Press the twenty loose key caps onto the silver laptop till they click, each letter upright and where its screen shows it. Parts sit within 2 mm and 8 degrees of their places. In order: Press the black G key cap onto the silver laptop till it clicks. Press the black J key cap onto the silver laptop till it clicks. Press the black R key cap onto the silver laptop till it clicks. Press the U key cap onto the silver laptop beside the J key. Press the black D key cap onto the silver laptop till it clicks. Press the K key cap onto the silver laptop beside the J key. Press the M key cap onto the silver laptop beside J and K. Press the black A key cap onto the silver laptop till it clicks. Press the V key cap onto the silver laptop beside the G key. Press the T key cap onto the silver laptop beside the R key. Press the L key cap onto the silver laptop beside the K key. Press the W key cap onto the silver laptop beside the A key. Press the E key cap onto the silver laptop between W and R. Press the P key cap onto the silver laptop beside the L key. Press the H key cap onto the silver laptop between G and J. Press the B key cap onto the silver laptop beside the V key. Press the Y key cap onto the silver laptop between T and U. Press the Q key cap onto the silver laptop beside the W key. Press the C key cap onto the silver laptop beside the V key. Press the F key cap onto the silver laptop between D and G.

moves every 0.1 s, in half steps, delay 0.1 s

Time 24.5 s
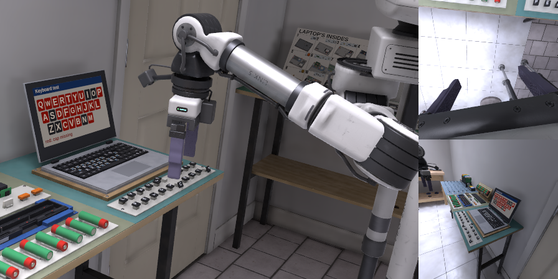C519 R501593486500600500519500598110e578565450

hold
R499500510e498490501
R497500523500504500500e497470504
R493502552500508500500e491440509
R489504582500510500500e472434516
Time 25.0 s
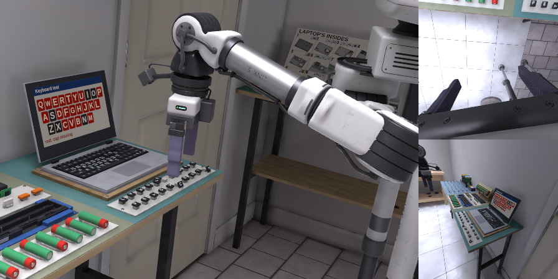C519 R501593489500600500521500598110e578562450

R485502605500512500500e446456519
R483504613500514500500e429476521
R484504614500514500500
R485504616500514500500
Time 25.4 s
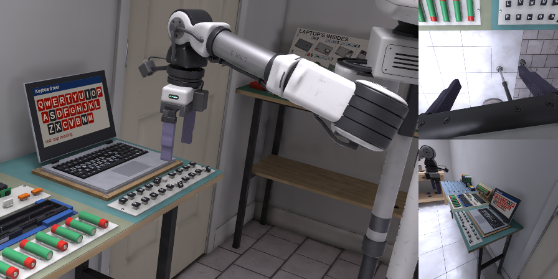C519 R497594513500600499530501595110e564551455

R485504616502514499500
R482504615502514499500
R482504615501514502500
R482502615501514502500
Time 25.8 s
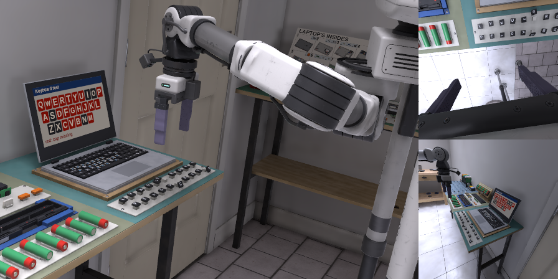C519 R494595534500600500539500592110e550549462

R484504614500514500500
R484504610502514499500e421484572
R488502589502510499500
R492500559501508502500
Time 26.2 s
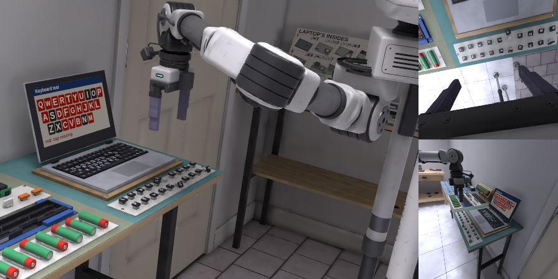C519 R491596558500600500548500588110e532546476

R495500532
hold
hold
hold
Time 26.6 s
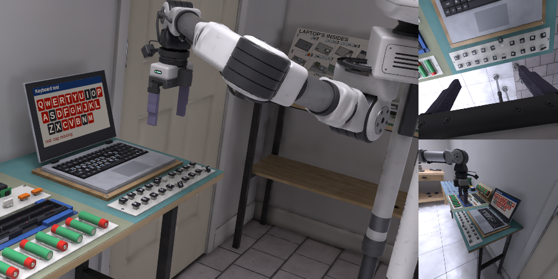C519 R490596564500600500550500587110e527545482

R500502500500500500460
R501514497500500500460
R502530495500498500460
R504560491500496500460
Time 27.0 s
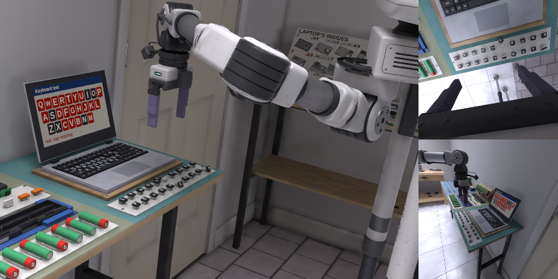C519 R490598563499600500550500587100e527546482

R505586488500494500460
R506602485500494500460
R506604485502494499460
R505602488502494499460
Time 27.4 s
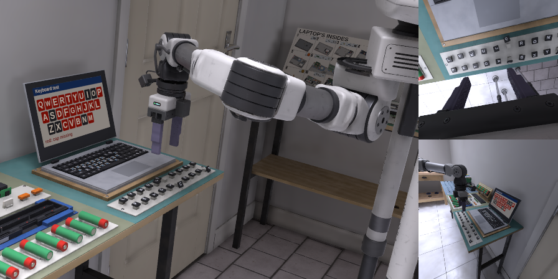C519 R491615561500600500546500589066e527553479

R503596489500494500465
R502572492
R503546496500498500500
R502520499500498500500
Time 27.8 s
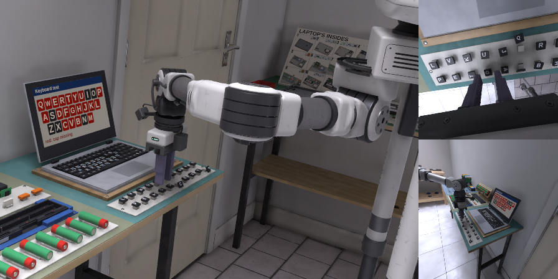C519 R492634559500600500543500590024e527563477

hold
hold
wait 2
R500512500
R502520499500502500500
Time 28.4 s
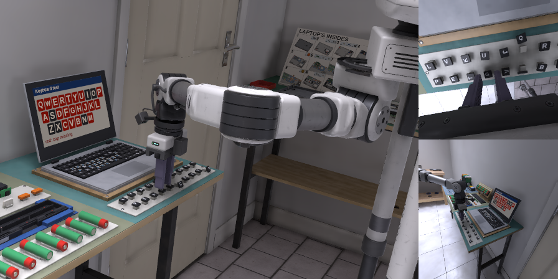C519 R492634559500600500543500590024e527563477

R500518500
R500508500500502500488
hold
hold
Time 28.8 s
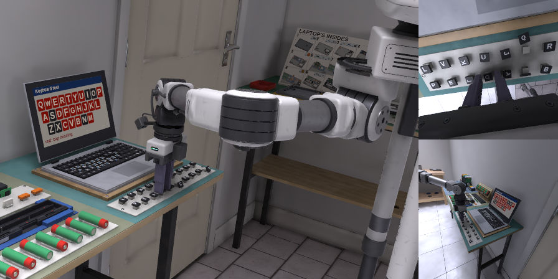C519 R492638558500600500544500590024e526565477

hold
hold
hold
R498498501500500500496
R493486504
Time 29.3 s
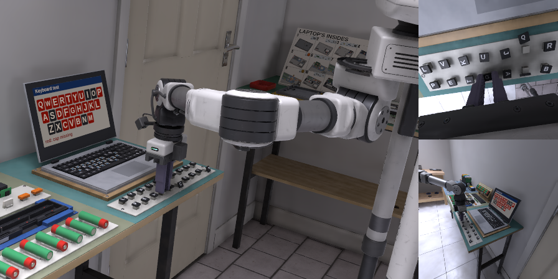C519 R492637559500600500544500590015e526565477

R484474512
R459468532500502500500
R431470552
R411478566500504500500
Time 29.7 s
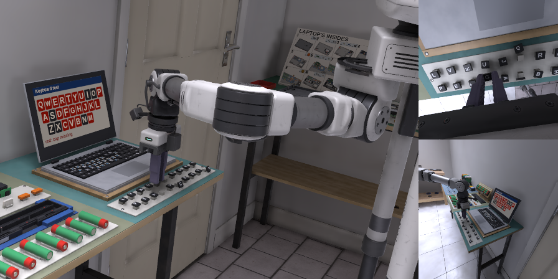C519 R484632565501600500545500590015e521563483

R405488572
R403498573501504502500
R401504573
R405512572499504503500
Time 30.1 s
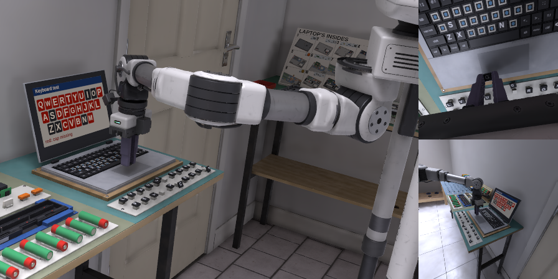C519 R467630578501600500547500588015e512563497

R413516565
R435518548501502502500
R459516530501502502500
R481510511
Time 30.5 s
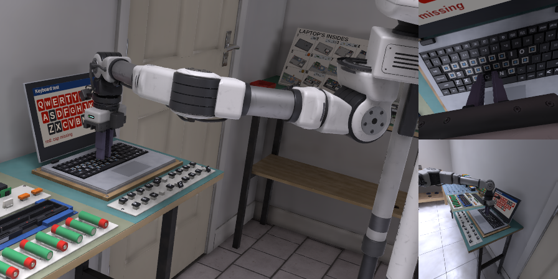C519 R451633590501600500548500588015e504567516

hold
hold
hold
R500506500
R500510500
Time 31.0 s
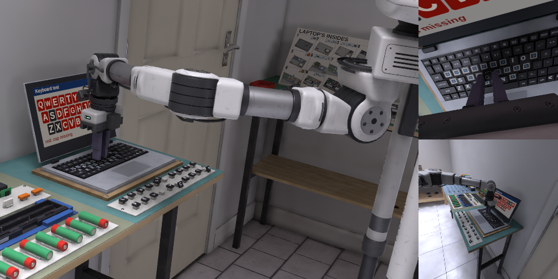C519 R450634590500600500549500587015e504568519

R500512500
R500508500500500500510
R502502499500500500505
R500500500
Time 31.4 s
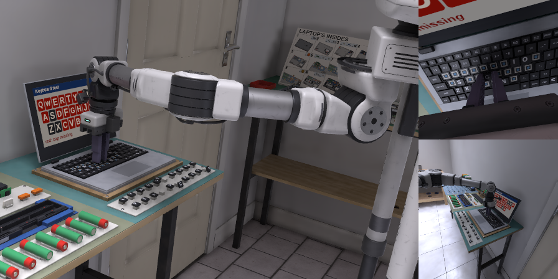C519 R450636590500600500549500587015e504569519

hold
R500500500
hold
hold
R500496500
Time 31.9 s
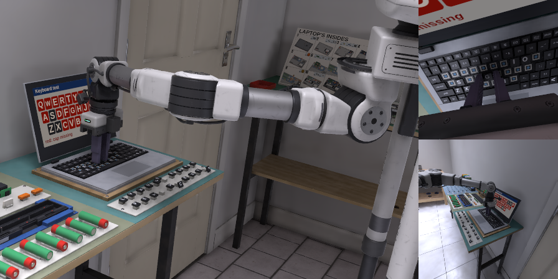C519 R450636590500600500549500587020e504569519

R500492500500500500480
hold
hold
hold
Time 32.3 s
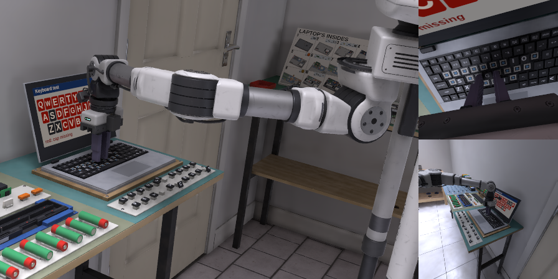C519 R450635590500600500549500587013e504568519

hold
hold
hold
R500506500
R500510500
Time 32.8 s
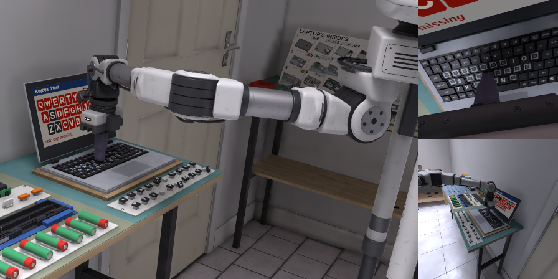C519 R450635590500600500549500587000e504568519

R500516500
R500518500
R500520500
hold
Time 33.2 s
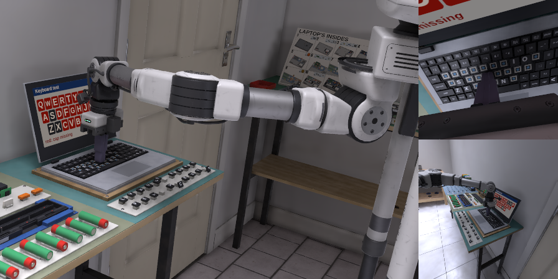C519 R450636590499600500549500587000e504569519

hold
R500502500
R502488499499500498524
R509478495
R524472486500498500500
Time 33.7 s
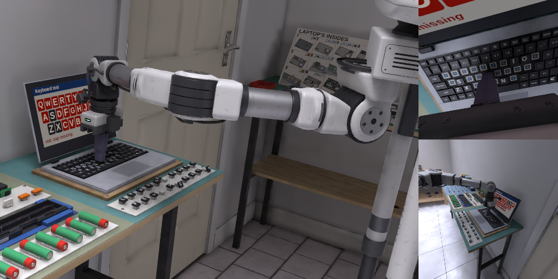C519 R451634590500600500549500587000e504567518

R557476471501494502500
R585482455500492500500
R603490447500490500500
R611500445500490500500
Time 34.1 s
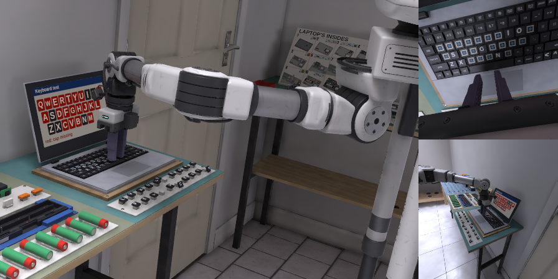C519 R466630582499600500544500590024e509563503

R610510443499490498500
R601516448499492498500
R574518463501494497500
R545520477501496497500
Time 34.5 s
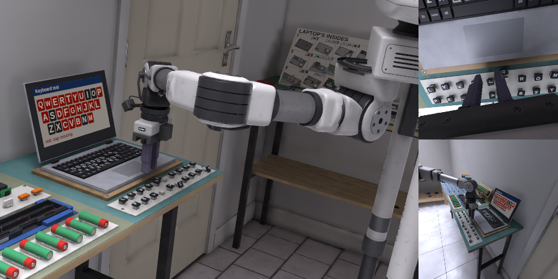C519 R485632573499600500539500592024e516562491

R519514489
hold
hold
hold
R500512500
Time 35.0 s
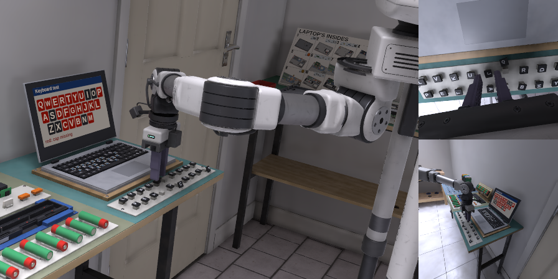C519 R488634571500600500538500593024e518563487

R501522502
R501520502500502500500
R500508500500502500488
hold
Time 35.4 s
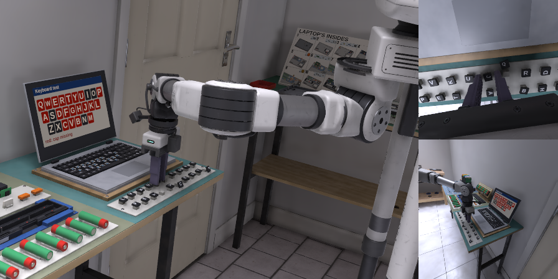C519 R488638571500600500539500592024e518564487

hold
hold
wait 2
R500498500500498500497
R498490501500490500500
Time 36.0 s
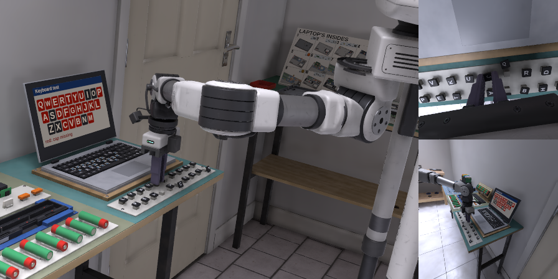C519 R488638571500600500539500592014e518564487

R492480507500480500500
R475470521498460501500
R458468535498442501500
R444474547500430500500e470496549
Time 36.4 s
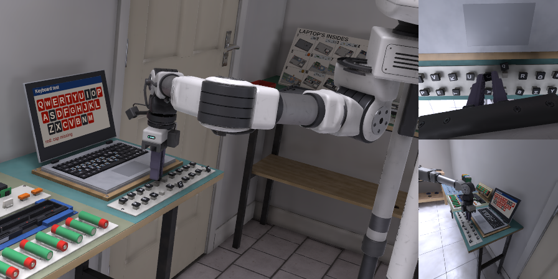C519 R486634572500600500524500597014e517562489

R439484550500426500500
R435492552500426500500
R434498555501426502500
R434504555501426502500
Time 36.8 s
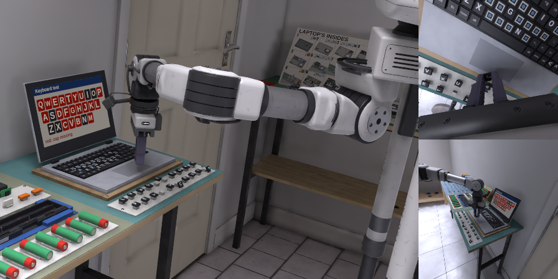C519 R472630584501600500467500594014e509562505

R435508552498426501500
R437512551498428501500
R442514548501434502500
R459516534501450502500
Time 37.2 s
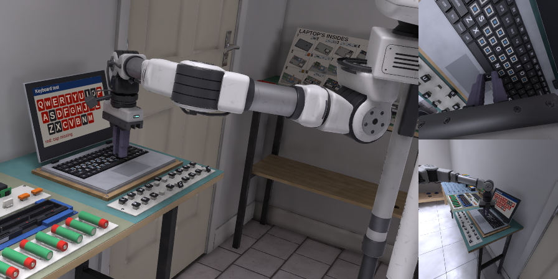C519 R459632595501600499424501565014e504564520

R476514518501468502500
R488508507501484502500
hold
R500502500
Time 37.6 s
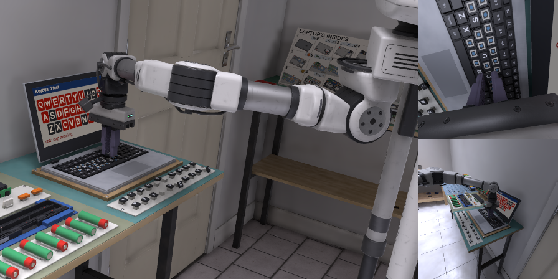C519 R455634598500600500413500549014e503565523

hold
hold
hold
R501504502
R501510502
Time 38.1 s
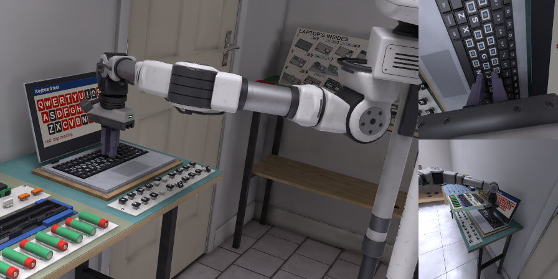C519 R455634598500600500413500549014e503565523

R501512502
R500508500500500500506
hold
R500502500
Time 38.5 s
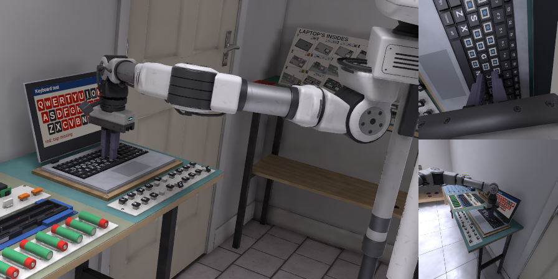C519 R455636599500600500413500549015e503566523

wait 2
R500498500
R500496500500500500480
R500494500
hold
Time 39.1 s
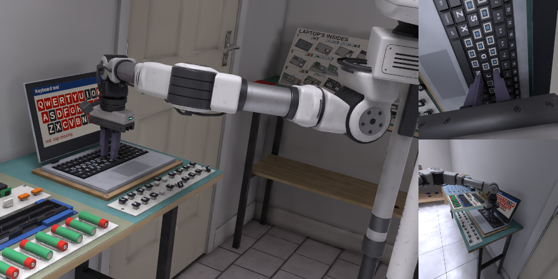C519 R455635599500600500413500549020e503566524

hold
hold
hold
hold
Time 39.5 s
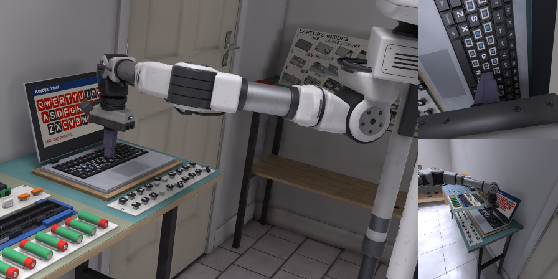C519 R455635599500600500413500549000e503565523

R500506500
R500510500
R500516500
R500520500
R500522500
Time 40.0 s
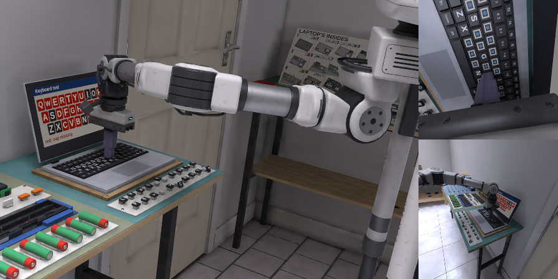C519 R455636599499600501413499549000e503566523

hold
hold
R500504500
R502488499499502498524
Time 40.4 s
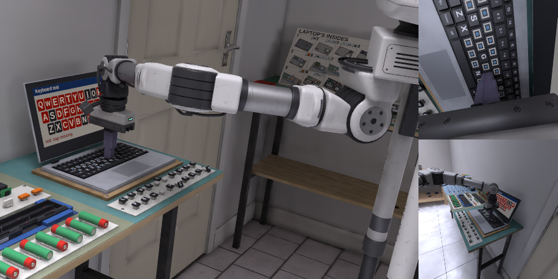C519 R455636599499600501413499549000e503566524

R505480497499510498500
R515474494500522500500
R537478488500544500500
R559484483500564500500
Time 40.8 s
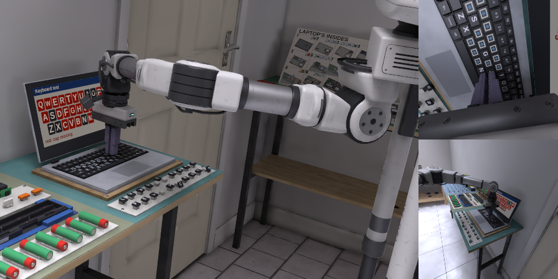C519 R458631598500600500422500562019e504563521

R572490478500574500500
R577492478500578500500
R579498477500580500500
R579502477499580498500
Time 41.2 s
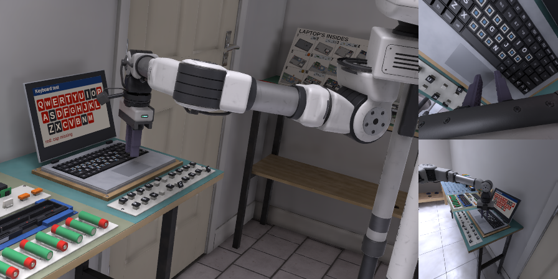C519 R472630594499600500459500591024e506562512

R579504477499580498500
R577506478501580497500
R574512477501576497500
R568516478500570500500
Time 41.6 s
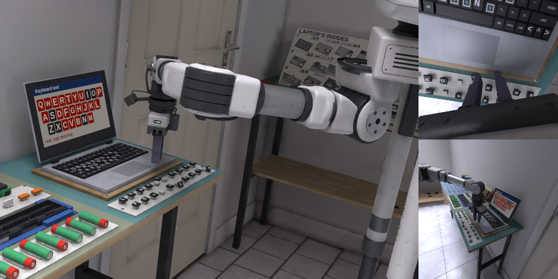C519 R488631589500600500515500599024e509561503

R551518485500554500500
R530516492499536498500
R510510497499516498500
hold
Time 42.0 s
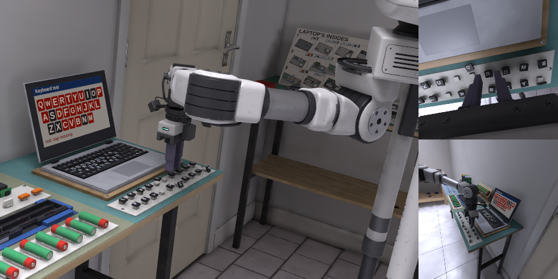C519 R497634586500600500548500588024e511563498

R500500500500500500500
hold
R500502500
R500512500
R500520500
R499516503
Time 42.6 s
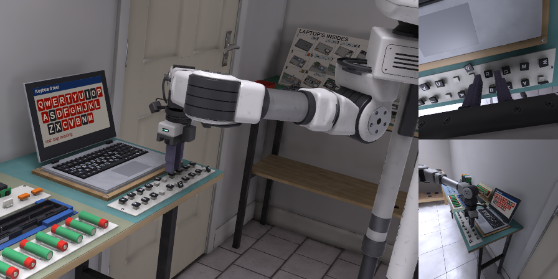C519 R497636586500600500548500588024e511564498

R498508501500502500488
R500502500
R500500500500500500500
hold
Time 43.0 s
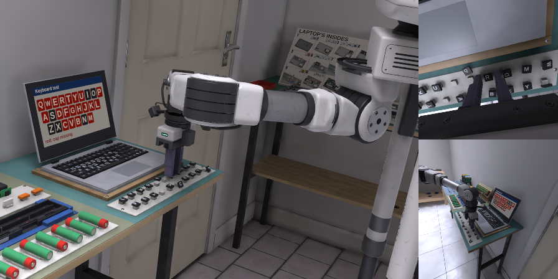C519 R497638586500600500549500587024e511565499

hold
hold
R499498498
R493488499500500500496
R479476500
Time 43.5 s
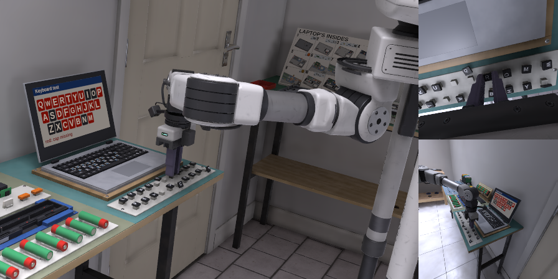C519 R497637586500600500549500587015e511565499

R446468502
R412468503
R387478503
R380488503
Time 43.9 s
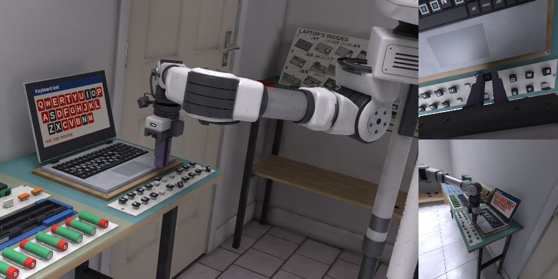C519 R486632586500600500549500587015e510562501

R377498502
R378504504
R381512505
R390516504
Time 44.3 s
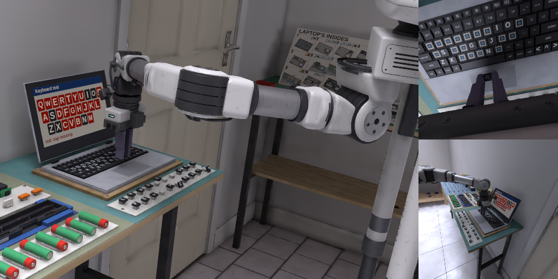C519 R458630587501600500549500587015e505565513

R419518502
R450518501
R477512499
hold
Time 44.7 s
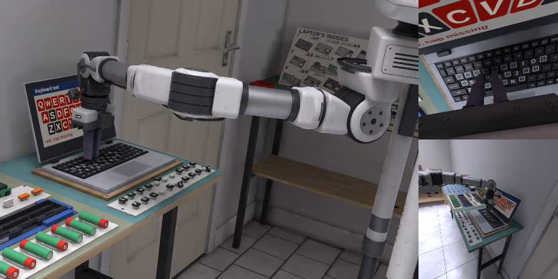C519 R444634587500600500549500587015e503568521

hold
hold
R500504500
R497508499
R497510499
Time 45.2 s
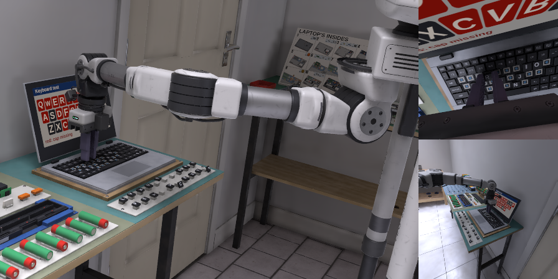C519 R443634587500600500549500587015e503568521

R499508498500500500510
R500504500500500500505
hold
hold
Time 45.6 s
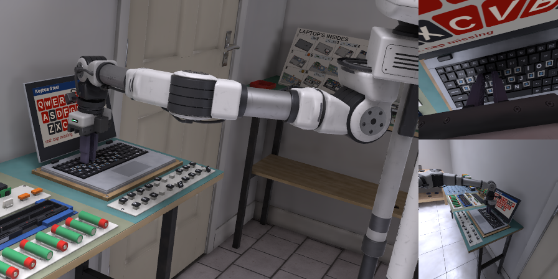C519 R443636587500600500549500587015e503569521

R500500500
R500496500
R500494500500500500480
R500494500
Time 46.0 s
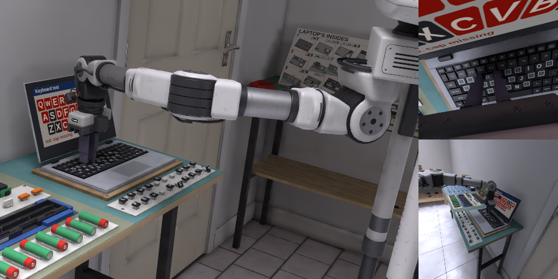C519 R443635587500600500549500587013e503569521

hold
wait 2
R500504500
R500510500
R500516500
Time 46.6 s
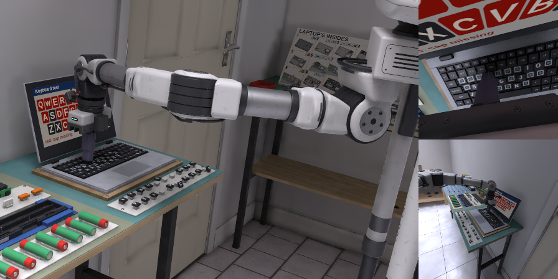C519 R443635587500600500549500587000e503569521

R500518500
R500520500
hold
hold
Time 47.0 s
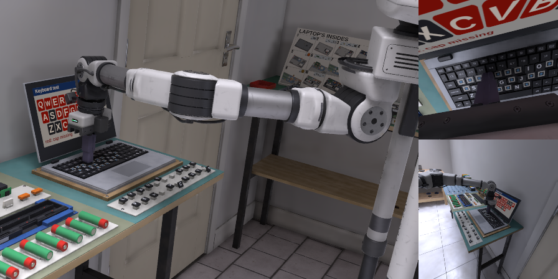C519 R443636587499600500549500587000e503569521

R500502500
R502488499499500498524
R509478495
R520472487
R546478472500502500500
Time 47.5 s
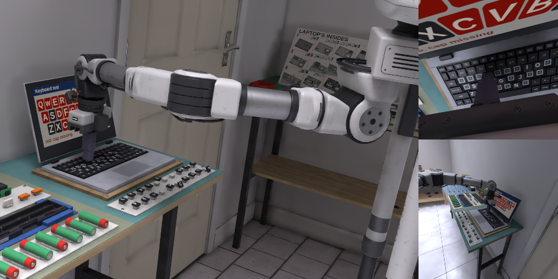C519 R444634587500600500549500587000e503568520

R571484458500506500500
R586490449
R593494446502504499500
R593500446502506499500e543496412
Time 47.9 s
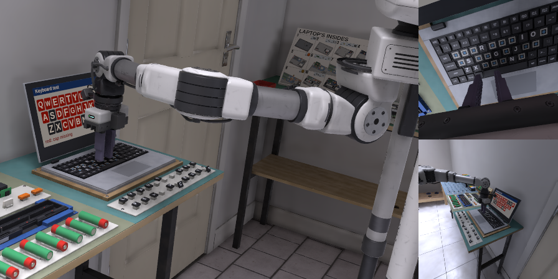C519 R456630579499600500551501586024e508564506

R593506446499506498500e545498417
R592512447499506498500e546500426
R585516450499504498500e545500433
R560518464e534506451
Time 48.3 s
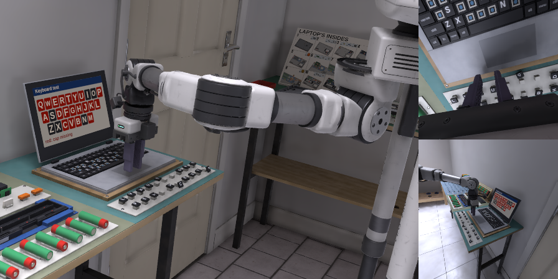C519 R475631568499600500554500584024e517563489

R537518480499502498500
R516512491
hold
hold
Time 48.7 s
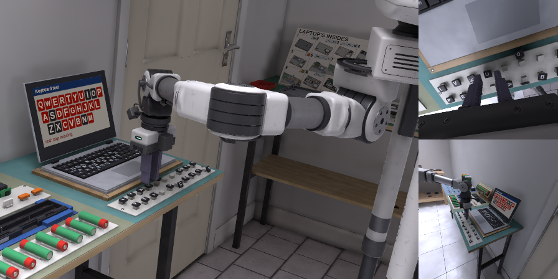C519 R484634563500600500556500583024e521564482

hold
R500512500
R500522500
R500518500500502500500
R500508500
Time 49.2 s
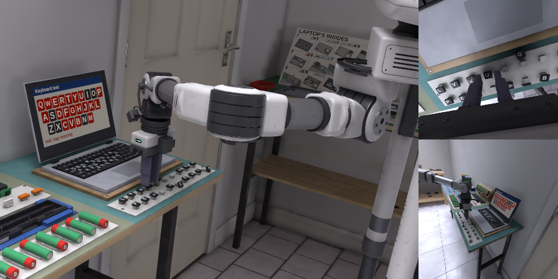C519 R484636563500600500556500583024e521565482

hold
hold
R500500500500500500488
hold
hold
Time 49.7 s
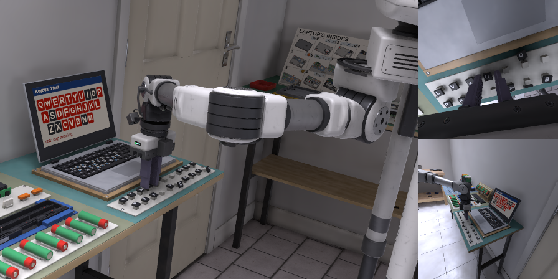C519 R484637563500600500556500583017e521566482

hold
R498498501
R496488505500498500500
R487476514500498500496
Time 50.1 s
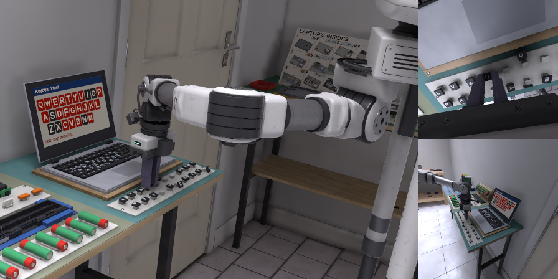C519 R484637563500600500556500583015e521566483

R465468536500498500500
R444470559500496500500
R428478577500494500500
R422488582500494500500
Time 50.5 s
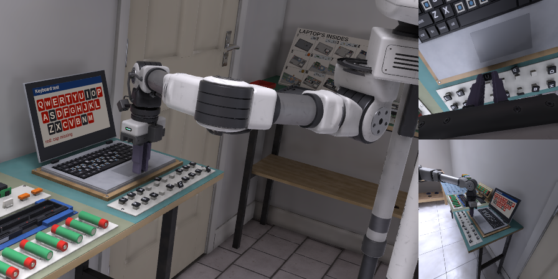C519 R474631574501600500553500585015e513563494

R421496583501496502500
R421504583501496502500
R424510581501494502500
R430516576501494502500
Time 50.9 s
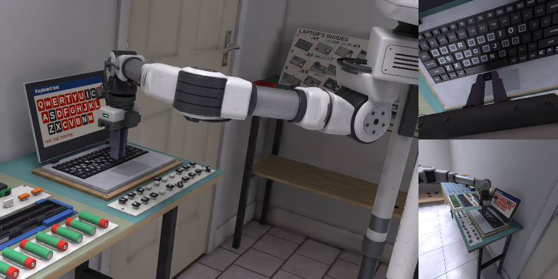C519 R459630589501600500551500586015e506565510

R449518556
R468518534
R484512513
hold
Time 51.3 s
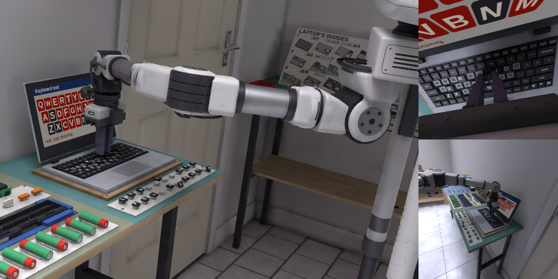C519 R450634599500600500549500587015e502568526

hold
hold
R500504500
R500508500
R500510500
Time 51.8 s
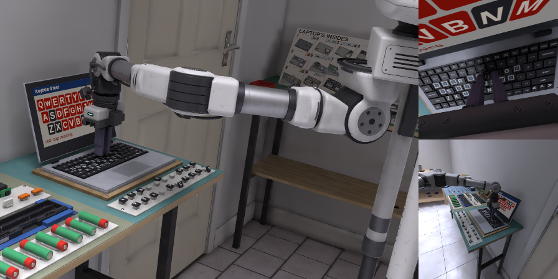C519 R450634599500600500549500587015e502568527

R500506500500498500510
R500502500500498500505
hold
hold
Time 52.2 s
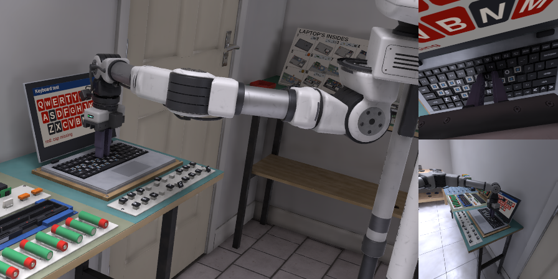C519 R450636600500600500548500587015e502569527

hold
R500500500
hold
R500496500
R500494500500500500480
R500494500
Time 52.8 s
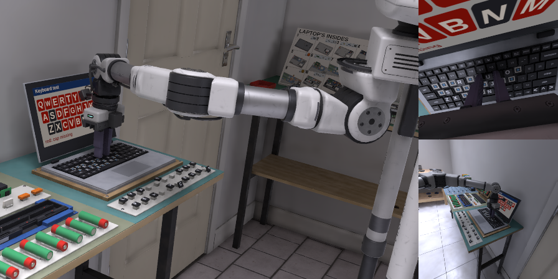C519 R450635599500600500548500588013e502569527

hold
hold
hold
R500506500
R500510500
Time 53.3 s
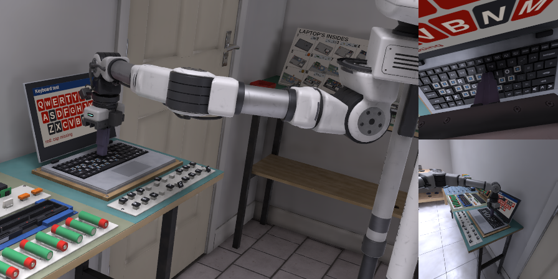C519 R450635599500600500548500588000e502569527

R500516500
R500518500
R500518500
R500518500
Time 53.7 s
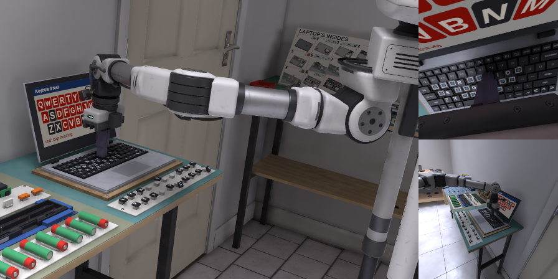C519 R450636599499600500548500588000e502569527

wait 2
R500502500
R503488501499500498524
R509480500499490498500
R520474498500478500500
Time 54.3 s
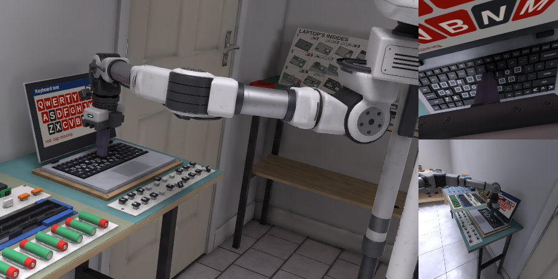C519 R450635600500600500548500588000e502569527

R544480493500456500500
R570484490500436500500
R588488490500422500500
R594492491500418500500
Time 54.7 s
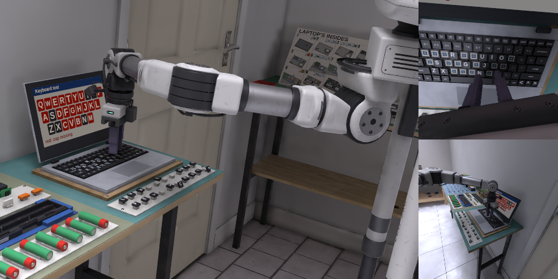C519 R463630598500600500507500600024e504564518

R595498490499418498500
R594502488499418498500
R594504488499418498500
R594506488500418500500
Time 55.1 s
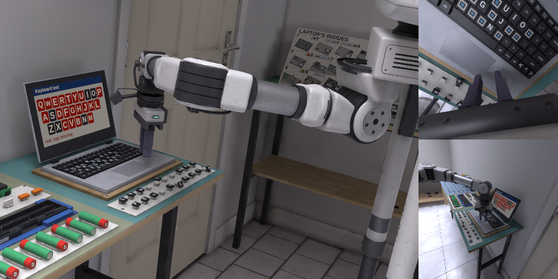C519 R483630596500600500451500587024e507560510

R591512490500418500500e510494476
R584516490499424498500
R561516494499442498500
R535516497500464500500
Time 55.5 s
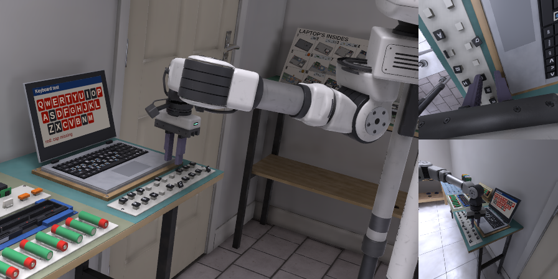C519 R498633594500600500417500555024e508559507

R513510499500482500500
hold
hold
R501512502
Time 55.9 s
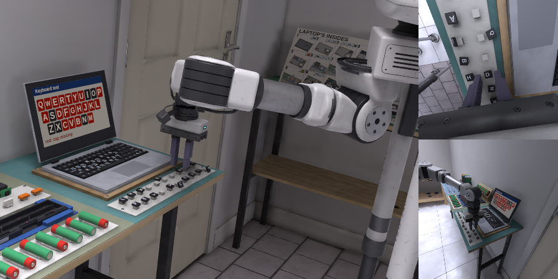C519 R501634594500600500411500545024e509558506

R503522501502498499500
R501518502
R500508500500500500488
hold
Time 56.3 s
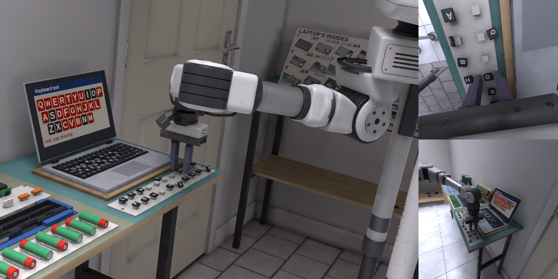C519 R501637594500600500410500544024e508560506

R500500500
hold
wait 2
R498498501500502500496
R495488498500510500500
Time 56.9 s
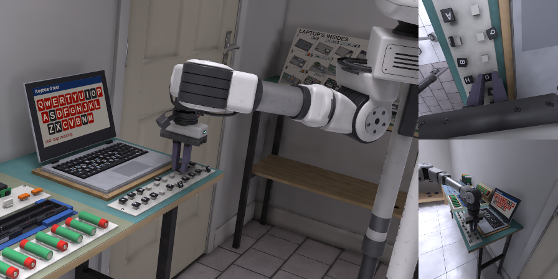C519 R501637594500600500410500544015e508560506

R485478497500522500500
R456470490500544500500
R427470484500564500500
R406476479500576500500
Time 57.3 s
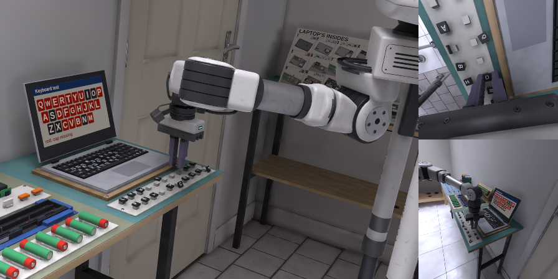C519 R495633593500600500423500563015e509559505

R399486479500582500500
R396494478500584500500
R394498479500584500500
R394502479500584500500
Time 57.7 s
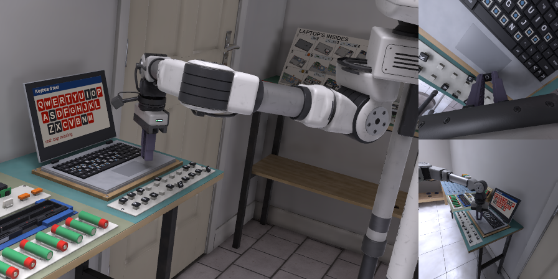C519 R477630589500600500463500593015e508561505

R397506480501584502500
R399512479501582502500
R407514481501576502500
R430516486501558502500
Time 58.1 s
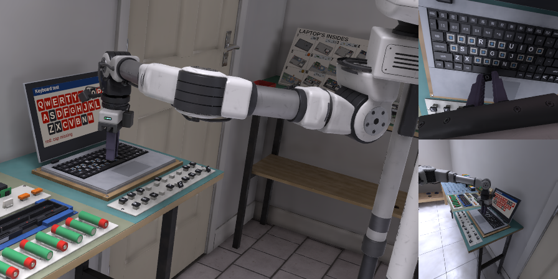C519 R453631584501600500527500596015e505566513

R458516491499536503500
R482510496499518503500
hold
hold
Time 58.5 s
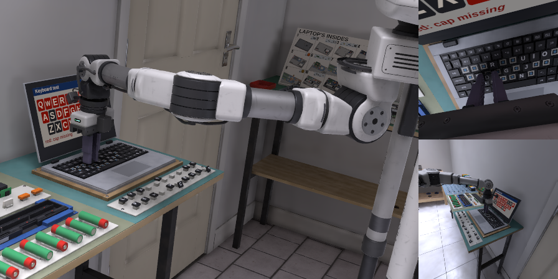C519 R445634582500600500548500588015e505568515

hold
R500504500
R500510500500502500500
R500510500
R500506500500502500510
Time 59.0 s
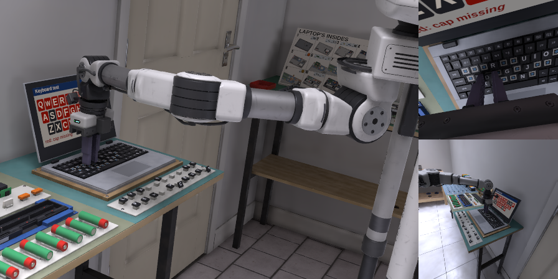C519 R445635582500600500549500587015e505568515

R500502500500500500505
hold
hold
hold
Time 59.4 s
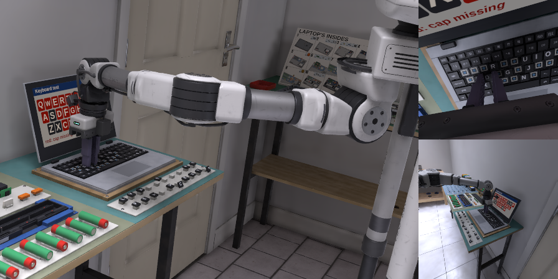C519 R445636582500600500550500587015e505569515

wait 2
R500496500
R500494500500500500480
R500494500
hold
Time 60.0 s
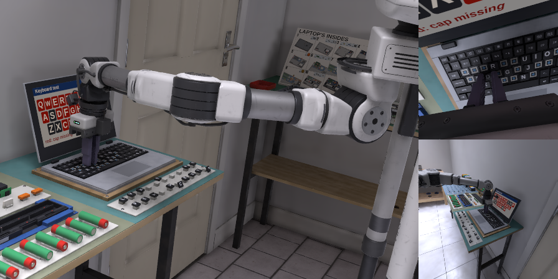C519 R445635582500600500550500587000e505568515

hold
R500502500
R500506500
R500510500
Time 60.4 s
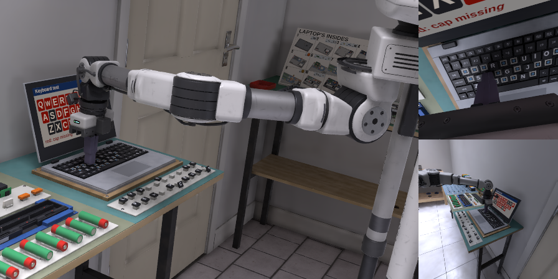C519 R445635582500600500550500587000e505568515

R500514500
R500518500
R500520500
hold
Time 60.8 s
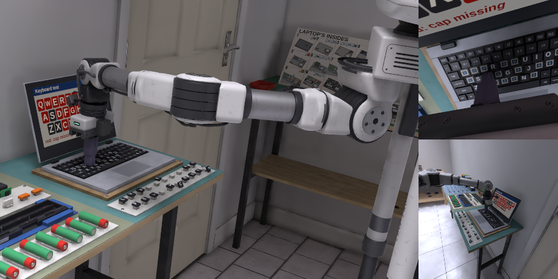C519 R445636582499600500549500587000e505569515

hold
R500502500
R502488499499498498524
R505480497499490498500
R513474490500476500500
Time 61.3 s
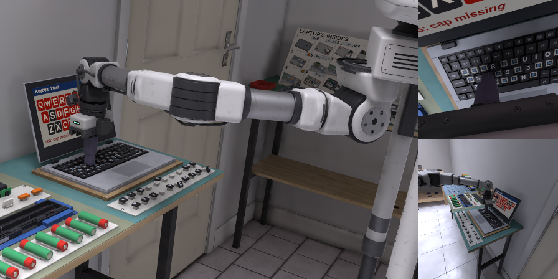C519 R445635582500600500548500587000e505568515

R530480476500454500500
R547484462500434500500
R559488453500420500500
R564492450500416500500
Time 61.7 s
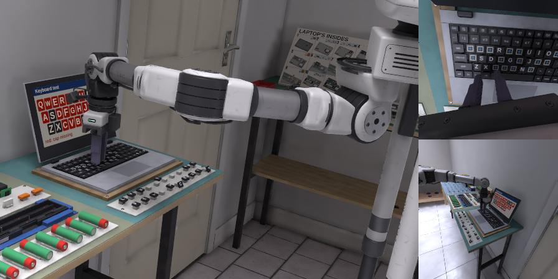C519 R452631576500600500514500599024e507565508

R566498450500414500500
R564502450499414498500
R564504450499414498500
R564506450499414498500
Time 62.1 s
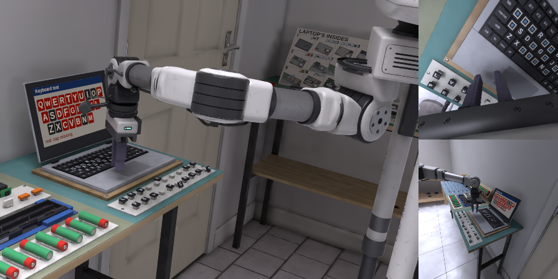C519 R466630566500600500455500589024e514561493

R562512451500416500500
R556516457500422500500
R540516469500440500500
R522514483502462499500
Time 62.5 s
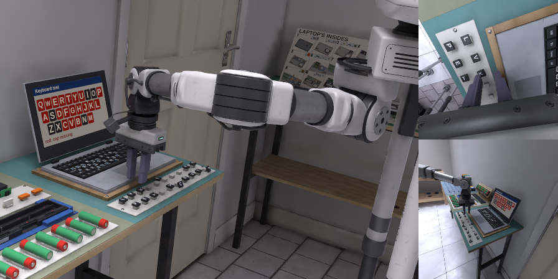C519 R479633556499600500412499547024e524558480

R509510492501482497500
R503506498499494498500
hold
hold
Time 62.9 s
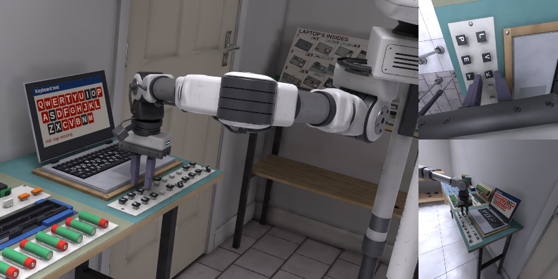C519 R480634555500600500408500540024e525558479

R499510503e497514499
R499520503
R499518503
R500508500500498500488
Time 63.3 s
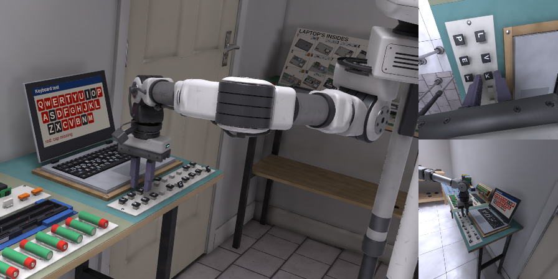C519 R480637555500600500408500540024e524560480

R500502500
hold
hold
hold
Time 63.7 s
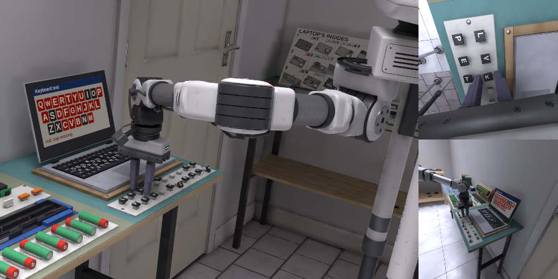C519 R480638556500600500408500539019e524561480

hold
R500498500500502500500
R497488504500512500496
R493478513500524500500
R482470538500546500500
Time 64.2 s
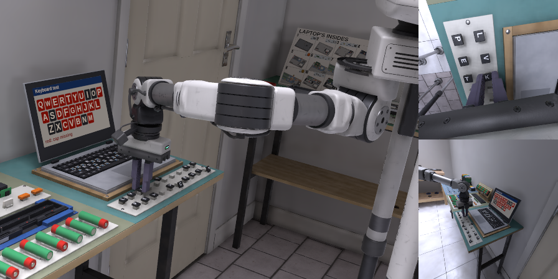C519 R479636556500600500410500544015e524560480

R470470560500568500500
R462476579500580500500
R458484585500584500500
R457494588500586500500
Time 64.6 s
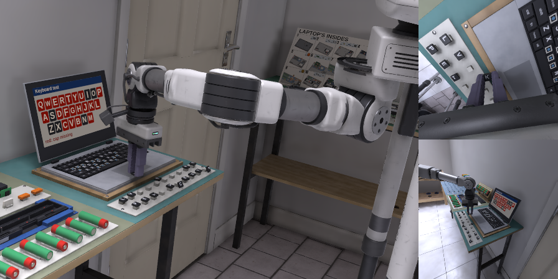C519 R474631567500600500435500576015e517560489

R457500586501586502500
R456504589503586501500
R457506588503586501500
R458510585500584500500
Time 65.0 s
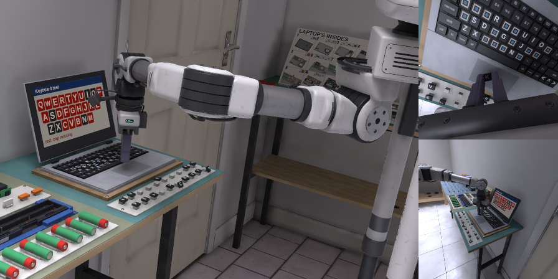C519 R464630587500600500498500600015e506564511

R461514577501578502500
R472516557501560502500
R483514535501538502500
R492508514500518500500
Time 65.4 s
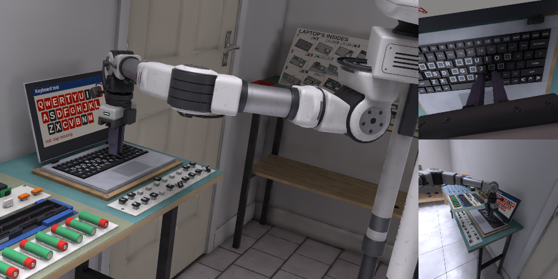C519 R458633601500600500543500590015e503567523

R497504504
hold
hold
R500504500
R501510502500498500500
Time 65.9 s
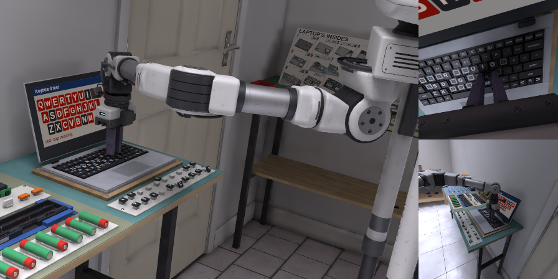C519 R457634602500600500550500587015e502568526

R501510502
R500506500500498500510
R500502500500500500505
hold
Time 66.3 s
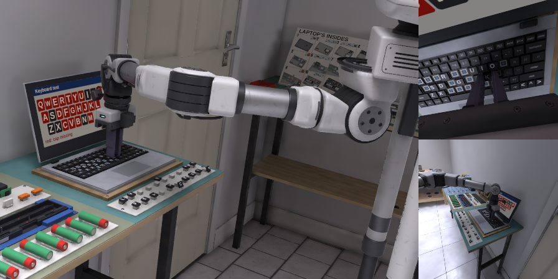C519 R457636603500600500549500587015e502568526

hold
hold
R500496500
R500494500500500500480
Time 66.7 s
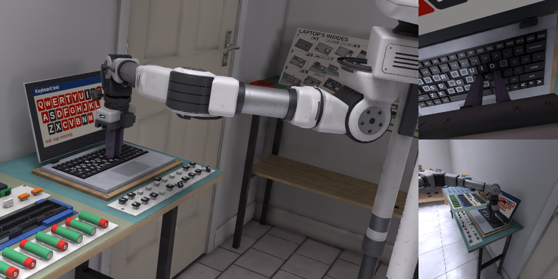C519 R457636603500600500549500587020e502568526

hold
R500498500
hold
hold
R500504500
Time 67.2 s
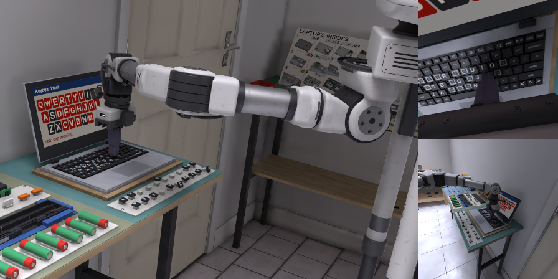C519 R457635603500600500549500587000e502568526

R500510500
R500516500
R500518500
R500520500
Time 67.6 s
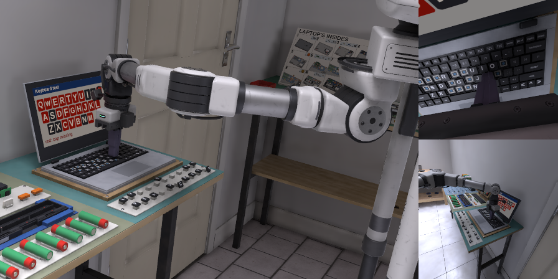C519 R457636603500600500549500587000e502568526

hold
hold
R499502498
R502488499500500500524
R509478500
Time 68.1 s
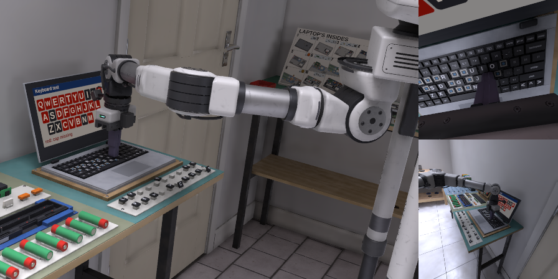C519 R457635603500600500549500587000e502568526

R525474500500502500500
R554478498500504500500
R581484498500506500500
R601488496500506500500
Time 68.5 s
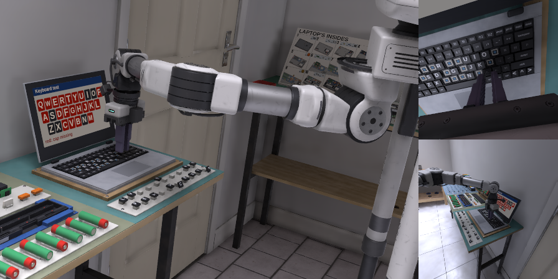C519 R465631602500600500551500586020e503566523

R609494499500506500500
R611500498500508500500
R609506499499508498500
R606510498499506498500
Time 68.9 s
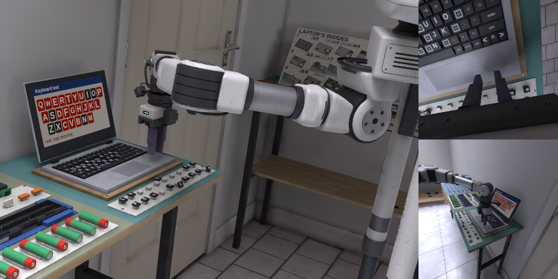C519 R487630602499600500555500584024e505563515

R598516498499506498500
R571518497
R543518499502504499500
R518512499
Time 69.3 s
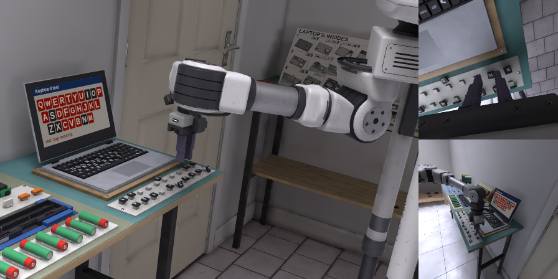C519 R504633601500600500558500582024e506562513

hold
hold
hold
R500512500
R500522500
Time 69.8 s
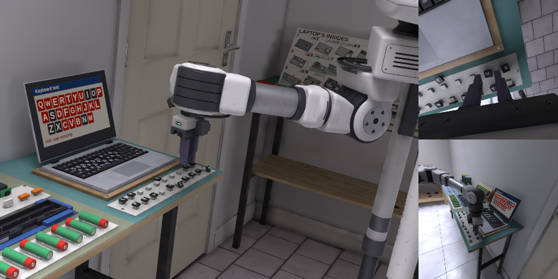C519 R505635601500600501559500581024e506564512

R500518500
R498508501
hold
hold
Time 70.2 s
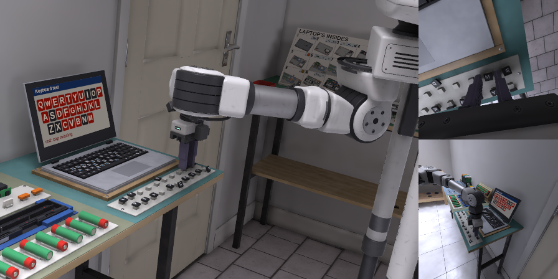C519 R505638601500600501559500581024e506565512

R500500500500500500488
hold
hold
hold
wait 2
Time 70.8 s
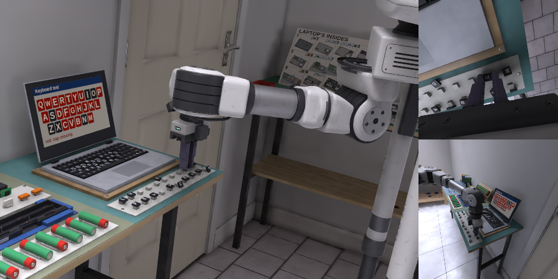C519 R505638601500600501559500581015e506565512

R500498500500500500496
R496488500500498500500
R486476499
R457468497498496501500
R426466495499494498500
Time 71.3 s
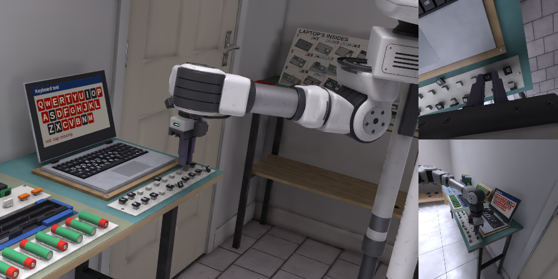C519 R501633601500600500557500582015e506563512

R403476495499494498500
R395488492500494500500
R393498493501492502500
R395504492501492502500
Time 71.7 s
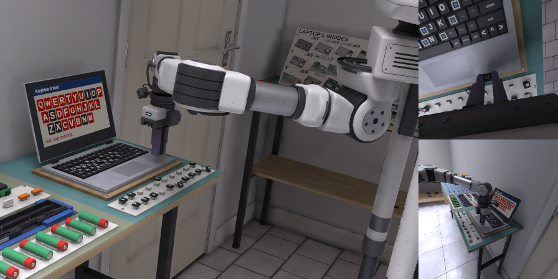C519 R481630600501600500553500585015e505563514

R398510493501494502500
R405514494498494501500
R429518496
R458518498501496502500
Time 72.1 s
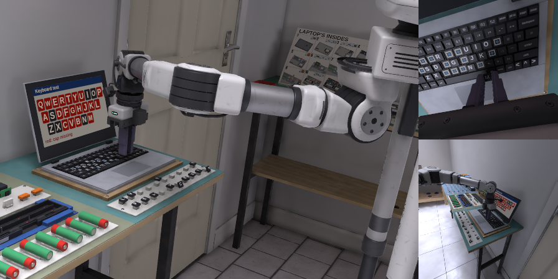C519 R462632598501600499549500587015e504565520

R482512501501498502500
hold
hold
hold
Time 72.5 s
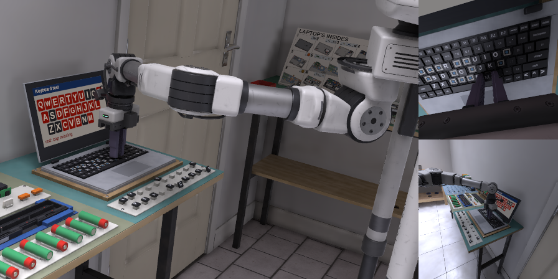C519 R460634598500600500549500587015e503566521

R500504500
R500508500
R500508500
R500506500500500500510
R500502500500500500505
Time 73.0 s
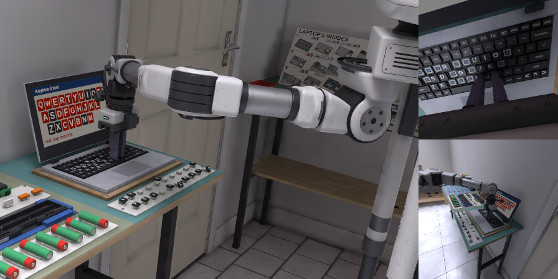C519 R459635598500600500549500587015e503567521

hold
hold
hold
R500496500
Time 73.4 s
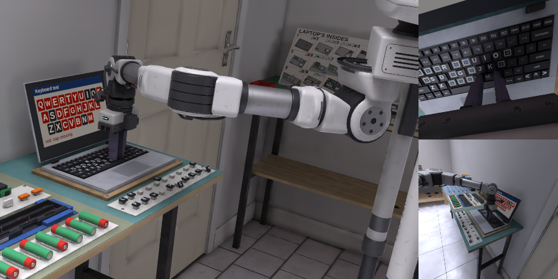C519 R459635598500600500549500587020e503567521

R500494500500500500480
hold
R500498500
hold
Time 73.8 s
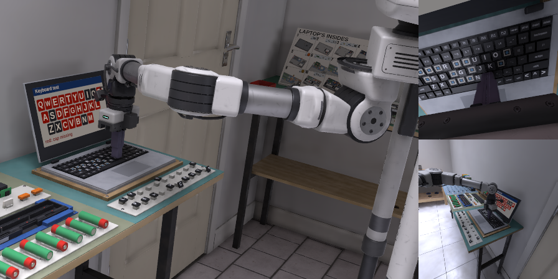C519 R460635598500600500549500587000e503567521

hold
R500504500
R500510500
R500516500
R500518500
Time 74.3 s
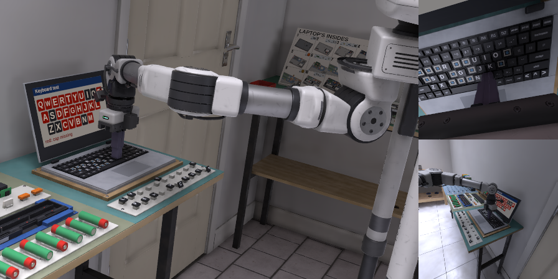C519 R459635598500600500549500587000e503567521

R500518500
hold
hold
R500502500
R502488499500500500524
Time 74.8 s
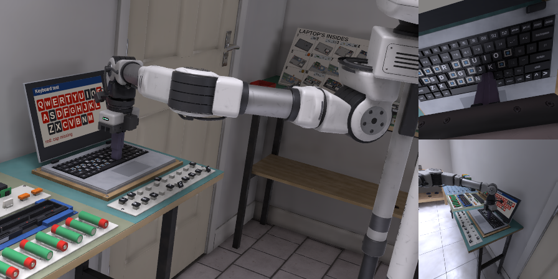C519 R459636598500600500549500587000e503567521

R508478493
R519474485
R541478463e515490448
R563484444
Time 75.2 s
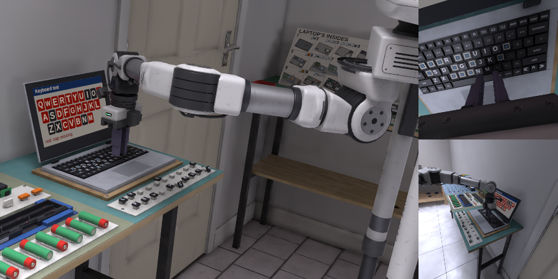C519 R462632596499600500549500587024e504565518

R578490431
R584494428
R585500427
R584506428499502498500
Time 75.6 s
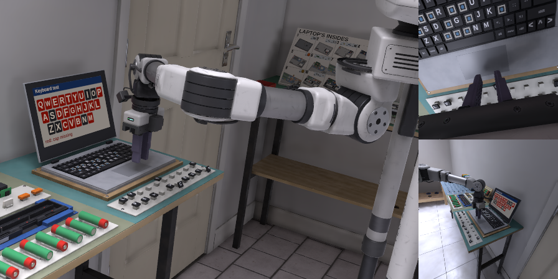C519 R478630582499600500549500587024e510563501

R582512429
R576516435
R556518453
R533518473
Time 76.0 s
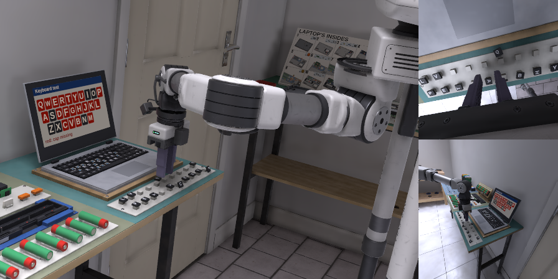C519 R494632569499600500549500587024e520562485

R514512488
hold
hold
hold
R500512500
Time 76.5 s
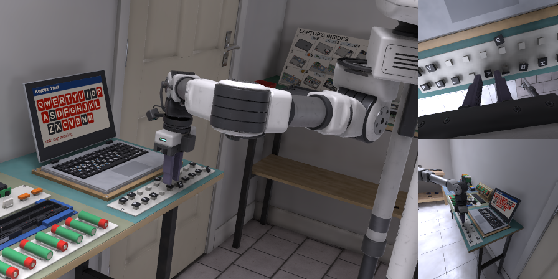C519 R497634566500600500549500587024e523562481

R502522499
R500518500
R500508500500502500488
hold
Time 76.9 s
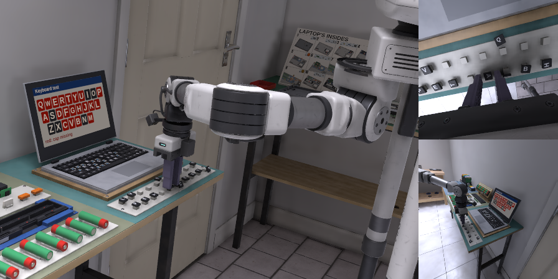C519 R497637566500600500550500587024e522564481

R500500500500500500500
hold
hold
hold
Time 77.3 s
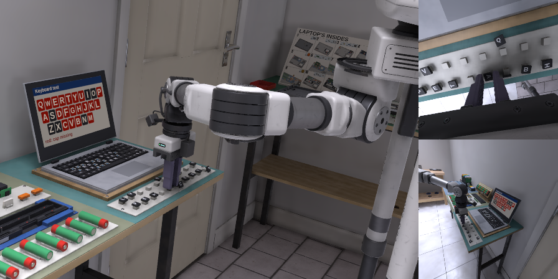C519 R497637566500600500550500587014e522564481

R500498500500498500500
R494490501500490500497
R483478503500478500500
R456470507500456500500
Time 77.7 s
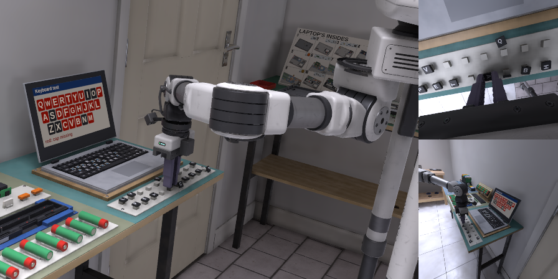C519 R496636566500600500546500589014e522564481

R428468510500436500500
R407476513500424500500
R399486515500422500500
R396494515500420500500
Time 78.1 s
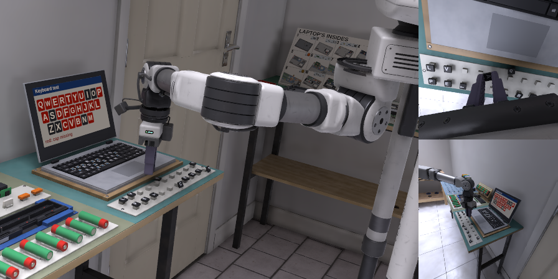C519 R480630568500600500502500600014e519561486

R394498516498420501500
R394502516499420503500
R396506515499420503500
R398512514501422502500
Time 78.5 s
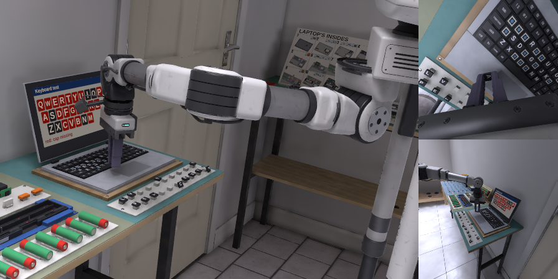C519 R459630572500600500447500585014e512561498

R405516514500428500500
R431518511500444500500
R458516507499464503500
R482510501499484503500
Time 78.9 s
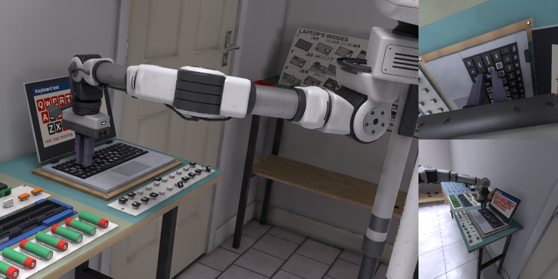C519 R442633574501600500415501552014e506564511

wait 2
R500500500
hold
R500506500
R502510499
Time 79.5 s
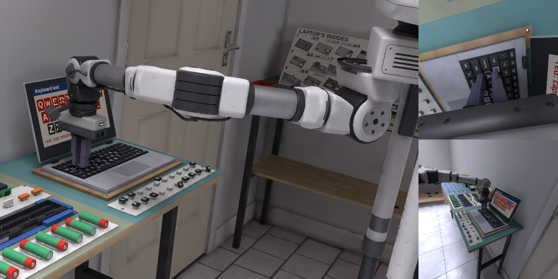C519 R441634574500600500413500549014e505565513

R502512499500498500500
R502506499500498500506
R500504500
hold
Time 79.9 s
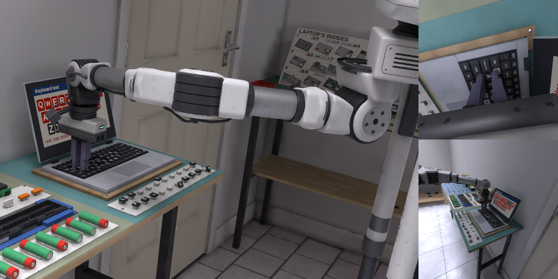C519 R441635574500600500412500548014e505566512

hold
hold
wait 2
R500496500
R500492500500500500480
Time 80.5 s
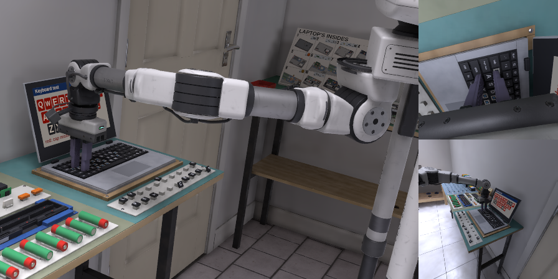C519 R441635574500600500412500548020e505566512

hold
hold
hold
hold
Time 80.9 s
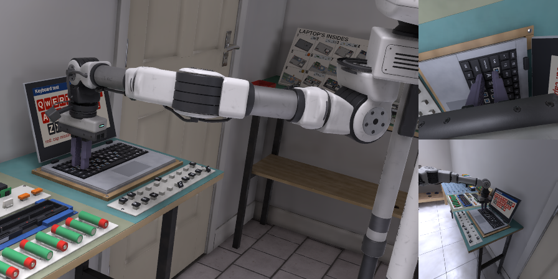C519 R441635574500600500412500548009e505565512

hold
hold
R500504500
R500510500
R500516500
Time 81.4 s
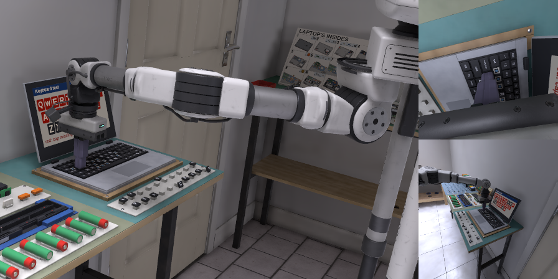C519 R441635574500600500412500548000e505566512

R500518500
R500520500
hold
hold
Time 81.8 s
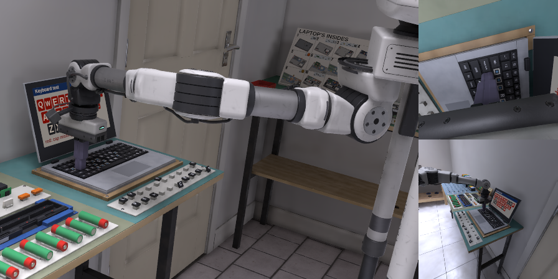C519 R441636574500600500412500548000e505566512

R500502500
R502488499500502500524
R504480495500510500500
R512476489500522500500
R530478476500542500500
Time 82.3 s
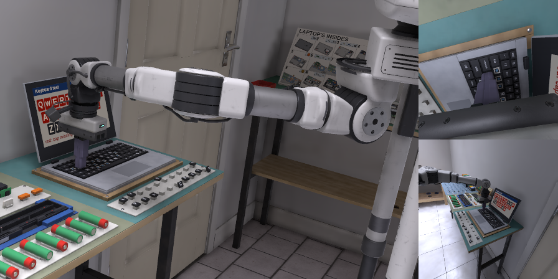C519 R442633573500600500415500552003e506564511

R547482465500562500500
R560486455500572500500
R565494452502576499500
R565498452502578499500
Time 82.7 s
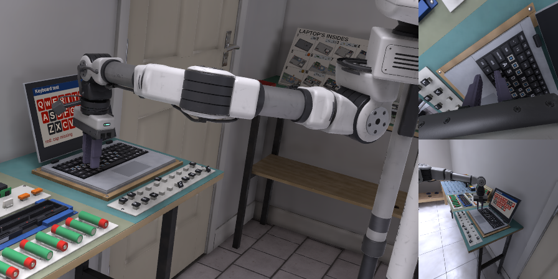C519 R450630567499600500440500580024e510562501

R562502451499578498500
R564504450499578498500
R564508450499576498500
R561512454500576500500e546512440
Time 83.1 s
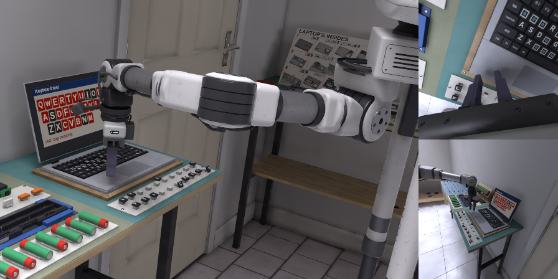C519 R465630556500600500498500600024e521562484

R557516459500570500500
R541516470499554498500
R522514483499534498500
R508510493500516500500
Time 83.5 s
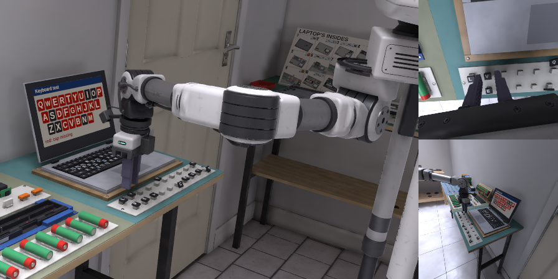C519 R475633548500600500541500591024e527564476

hold
hold
hold
R500512500
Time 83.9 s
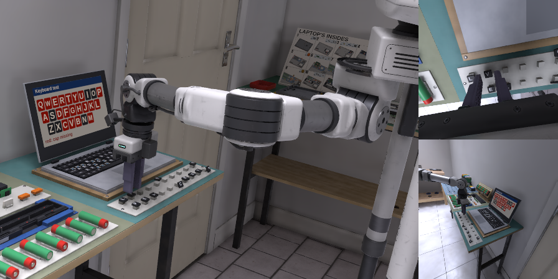C519 R475634548499600500545500589024e528564475

R502522499499502498500
R502520499
R500508500502500499488
hold
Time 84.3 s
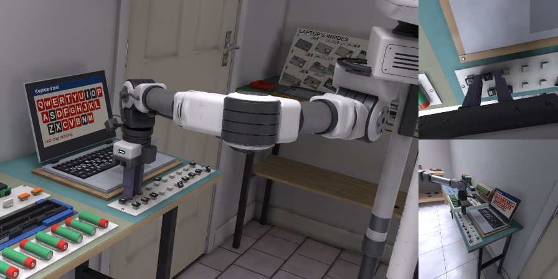C519 R476638548500600500545500589024e527566475

hold
hold
hold
hold
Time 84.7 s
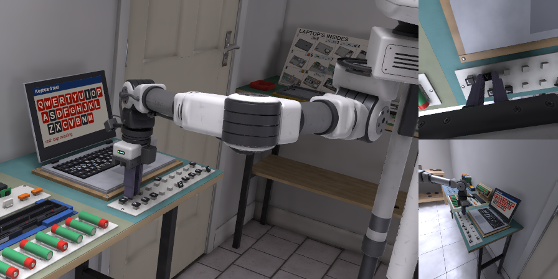C519 R476638548500600500545500589015e527566475

R498498501
R495486507500500500496
R489472518500502500500
R470466549
R450468583498502501500
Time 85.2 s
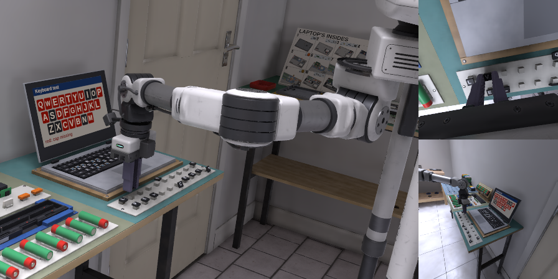C519 R474634550500600500546500589015e526565477

R436478607498502501500
R433492613500504500500
R434506612
R439514605501502502500
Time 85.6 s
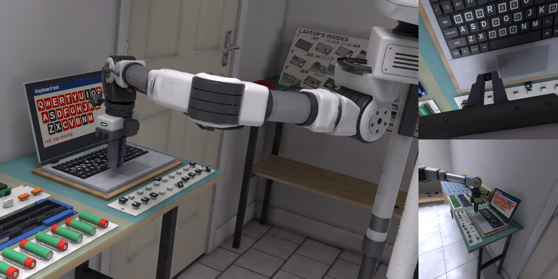C519 R461630572501600500547500588015e513564495

R454518578
R471518546501502502500
R487514518
R496506505
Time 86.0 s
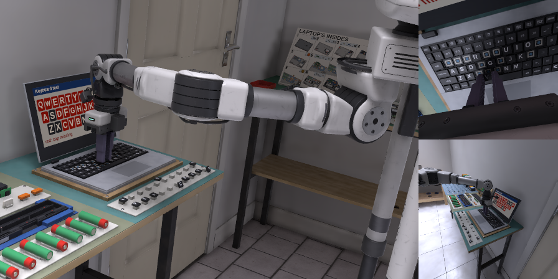C519 R453633586500600500548500587015e505567513

hold
hold
R500506500
R500512500
R500512500
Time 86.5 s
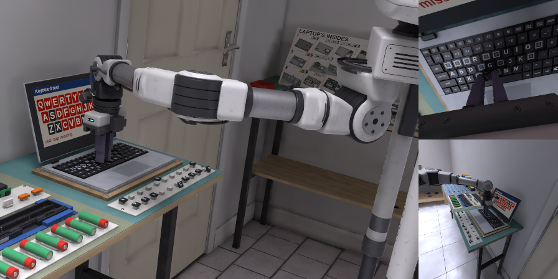C519 R453634586500600500549500587015e505567514

R500508500500500500510
R500504500500500500505
hold
R500502500
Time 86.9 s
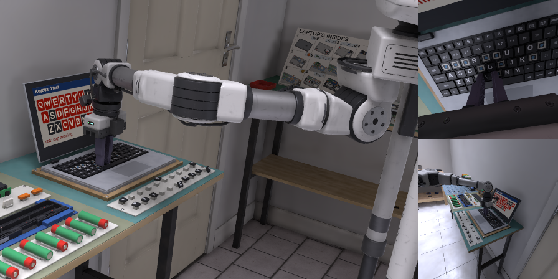C519 R453636586500600500549500587015e505568514

hold
R500496500
R499492503500500500480
hold
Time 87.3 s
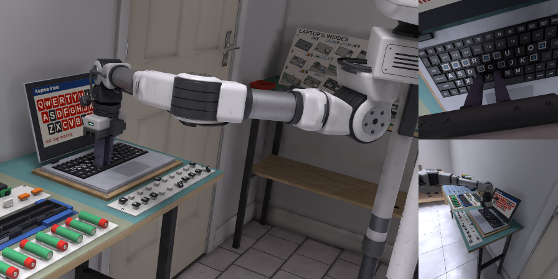C519 R453636586500600500549500587020e505568514

R499498498
hold
R500500500
R501504502
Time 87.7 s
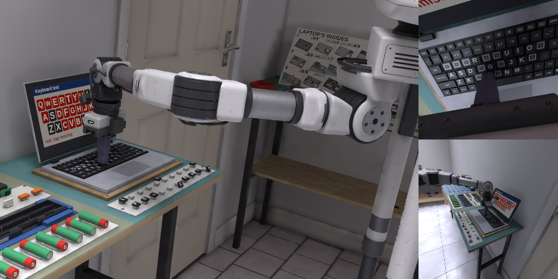C519 R453635586500600500549500587000e505568514

R500510500
R500516500
R500520500
R500520500
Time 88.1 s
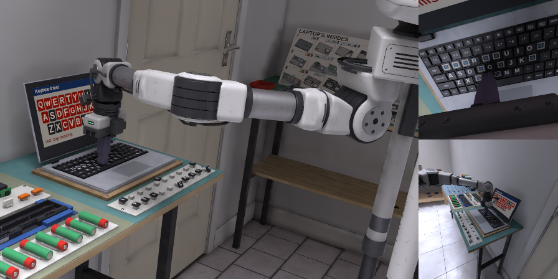C519 R453636586500600500549500587000e505568514

R500520500
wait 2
R500504500
R502488499499498498524
R506480494500490500500
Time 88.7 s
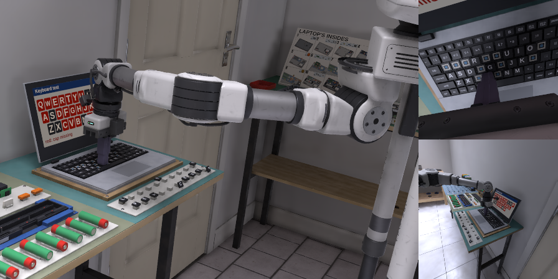C519 R453636586500600500549500587000e505568514

R515474485500478500500
R533480468500458500500
R548484450500438500500
R560488439500426500500
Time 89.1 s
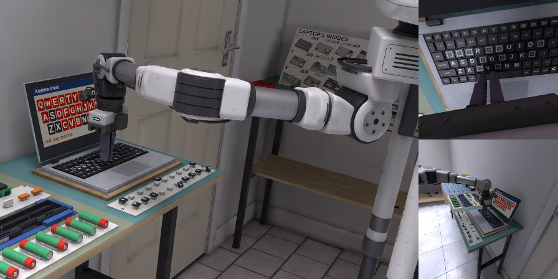C519 R456632583500600500534500594015e506565509

R564492434500422500500
R567498435499420498500
R567502435499420498500
R564504434499420498500e550492429
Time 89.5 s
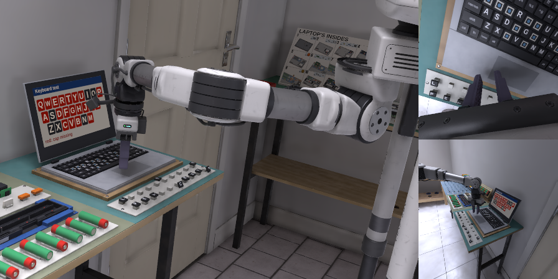C519 R469630570499600500480500598024e514561493

R564506434500420500500
R563512437500422500500
R557514443499428498500
R541516459499446498500
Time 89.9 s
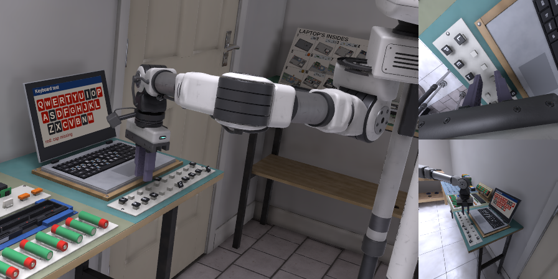C519 R482631557499600500431499572024e525559479

R523516476500464500500
R510512490500482500500
hold
hold
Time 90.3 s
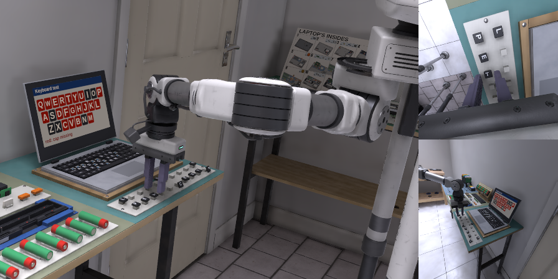C519 R488634551500600500413500549024e531559473

hold
R501510502
R501520502
R501518502
R498508501500500500488
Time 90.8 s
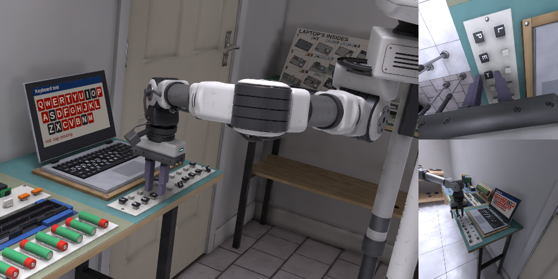C519 R488636551500600500413500549024e530560474

hold
hold
hold
R500498500
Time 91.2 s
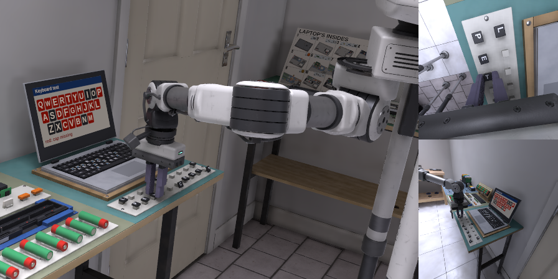C519 R488637551500600500413500549015e530560474

R496488505500510500500
R486478512500522500496
R464470534500544500500
R442470553500562500500
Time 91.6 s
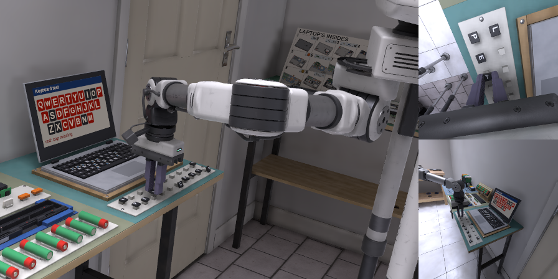C519 R486634553500600500419500558015e527559477

R429478570500574500500
R422488573500578500500
R421496576500580500500
R420500574501580502500
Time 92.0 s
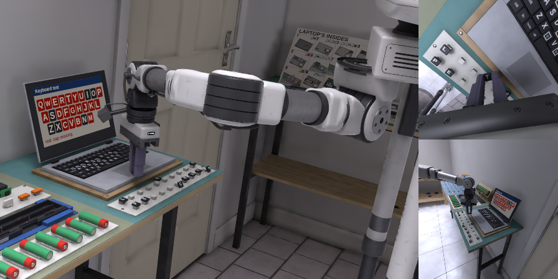C519 R474630565500600500453500588015e518560488

R420502574501580502500
R420506574501580502500
R422512573501578502500
R428516568501572502500
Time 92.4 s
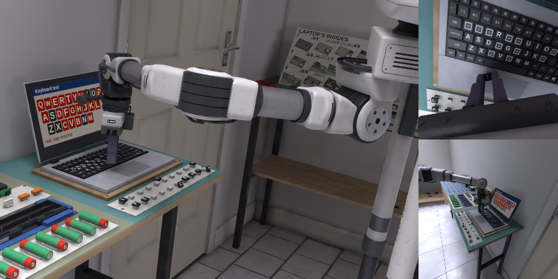C519 R457631580501600500508500600015e508564507

R448516550501556502500
R468514529501536502500
R485510511501516502500
hold
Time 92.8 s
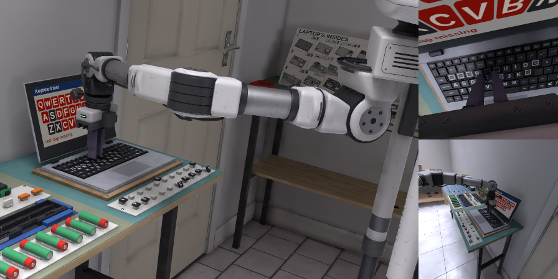C519 R446634591500600500547500588015e503568522

R497500499
hold
R500500500
R500504500
R499508498
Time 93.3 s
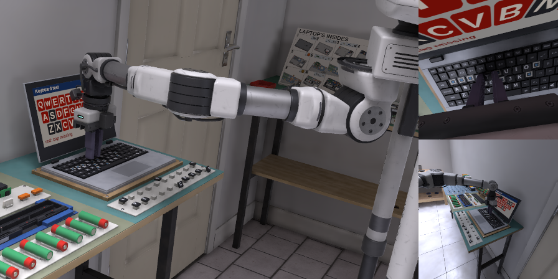C519 R445634592500600500548500588015e503568522

R499508498
R502506499500500500510
R502502499500500500505
hold
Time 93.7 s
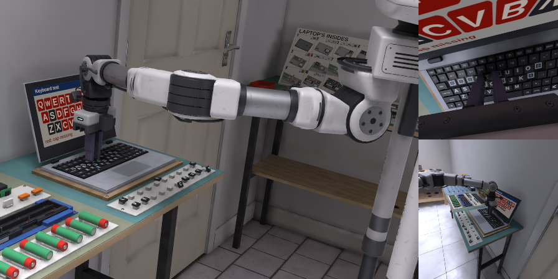C519 R445635591500600500548500588015e503569522

hold
hold
hold
hold
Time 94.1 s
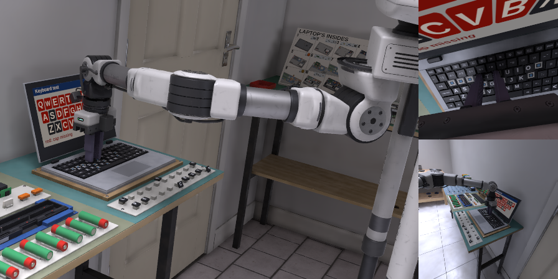C519 R446636591500600500548500588020e503569522

R500496500
R500494500500500500480
R500494500
hold
hold
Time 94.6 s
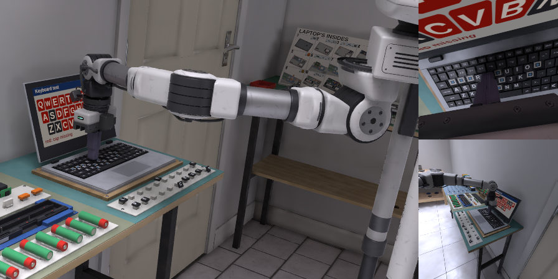C519 R446635591500600500548500588000e503569522

R500502500
R500506500
R500510500
R500514500
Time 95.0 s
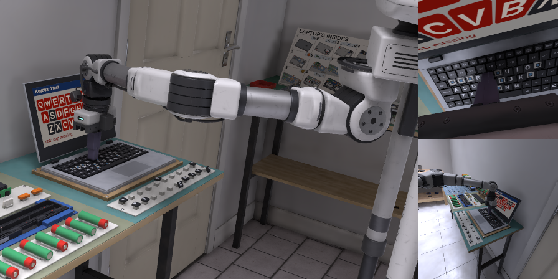C519 R446635591500600500548500588000e503569522

R500518500
R500520500
hold
hold
R500502500
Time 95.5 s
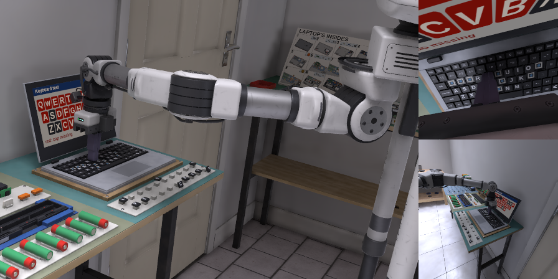C519 R446636591499600500548500588000e503569522

R501488497499500498524
R505478488
R513472474
R531478441
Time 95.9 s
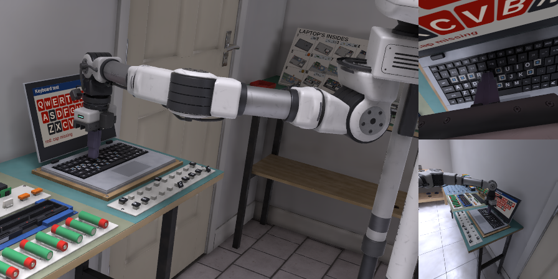C519 R447632589500600500548500588000e503567520

R546484410500498500500
R555490389
R559494384500498500500
R559502384
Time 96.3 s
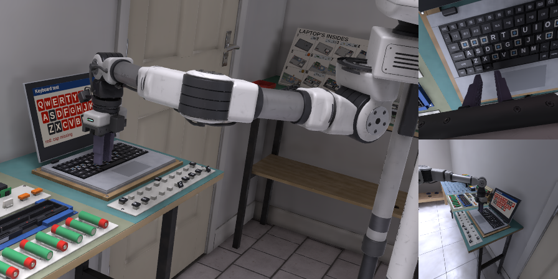C519 R457630568499600500547500588024e512564497

R559506384499498498500
R558510387499498498500
R556514395
R539518423500498500500
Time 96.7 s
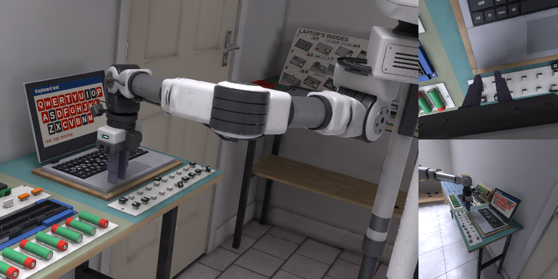C519 R468631548500600500546500589024e522563481

R523518455
R510512481
R503504494499500498500
hold
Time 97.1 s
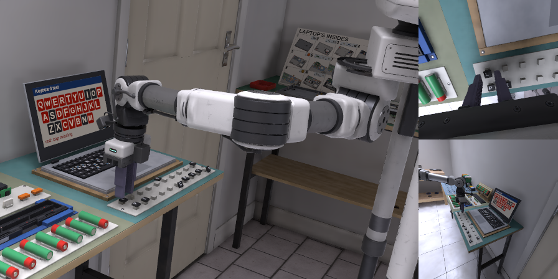C519 R472634539499600500546500589024e531564472

R500500500
R500502500
R500512500
R500520500
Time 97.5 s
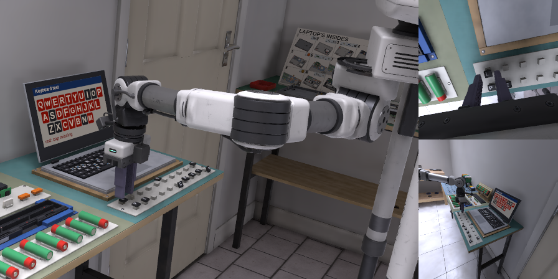C519 R472635539500600500546500589024e531564472

R500518500
R500508500500500500488
R500502500
hold
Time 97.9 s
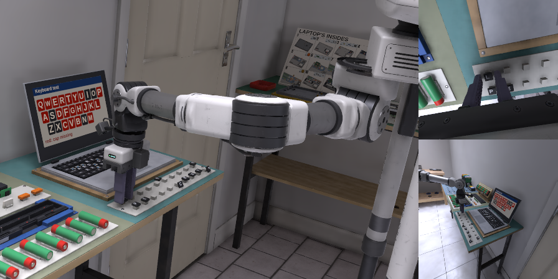C519 R472637539500600500546500589024e530565472

hold
R499498503
R498488508
R496476521500502500496
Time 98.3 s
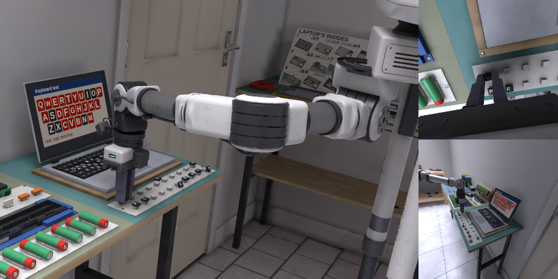C519 R472637540500600500546500589015e530565473

R490470556
R482470590
R477478614
R476486621500502500500
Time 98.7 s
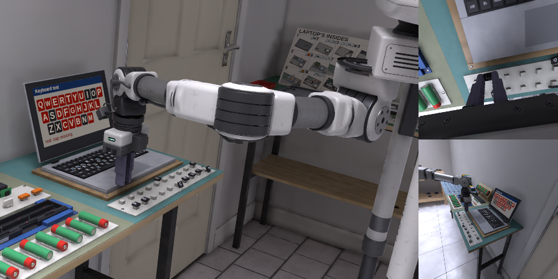C519 R469631553500600500546500589015e524563479

R477494623
R475498624
R476504626501502502500
R475506624
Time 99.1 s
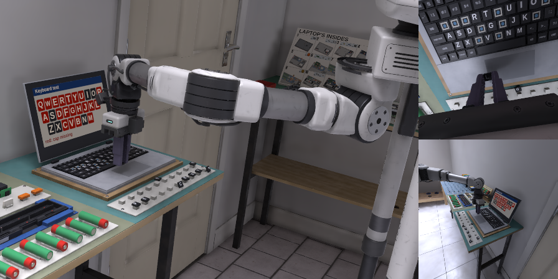C519 R464630582500600499548500588015e508563505

R478510620
R479514610
R484516582500502500500
R489516550
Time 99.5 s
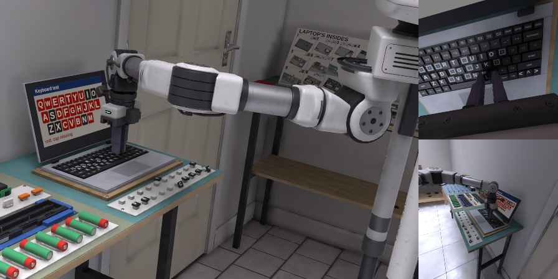C519 R460632602500600499548500588015e503565522

R496510521
hold
hold
hold
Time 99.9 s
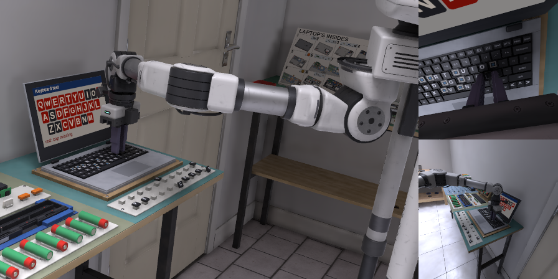C519 R459634607500600499549500587015e502567528

R500504500
R500506500
R500508500
R500506500500500500510
R500504500500500500505
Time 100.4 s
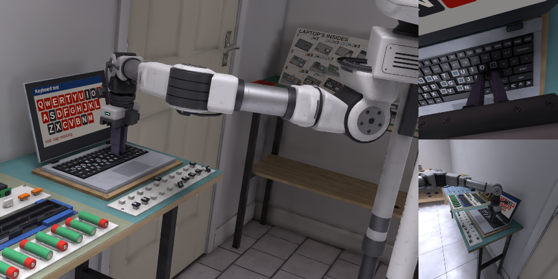C519 R459635607500600499549500587015e502567529

hold
hold
hold
R500496500
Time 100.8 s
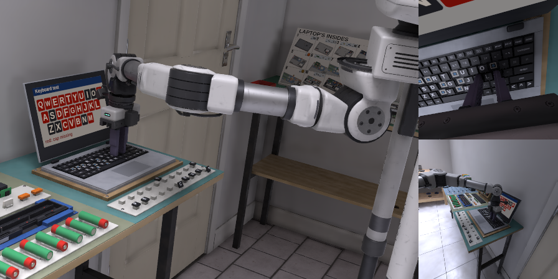C519 R459636607500600499549500587020e502568529

R500492500500500500480
hold
hold
hold
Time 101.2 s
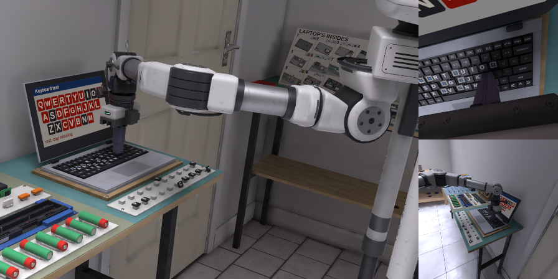C519 R459634607500600500549500587000e502567529

hold
R500504500
R500510500
R500516500
R500518500
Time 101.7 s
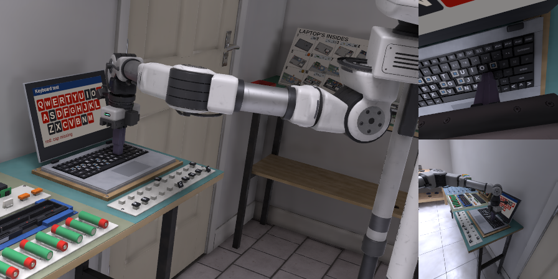C519 R459635607500600500549500587000e502568529

R500518500
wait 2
R500502500
R502488499500500500524
R510478501
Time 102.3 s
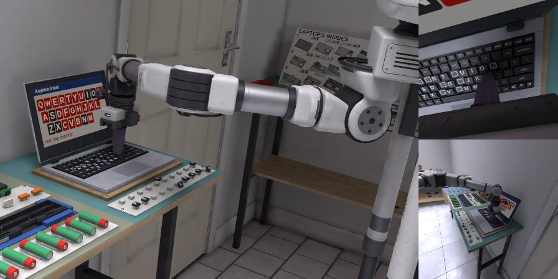C519 R459636607500600499549500587000e502567528

R525474500500498500500
R557478503500496500500e503494477
R585484505500494500500e507490467
R606490505500494500500
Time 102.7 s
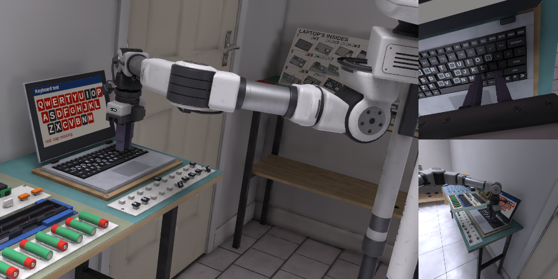C519 R467631607500600500547500588024e503565524

R613494506500494500500
R613500506500494500500
R613506506499494498500
R610510505501494497500
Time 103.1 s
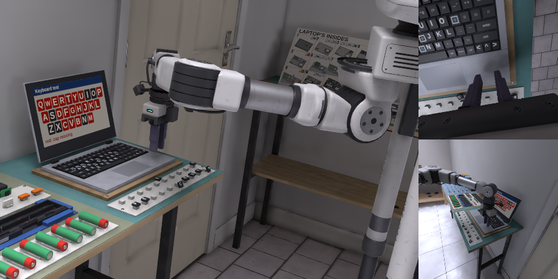C519 R487630608499600500544500590024e504563520

R601516505501494497500
R574518505
R545518502500498500500
R519512501500498500500
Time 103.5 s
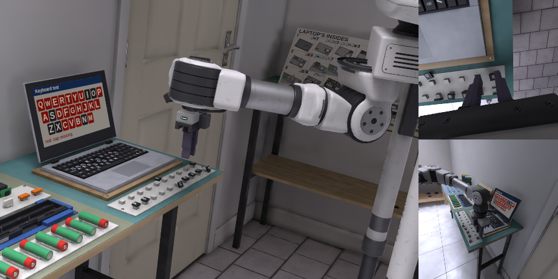C519 R508633609500600500540500592024e504563520

hold
hold
hold
R500512500
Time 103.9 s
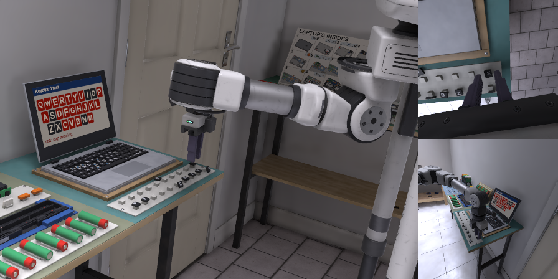C519 R510634609500600500539500592024e504563520

R501522502
R501518502
R498508501500500500488
hold
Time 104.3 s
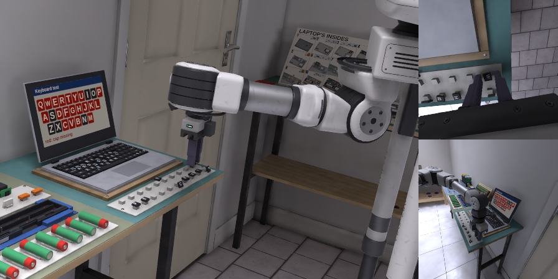C519 R510637609500600500539500592024e503565521

hold
hold
R500498500
R494488497500492500500
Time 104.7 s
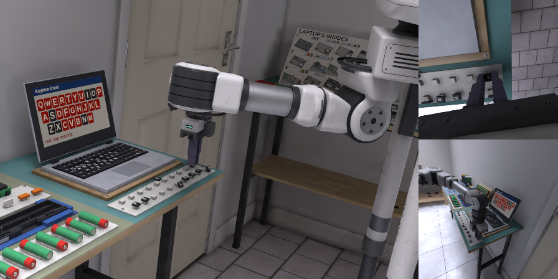C519 R510638609500600500539500592014e503565521

R482476492500482500497
R451470477500466500500
R421470466500450500500
R399476458500440500500
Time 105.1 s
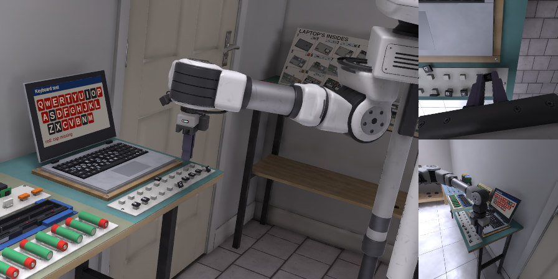C519 R500632605500600500518500598014e505562516

R392484455500438500500
R391492453500438500500
R391496453500438500500
R390500454500436500500
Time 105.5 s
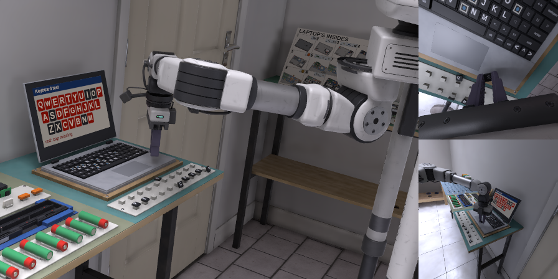C519 R478630596500600500473500596014e506561511

R390502454498436501500
R391506453498438501500
R392508455498438501500
R395512456501440502500
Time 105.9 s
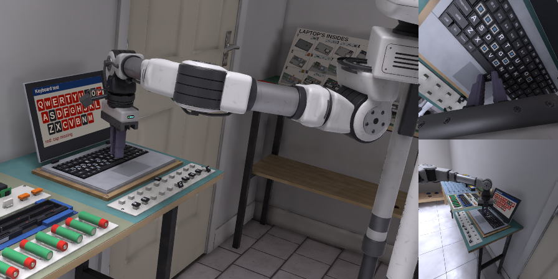C519 R455631586501600500434501575014e506563513

R401514459501444502500
R426514470498458501500
R455512484498472501500
R481510495
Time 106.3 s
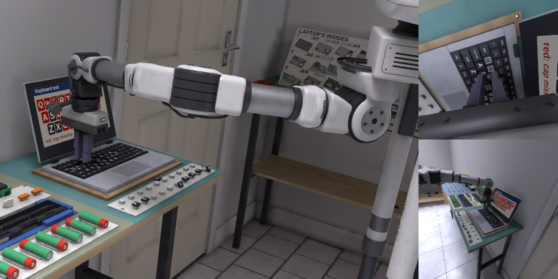C519 R439633580501600500414501550014e504565518

R494504497501496502500
hold
hold
hold
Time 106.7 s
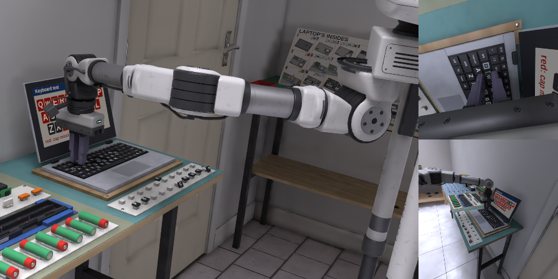C519 R439634579500600500413500548014e504566518

hold
R501506502
R501510502
R501510502
R500506500500500500506
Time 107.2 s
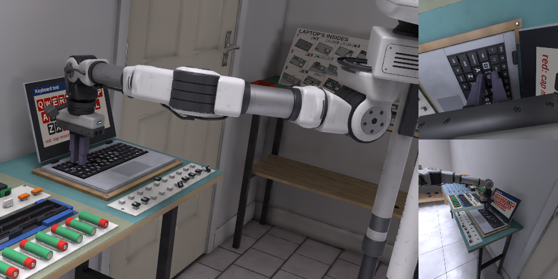C519 R439635579500600500413500549014e504566518

hold
hold
hold
hold
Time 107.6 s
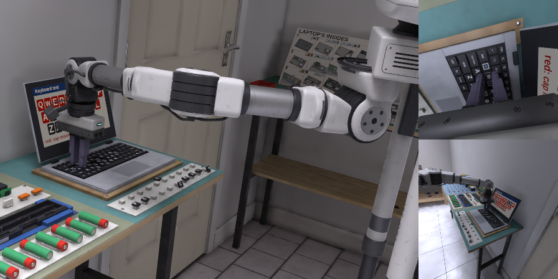C519 R439635579500600500413500549020e504567518

R500496500
R500494500500500500480
R500494500
hold
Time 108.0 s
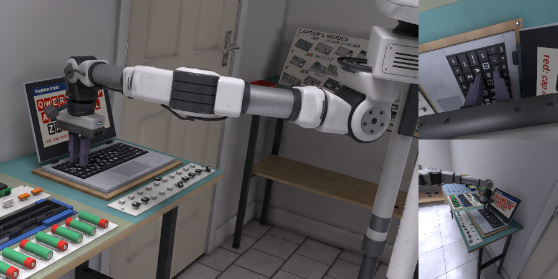C519 R439635579500600500413500549020e504566518

hold
hold
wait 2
R500504500
R500510500
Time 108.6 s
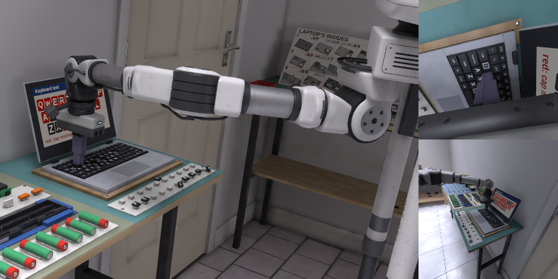C519 R439635579500600500413500549000e504566518

R500516500
R500518500
R500518500
hold
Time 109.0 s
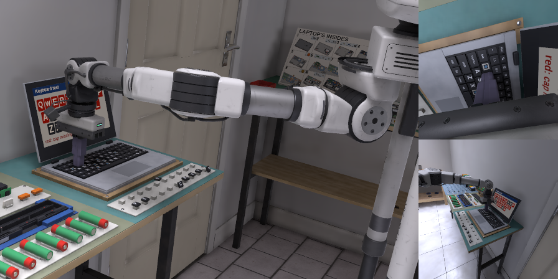C519 R439636579500600500413500549000e504567518

hold
R499502498
R501488497499502498524
R508480493500510500500
R519474485500522500500
R541478466500542500500
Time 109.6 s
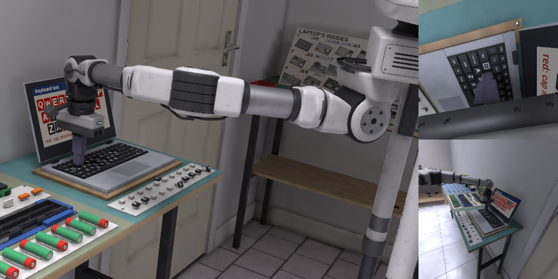C519 R439634579500600500414500551000e504566517

R562484451500560500500
R578490438500570500500
R582492434500576500500
R582498434500578500500
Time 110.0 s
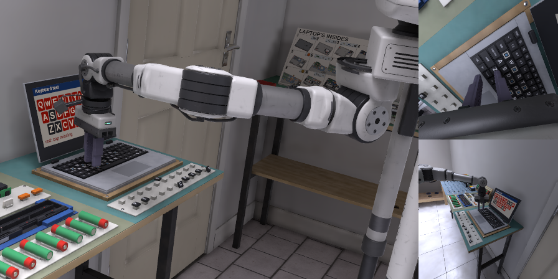C519 R451630570500600500439500579024e509562502

R582502434502578499500
R584504433501576497500
R585506434499576498500
R581512436499576498500
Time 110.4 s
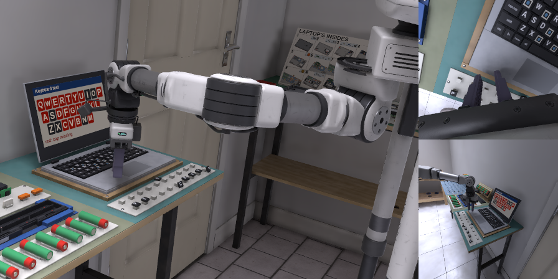C519 R467630556499600501489499599024e521561484

R574516440499570498500
R553516456499554498500e549514452
R532516475500534500500
R513512490500516500500
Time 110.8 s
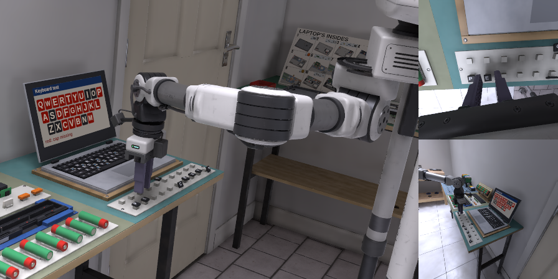C519 R483633544500600500539500592024e534563470

hold
hold
R500500500
R500502500
R500510500
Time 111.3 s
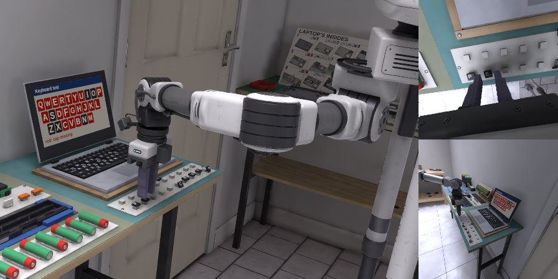C519 R484634543500600500543500590024e534564469

R500520500
R500518500500502500500
R500508500500502500488
hold
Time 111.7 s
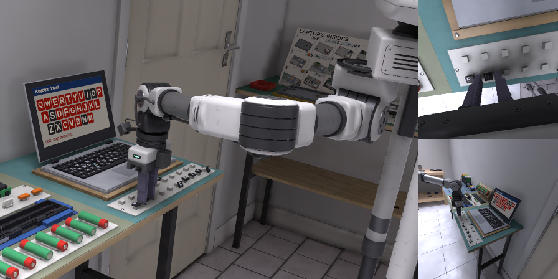C519 R484637543500600500544500590024e534565469

hold
hold
hold
hold
R498498501
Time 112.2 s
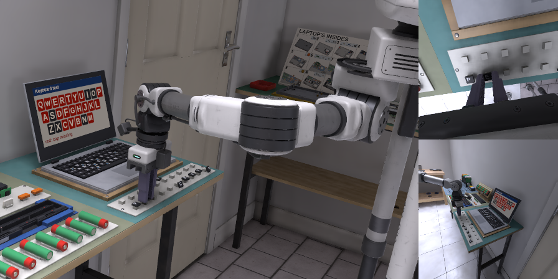C519 R484637543500600500544500590015e534565469

R492488507500500500496
R482474517
R456468541500502500500
R430468567
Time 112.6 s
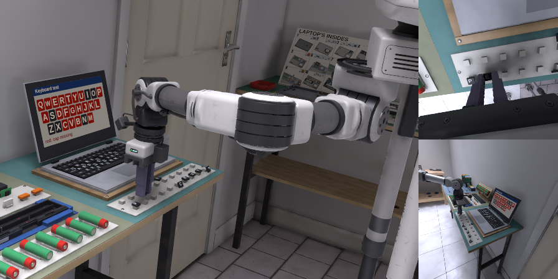C519 R481634545500600500544500590015e532564471

R412478584500504500500
R404488590500504500500
R402498591500504500500
R402504591500504500500
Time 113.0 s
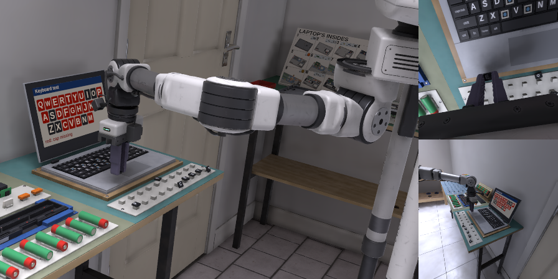C519 R463630562501600500546500589015e518563488

R406510589501504502500
R412516581
R435518559499502503500
R459518537499502503500
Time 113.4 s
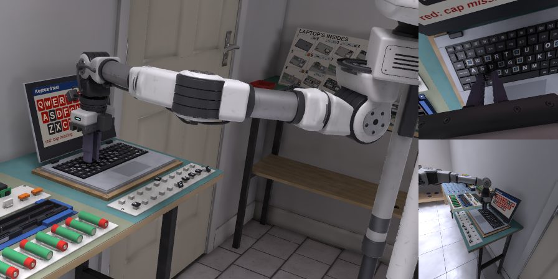C519 R445632580501600500548499588015e506567511

R481510515
hold
hold
R500502500
hold
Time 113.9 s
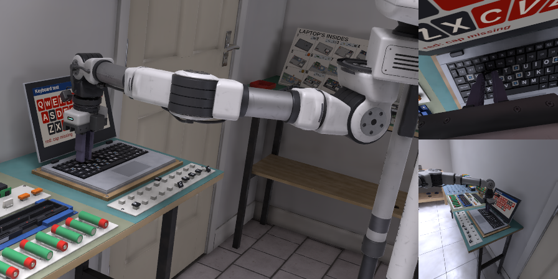C519 R441633583500600500549500587015e504568519

hold
R499506498
R501510497
R501512497
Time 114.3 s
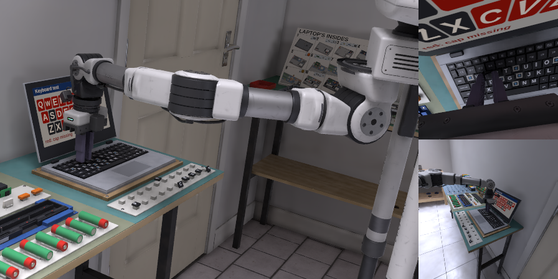C519 R441634583500600500549500587015e504569519

R500506500500500500510
R500502500500500500505
R500500500
hold
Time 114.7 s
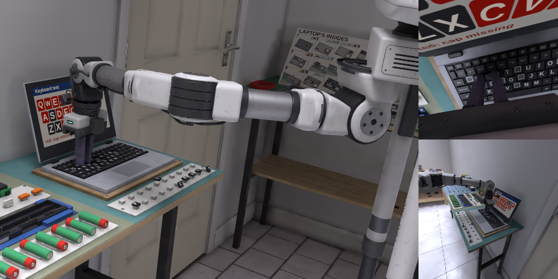C519 R441636583500600500549500587015e504569519

hold
hold
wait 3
R500496500
R498494501500500500480
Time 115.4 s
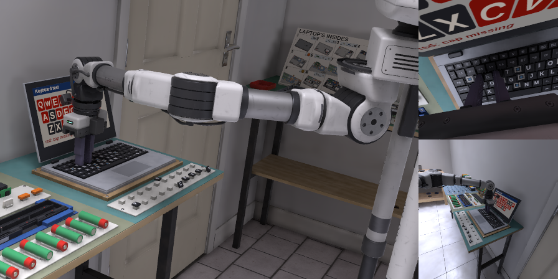C519 R441636583500600500549500587020e504569519

R498494501
hold
hold
hold
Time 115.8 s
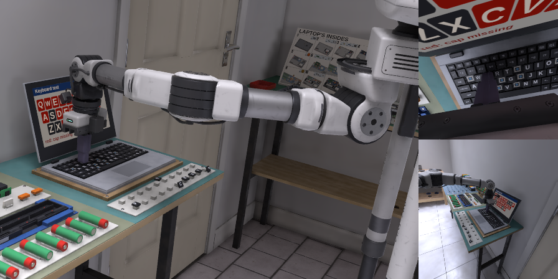C519 R441635583500600500549500587000e504569519

R500506500
R500510500
R500516500
R500518500
R500520500
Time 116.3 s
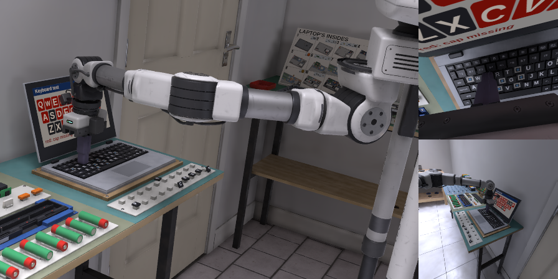C519 R441635583500600500549500587000e504569519

hold
hold
R500502500
R502488499499500498524
R507478492
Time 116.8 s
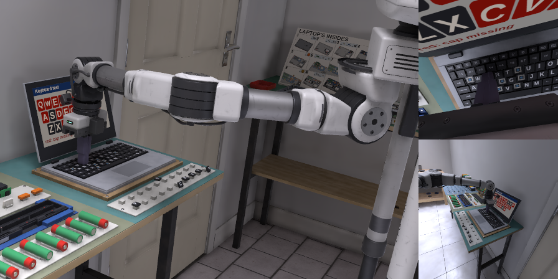C519 R441636583500600500549500587000e504569519

R516474480
R536480454
R554486433500498500500
R566488417
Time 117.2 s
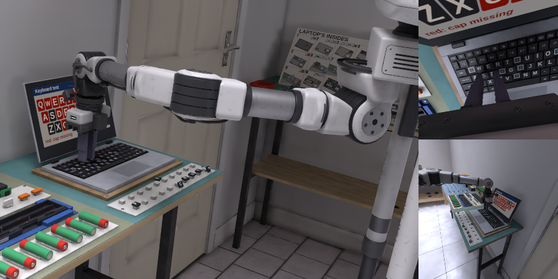C519 R445632579500600500549500587024e505567513

R570492413
R570498413502498499500
R570500413
R572504412499498498500
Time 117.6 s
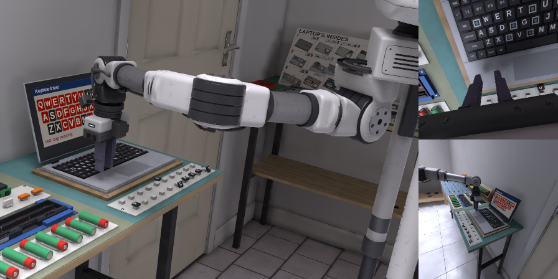C519 R458630562499600500548500588024e515564492

R571506414
R570512415499498498500
R564514421
R546516442
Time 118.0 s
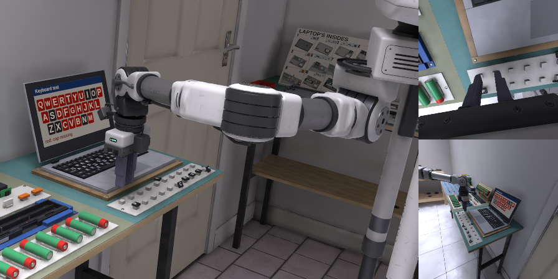C519 R475632542500600500546500589024e533562471

R527516467
R513512486
hold
hold
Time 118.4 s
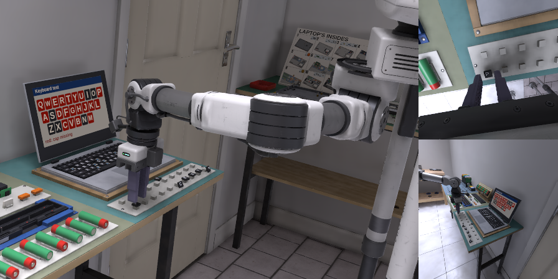C519 R480634535500600500546500589024e537563467

hold
R500512500
R500522500
R500518500
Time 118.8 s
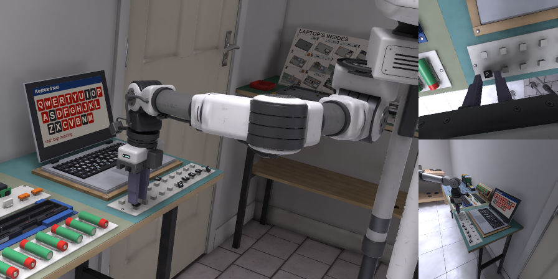C519 R480637535500600500546500589024e537564467

R498508501500502500488
R500502500
hold
hold
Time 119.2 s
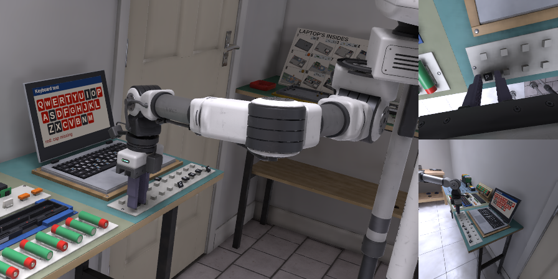C519 R480638535500600500547500588024e536565467

hold
hold
R499498503
R498488508500500500496
R494476522
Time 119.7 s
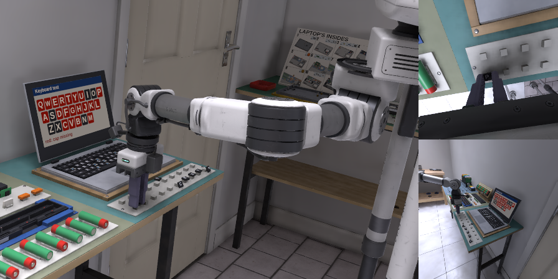C519 R480637536500600500547500588015e536564468

R484470553
R473472586
R466480608
R466486615
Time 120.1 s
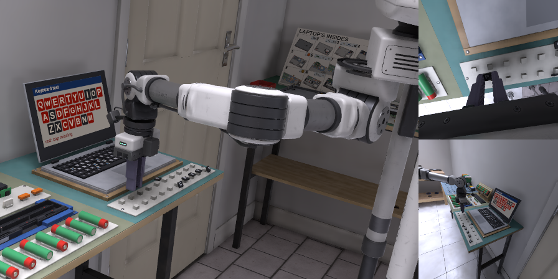C519 R475631551501600499547500588015e525562478

R465492618501502502500
R465496618
R465500618
R465502618
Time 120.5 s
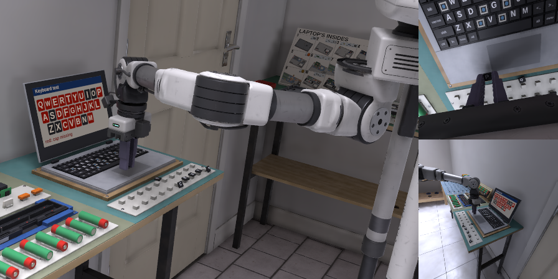C519 R468630576500600500548500588015e511563498

R465504618
R464508616
R465512614501502502500
R467514605
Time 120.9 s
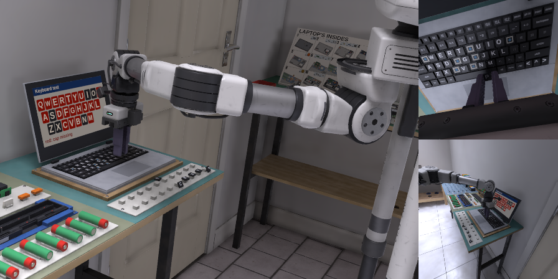C519 R461631597500600500548500588015e505564516

R475514578
R484514545
R492508518
hold
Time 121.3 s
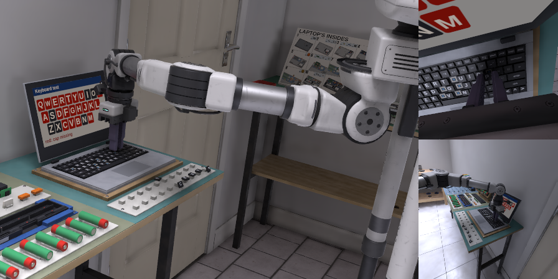C519 R457634611500600500548500587015e502567533

hold
hold
R500504500
R501508502
R501508502
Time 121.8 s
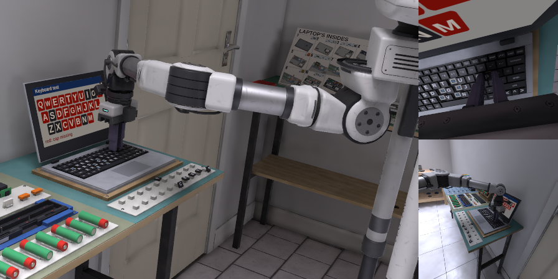C519 R457635612500600500548500587015e502568534

R500506500499500498510
R500504500499500498505
hold
hold
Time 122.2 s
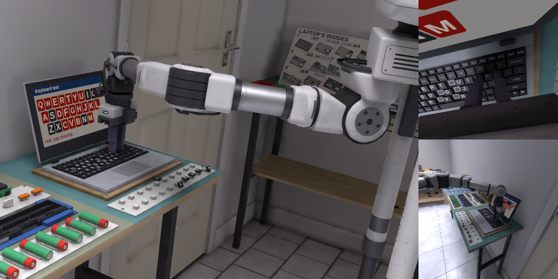C519 R457636612500600500549500587025e502568535

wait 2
R500498500
R500496500
R498492501501500502480
hold
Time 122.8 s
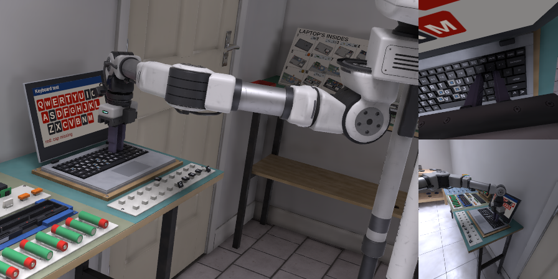C519 R457635612500600500549500587020e502568534

R500498500500500500500
R500500500
hold
hold
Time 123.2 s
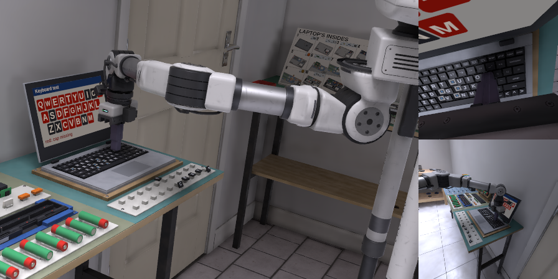C519 R457635612500600500549500587000e502568534

hold
R500506500
R500510500
R500516500
R500518500
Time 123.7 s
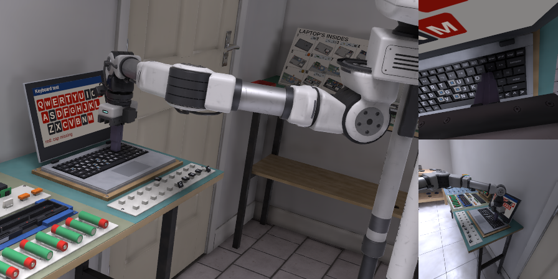C519 R457635612500600500549500587000e502568535

hold
hold
R500502500
R502488499499500498524
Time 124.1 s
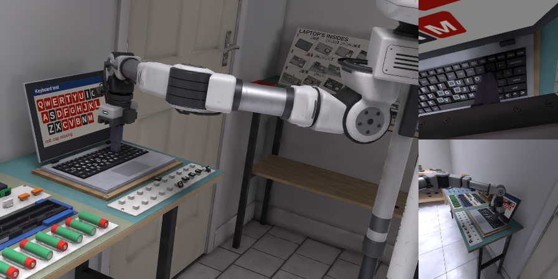C519 R457636612500600500548500587000e502569535

R509478495500490500500
R522474490500476500500
R547480478500456500500
R572484469500436500500e509484438
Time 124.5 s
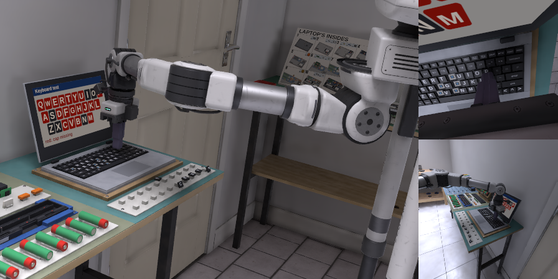C519 R459632611500600500542500591002e502566533

R590490461500424500500
R597492460500418500500
R597498457499416498500
R597502457499416498500
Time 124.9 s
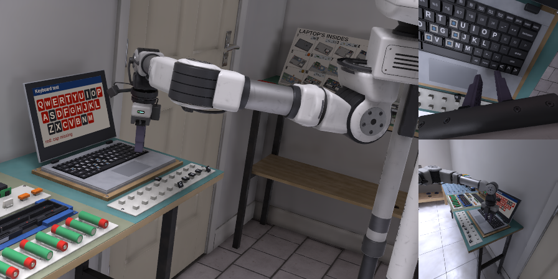C519 R476630604499600500493500600024e504563519

R597504457499418498500
R597506460500418500500
R595512461500420500500
R587516463499424498500
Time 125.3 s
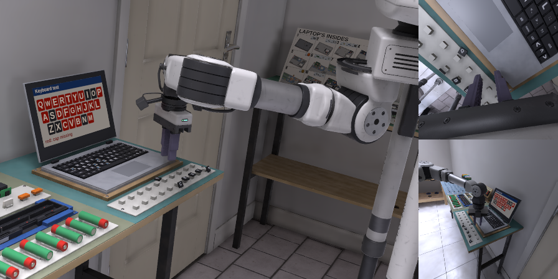C519 R495631595499600500438499579024e508558507

R562518472499442498500
R537516484499464498500
R517510493500482500500
hold
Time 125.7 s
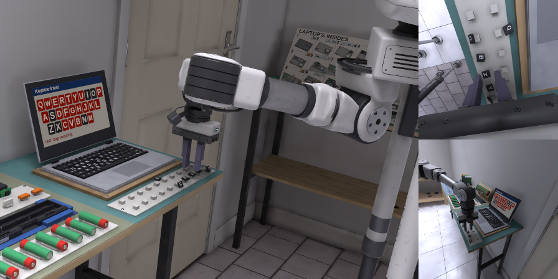C519 R509634589500600500412500547024e511556502

hold
hold
R500512500
R501522502500498500500
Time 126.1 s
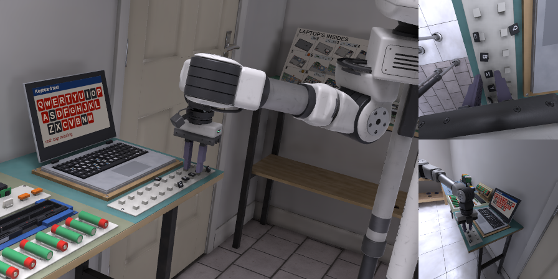C519 R510634589499600500410500544024e511556501

R501520502
R498508501500498500488
hold
hold
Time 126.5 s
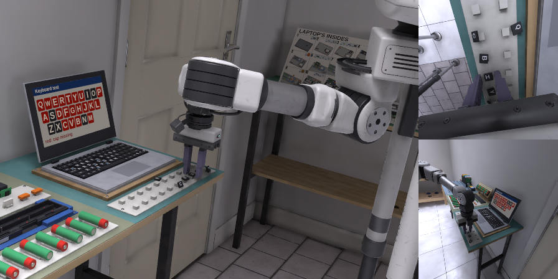C519 R510638589500600500410500543024e510558502

hold
R500498500500502500500
R496488500500510500500
R485478502500524500496
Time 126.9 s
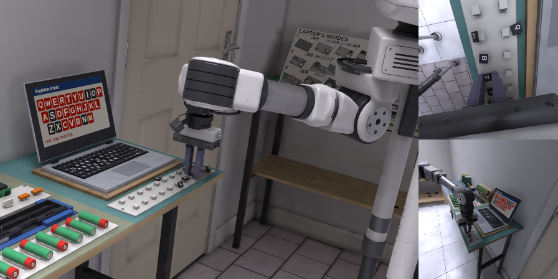C519 R509637589500600500411500546015e510558502

R454470503500546500500
R423468506502566499500
R405476510501576497500
R397484512500582500500
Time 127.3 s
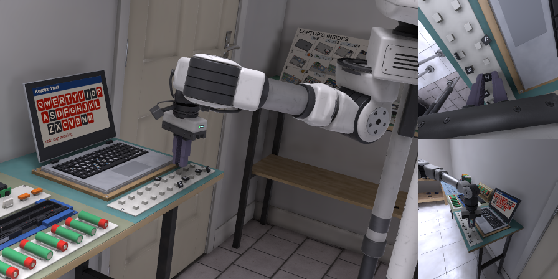C519 R496631590501600500437500578015e510558503

R394494511501584502500
R393498509501584502500
R391504510501584502500
R391506510501584502500
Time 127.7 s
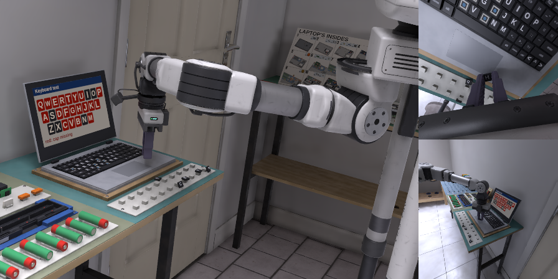C519 R477630592501600500484500599015e508561508

R396510510501582502500
R405514510499576503500
R430516507499558503500
R456516504501538502500
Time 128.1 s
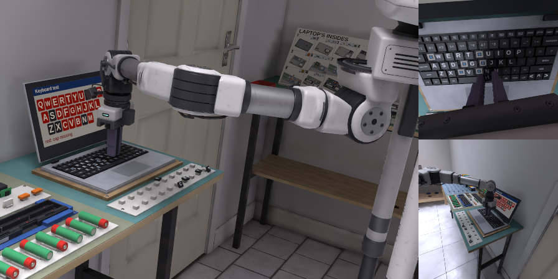C519 R455632594501600500541500591015e504566520

R480510502501518502500
hold
hold
hold
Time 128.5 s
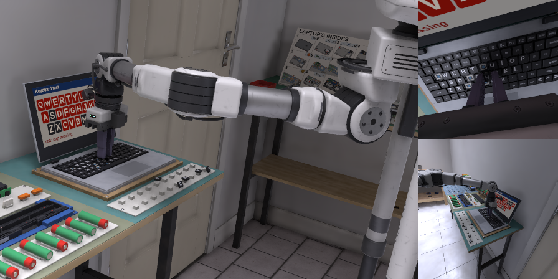C519 R452634595500600500549500587015e503567521

R499506498
R501510497
R502510499
R500506500500500500510
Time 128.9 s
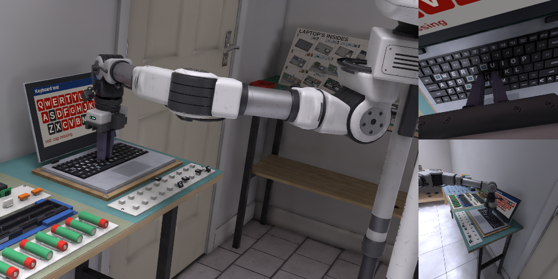C519 R452635594500600500548500587015e503568521

R500504500500500500505
hold
hold
hold
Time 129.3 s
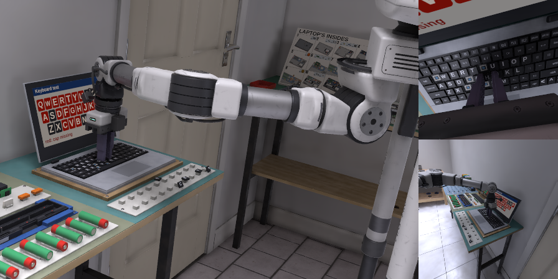C519 R452636594500600500548500587015e503568521

hold
hold
hold
R500498500
R500496500
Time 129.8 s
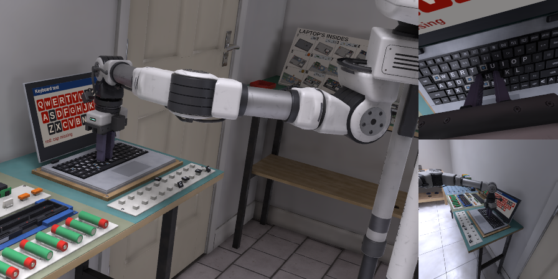C519 R452636594500600500548500587020e503568521

R501492502500500500480
hold
hold
hold
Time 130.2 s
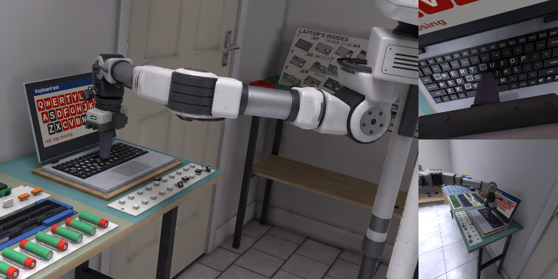C519 R452635595500600500548500588000e503568521

hold
R499504498
R499510498
R500516500
R500518500
hold
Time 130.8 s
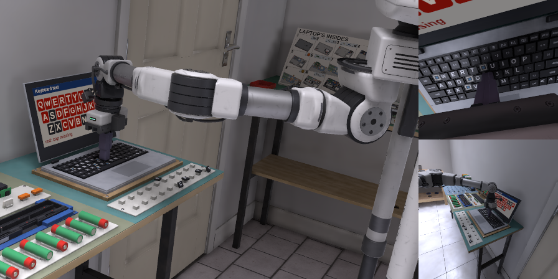C519 R452635594500600500548500588000e503568521

hold
R499502503
R501488502499502498524
R511478499
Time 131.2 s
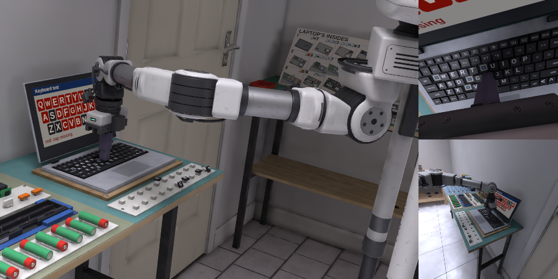C519 R452636594500600500548500587000e503568521

R528474493500504500500
R560478485501508502500
R590484477500512500500
R610490471500512500500
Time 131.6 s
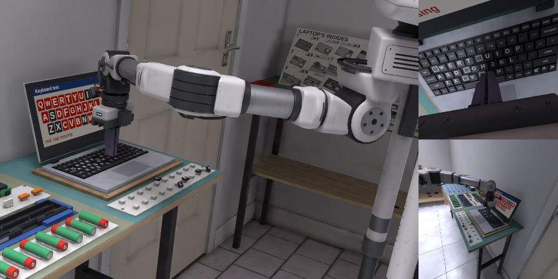C519 R461631592499600500552500585018e506564512

R619494470500512500500
R620500469499514498500
R620506469499514498500e526500444
R617512471499514498500
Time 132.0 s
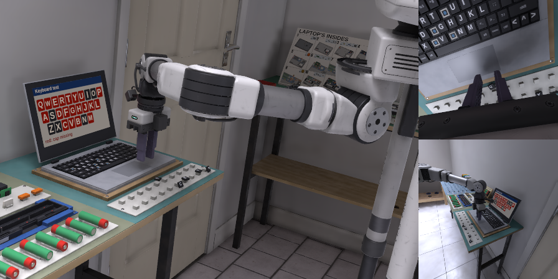C519 R485630586499600500560501580024e511562499

R609516473501512497500
R581518480501510497500
R549518489
R520512495
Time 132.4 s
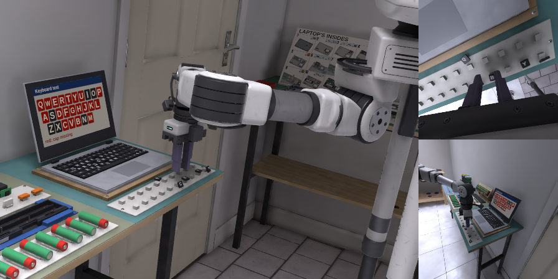C519 R503633582500600500566500575024e514563493

hold
R500500500
hold
R500502500
R500512500
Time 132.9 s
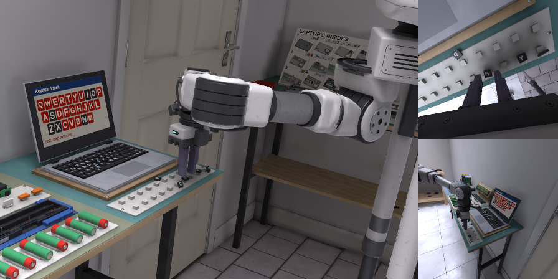C519 R506634581500600500566500575024e515563492

R500520500
R498518501
hold
hold
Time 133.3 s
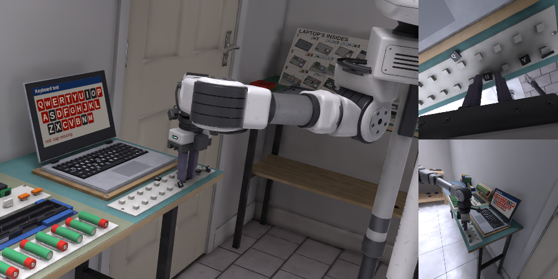C519 R505638581500600500566500575024e514565493

R500500500500502500488
hold
hold
hold
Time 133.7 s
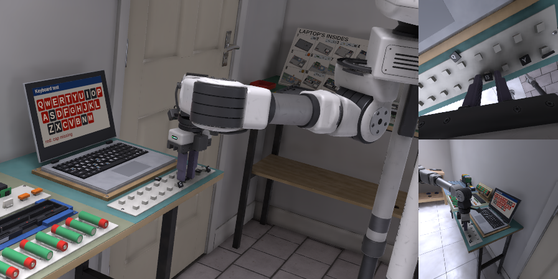C519 R505638581500600500567500574024e514565493

hold
hold
R500498500
R494488501500498500496
R483476503500496500500
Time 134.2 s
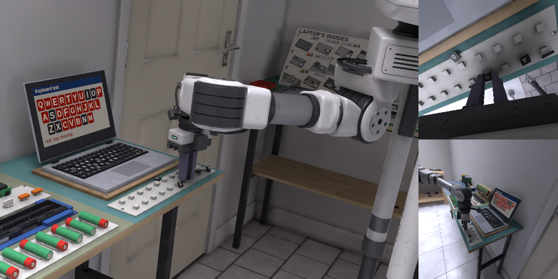C519 R505637581500600500567500575015e514564493

R450468509500492500500
R417468515500488500500
R394476520500486500500
R387488520498486501500
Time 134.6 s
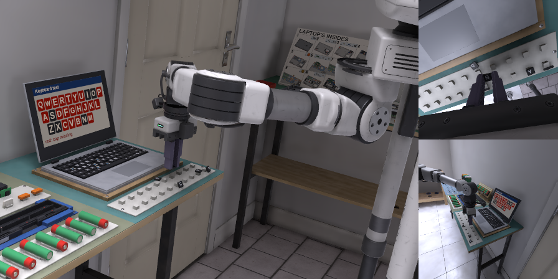C519 R493631583501600500562499579015e513562495

R384496521499488503500
R384504521501488502500
R387512520501486502500
R395516517501486502500
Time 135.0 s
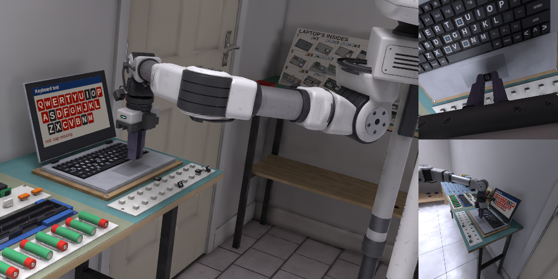C519 R467631588501600500553499585015e507564509

R421518514499490503500
R452518508
R480512505
R494504501500498500500
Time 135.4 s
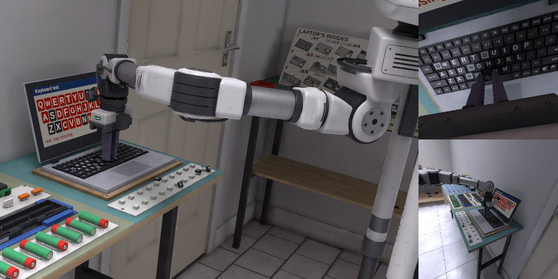C519 R455634590500600500549500587015e505566515

hold
R500500500500500500500
hold
R499504498
R501508497500498500500
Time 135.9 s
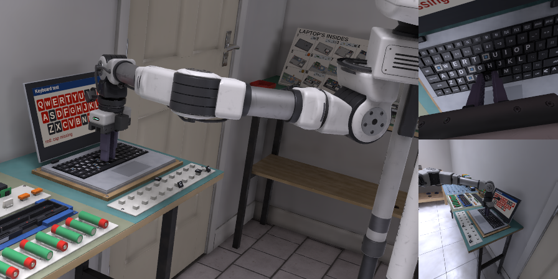C519 R455634590500600500549500587015e504567516

R501510497
R500508500500500500510
R500504500500500500505
hold
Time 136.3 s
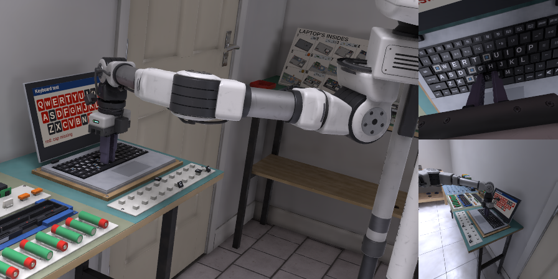C519 R455636590500600500548500588017e504568516

hold
hold
hold
hold
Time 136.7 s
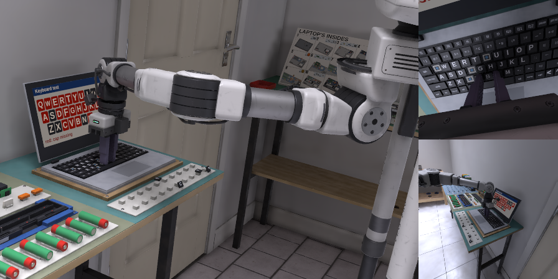C519 R455636590500600500548500588020e504568516

R500496500
R498492501500500500480
hold
hold
hold
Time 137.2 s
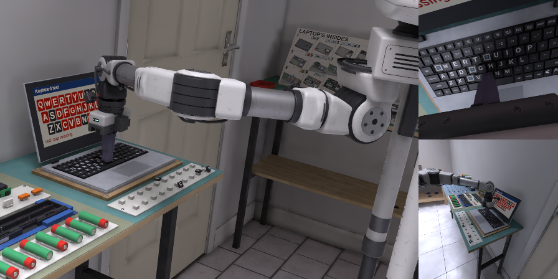C519 R455635590500600500548500588000e504567516

hold
R502504499
R502510499
R500516500
R500518500
hold
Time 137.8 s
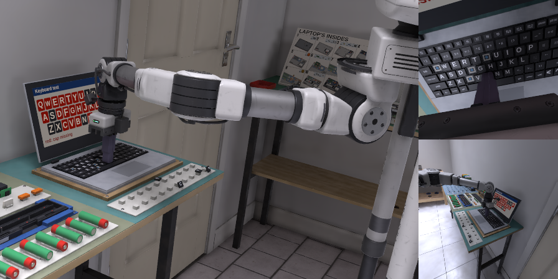C519 R455636590500600500548500588000e504568516

R500518500
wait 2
R498502501
R501488502500500500524
R513478502
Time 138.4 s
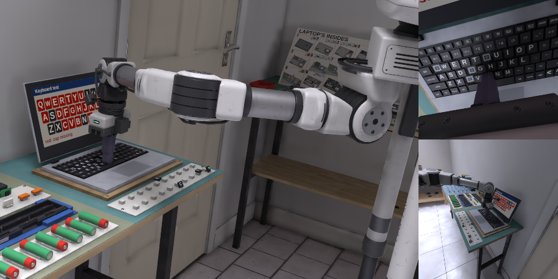C519 R455636590500600500548500588000e504568516

R531474503500498500500
R566478507500496500500
R600484511500494500500
R622490514500494500500
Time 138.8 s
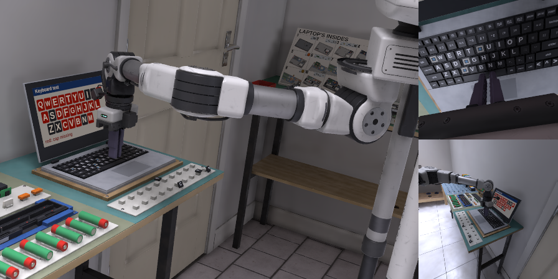C519 R464631591500600500547500589022e506564511

R630494515500494500500
R632500515499494498500
R631506516501494497500e503500494
R628512516e500504500
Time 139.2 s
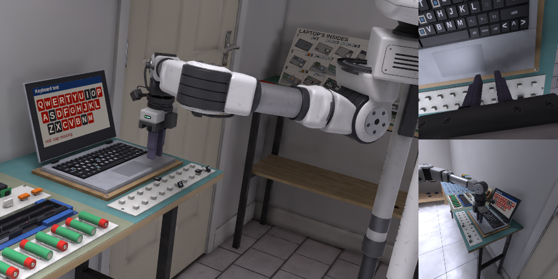C519 R488630594499600500543501590024e508561507

R618516514500496500500e497504506
R588518510499496498500
R551518506499496498500
R523512503
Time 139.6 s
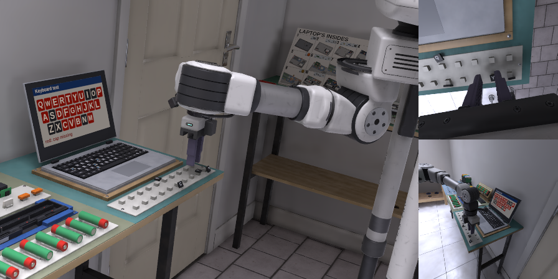C519 R512633597500600500540500592024e507562508

hold
hold
R500500500
R500502500
R500512500
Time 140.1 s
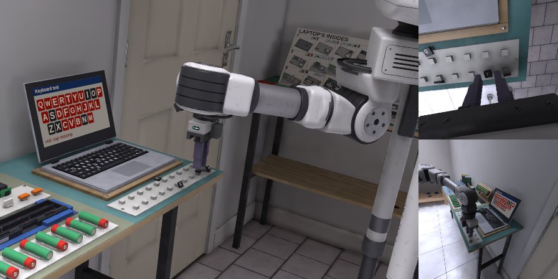C519 R514634597500600500539500592024e507562509

R500520500500502500500
R500516500
R500508500500500500488
hold
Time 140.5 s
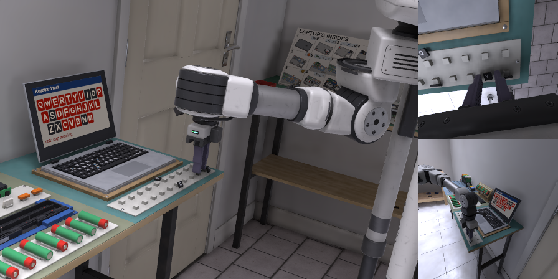C519 R514637597500600500540500592024e507564509

hold
hold
hold
hold
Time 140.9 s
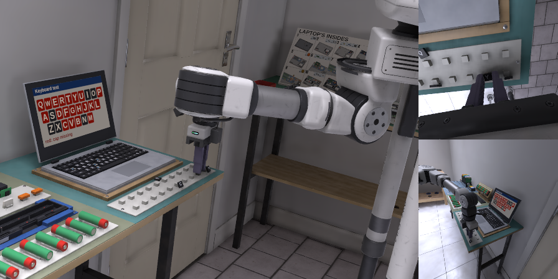C519 R514638597500600500540500592015e507564509

R498498501
R491488500500502500496
R479476500
R446468498500502500500
R411470497500502500500
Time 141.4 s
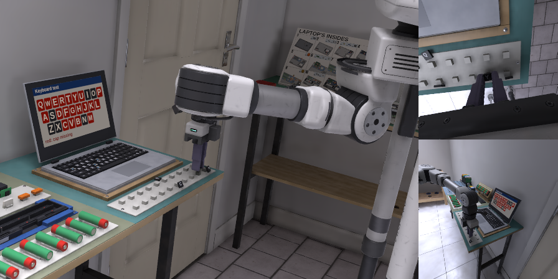C519 R512635597500600500541500591015e507563509

R388478496500504500500
R382486497500506500500
R380494498
R377498498501504502500
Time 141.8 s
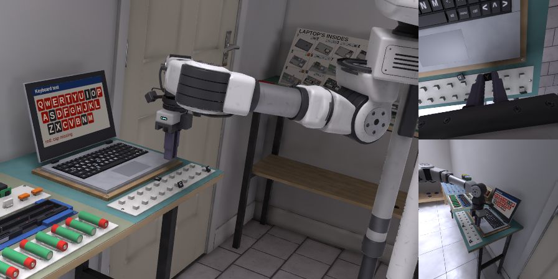C519 R491630596501600500543500590015e507562509

R376504496501504502500
R379508497501506502500
R382512497
R390514500501504502500
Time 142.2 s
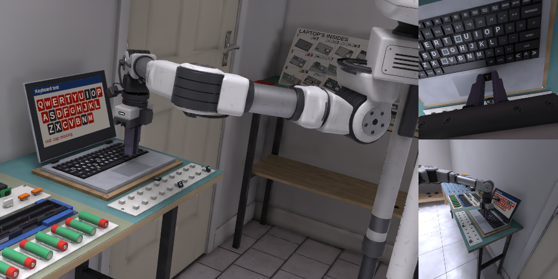C519 R466630596501600500546500589015e505564515

R419516499
R452516500
R478510501499502503500
hold
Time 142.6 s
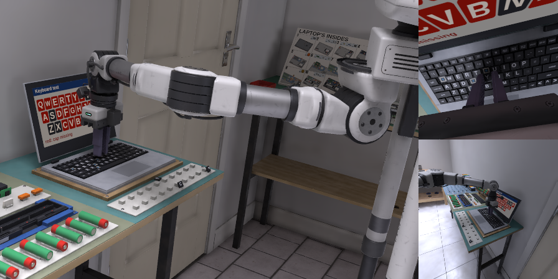C519 R448633595500600500548500588015e503568524

R498502501
hold
R500502500
R503506501
R503508501500502500500
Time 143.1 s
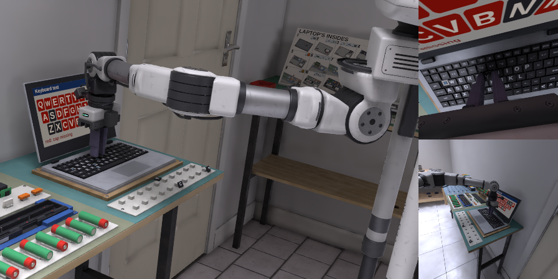C519 R448634595500600500548500588015e503568524

R501508502
R500506500500500500510
R500504500500500500505
hold
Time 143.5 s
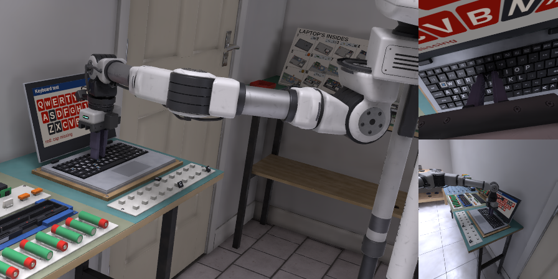C519 R448635595500600500549500587015e503569524

hold
hold
R500496500
R500492500500500500480
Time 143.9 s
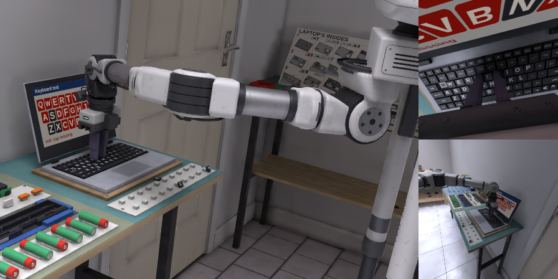C519 R448636595500600500549500587020e503569524

hold
hold
hold
hold
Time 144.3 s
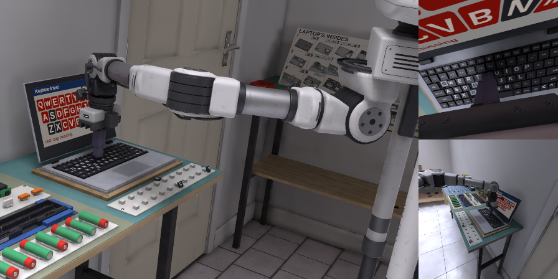C519 R448635595500600500549500587000e503568524

R498506501
R498510501
R500516500
R500518500
hold
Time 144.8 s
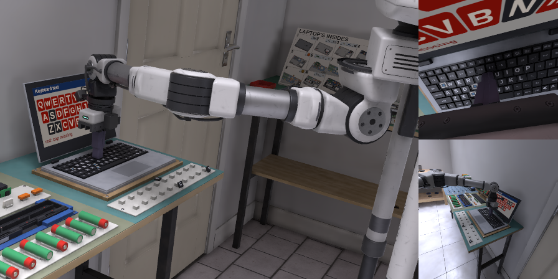C519 R448635596499600500549500587000e502569525

R500518500
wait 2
R500502500
R502488499499500498524
R511478496
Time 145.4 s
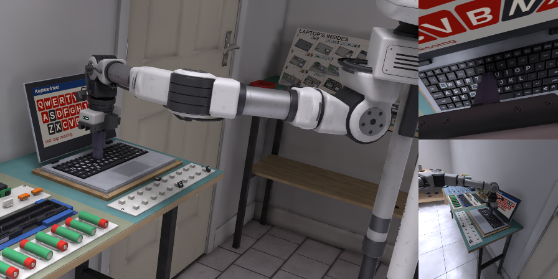C519 R448636596499600500549500587000e503569525

R528472489500496500500
R561480477500494500500
R591488465500492500500
R611498456500492500500
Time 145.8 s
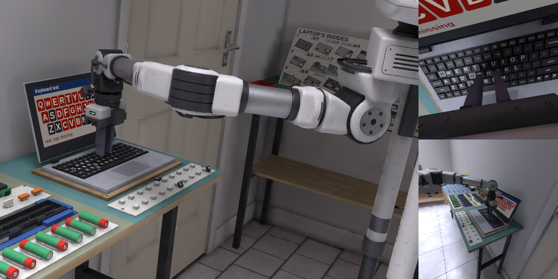C519 R454631593500600500547500588024e504566519

R619506454500490500500
R617514455499490498500
R607520461499492498500
R578524472501494497500
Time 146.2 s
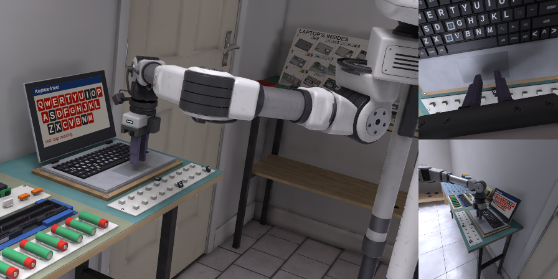C519 R480633583499600500541500591024e511563498

R548524483501496497500
R520516491
hold
hold
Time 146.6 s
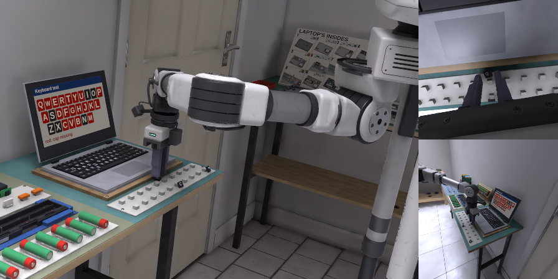C519 R489636580500600500539500592024e513564495

hold
R500510500500498500500
R500520500
R500518500
R500508500500500500488
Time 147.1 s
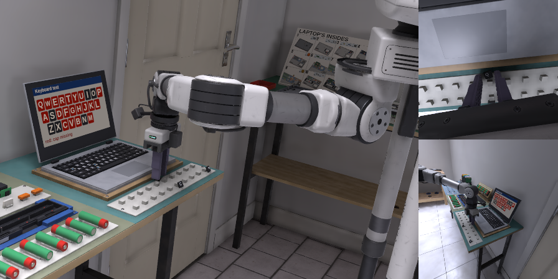C519 R489638580500600500538500593024e513565495

hold
hold
hold
hold
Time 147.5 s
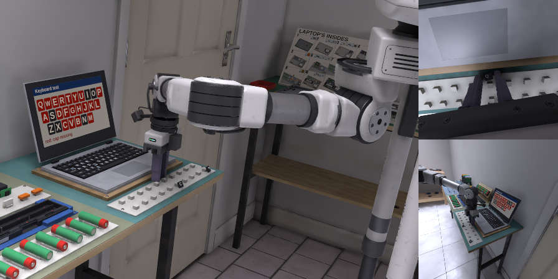C519 R489639580500600500538500593019e513565495

hold
R500498500
R496486500500502500496
R486470499
R456456495500504500500
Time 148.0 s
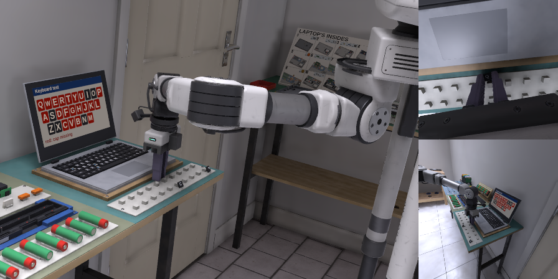C519 R488638580500600500538500592015e513565495

R422450491500506500500
R394462491500508500500
R380480489500508500500
R374496488500508500500
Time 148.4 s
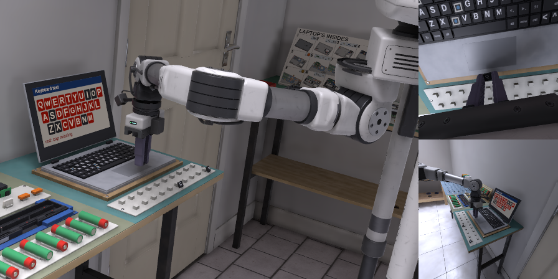C519 R474629579501600500542500591015e512561498

R374506488499506503500
R379516488499506503500
R388522489499508503500
R417524491
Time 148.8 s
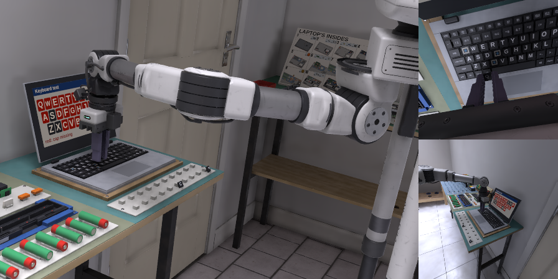C519 R449630576501600500546500589015e507565508

R450522496
R477512497501502502500
hold
R498502501500500500500
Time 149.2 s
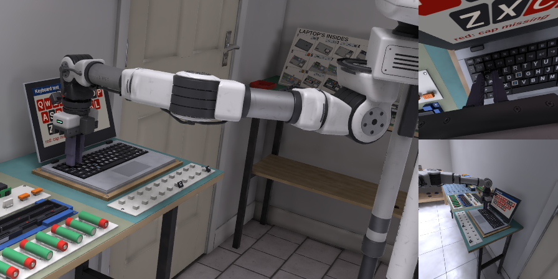C519 R437634575500600500549500587015e504568516

hold
hold
R500506500
R500510500
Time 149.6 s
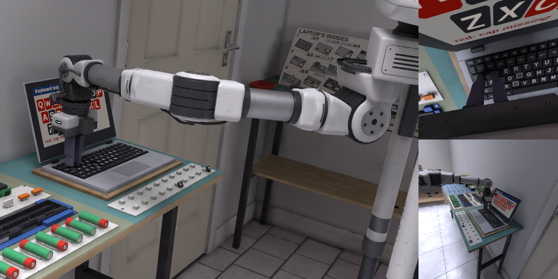C519 R436634575500600500549500587015e504568517

R500512500
R500508500500498500510
R500504500500498500505
R500502500
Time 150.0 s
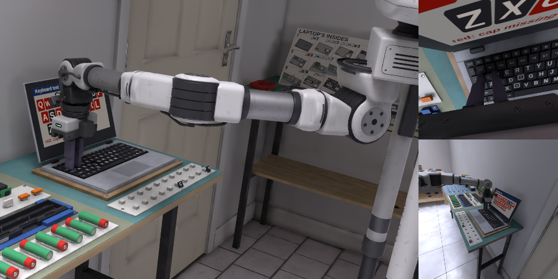C519 R436636575500600500549500587015e504569517

R499502498
hold
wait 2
R500498500
R498494501500500500480
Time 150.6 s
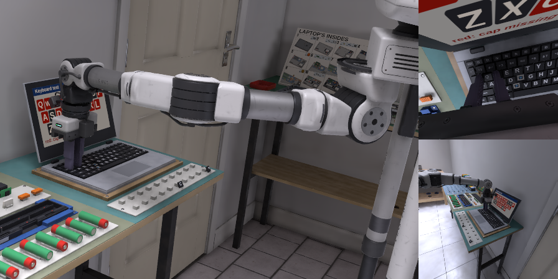C519 R436636575500600500548500588020e504569517

hold
hold
hold
hold
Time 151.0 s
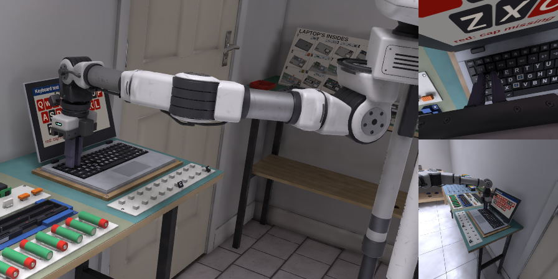C519 R436635575500600500548500588005e504569517

hold
hold
R500506500
R500510500
R500516500
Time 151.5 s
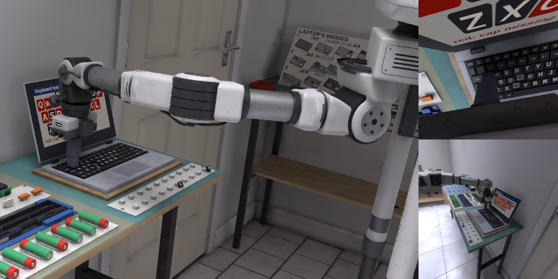C519 R436635575500600500548500588000e504569517

R500520500
R500520500
R502520499
hold
hold
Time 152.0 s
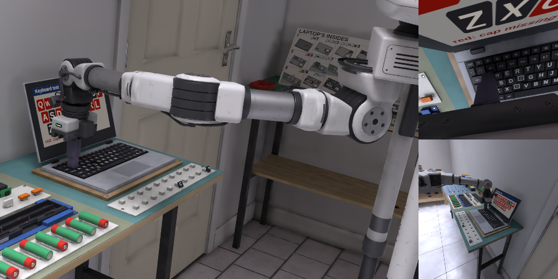C519 R436636575499600500548500588000e504569517

R502504499
R502488499499500498524
R513478499501502502500
R529470498503502505500
R563474494506500510500
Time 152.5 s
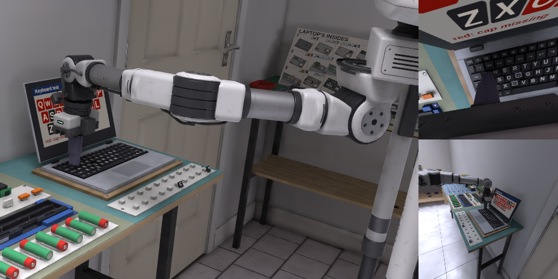C519 R438633575499600501549500587000e504568515

R594480491509500516500
R616486490510500517500e551486391
R624490492510500517500
R627496493511502519500
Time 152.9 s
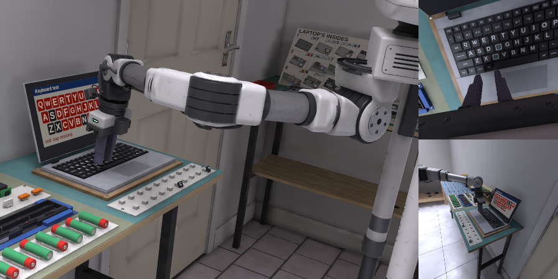C519 R457629574488599506549500587024e512564497

R626502492511502519500
R626504492512502518500
R627506493512500516500e554508437
R623512495512500516500
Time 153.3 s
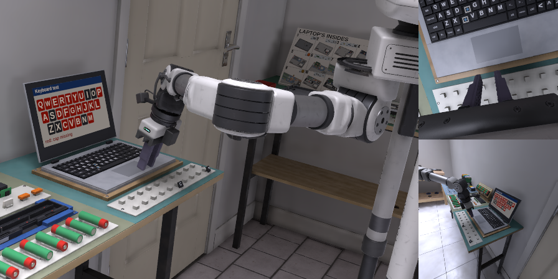C519 R483629572474595514550501587024e524562480

R612518495510500517500
R580522499507502512500
R545522502504502507500
R517516502
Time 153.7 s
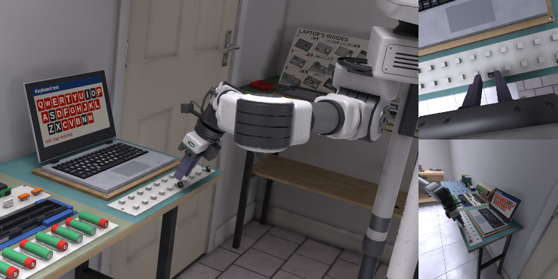C519 R503633571464591520550501587024e532565471

hold
R500500500500500500500
hold
hold
R497508502502502499497
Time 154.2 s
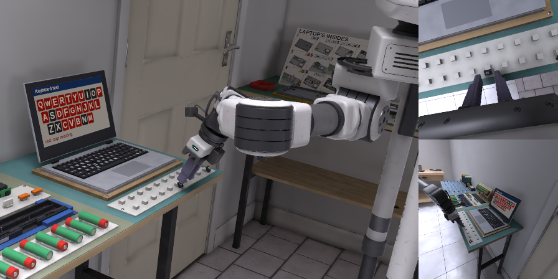C519 R504634572463591521550501587024e532566471

R493518504
R491520505502502499500
R493516504
R495510503
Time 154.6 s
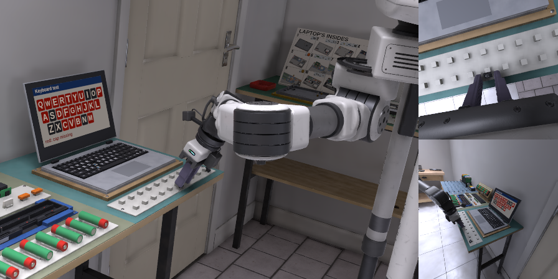C519 R503637572464591522551499586021e532568471

hold
hold
R500500500500500500491
hold
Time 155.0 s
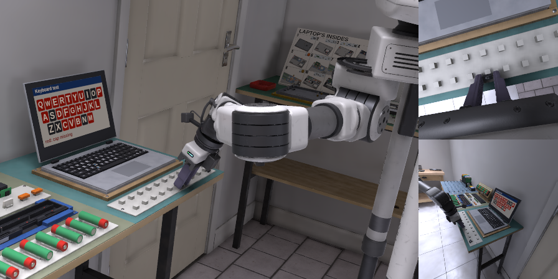C519 R503638573464591522551499586015e531569471

R500498500
R500490500
R500480500500500500496
R500484500
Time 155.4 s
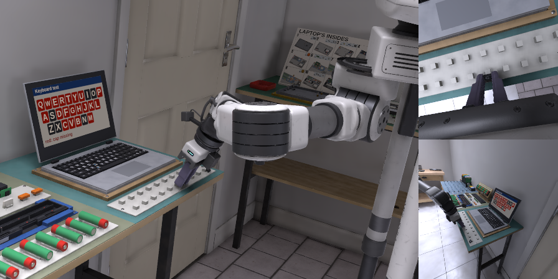C519 R503637573464591522551499586015e531568471

R500492500
hold
hold
R499492503496500493500
R494484510491500484500
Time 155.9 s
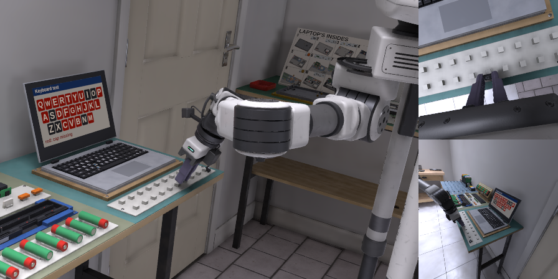C519 R503635573464591522551499586015e532567471

R479480528483500470500e442476564
R463482548477498458500
R453484563472498449500
R450488567469498449500
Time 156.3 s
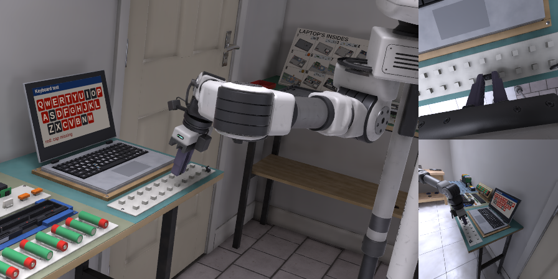C519 R497631580487599509550499586015e517561490

R450492567469498449500
R449496565469498449500
R451500564472498449500
R454506560472498454500
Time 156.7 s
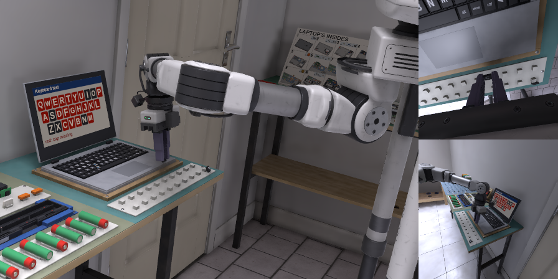C519 R488630592519598490549499587015e506562513

R467512544479500466500
R483516523486500478500e496518578
R494520506e499502535
R498522501498498497500e500496516
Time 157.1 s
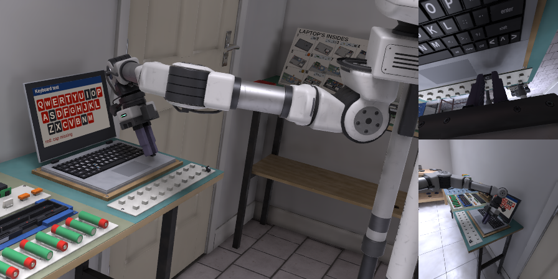C519 R482632601544586475549500587015e501568539

R497516499e500498504
R497510499500500500510e499504503
R500504500501500502506
hold
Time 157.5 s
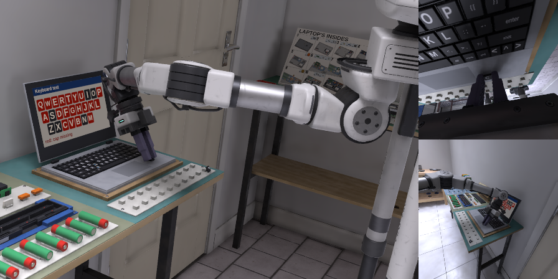C519 R482635601546585475549500587015e501568541

hold
hold
hold
hold
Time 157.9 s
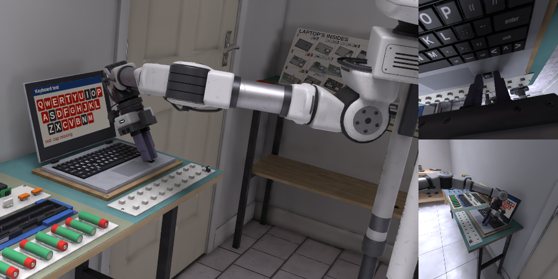C519 R482635601545586475548500588021e501568540

hold
R500490500
R500482500500500500503
R498484501503500505500
R497492502508500514500
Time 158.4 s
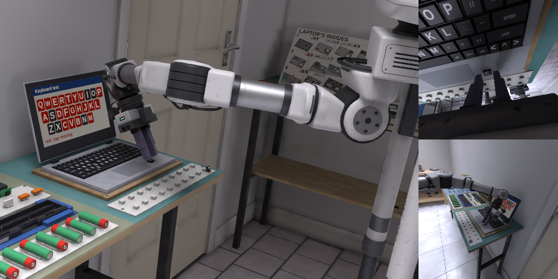C519 R482633601544586476548500588021e502567540

R497498499515500531500
R502500499523500545500
R503500498527500549500
R502502499528500546500
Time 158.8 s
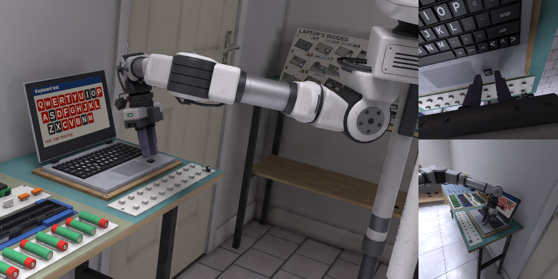C519 R482632601523596486548501587024e502562530

R500504500522500536500
R500504500513500523500
R501502502506500510500
R500502500
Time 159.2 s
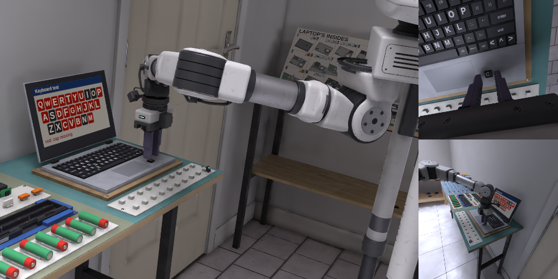C519 R482633601501600499548500587024e505557517

hold
hold
R500512500
R501520502
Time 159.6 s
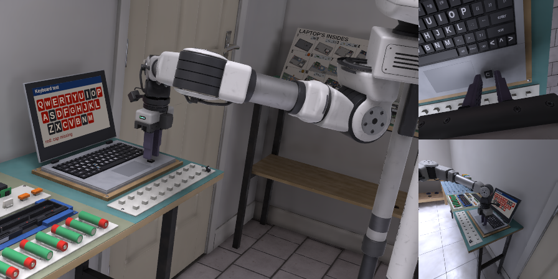C519 R482634601500600500548500587024e505558516

R501518502
R500508500
hold
hold
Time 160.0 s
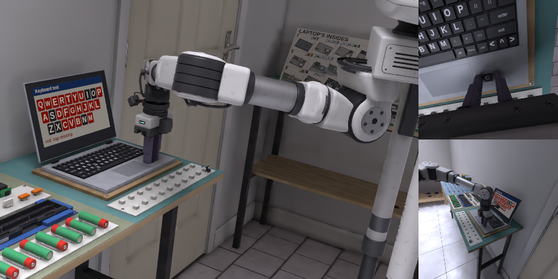C519 R482636601500600500548500587024e505559517

R500500500500500500488
hold
hold
hold
R500498500
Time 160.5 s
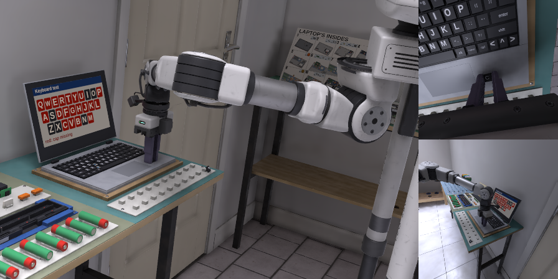C519 R482636601500600500548500587015e505559517

R496486497
R486474492500500500496
R460468477
R431472458
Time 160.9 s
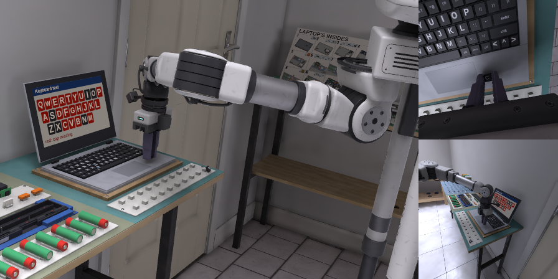C519 R478632599500600500549500587015e506557515

R412484446
R407498444
R407510444
R413518448
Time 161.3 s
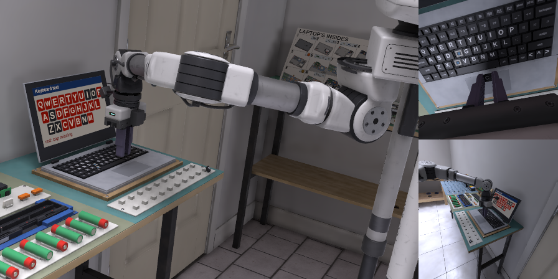C519 R462630589501600500549500587015e506558513

R437520462
R465520478
R486512492
hold
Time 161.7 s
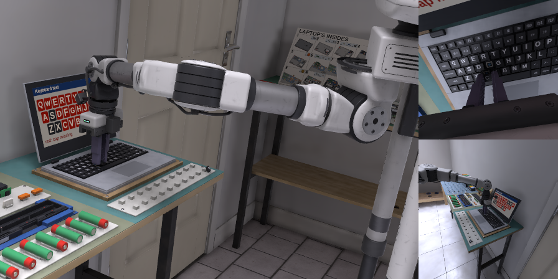C519 R451634582500600500549500587015e506562513

R500500500
hold
R500500500
R500504500
R502506499
R502508499
R501506497500500500510
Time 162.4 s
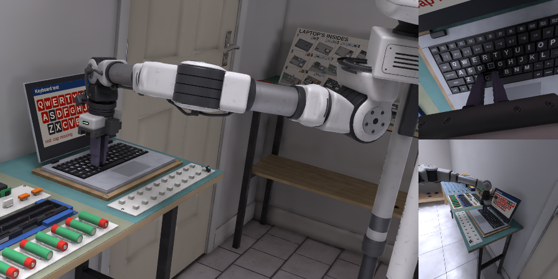C519 R451635582500600500549500587015e506563513

R499504498500500500505
hold
hold
hold
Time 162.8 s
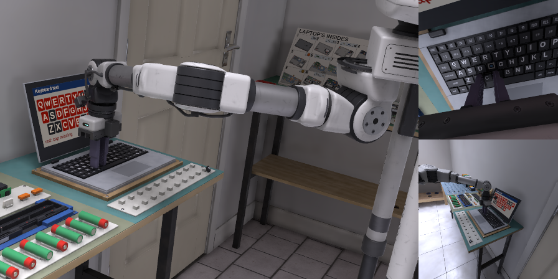C519 R450636582500600500549500587025e506563513

R500496500
R501492502500500500480
hold
hold
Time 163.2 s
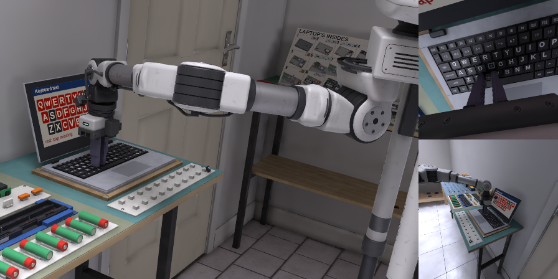C519 R451635582500600500548500587006e506562513

hold
hold
R500504500
R500510500
R500516500
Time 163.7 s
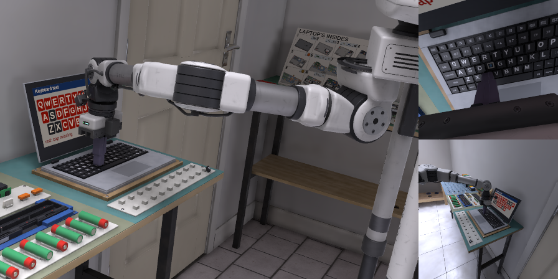C519 R451635582500600500549500587000e506562513

R500518500
hold
R500518500
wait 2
R498502501
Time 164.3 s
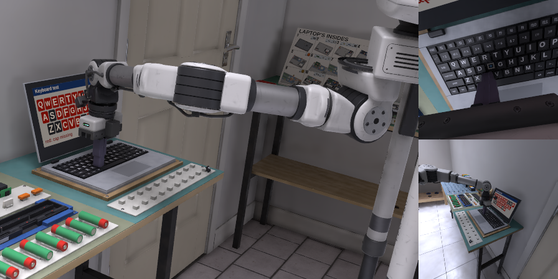C519 R451636582500600500548500587000e506563513

R500488500500500500524
R508478502502500503500
R526474506503498505500
R556478514504498511500
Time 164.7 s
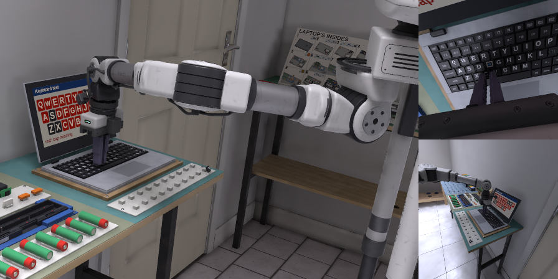C519 R452633582499600500548500588015e506562512

R584482524507498517500
R605486528509496520500
R610490528509494520500
R611496530511496519500
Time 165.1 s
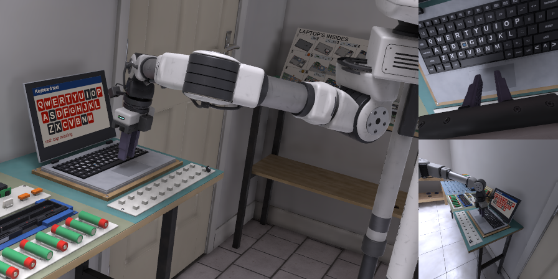C519 R470629587486599505546502589024e510556503

R612498532511496519500
R612500532511496519500
R612502532508496518500
R610506533510496517500
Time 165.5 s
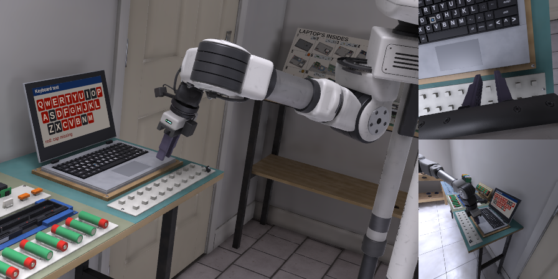C519 R495629594470595512543502590024e513549501

R610508533511496519500
R607512532511496519500
R598516532510496517500
R567520526507496512500
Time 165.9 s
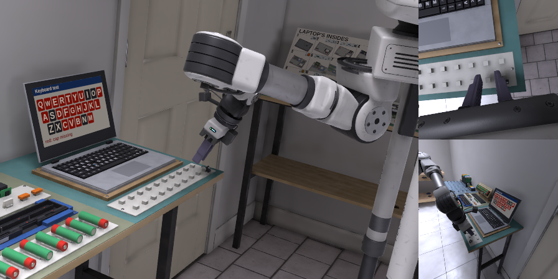C519 R515631600459589517541501591024e510548508

R537520516505498509500
R514512508
hold
hold
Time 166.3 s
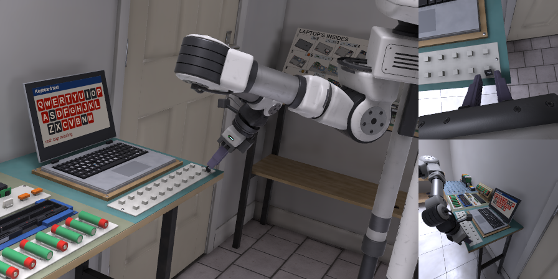C519 R522634603454586520540500592024e506552520

hold
R495512503500500500497
R491520505
R491522505
R493514504
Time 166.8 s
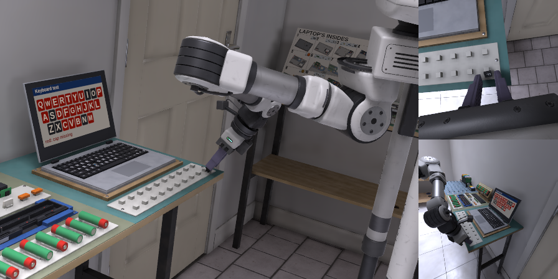C519 R521636604454586520539500592024e505553520

R495510503500498500500
hold
hold
hold
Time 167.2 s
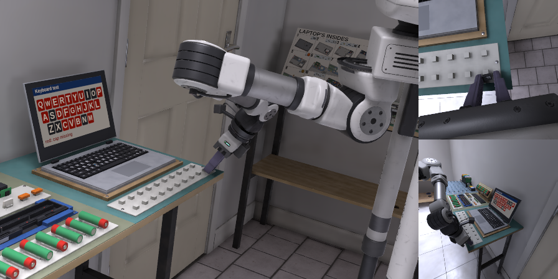C519 R520639605454586519539500592021e505555521

R500500500500500500491
hold
hold
hold
R500494500500500500497
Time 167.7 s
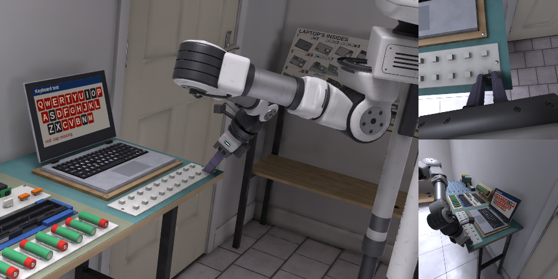C519 R520638605454586519539500592014e505555521

R500484500
R500480500
hold
hold
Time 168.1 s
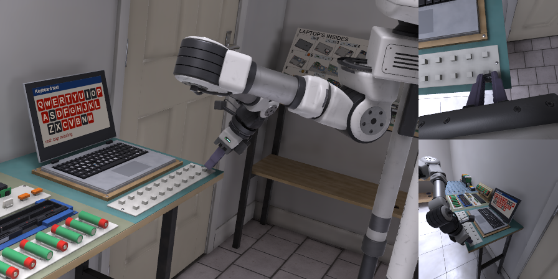C519 R520635605454586519539500592014e505552521

hold
R499492498505492497500
R494484497509482492500
R477480497519466485500
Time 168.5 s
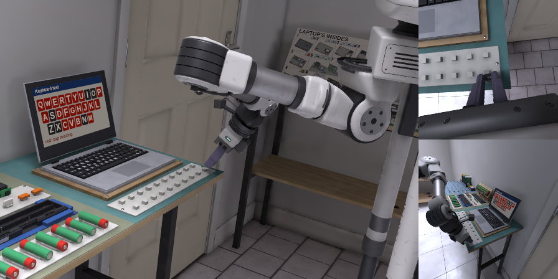C519 R520634604454587519535498594014e505553520

R459480500527452478500
R447484500530442472500e513542438
R444488502528440468500e511552446
R442492503527440462500e512550452
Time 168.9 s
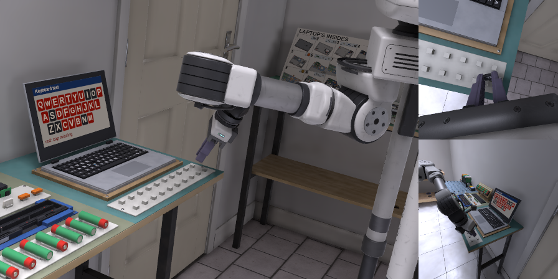C519 R510631604464591521493475597014e508560507

R443494504525442459500e511550462
R444496506523444455500
R444498506522446453500
R445500508520450450500
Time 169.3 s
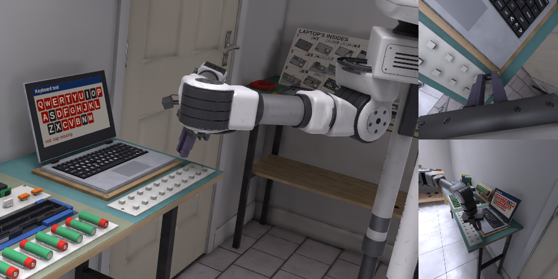C519 R500630605482595525452469582014e509568501

R448502509517452445500
R451504511514458444500
R455508514514462447500
R470512512509474458500
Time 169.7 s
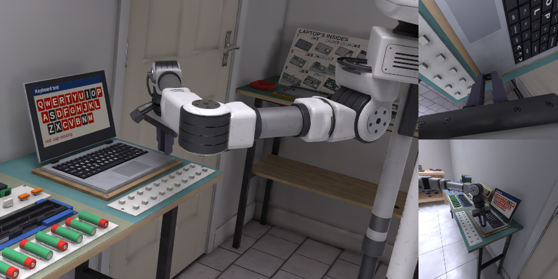C519 R489630607509594534420487558014e510578501

R485514511505484472500
R497516506502492487500
R499520503
R500516500
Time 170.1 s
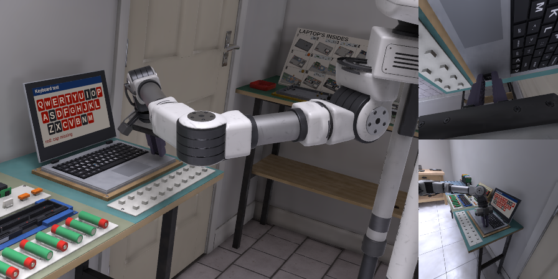C519 R486633609522589539413500548014e509585504

R500508500500500500507
hold
R500502500
hold
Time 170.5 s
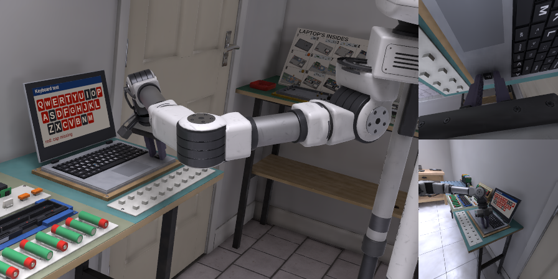C519 R486635609522589539412500548021e509586504

hold
hold
R500490500
R500482500500502500503
R502484499502510503500
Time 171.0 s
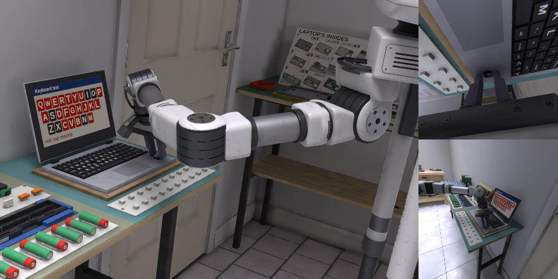C519 R486634609522590539412500548021e509586504

R501492497504522507500
R501496497504544511500
R502496499505564518500
R503498501504574523500
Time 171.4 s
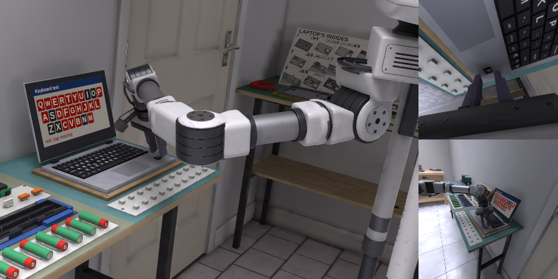C519 R486632608525590536426494567024e509585505

R503498501502578524500
R503500501499578526500
R501502502496578530500
R500502500493578532500
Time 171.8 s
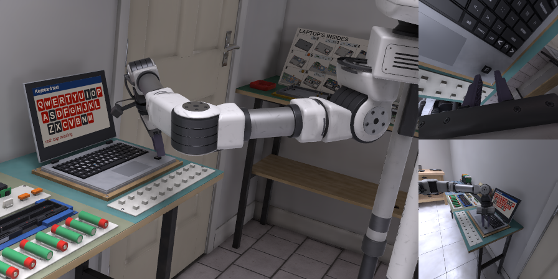C519 R487632608524594523474484595024e506582511

R497502499490576531500
R497504499488574532500
R496504500488568532500
R497502499489550525500
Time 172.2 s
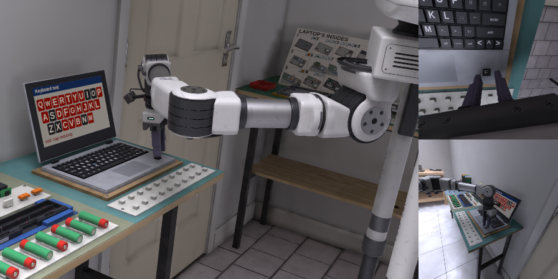C519 R486633608509599506530492595024e504576518

R497502499493530516500
R497502499495514507500
hold
R500500500500500500500
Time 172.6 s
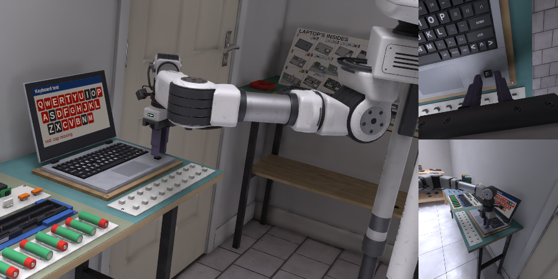C519 R486633608500600499549500587024e503572521

hold
R500502500
R500512500
R498520501500502500500
R498516501
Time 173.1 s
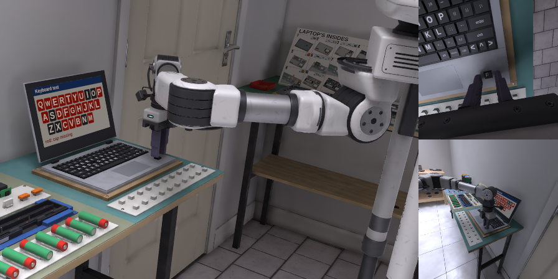C519 R486634608500600500549500587024e503573520

R500508500500500500488
R500502500500500500500
hold
hold
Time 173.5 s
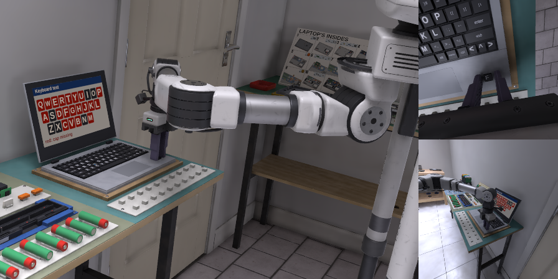C519 R486636609500600500549500587024e503574521

hold
hold
R499498498
R493486495500500500496
R482474487
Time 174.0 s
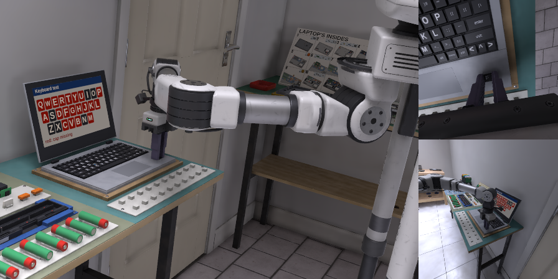C519 R486636608500600500549500587015e503574521

R449468471e504494482
R418472452e505496476
R395484439
R388496434
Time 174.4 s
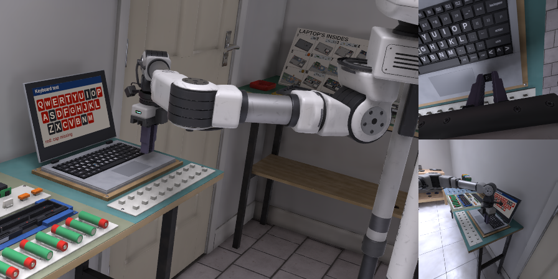C519 R476630603500600500549500587015e504572517

R390510435
R398518440501498502500
R425520457
R454520475
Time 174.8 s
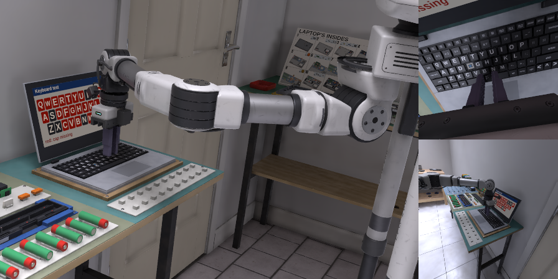C519 R454631590501600500549500587015e504572515

R481512490
hold
R500500500
hold
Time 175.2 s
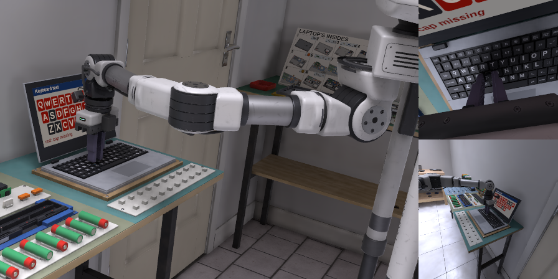C519 R448634586500600500549500587015e504574516

hold
R501506502
R501510502
R500510500
R500506500500500500510
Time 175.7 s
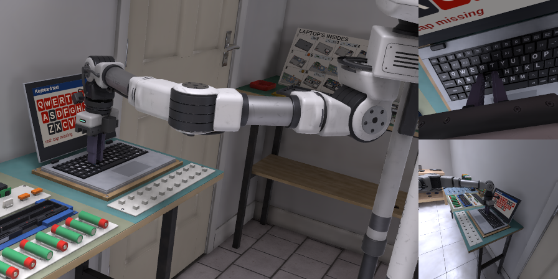C519 R448635586500600500549500587015e504574516

R500502500500500500505
hold
R500500500
hold
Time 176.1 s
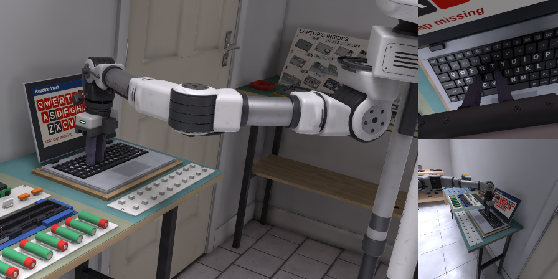C519 R448636586500600500549500587020e504574516

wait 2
R500496500
R500494500500500500480
R500494500
hold
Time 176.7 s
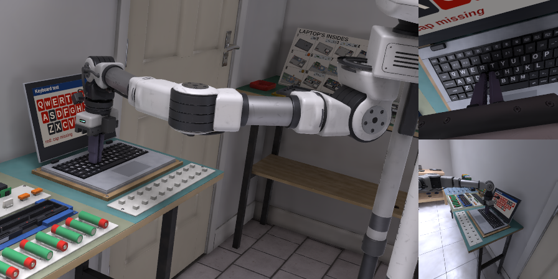C519 R448635586500600500549500587000e504574516

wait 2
R500504500
R500510500
R500516500
R500518500
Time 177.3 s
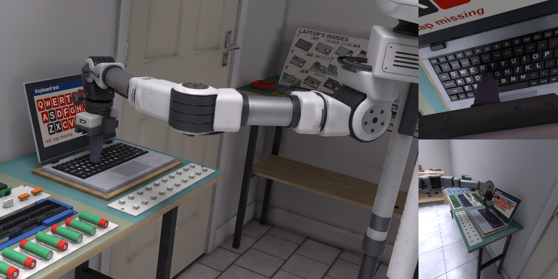C519 R448635586500600500549500587000e504574516

hold
R502518499
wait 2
R502502499
R502488499499500498540
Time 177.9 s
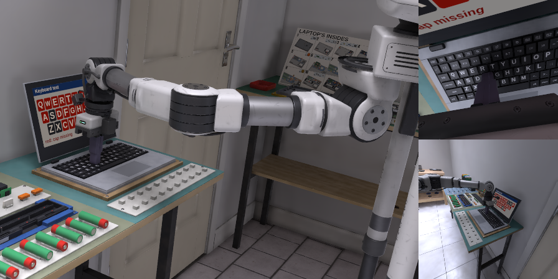C519 R448636586499600500549500587000e504575516

R503476498499500498540
R510464497500500500540
R530452488500500500540
R549442477500500500540
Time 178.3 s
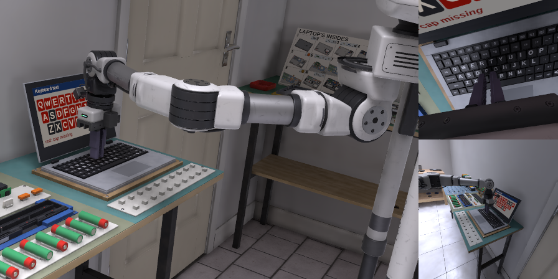C519 R451629585500600500549500587023e505571513

R566438470500500500540
R575444467500500500540
R580452467499500498540
R577460466499500498540
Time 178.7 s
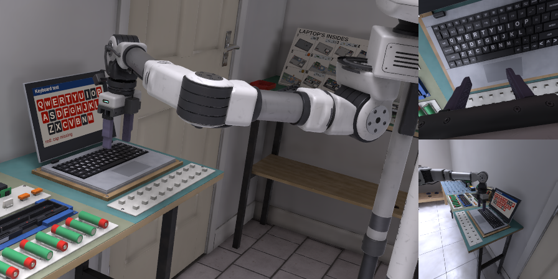C519 R465618579499600500548500587081e510565501

R559472474499500498529
R539484483
R519492494
R506498499
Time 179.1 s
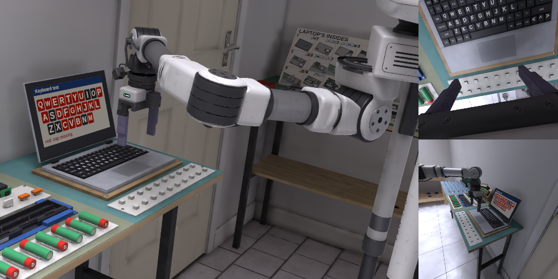C519 R474613575500600500548500587110e513563495

R500500500
hold
hold
hold
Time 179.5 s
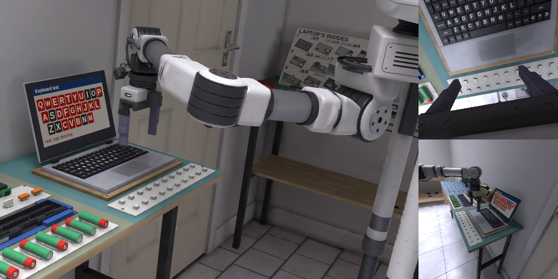C519 R474613575500600500548500587110e513562495

hold
hold
hold
hold
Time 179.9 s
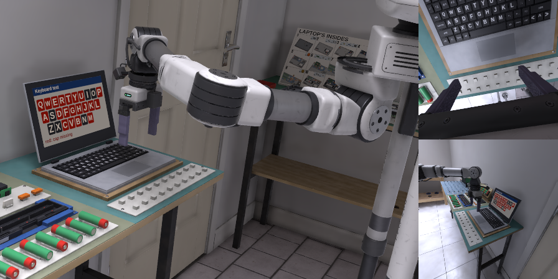C519 R474613575500600500548500587110e513562495

done
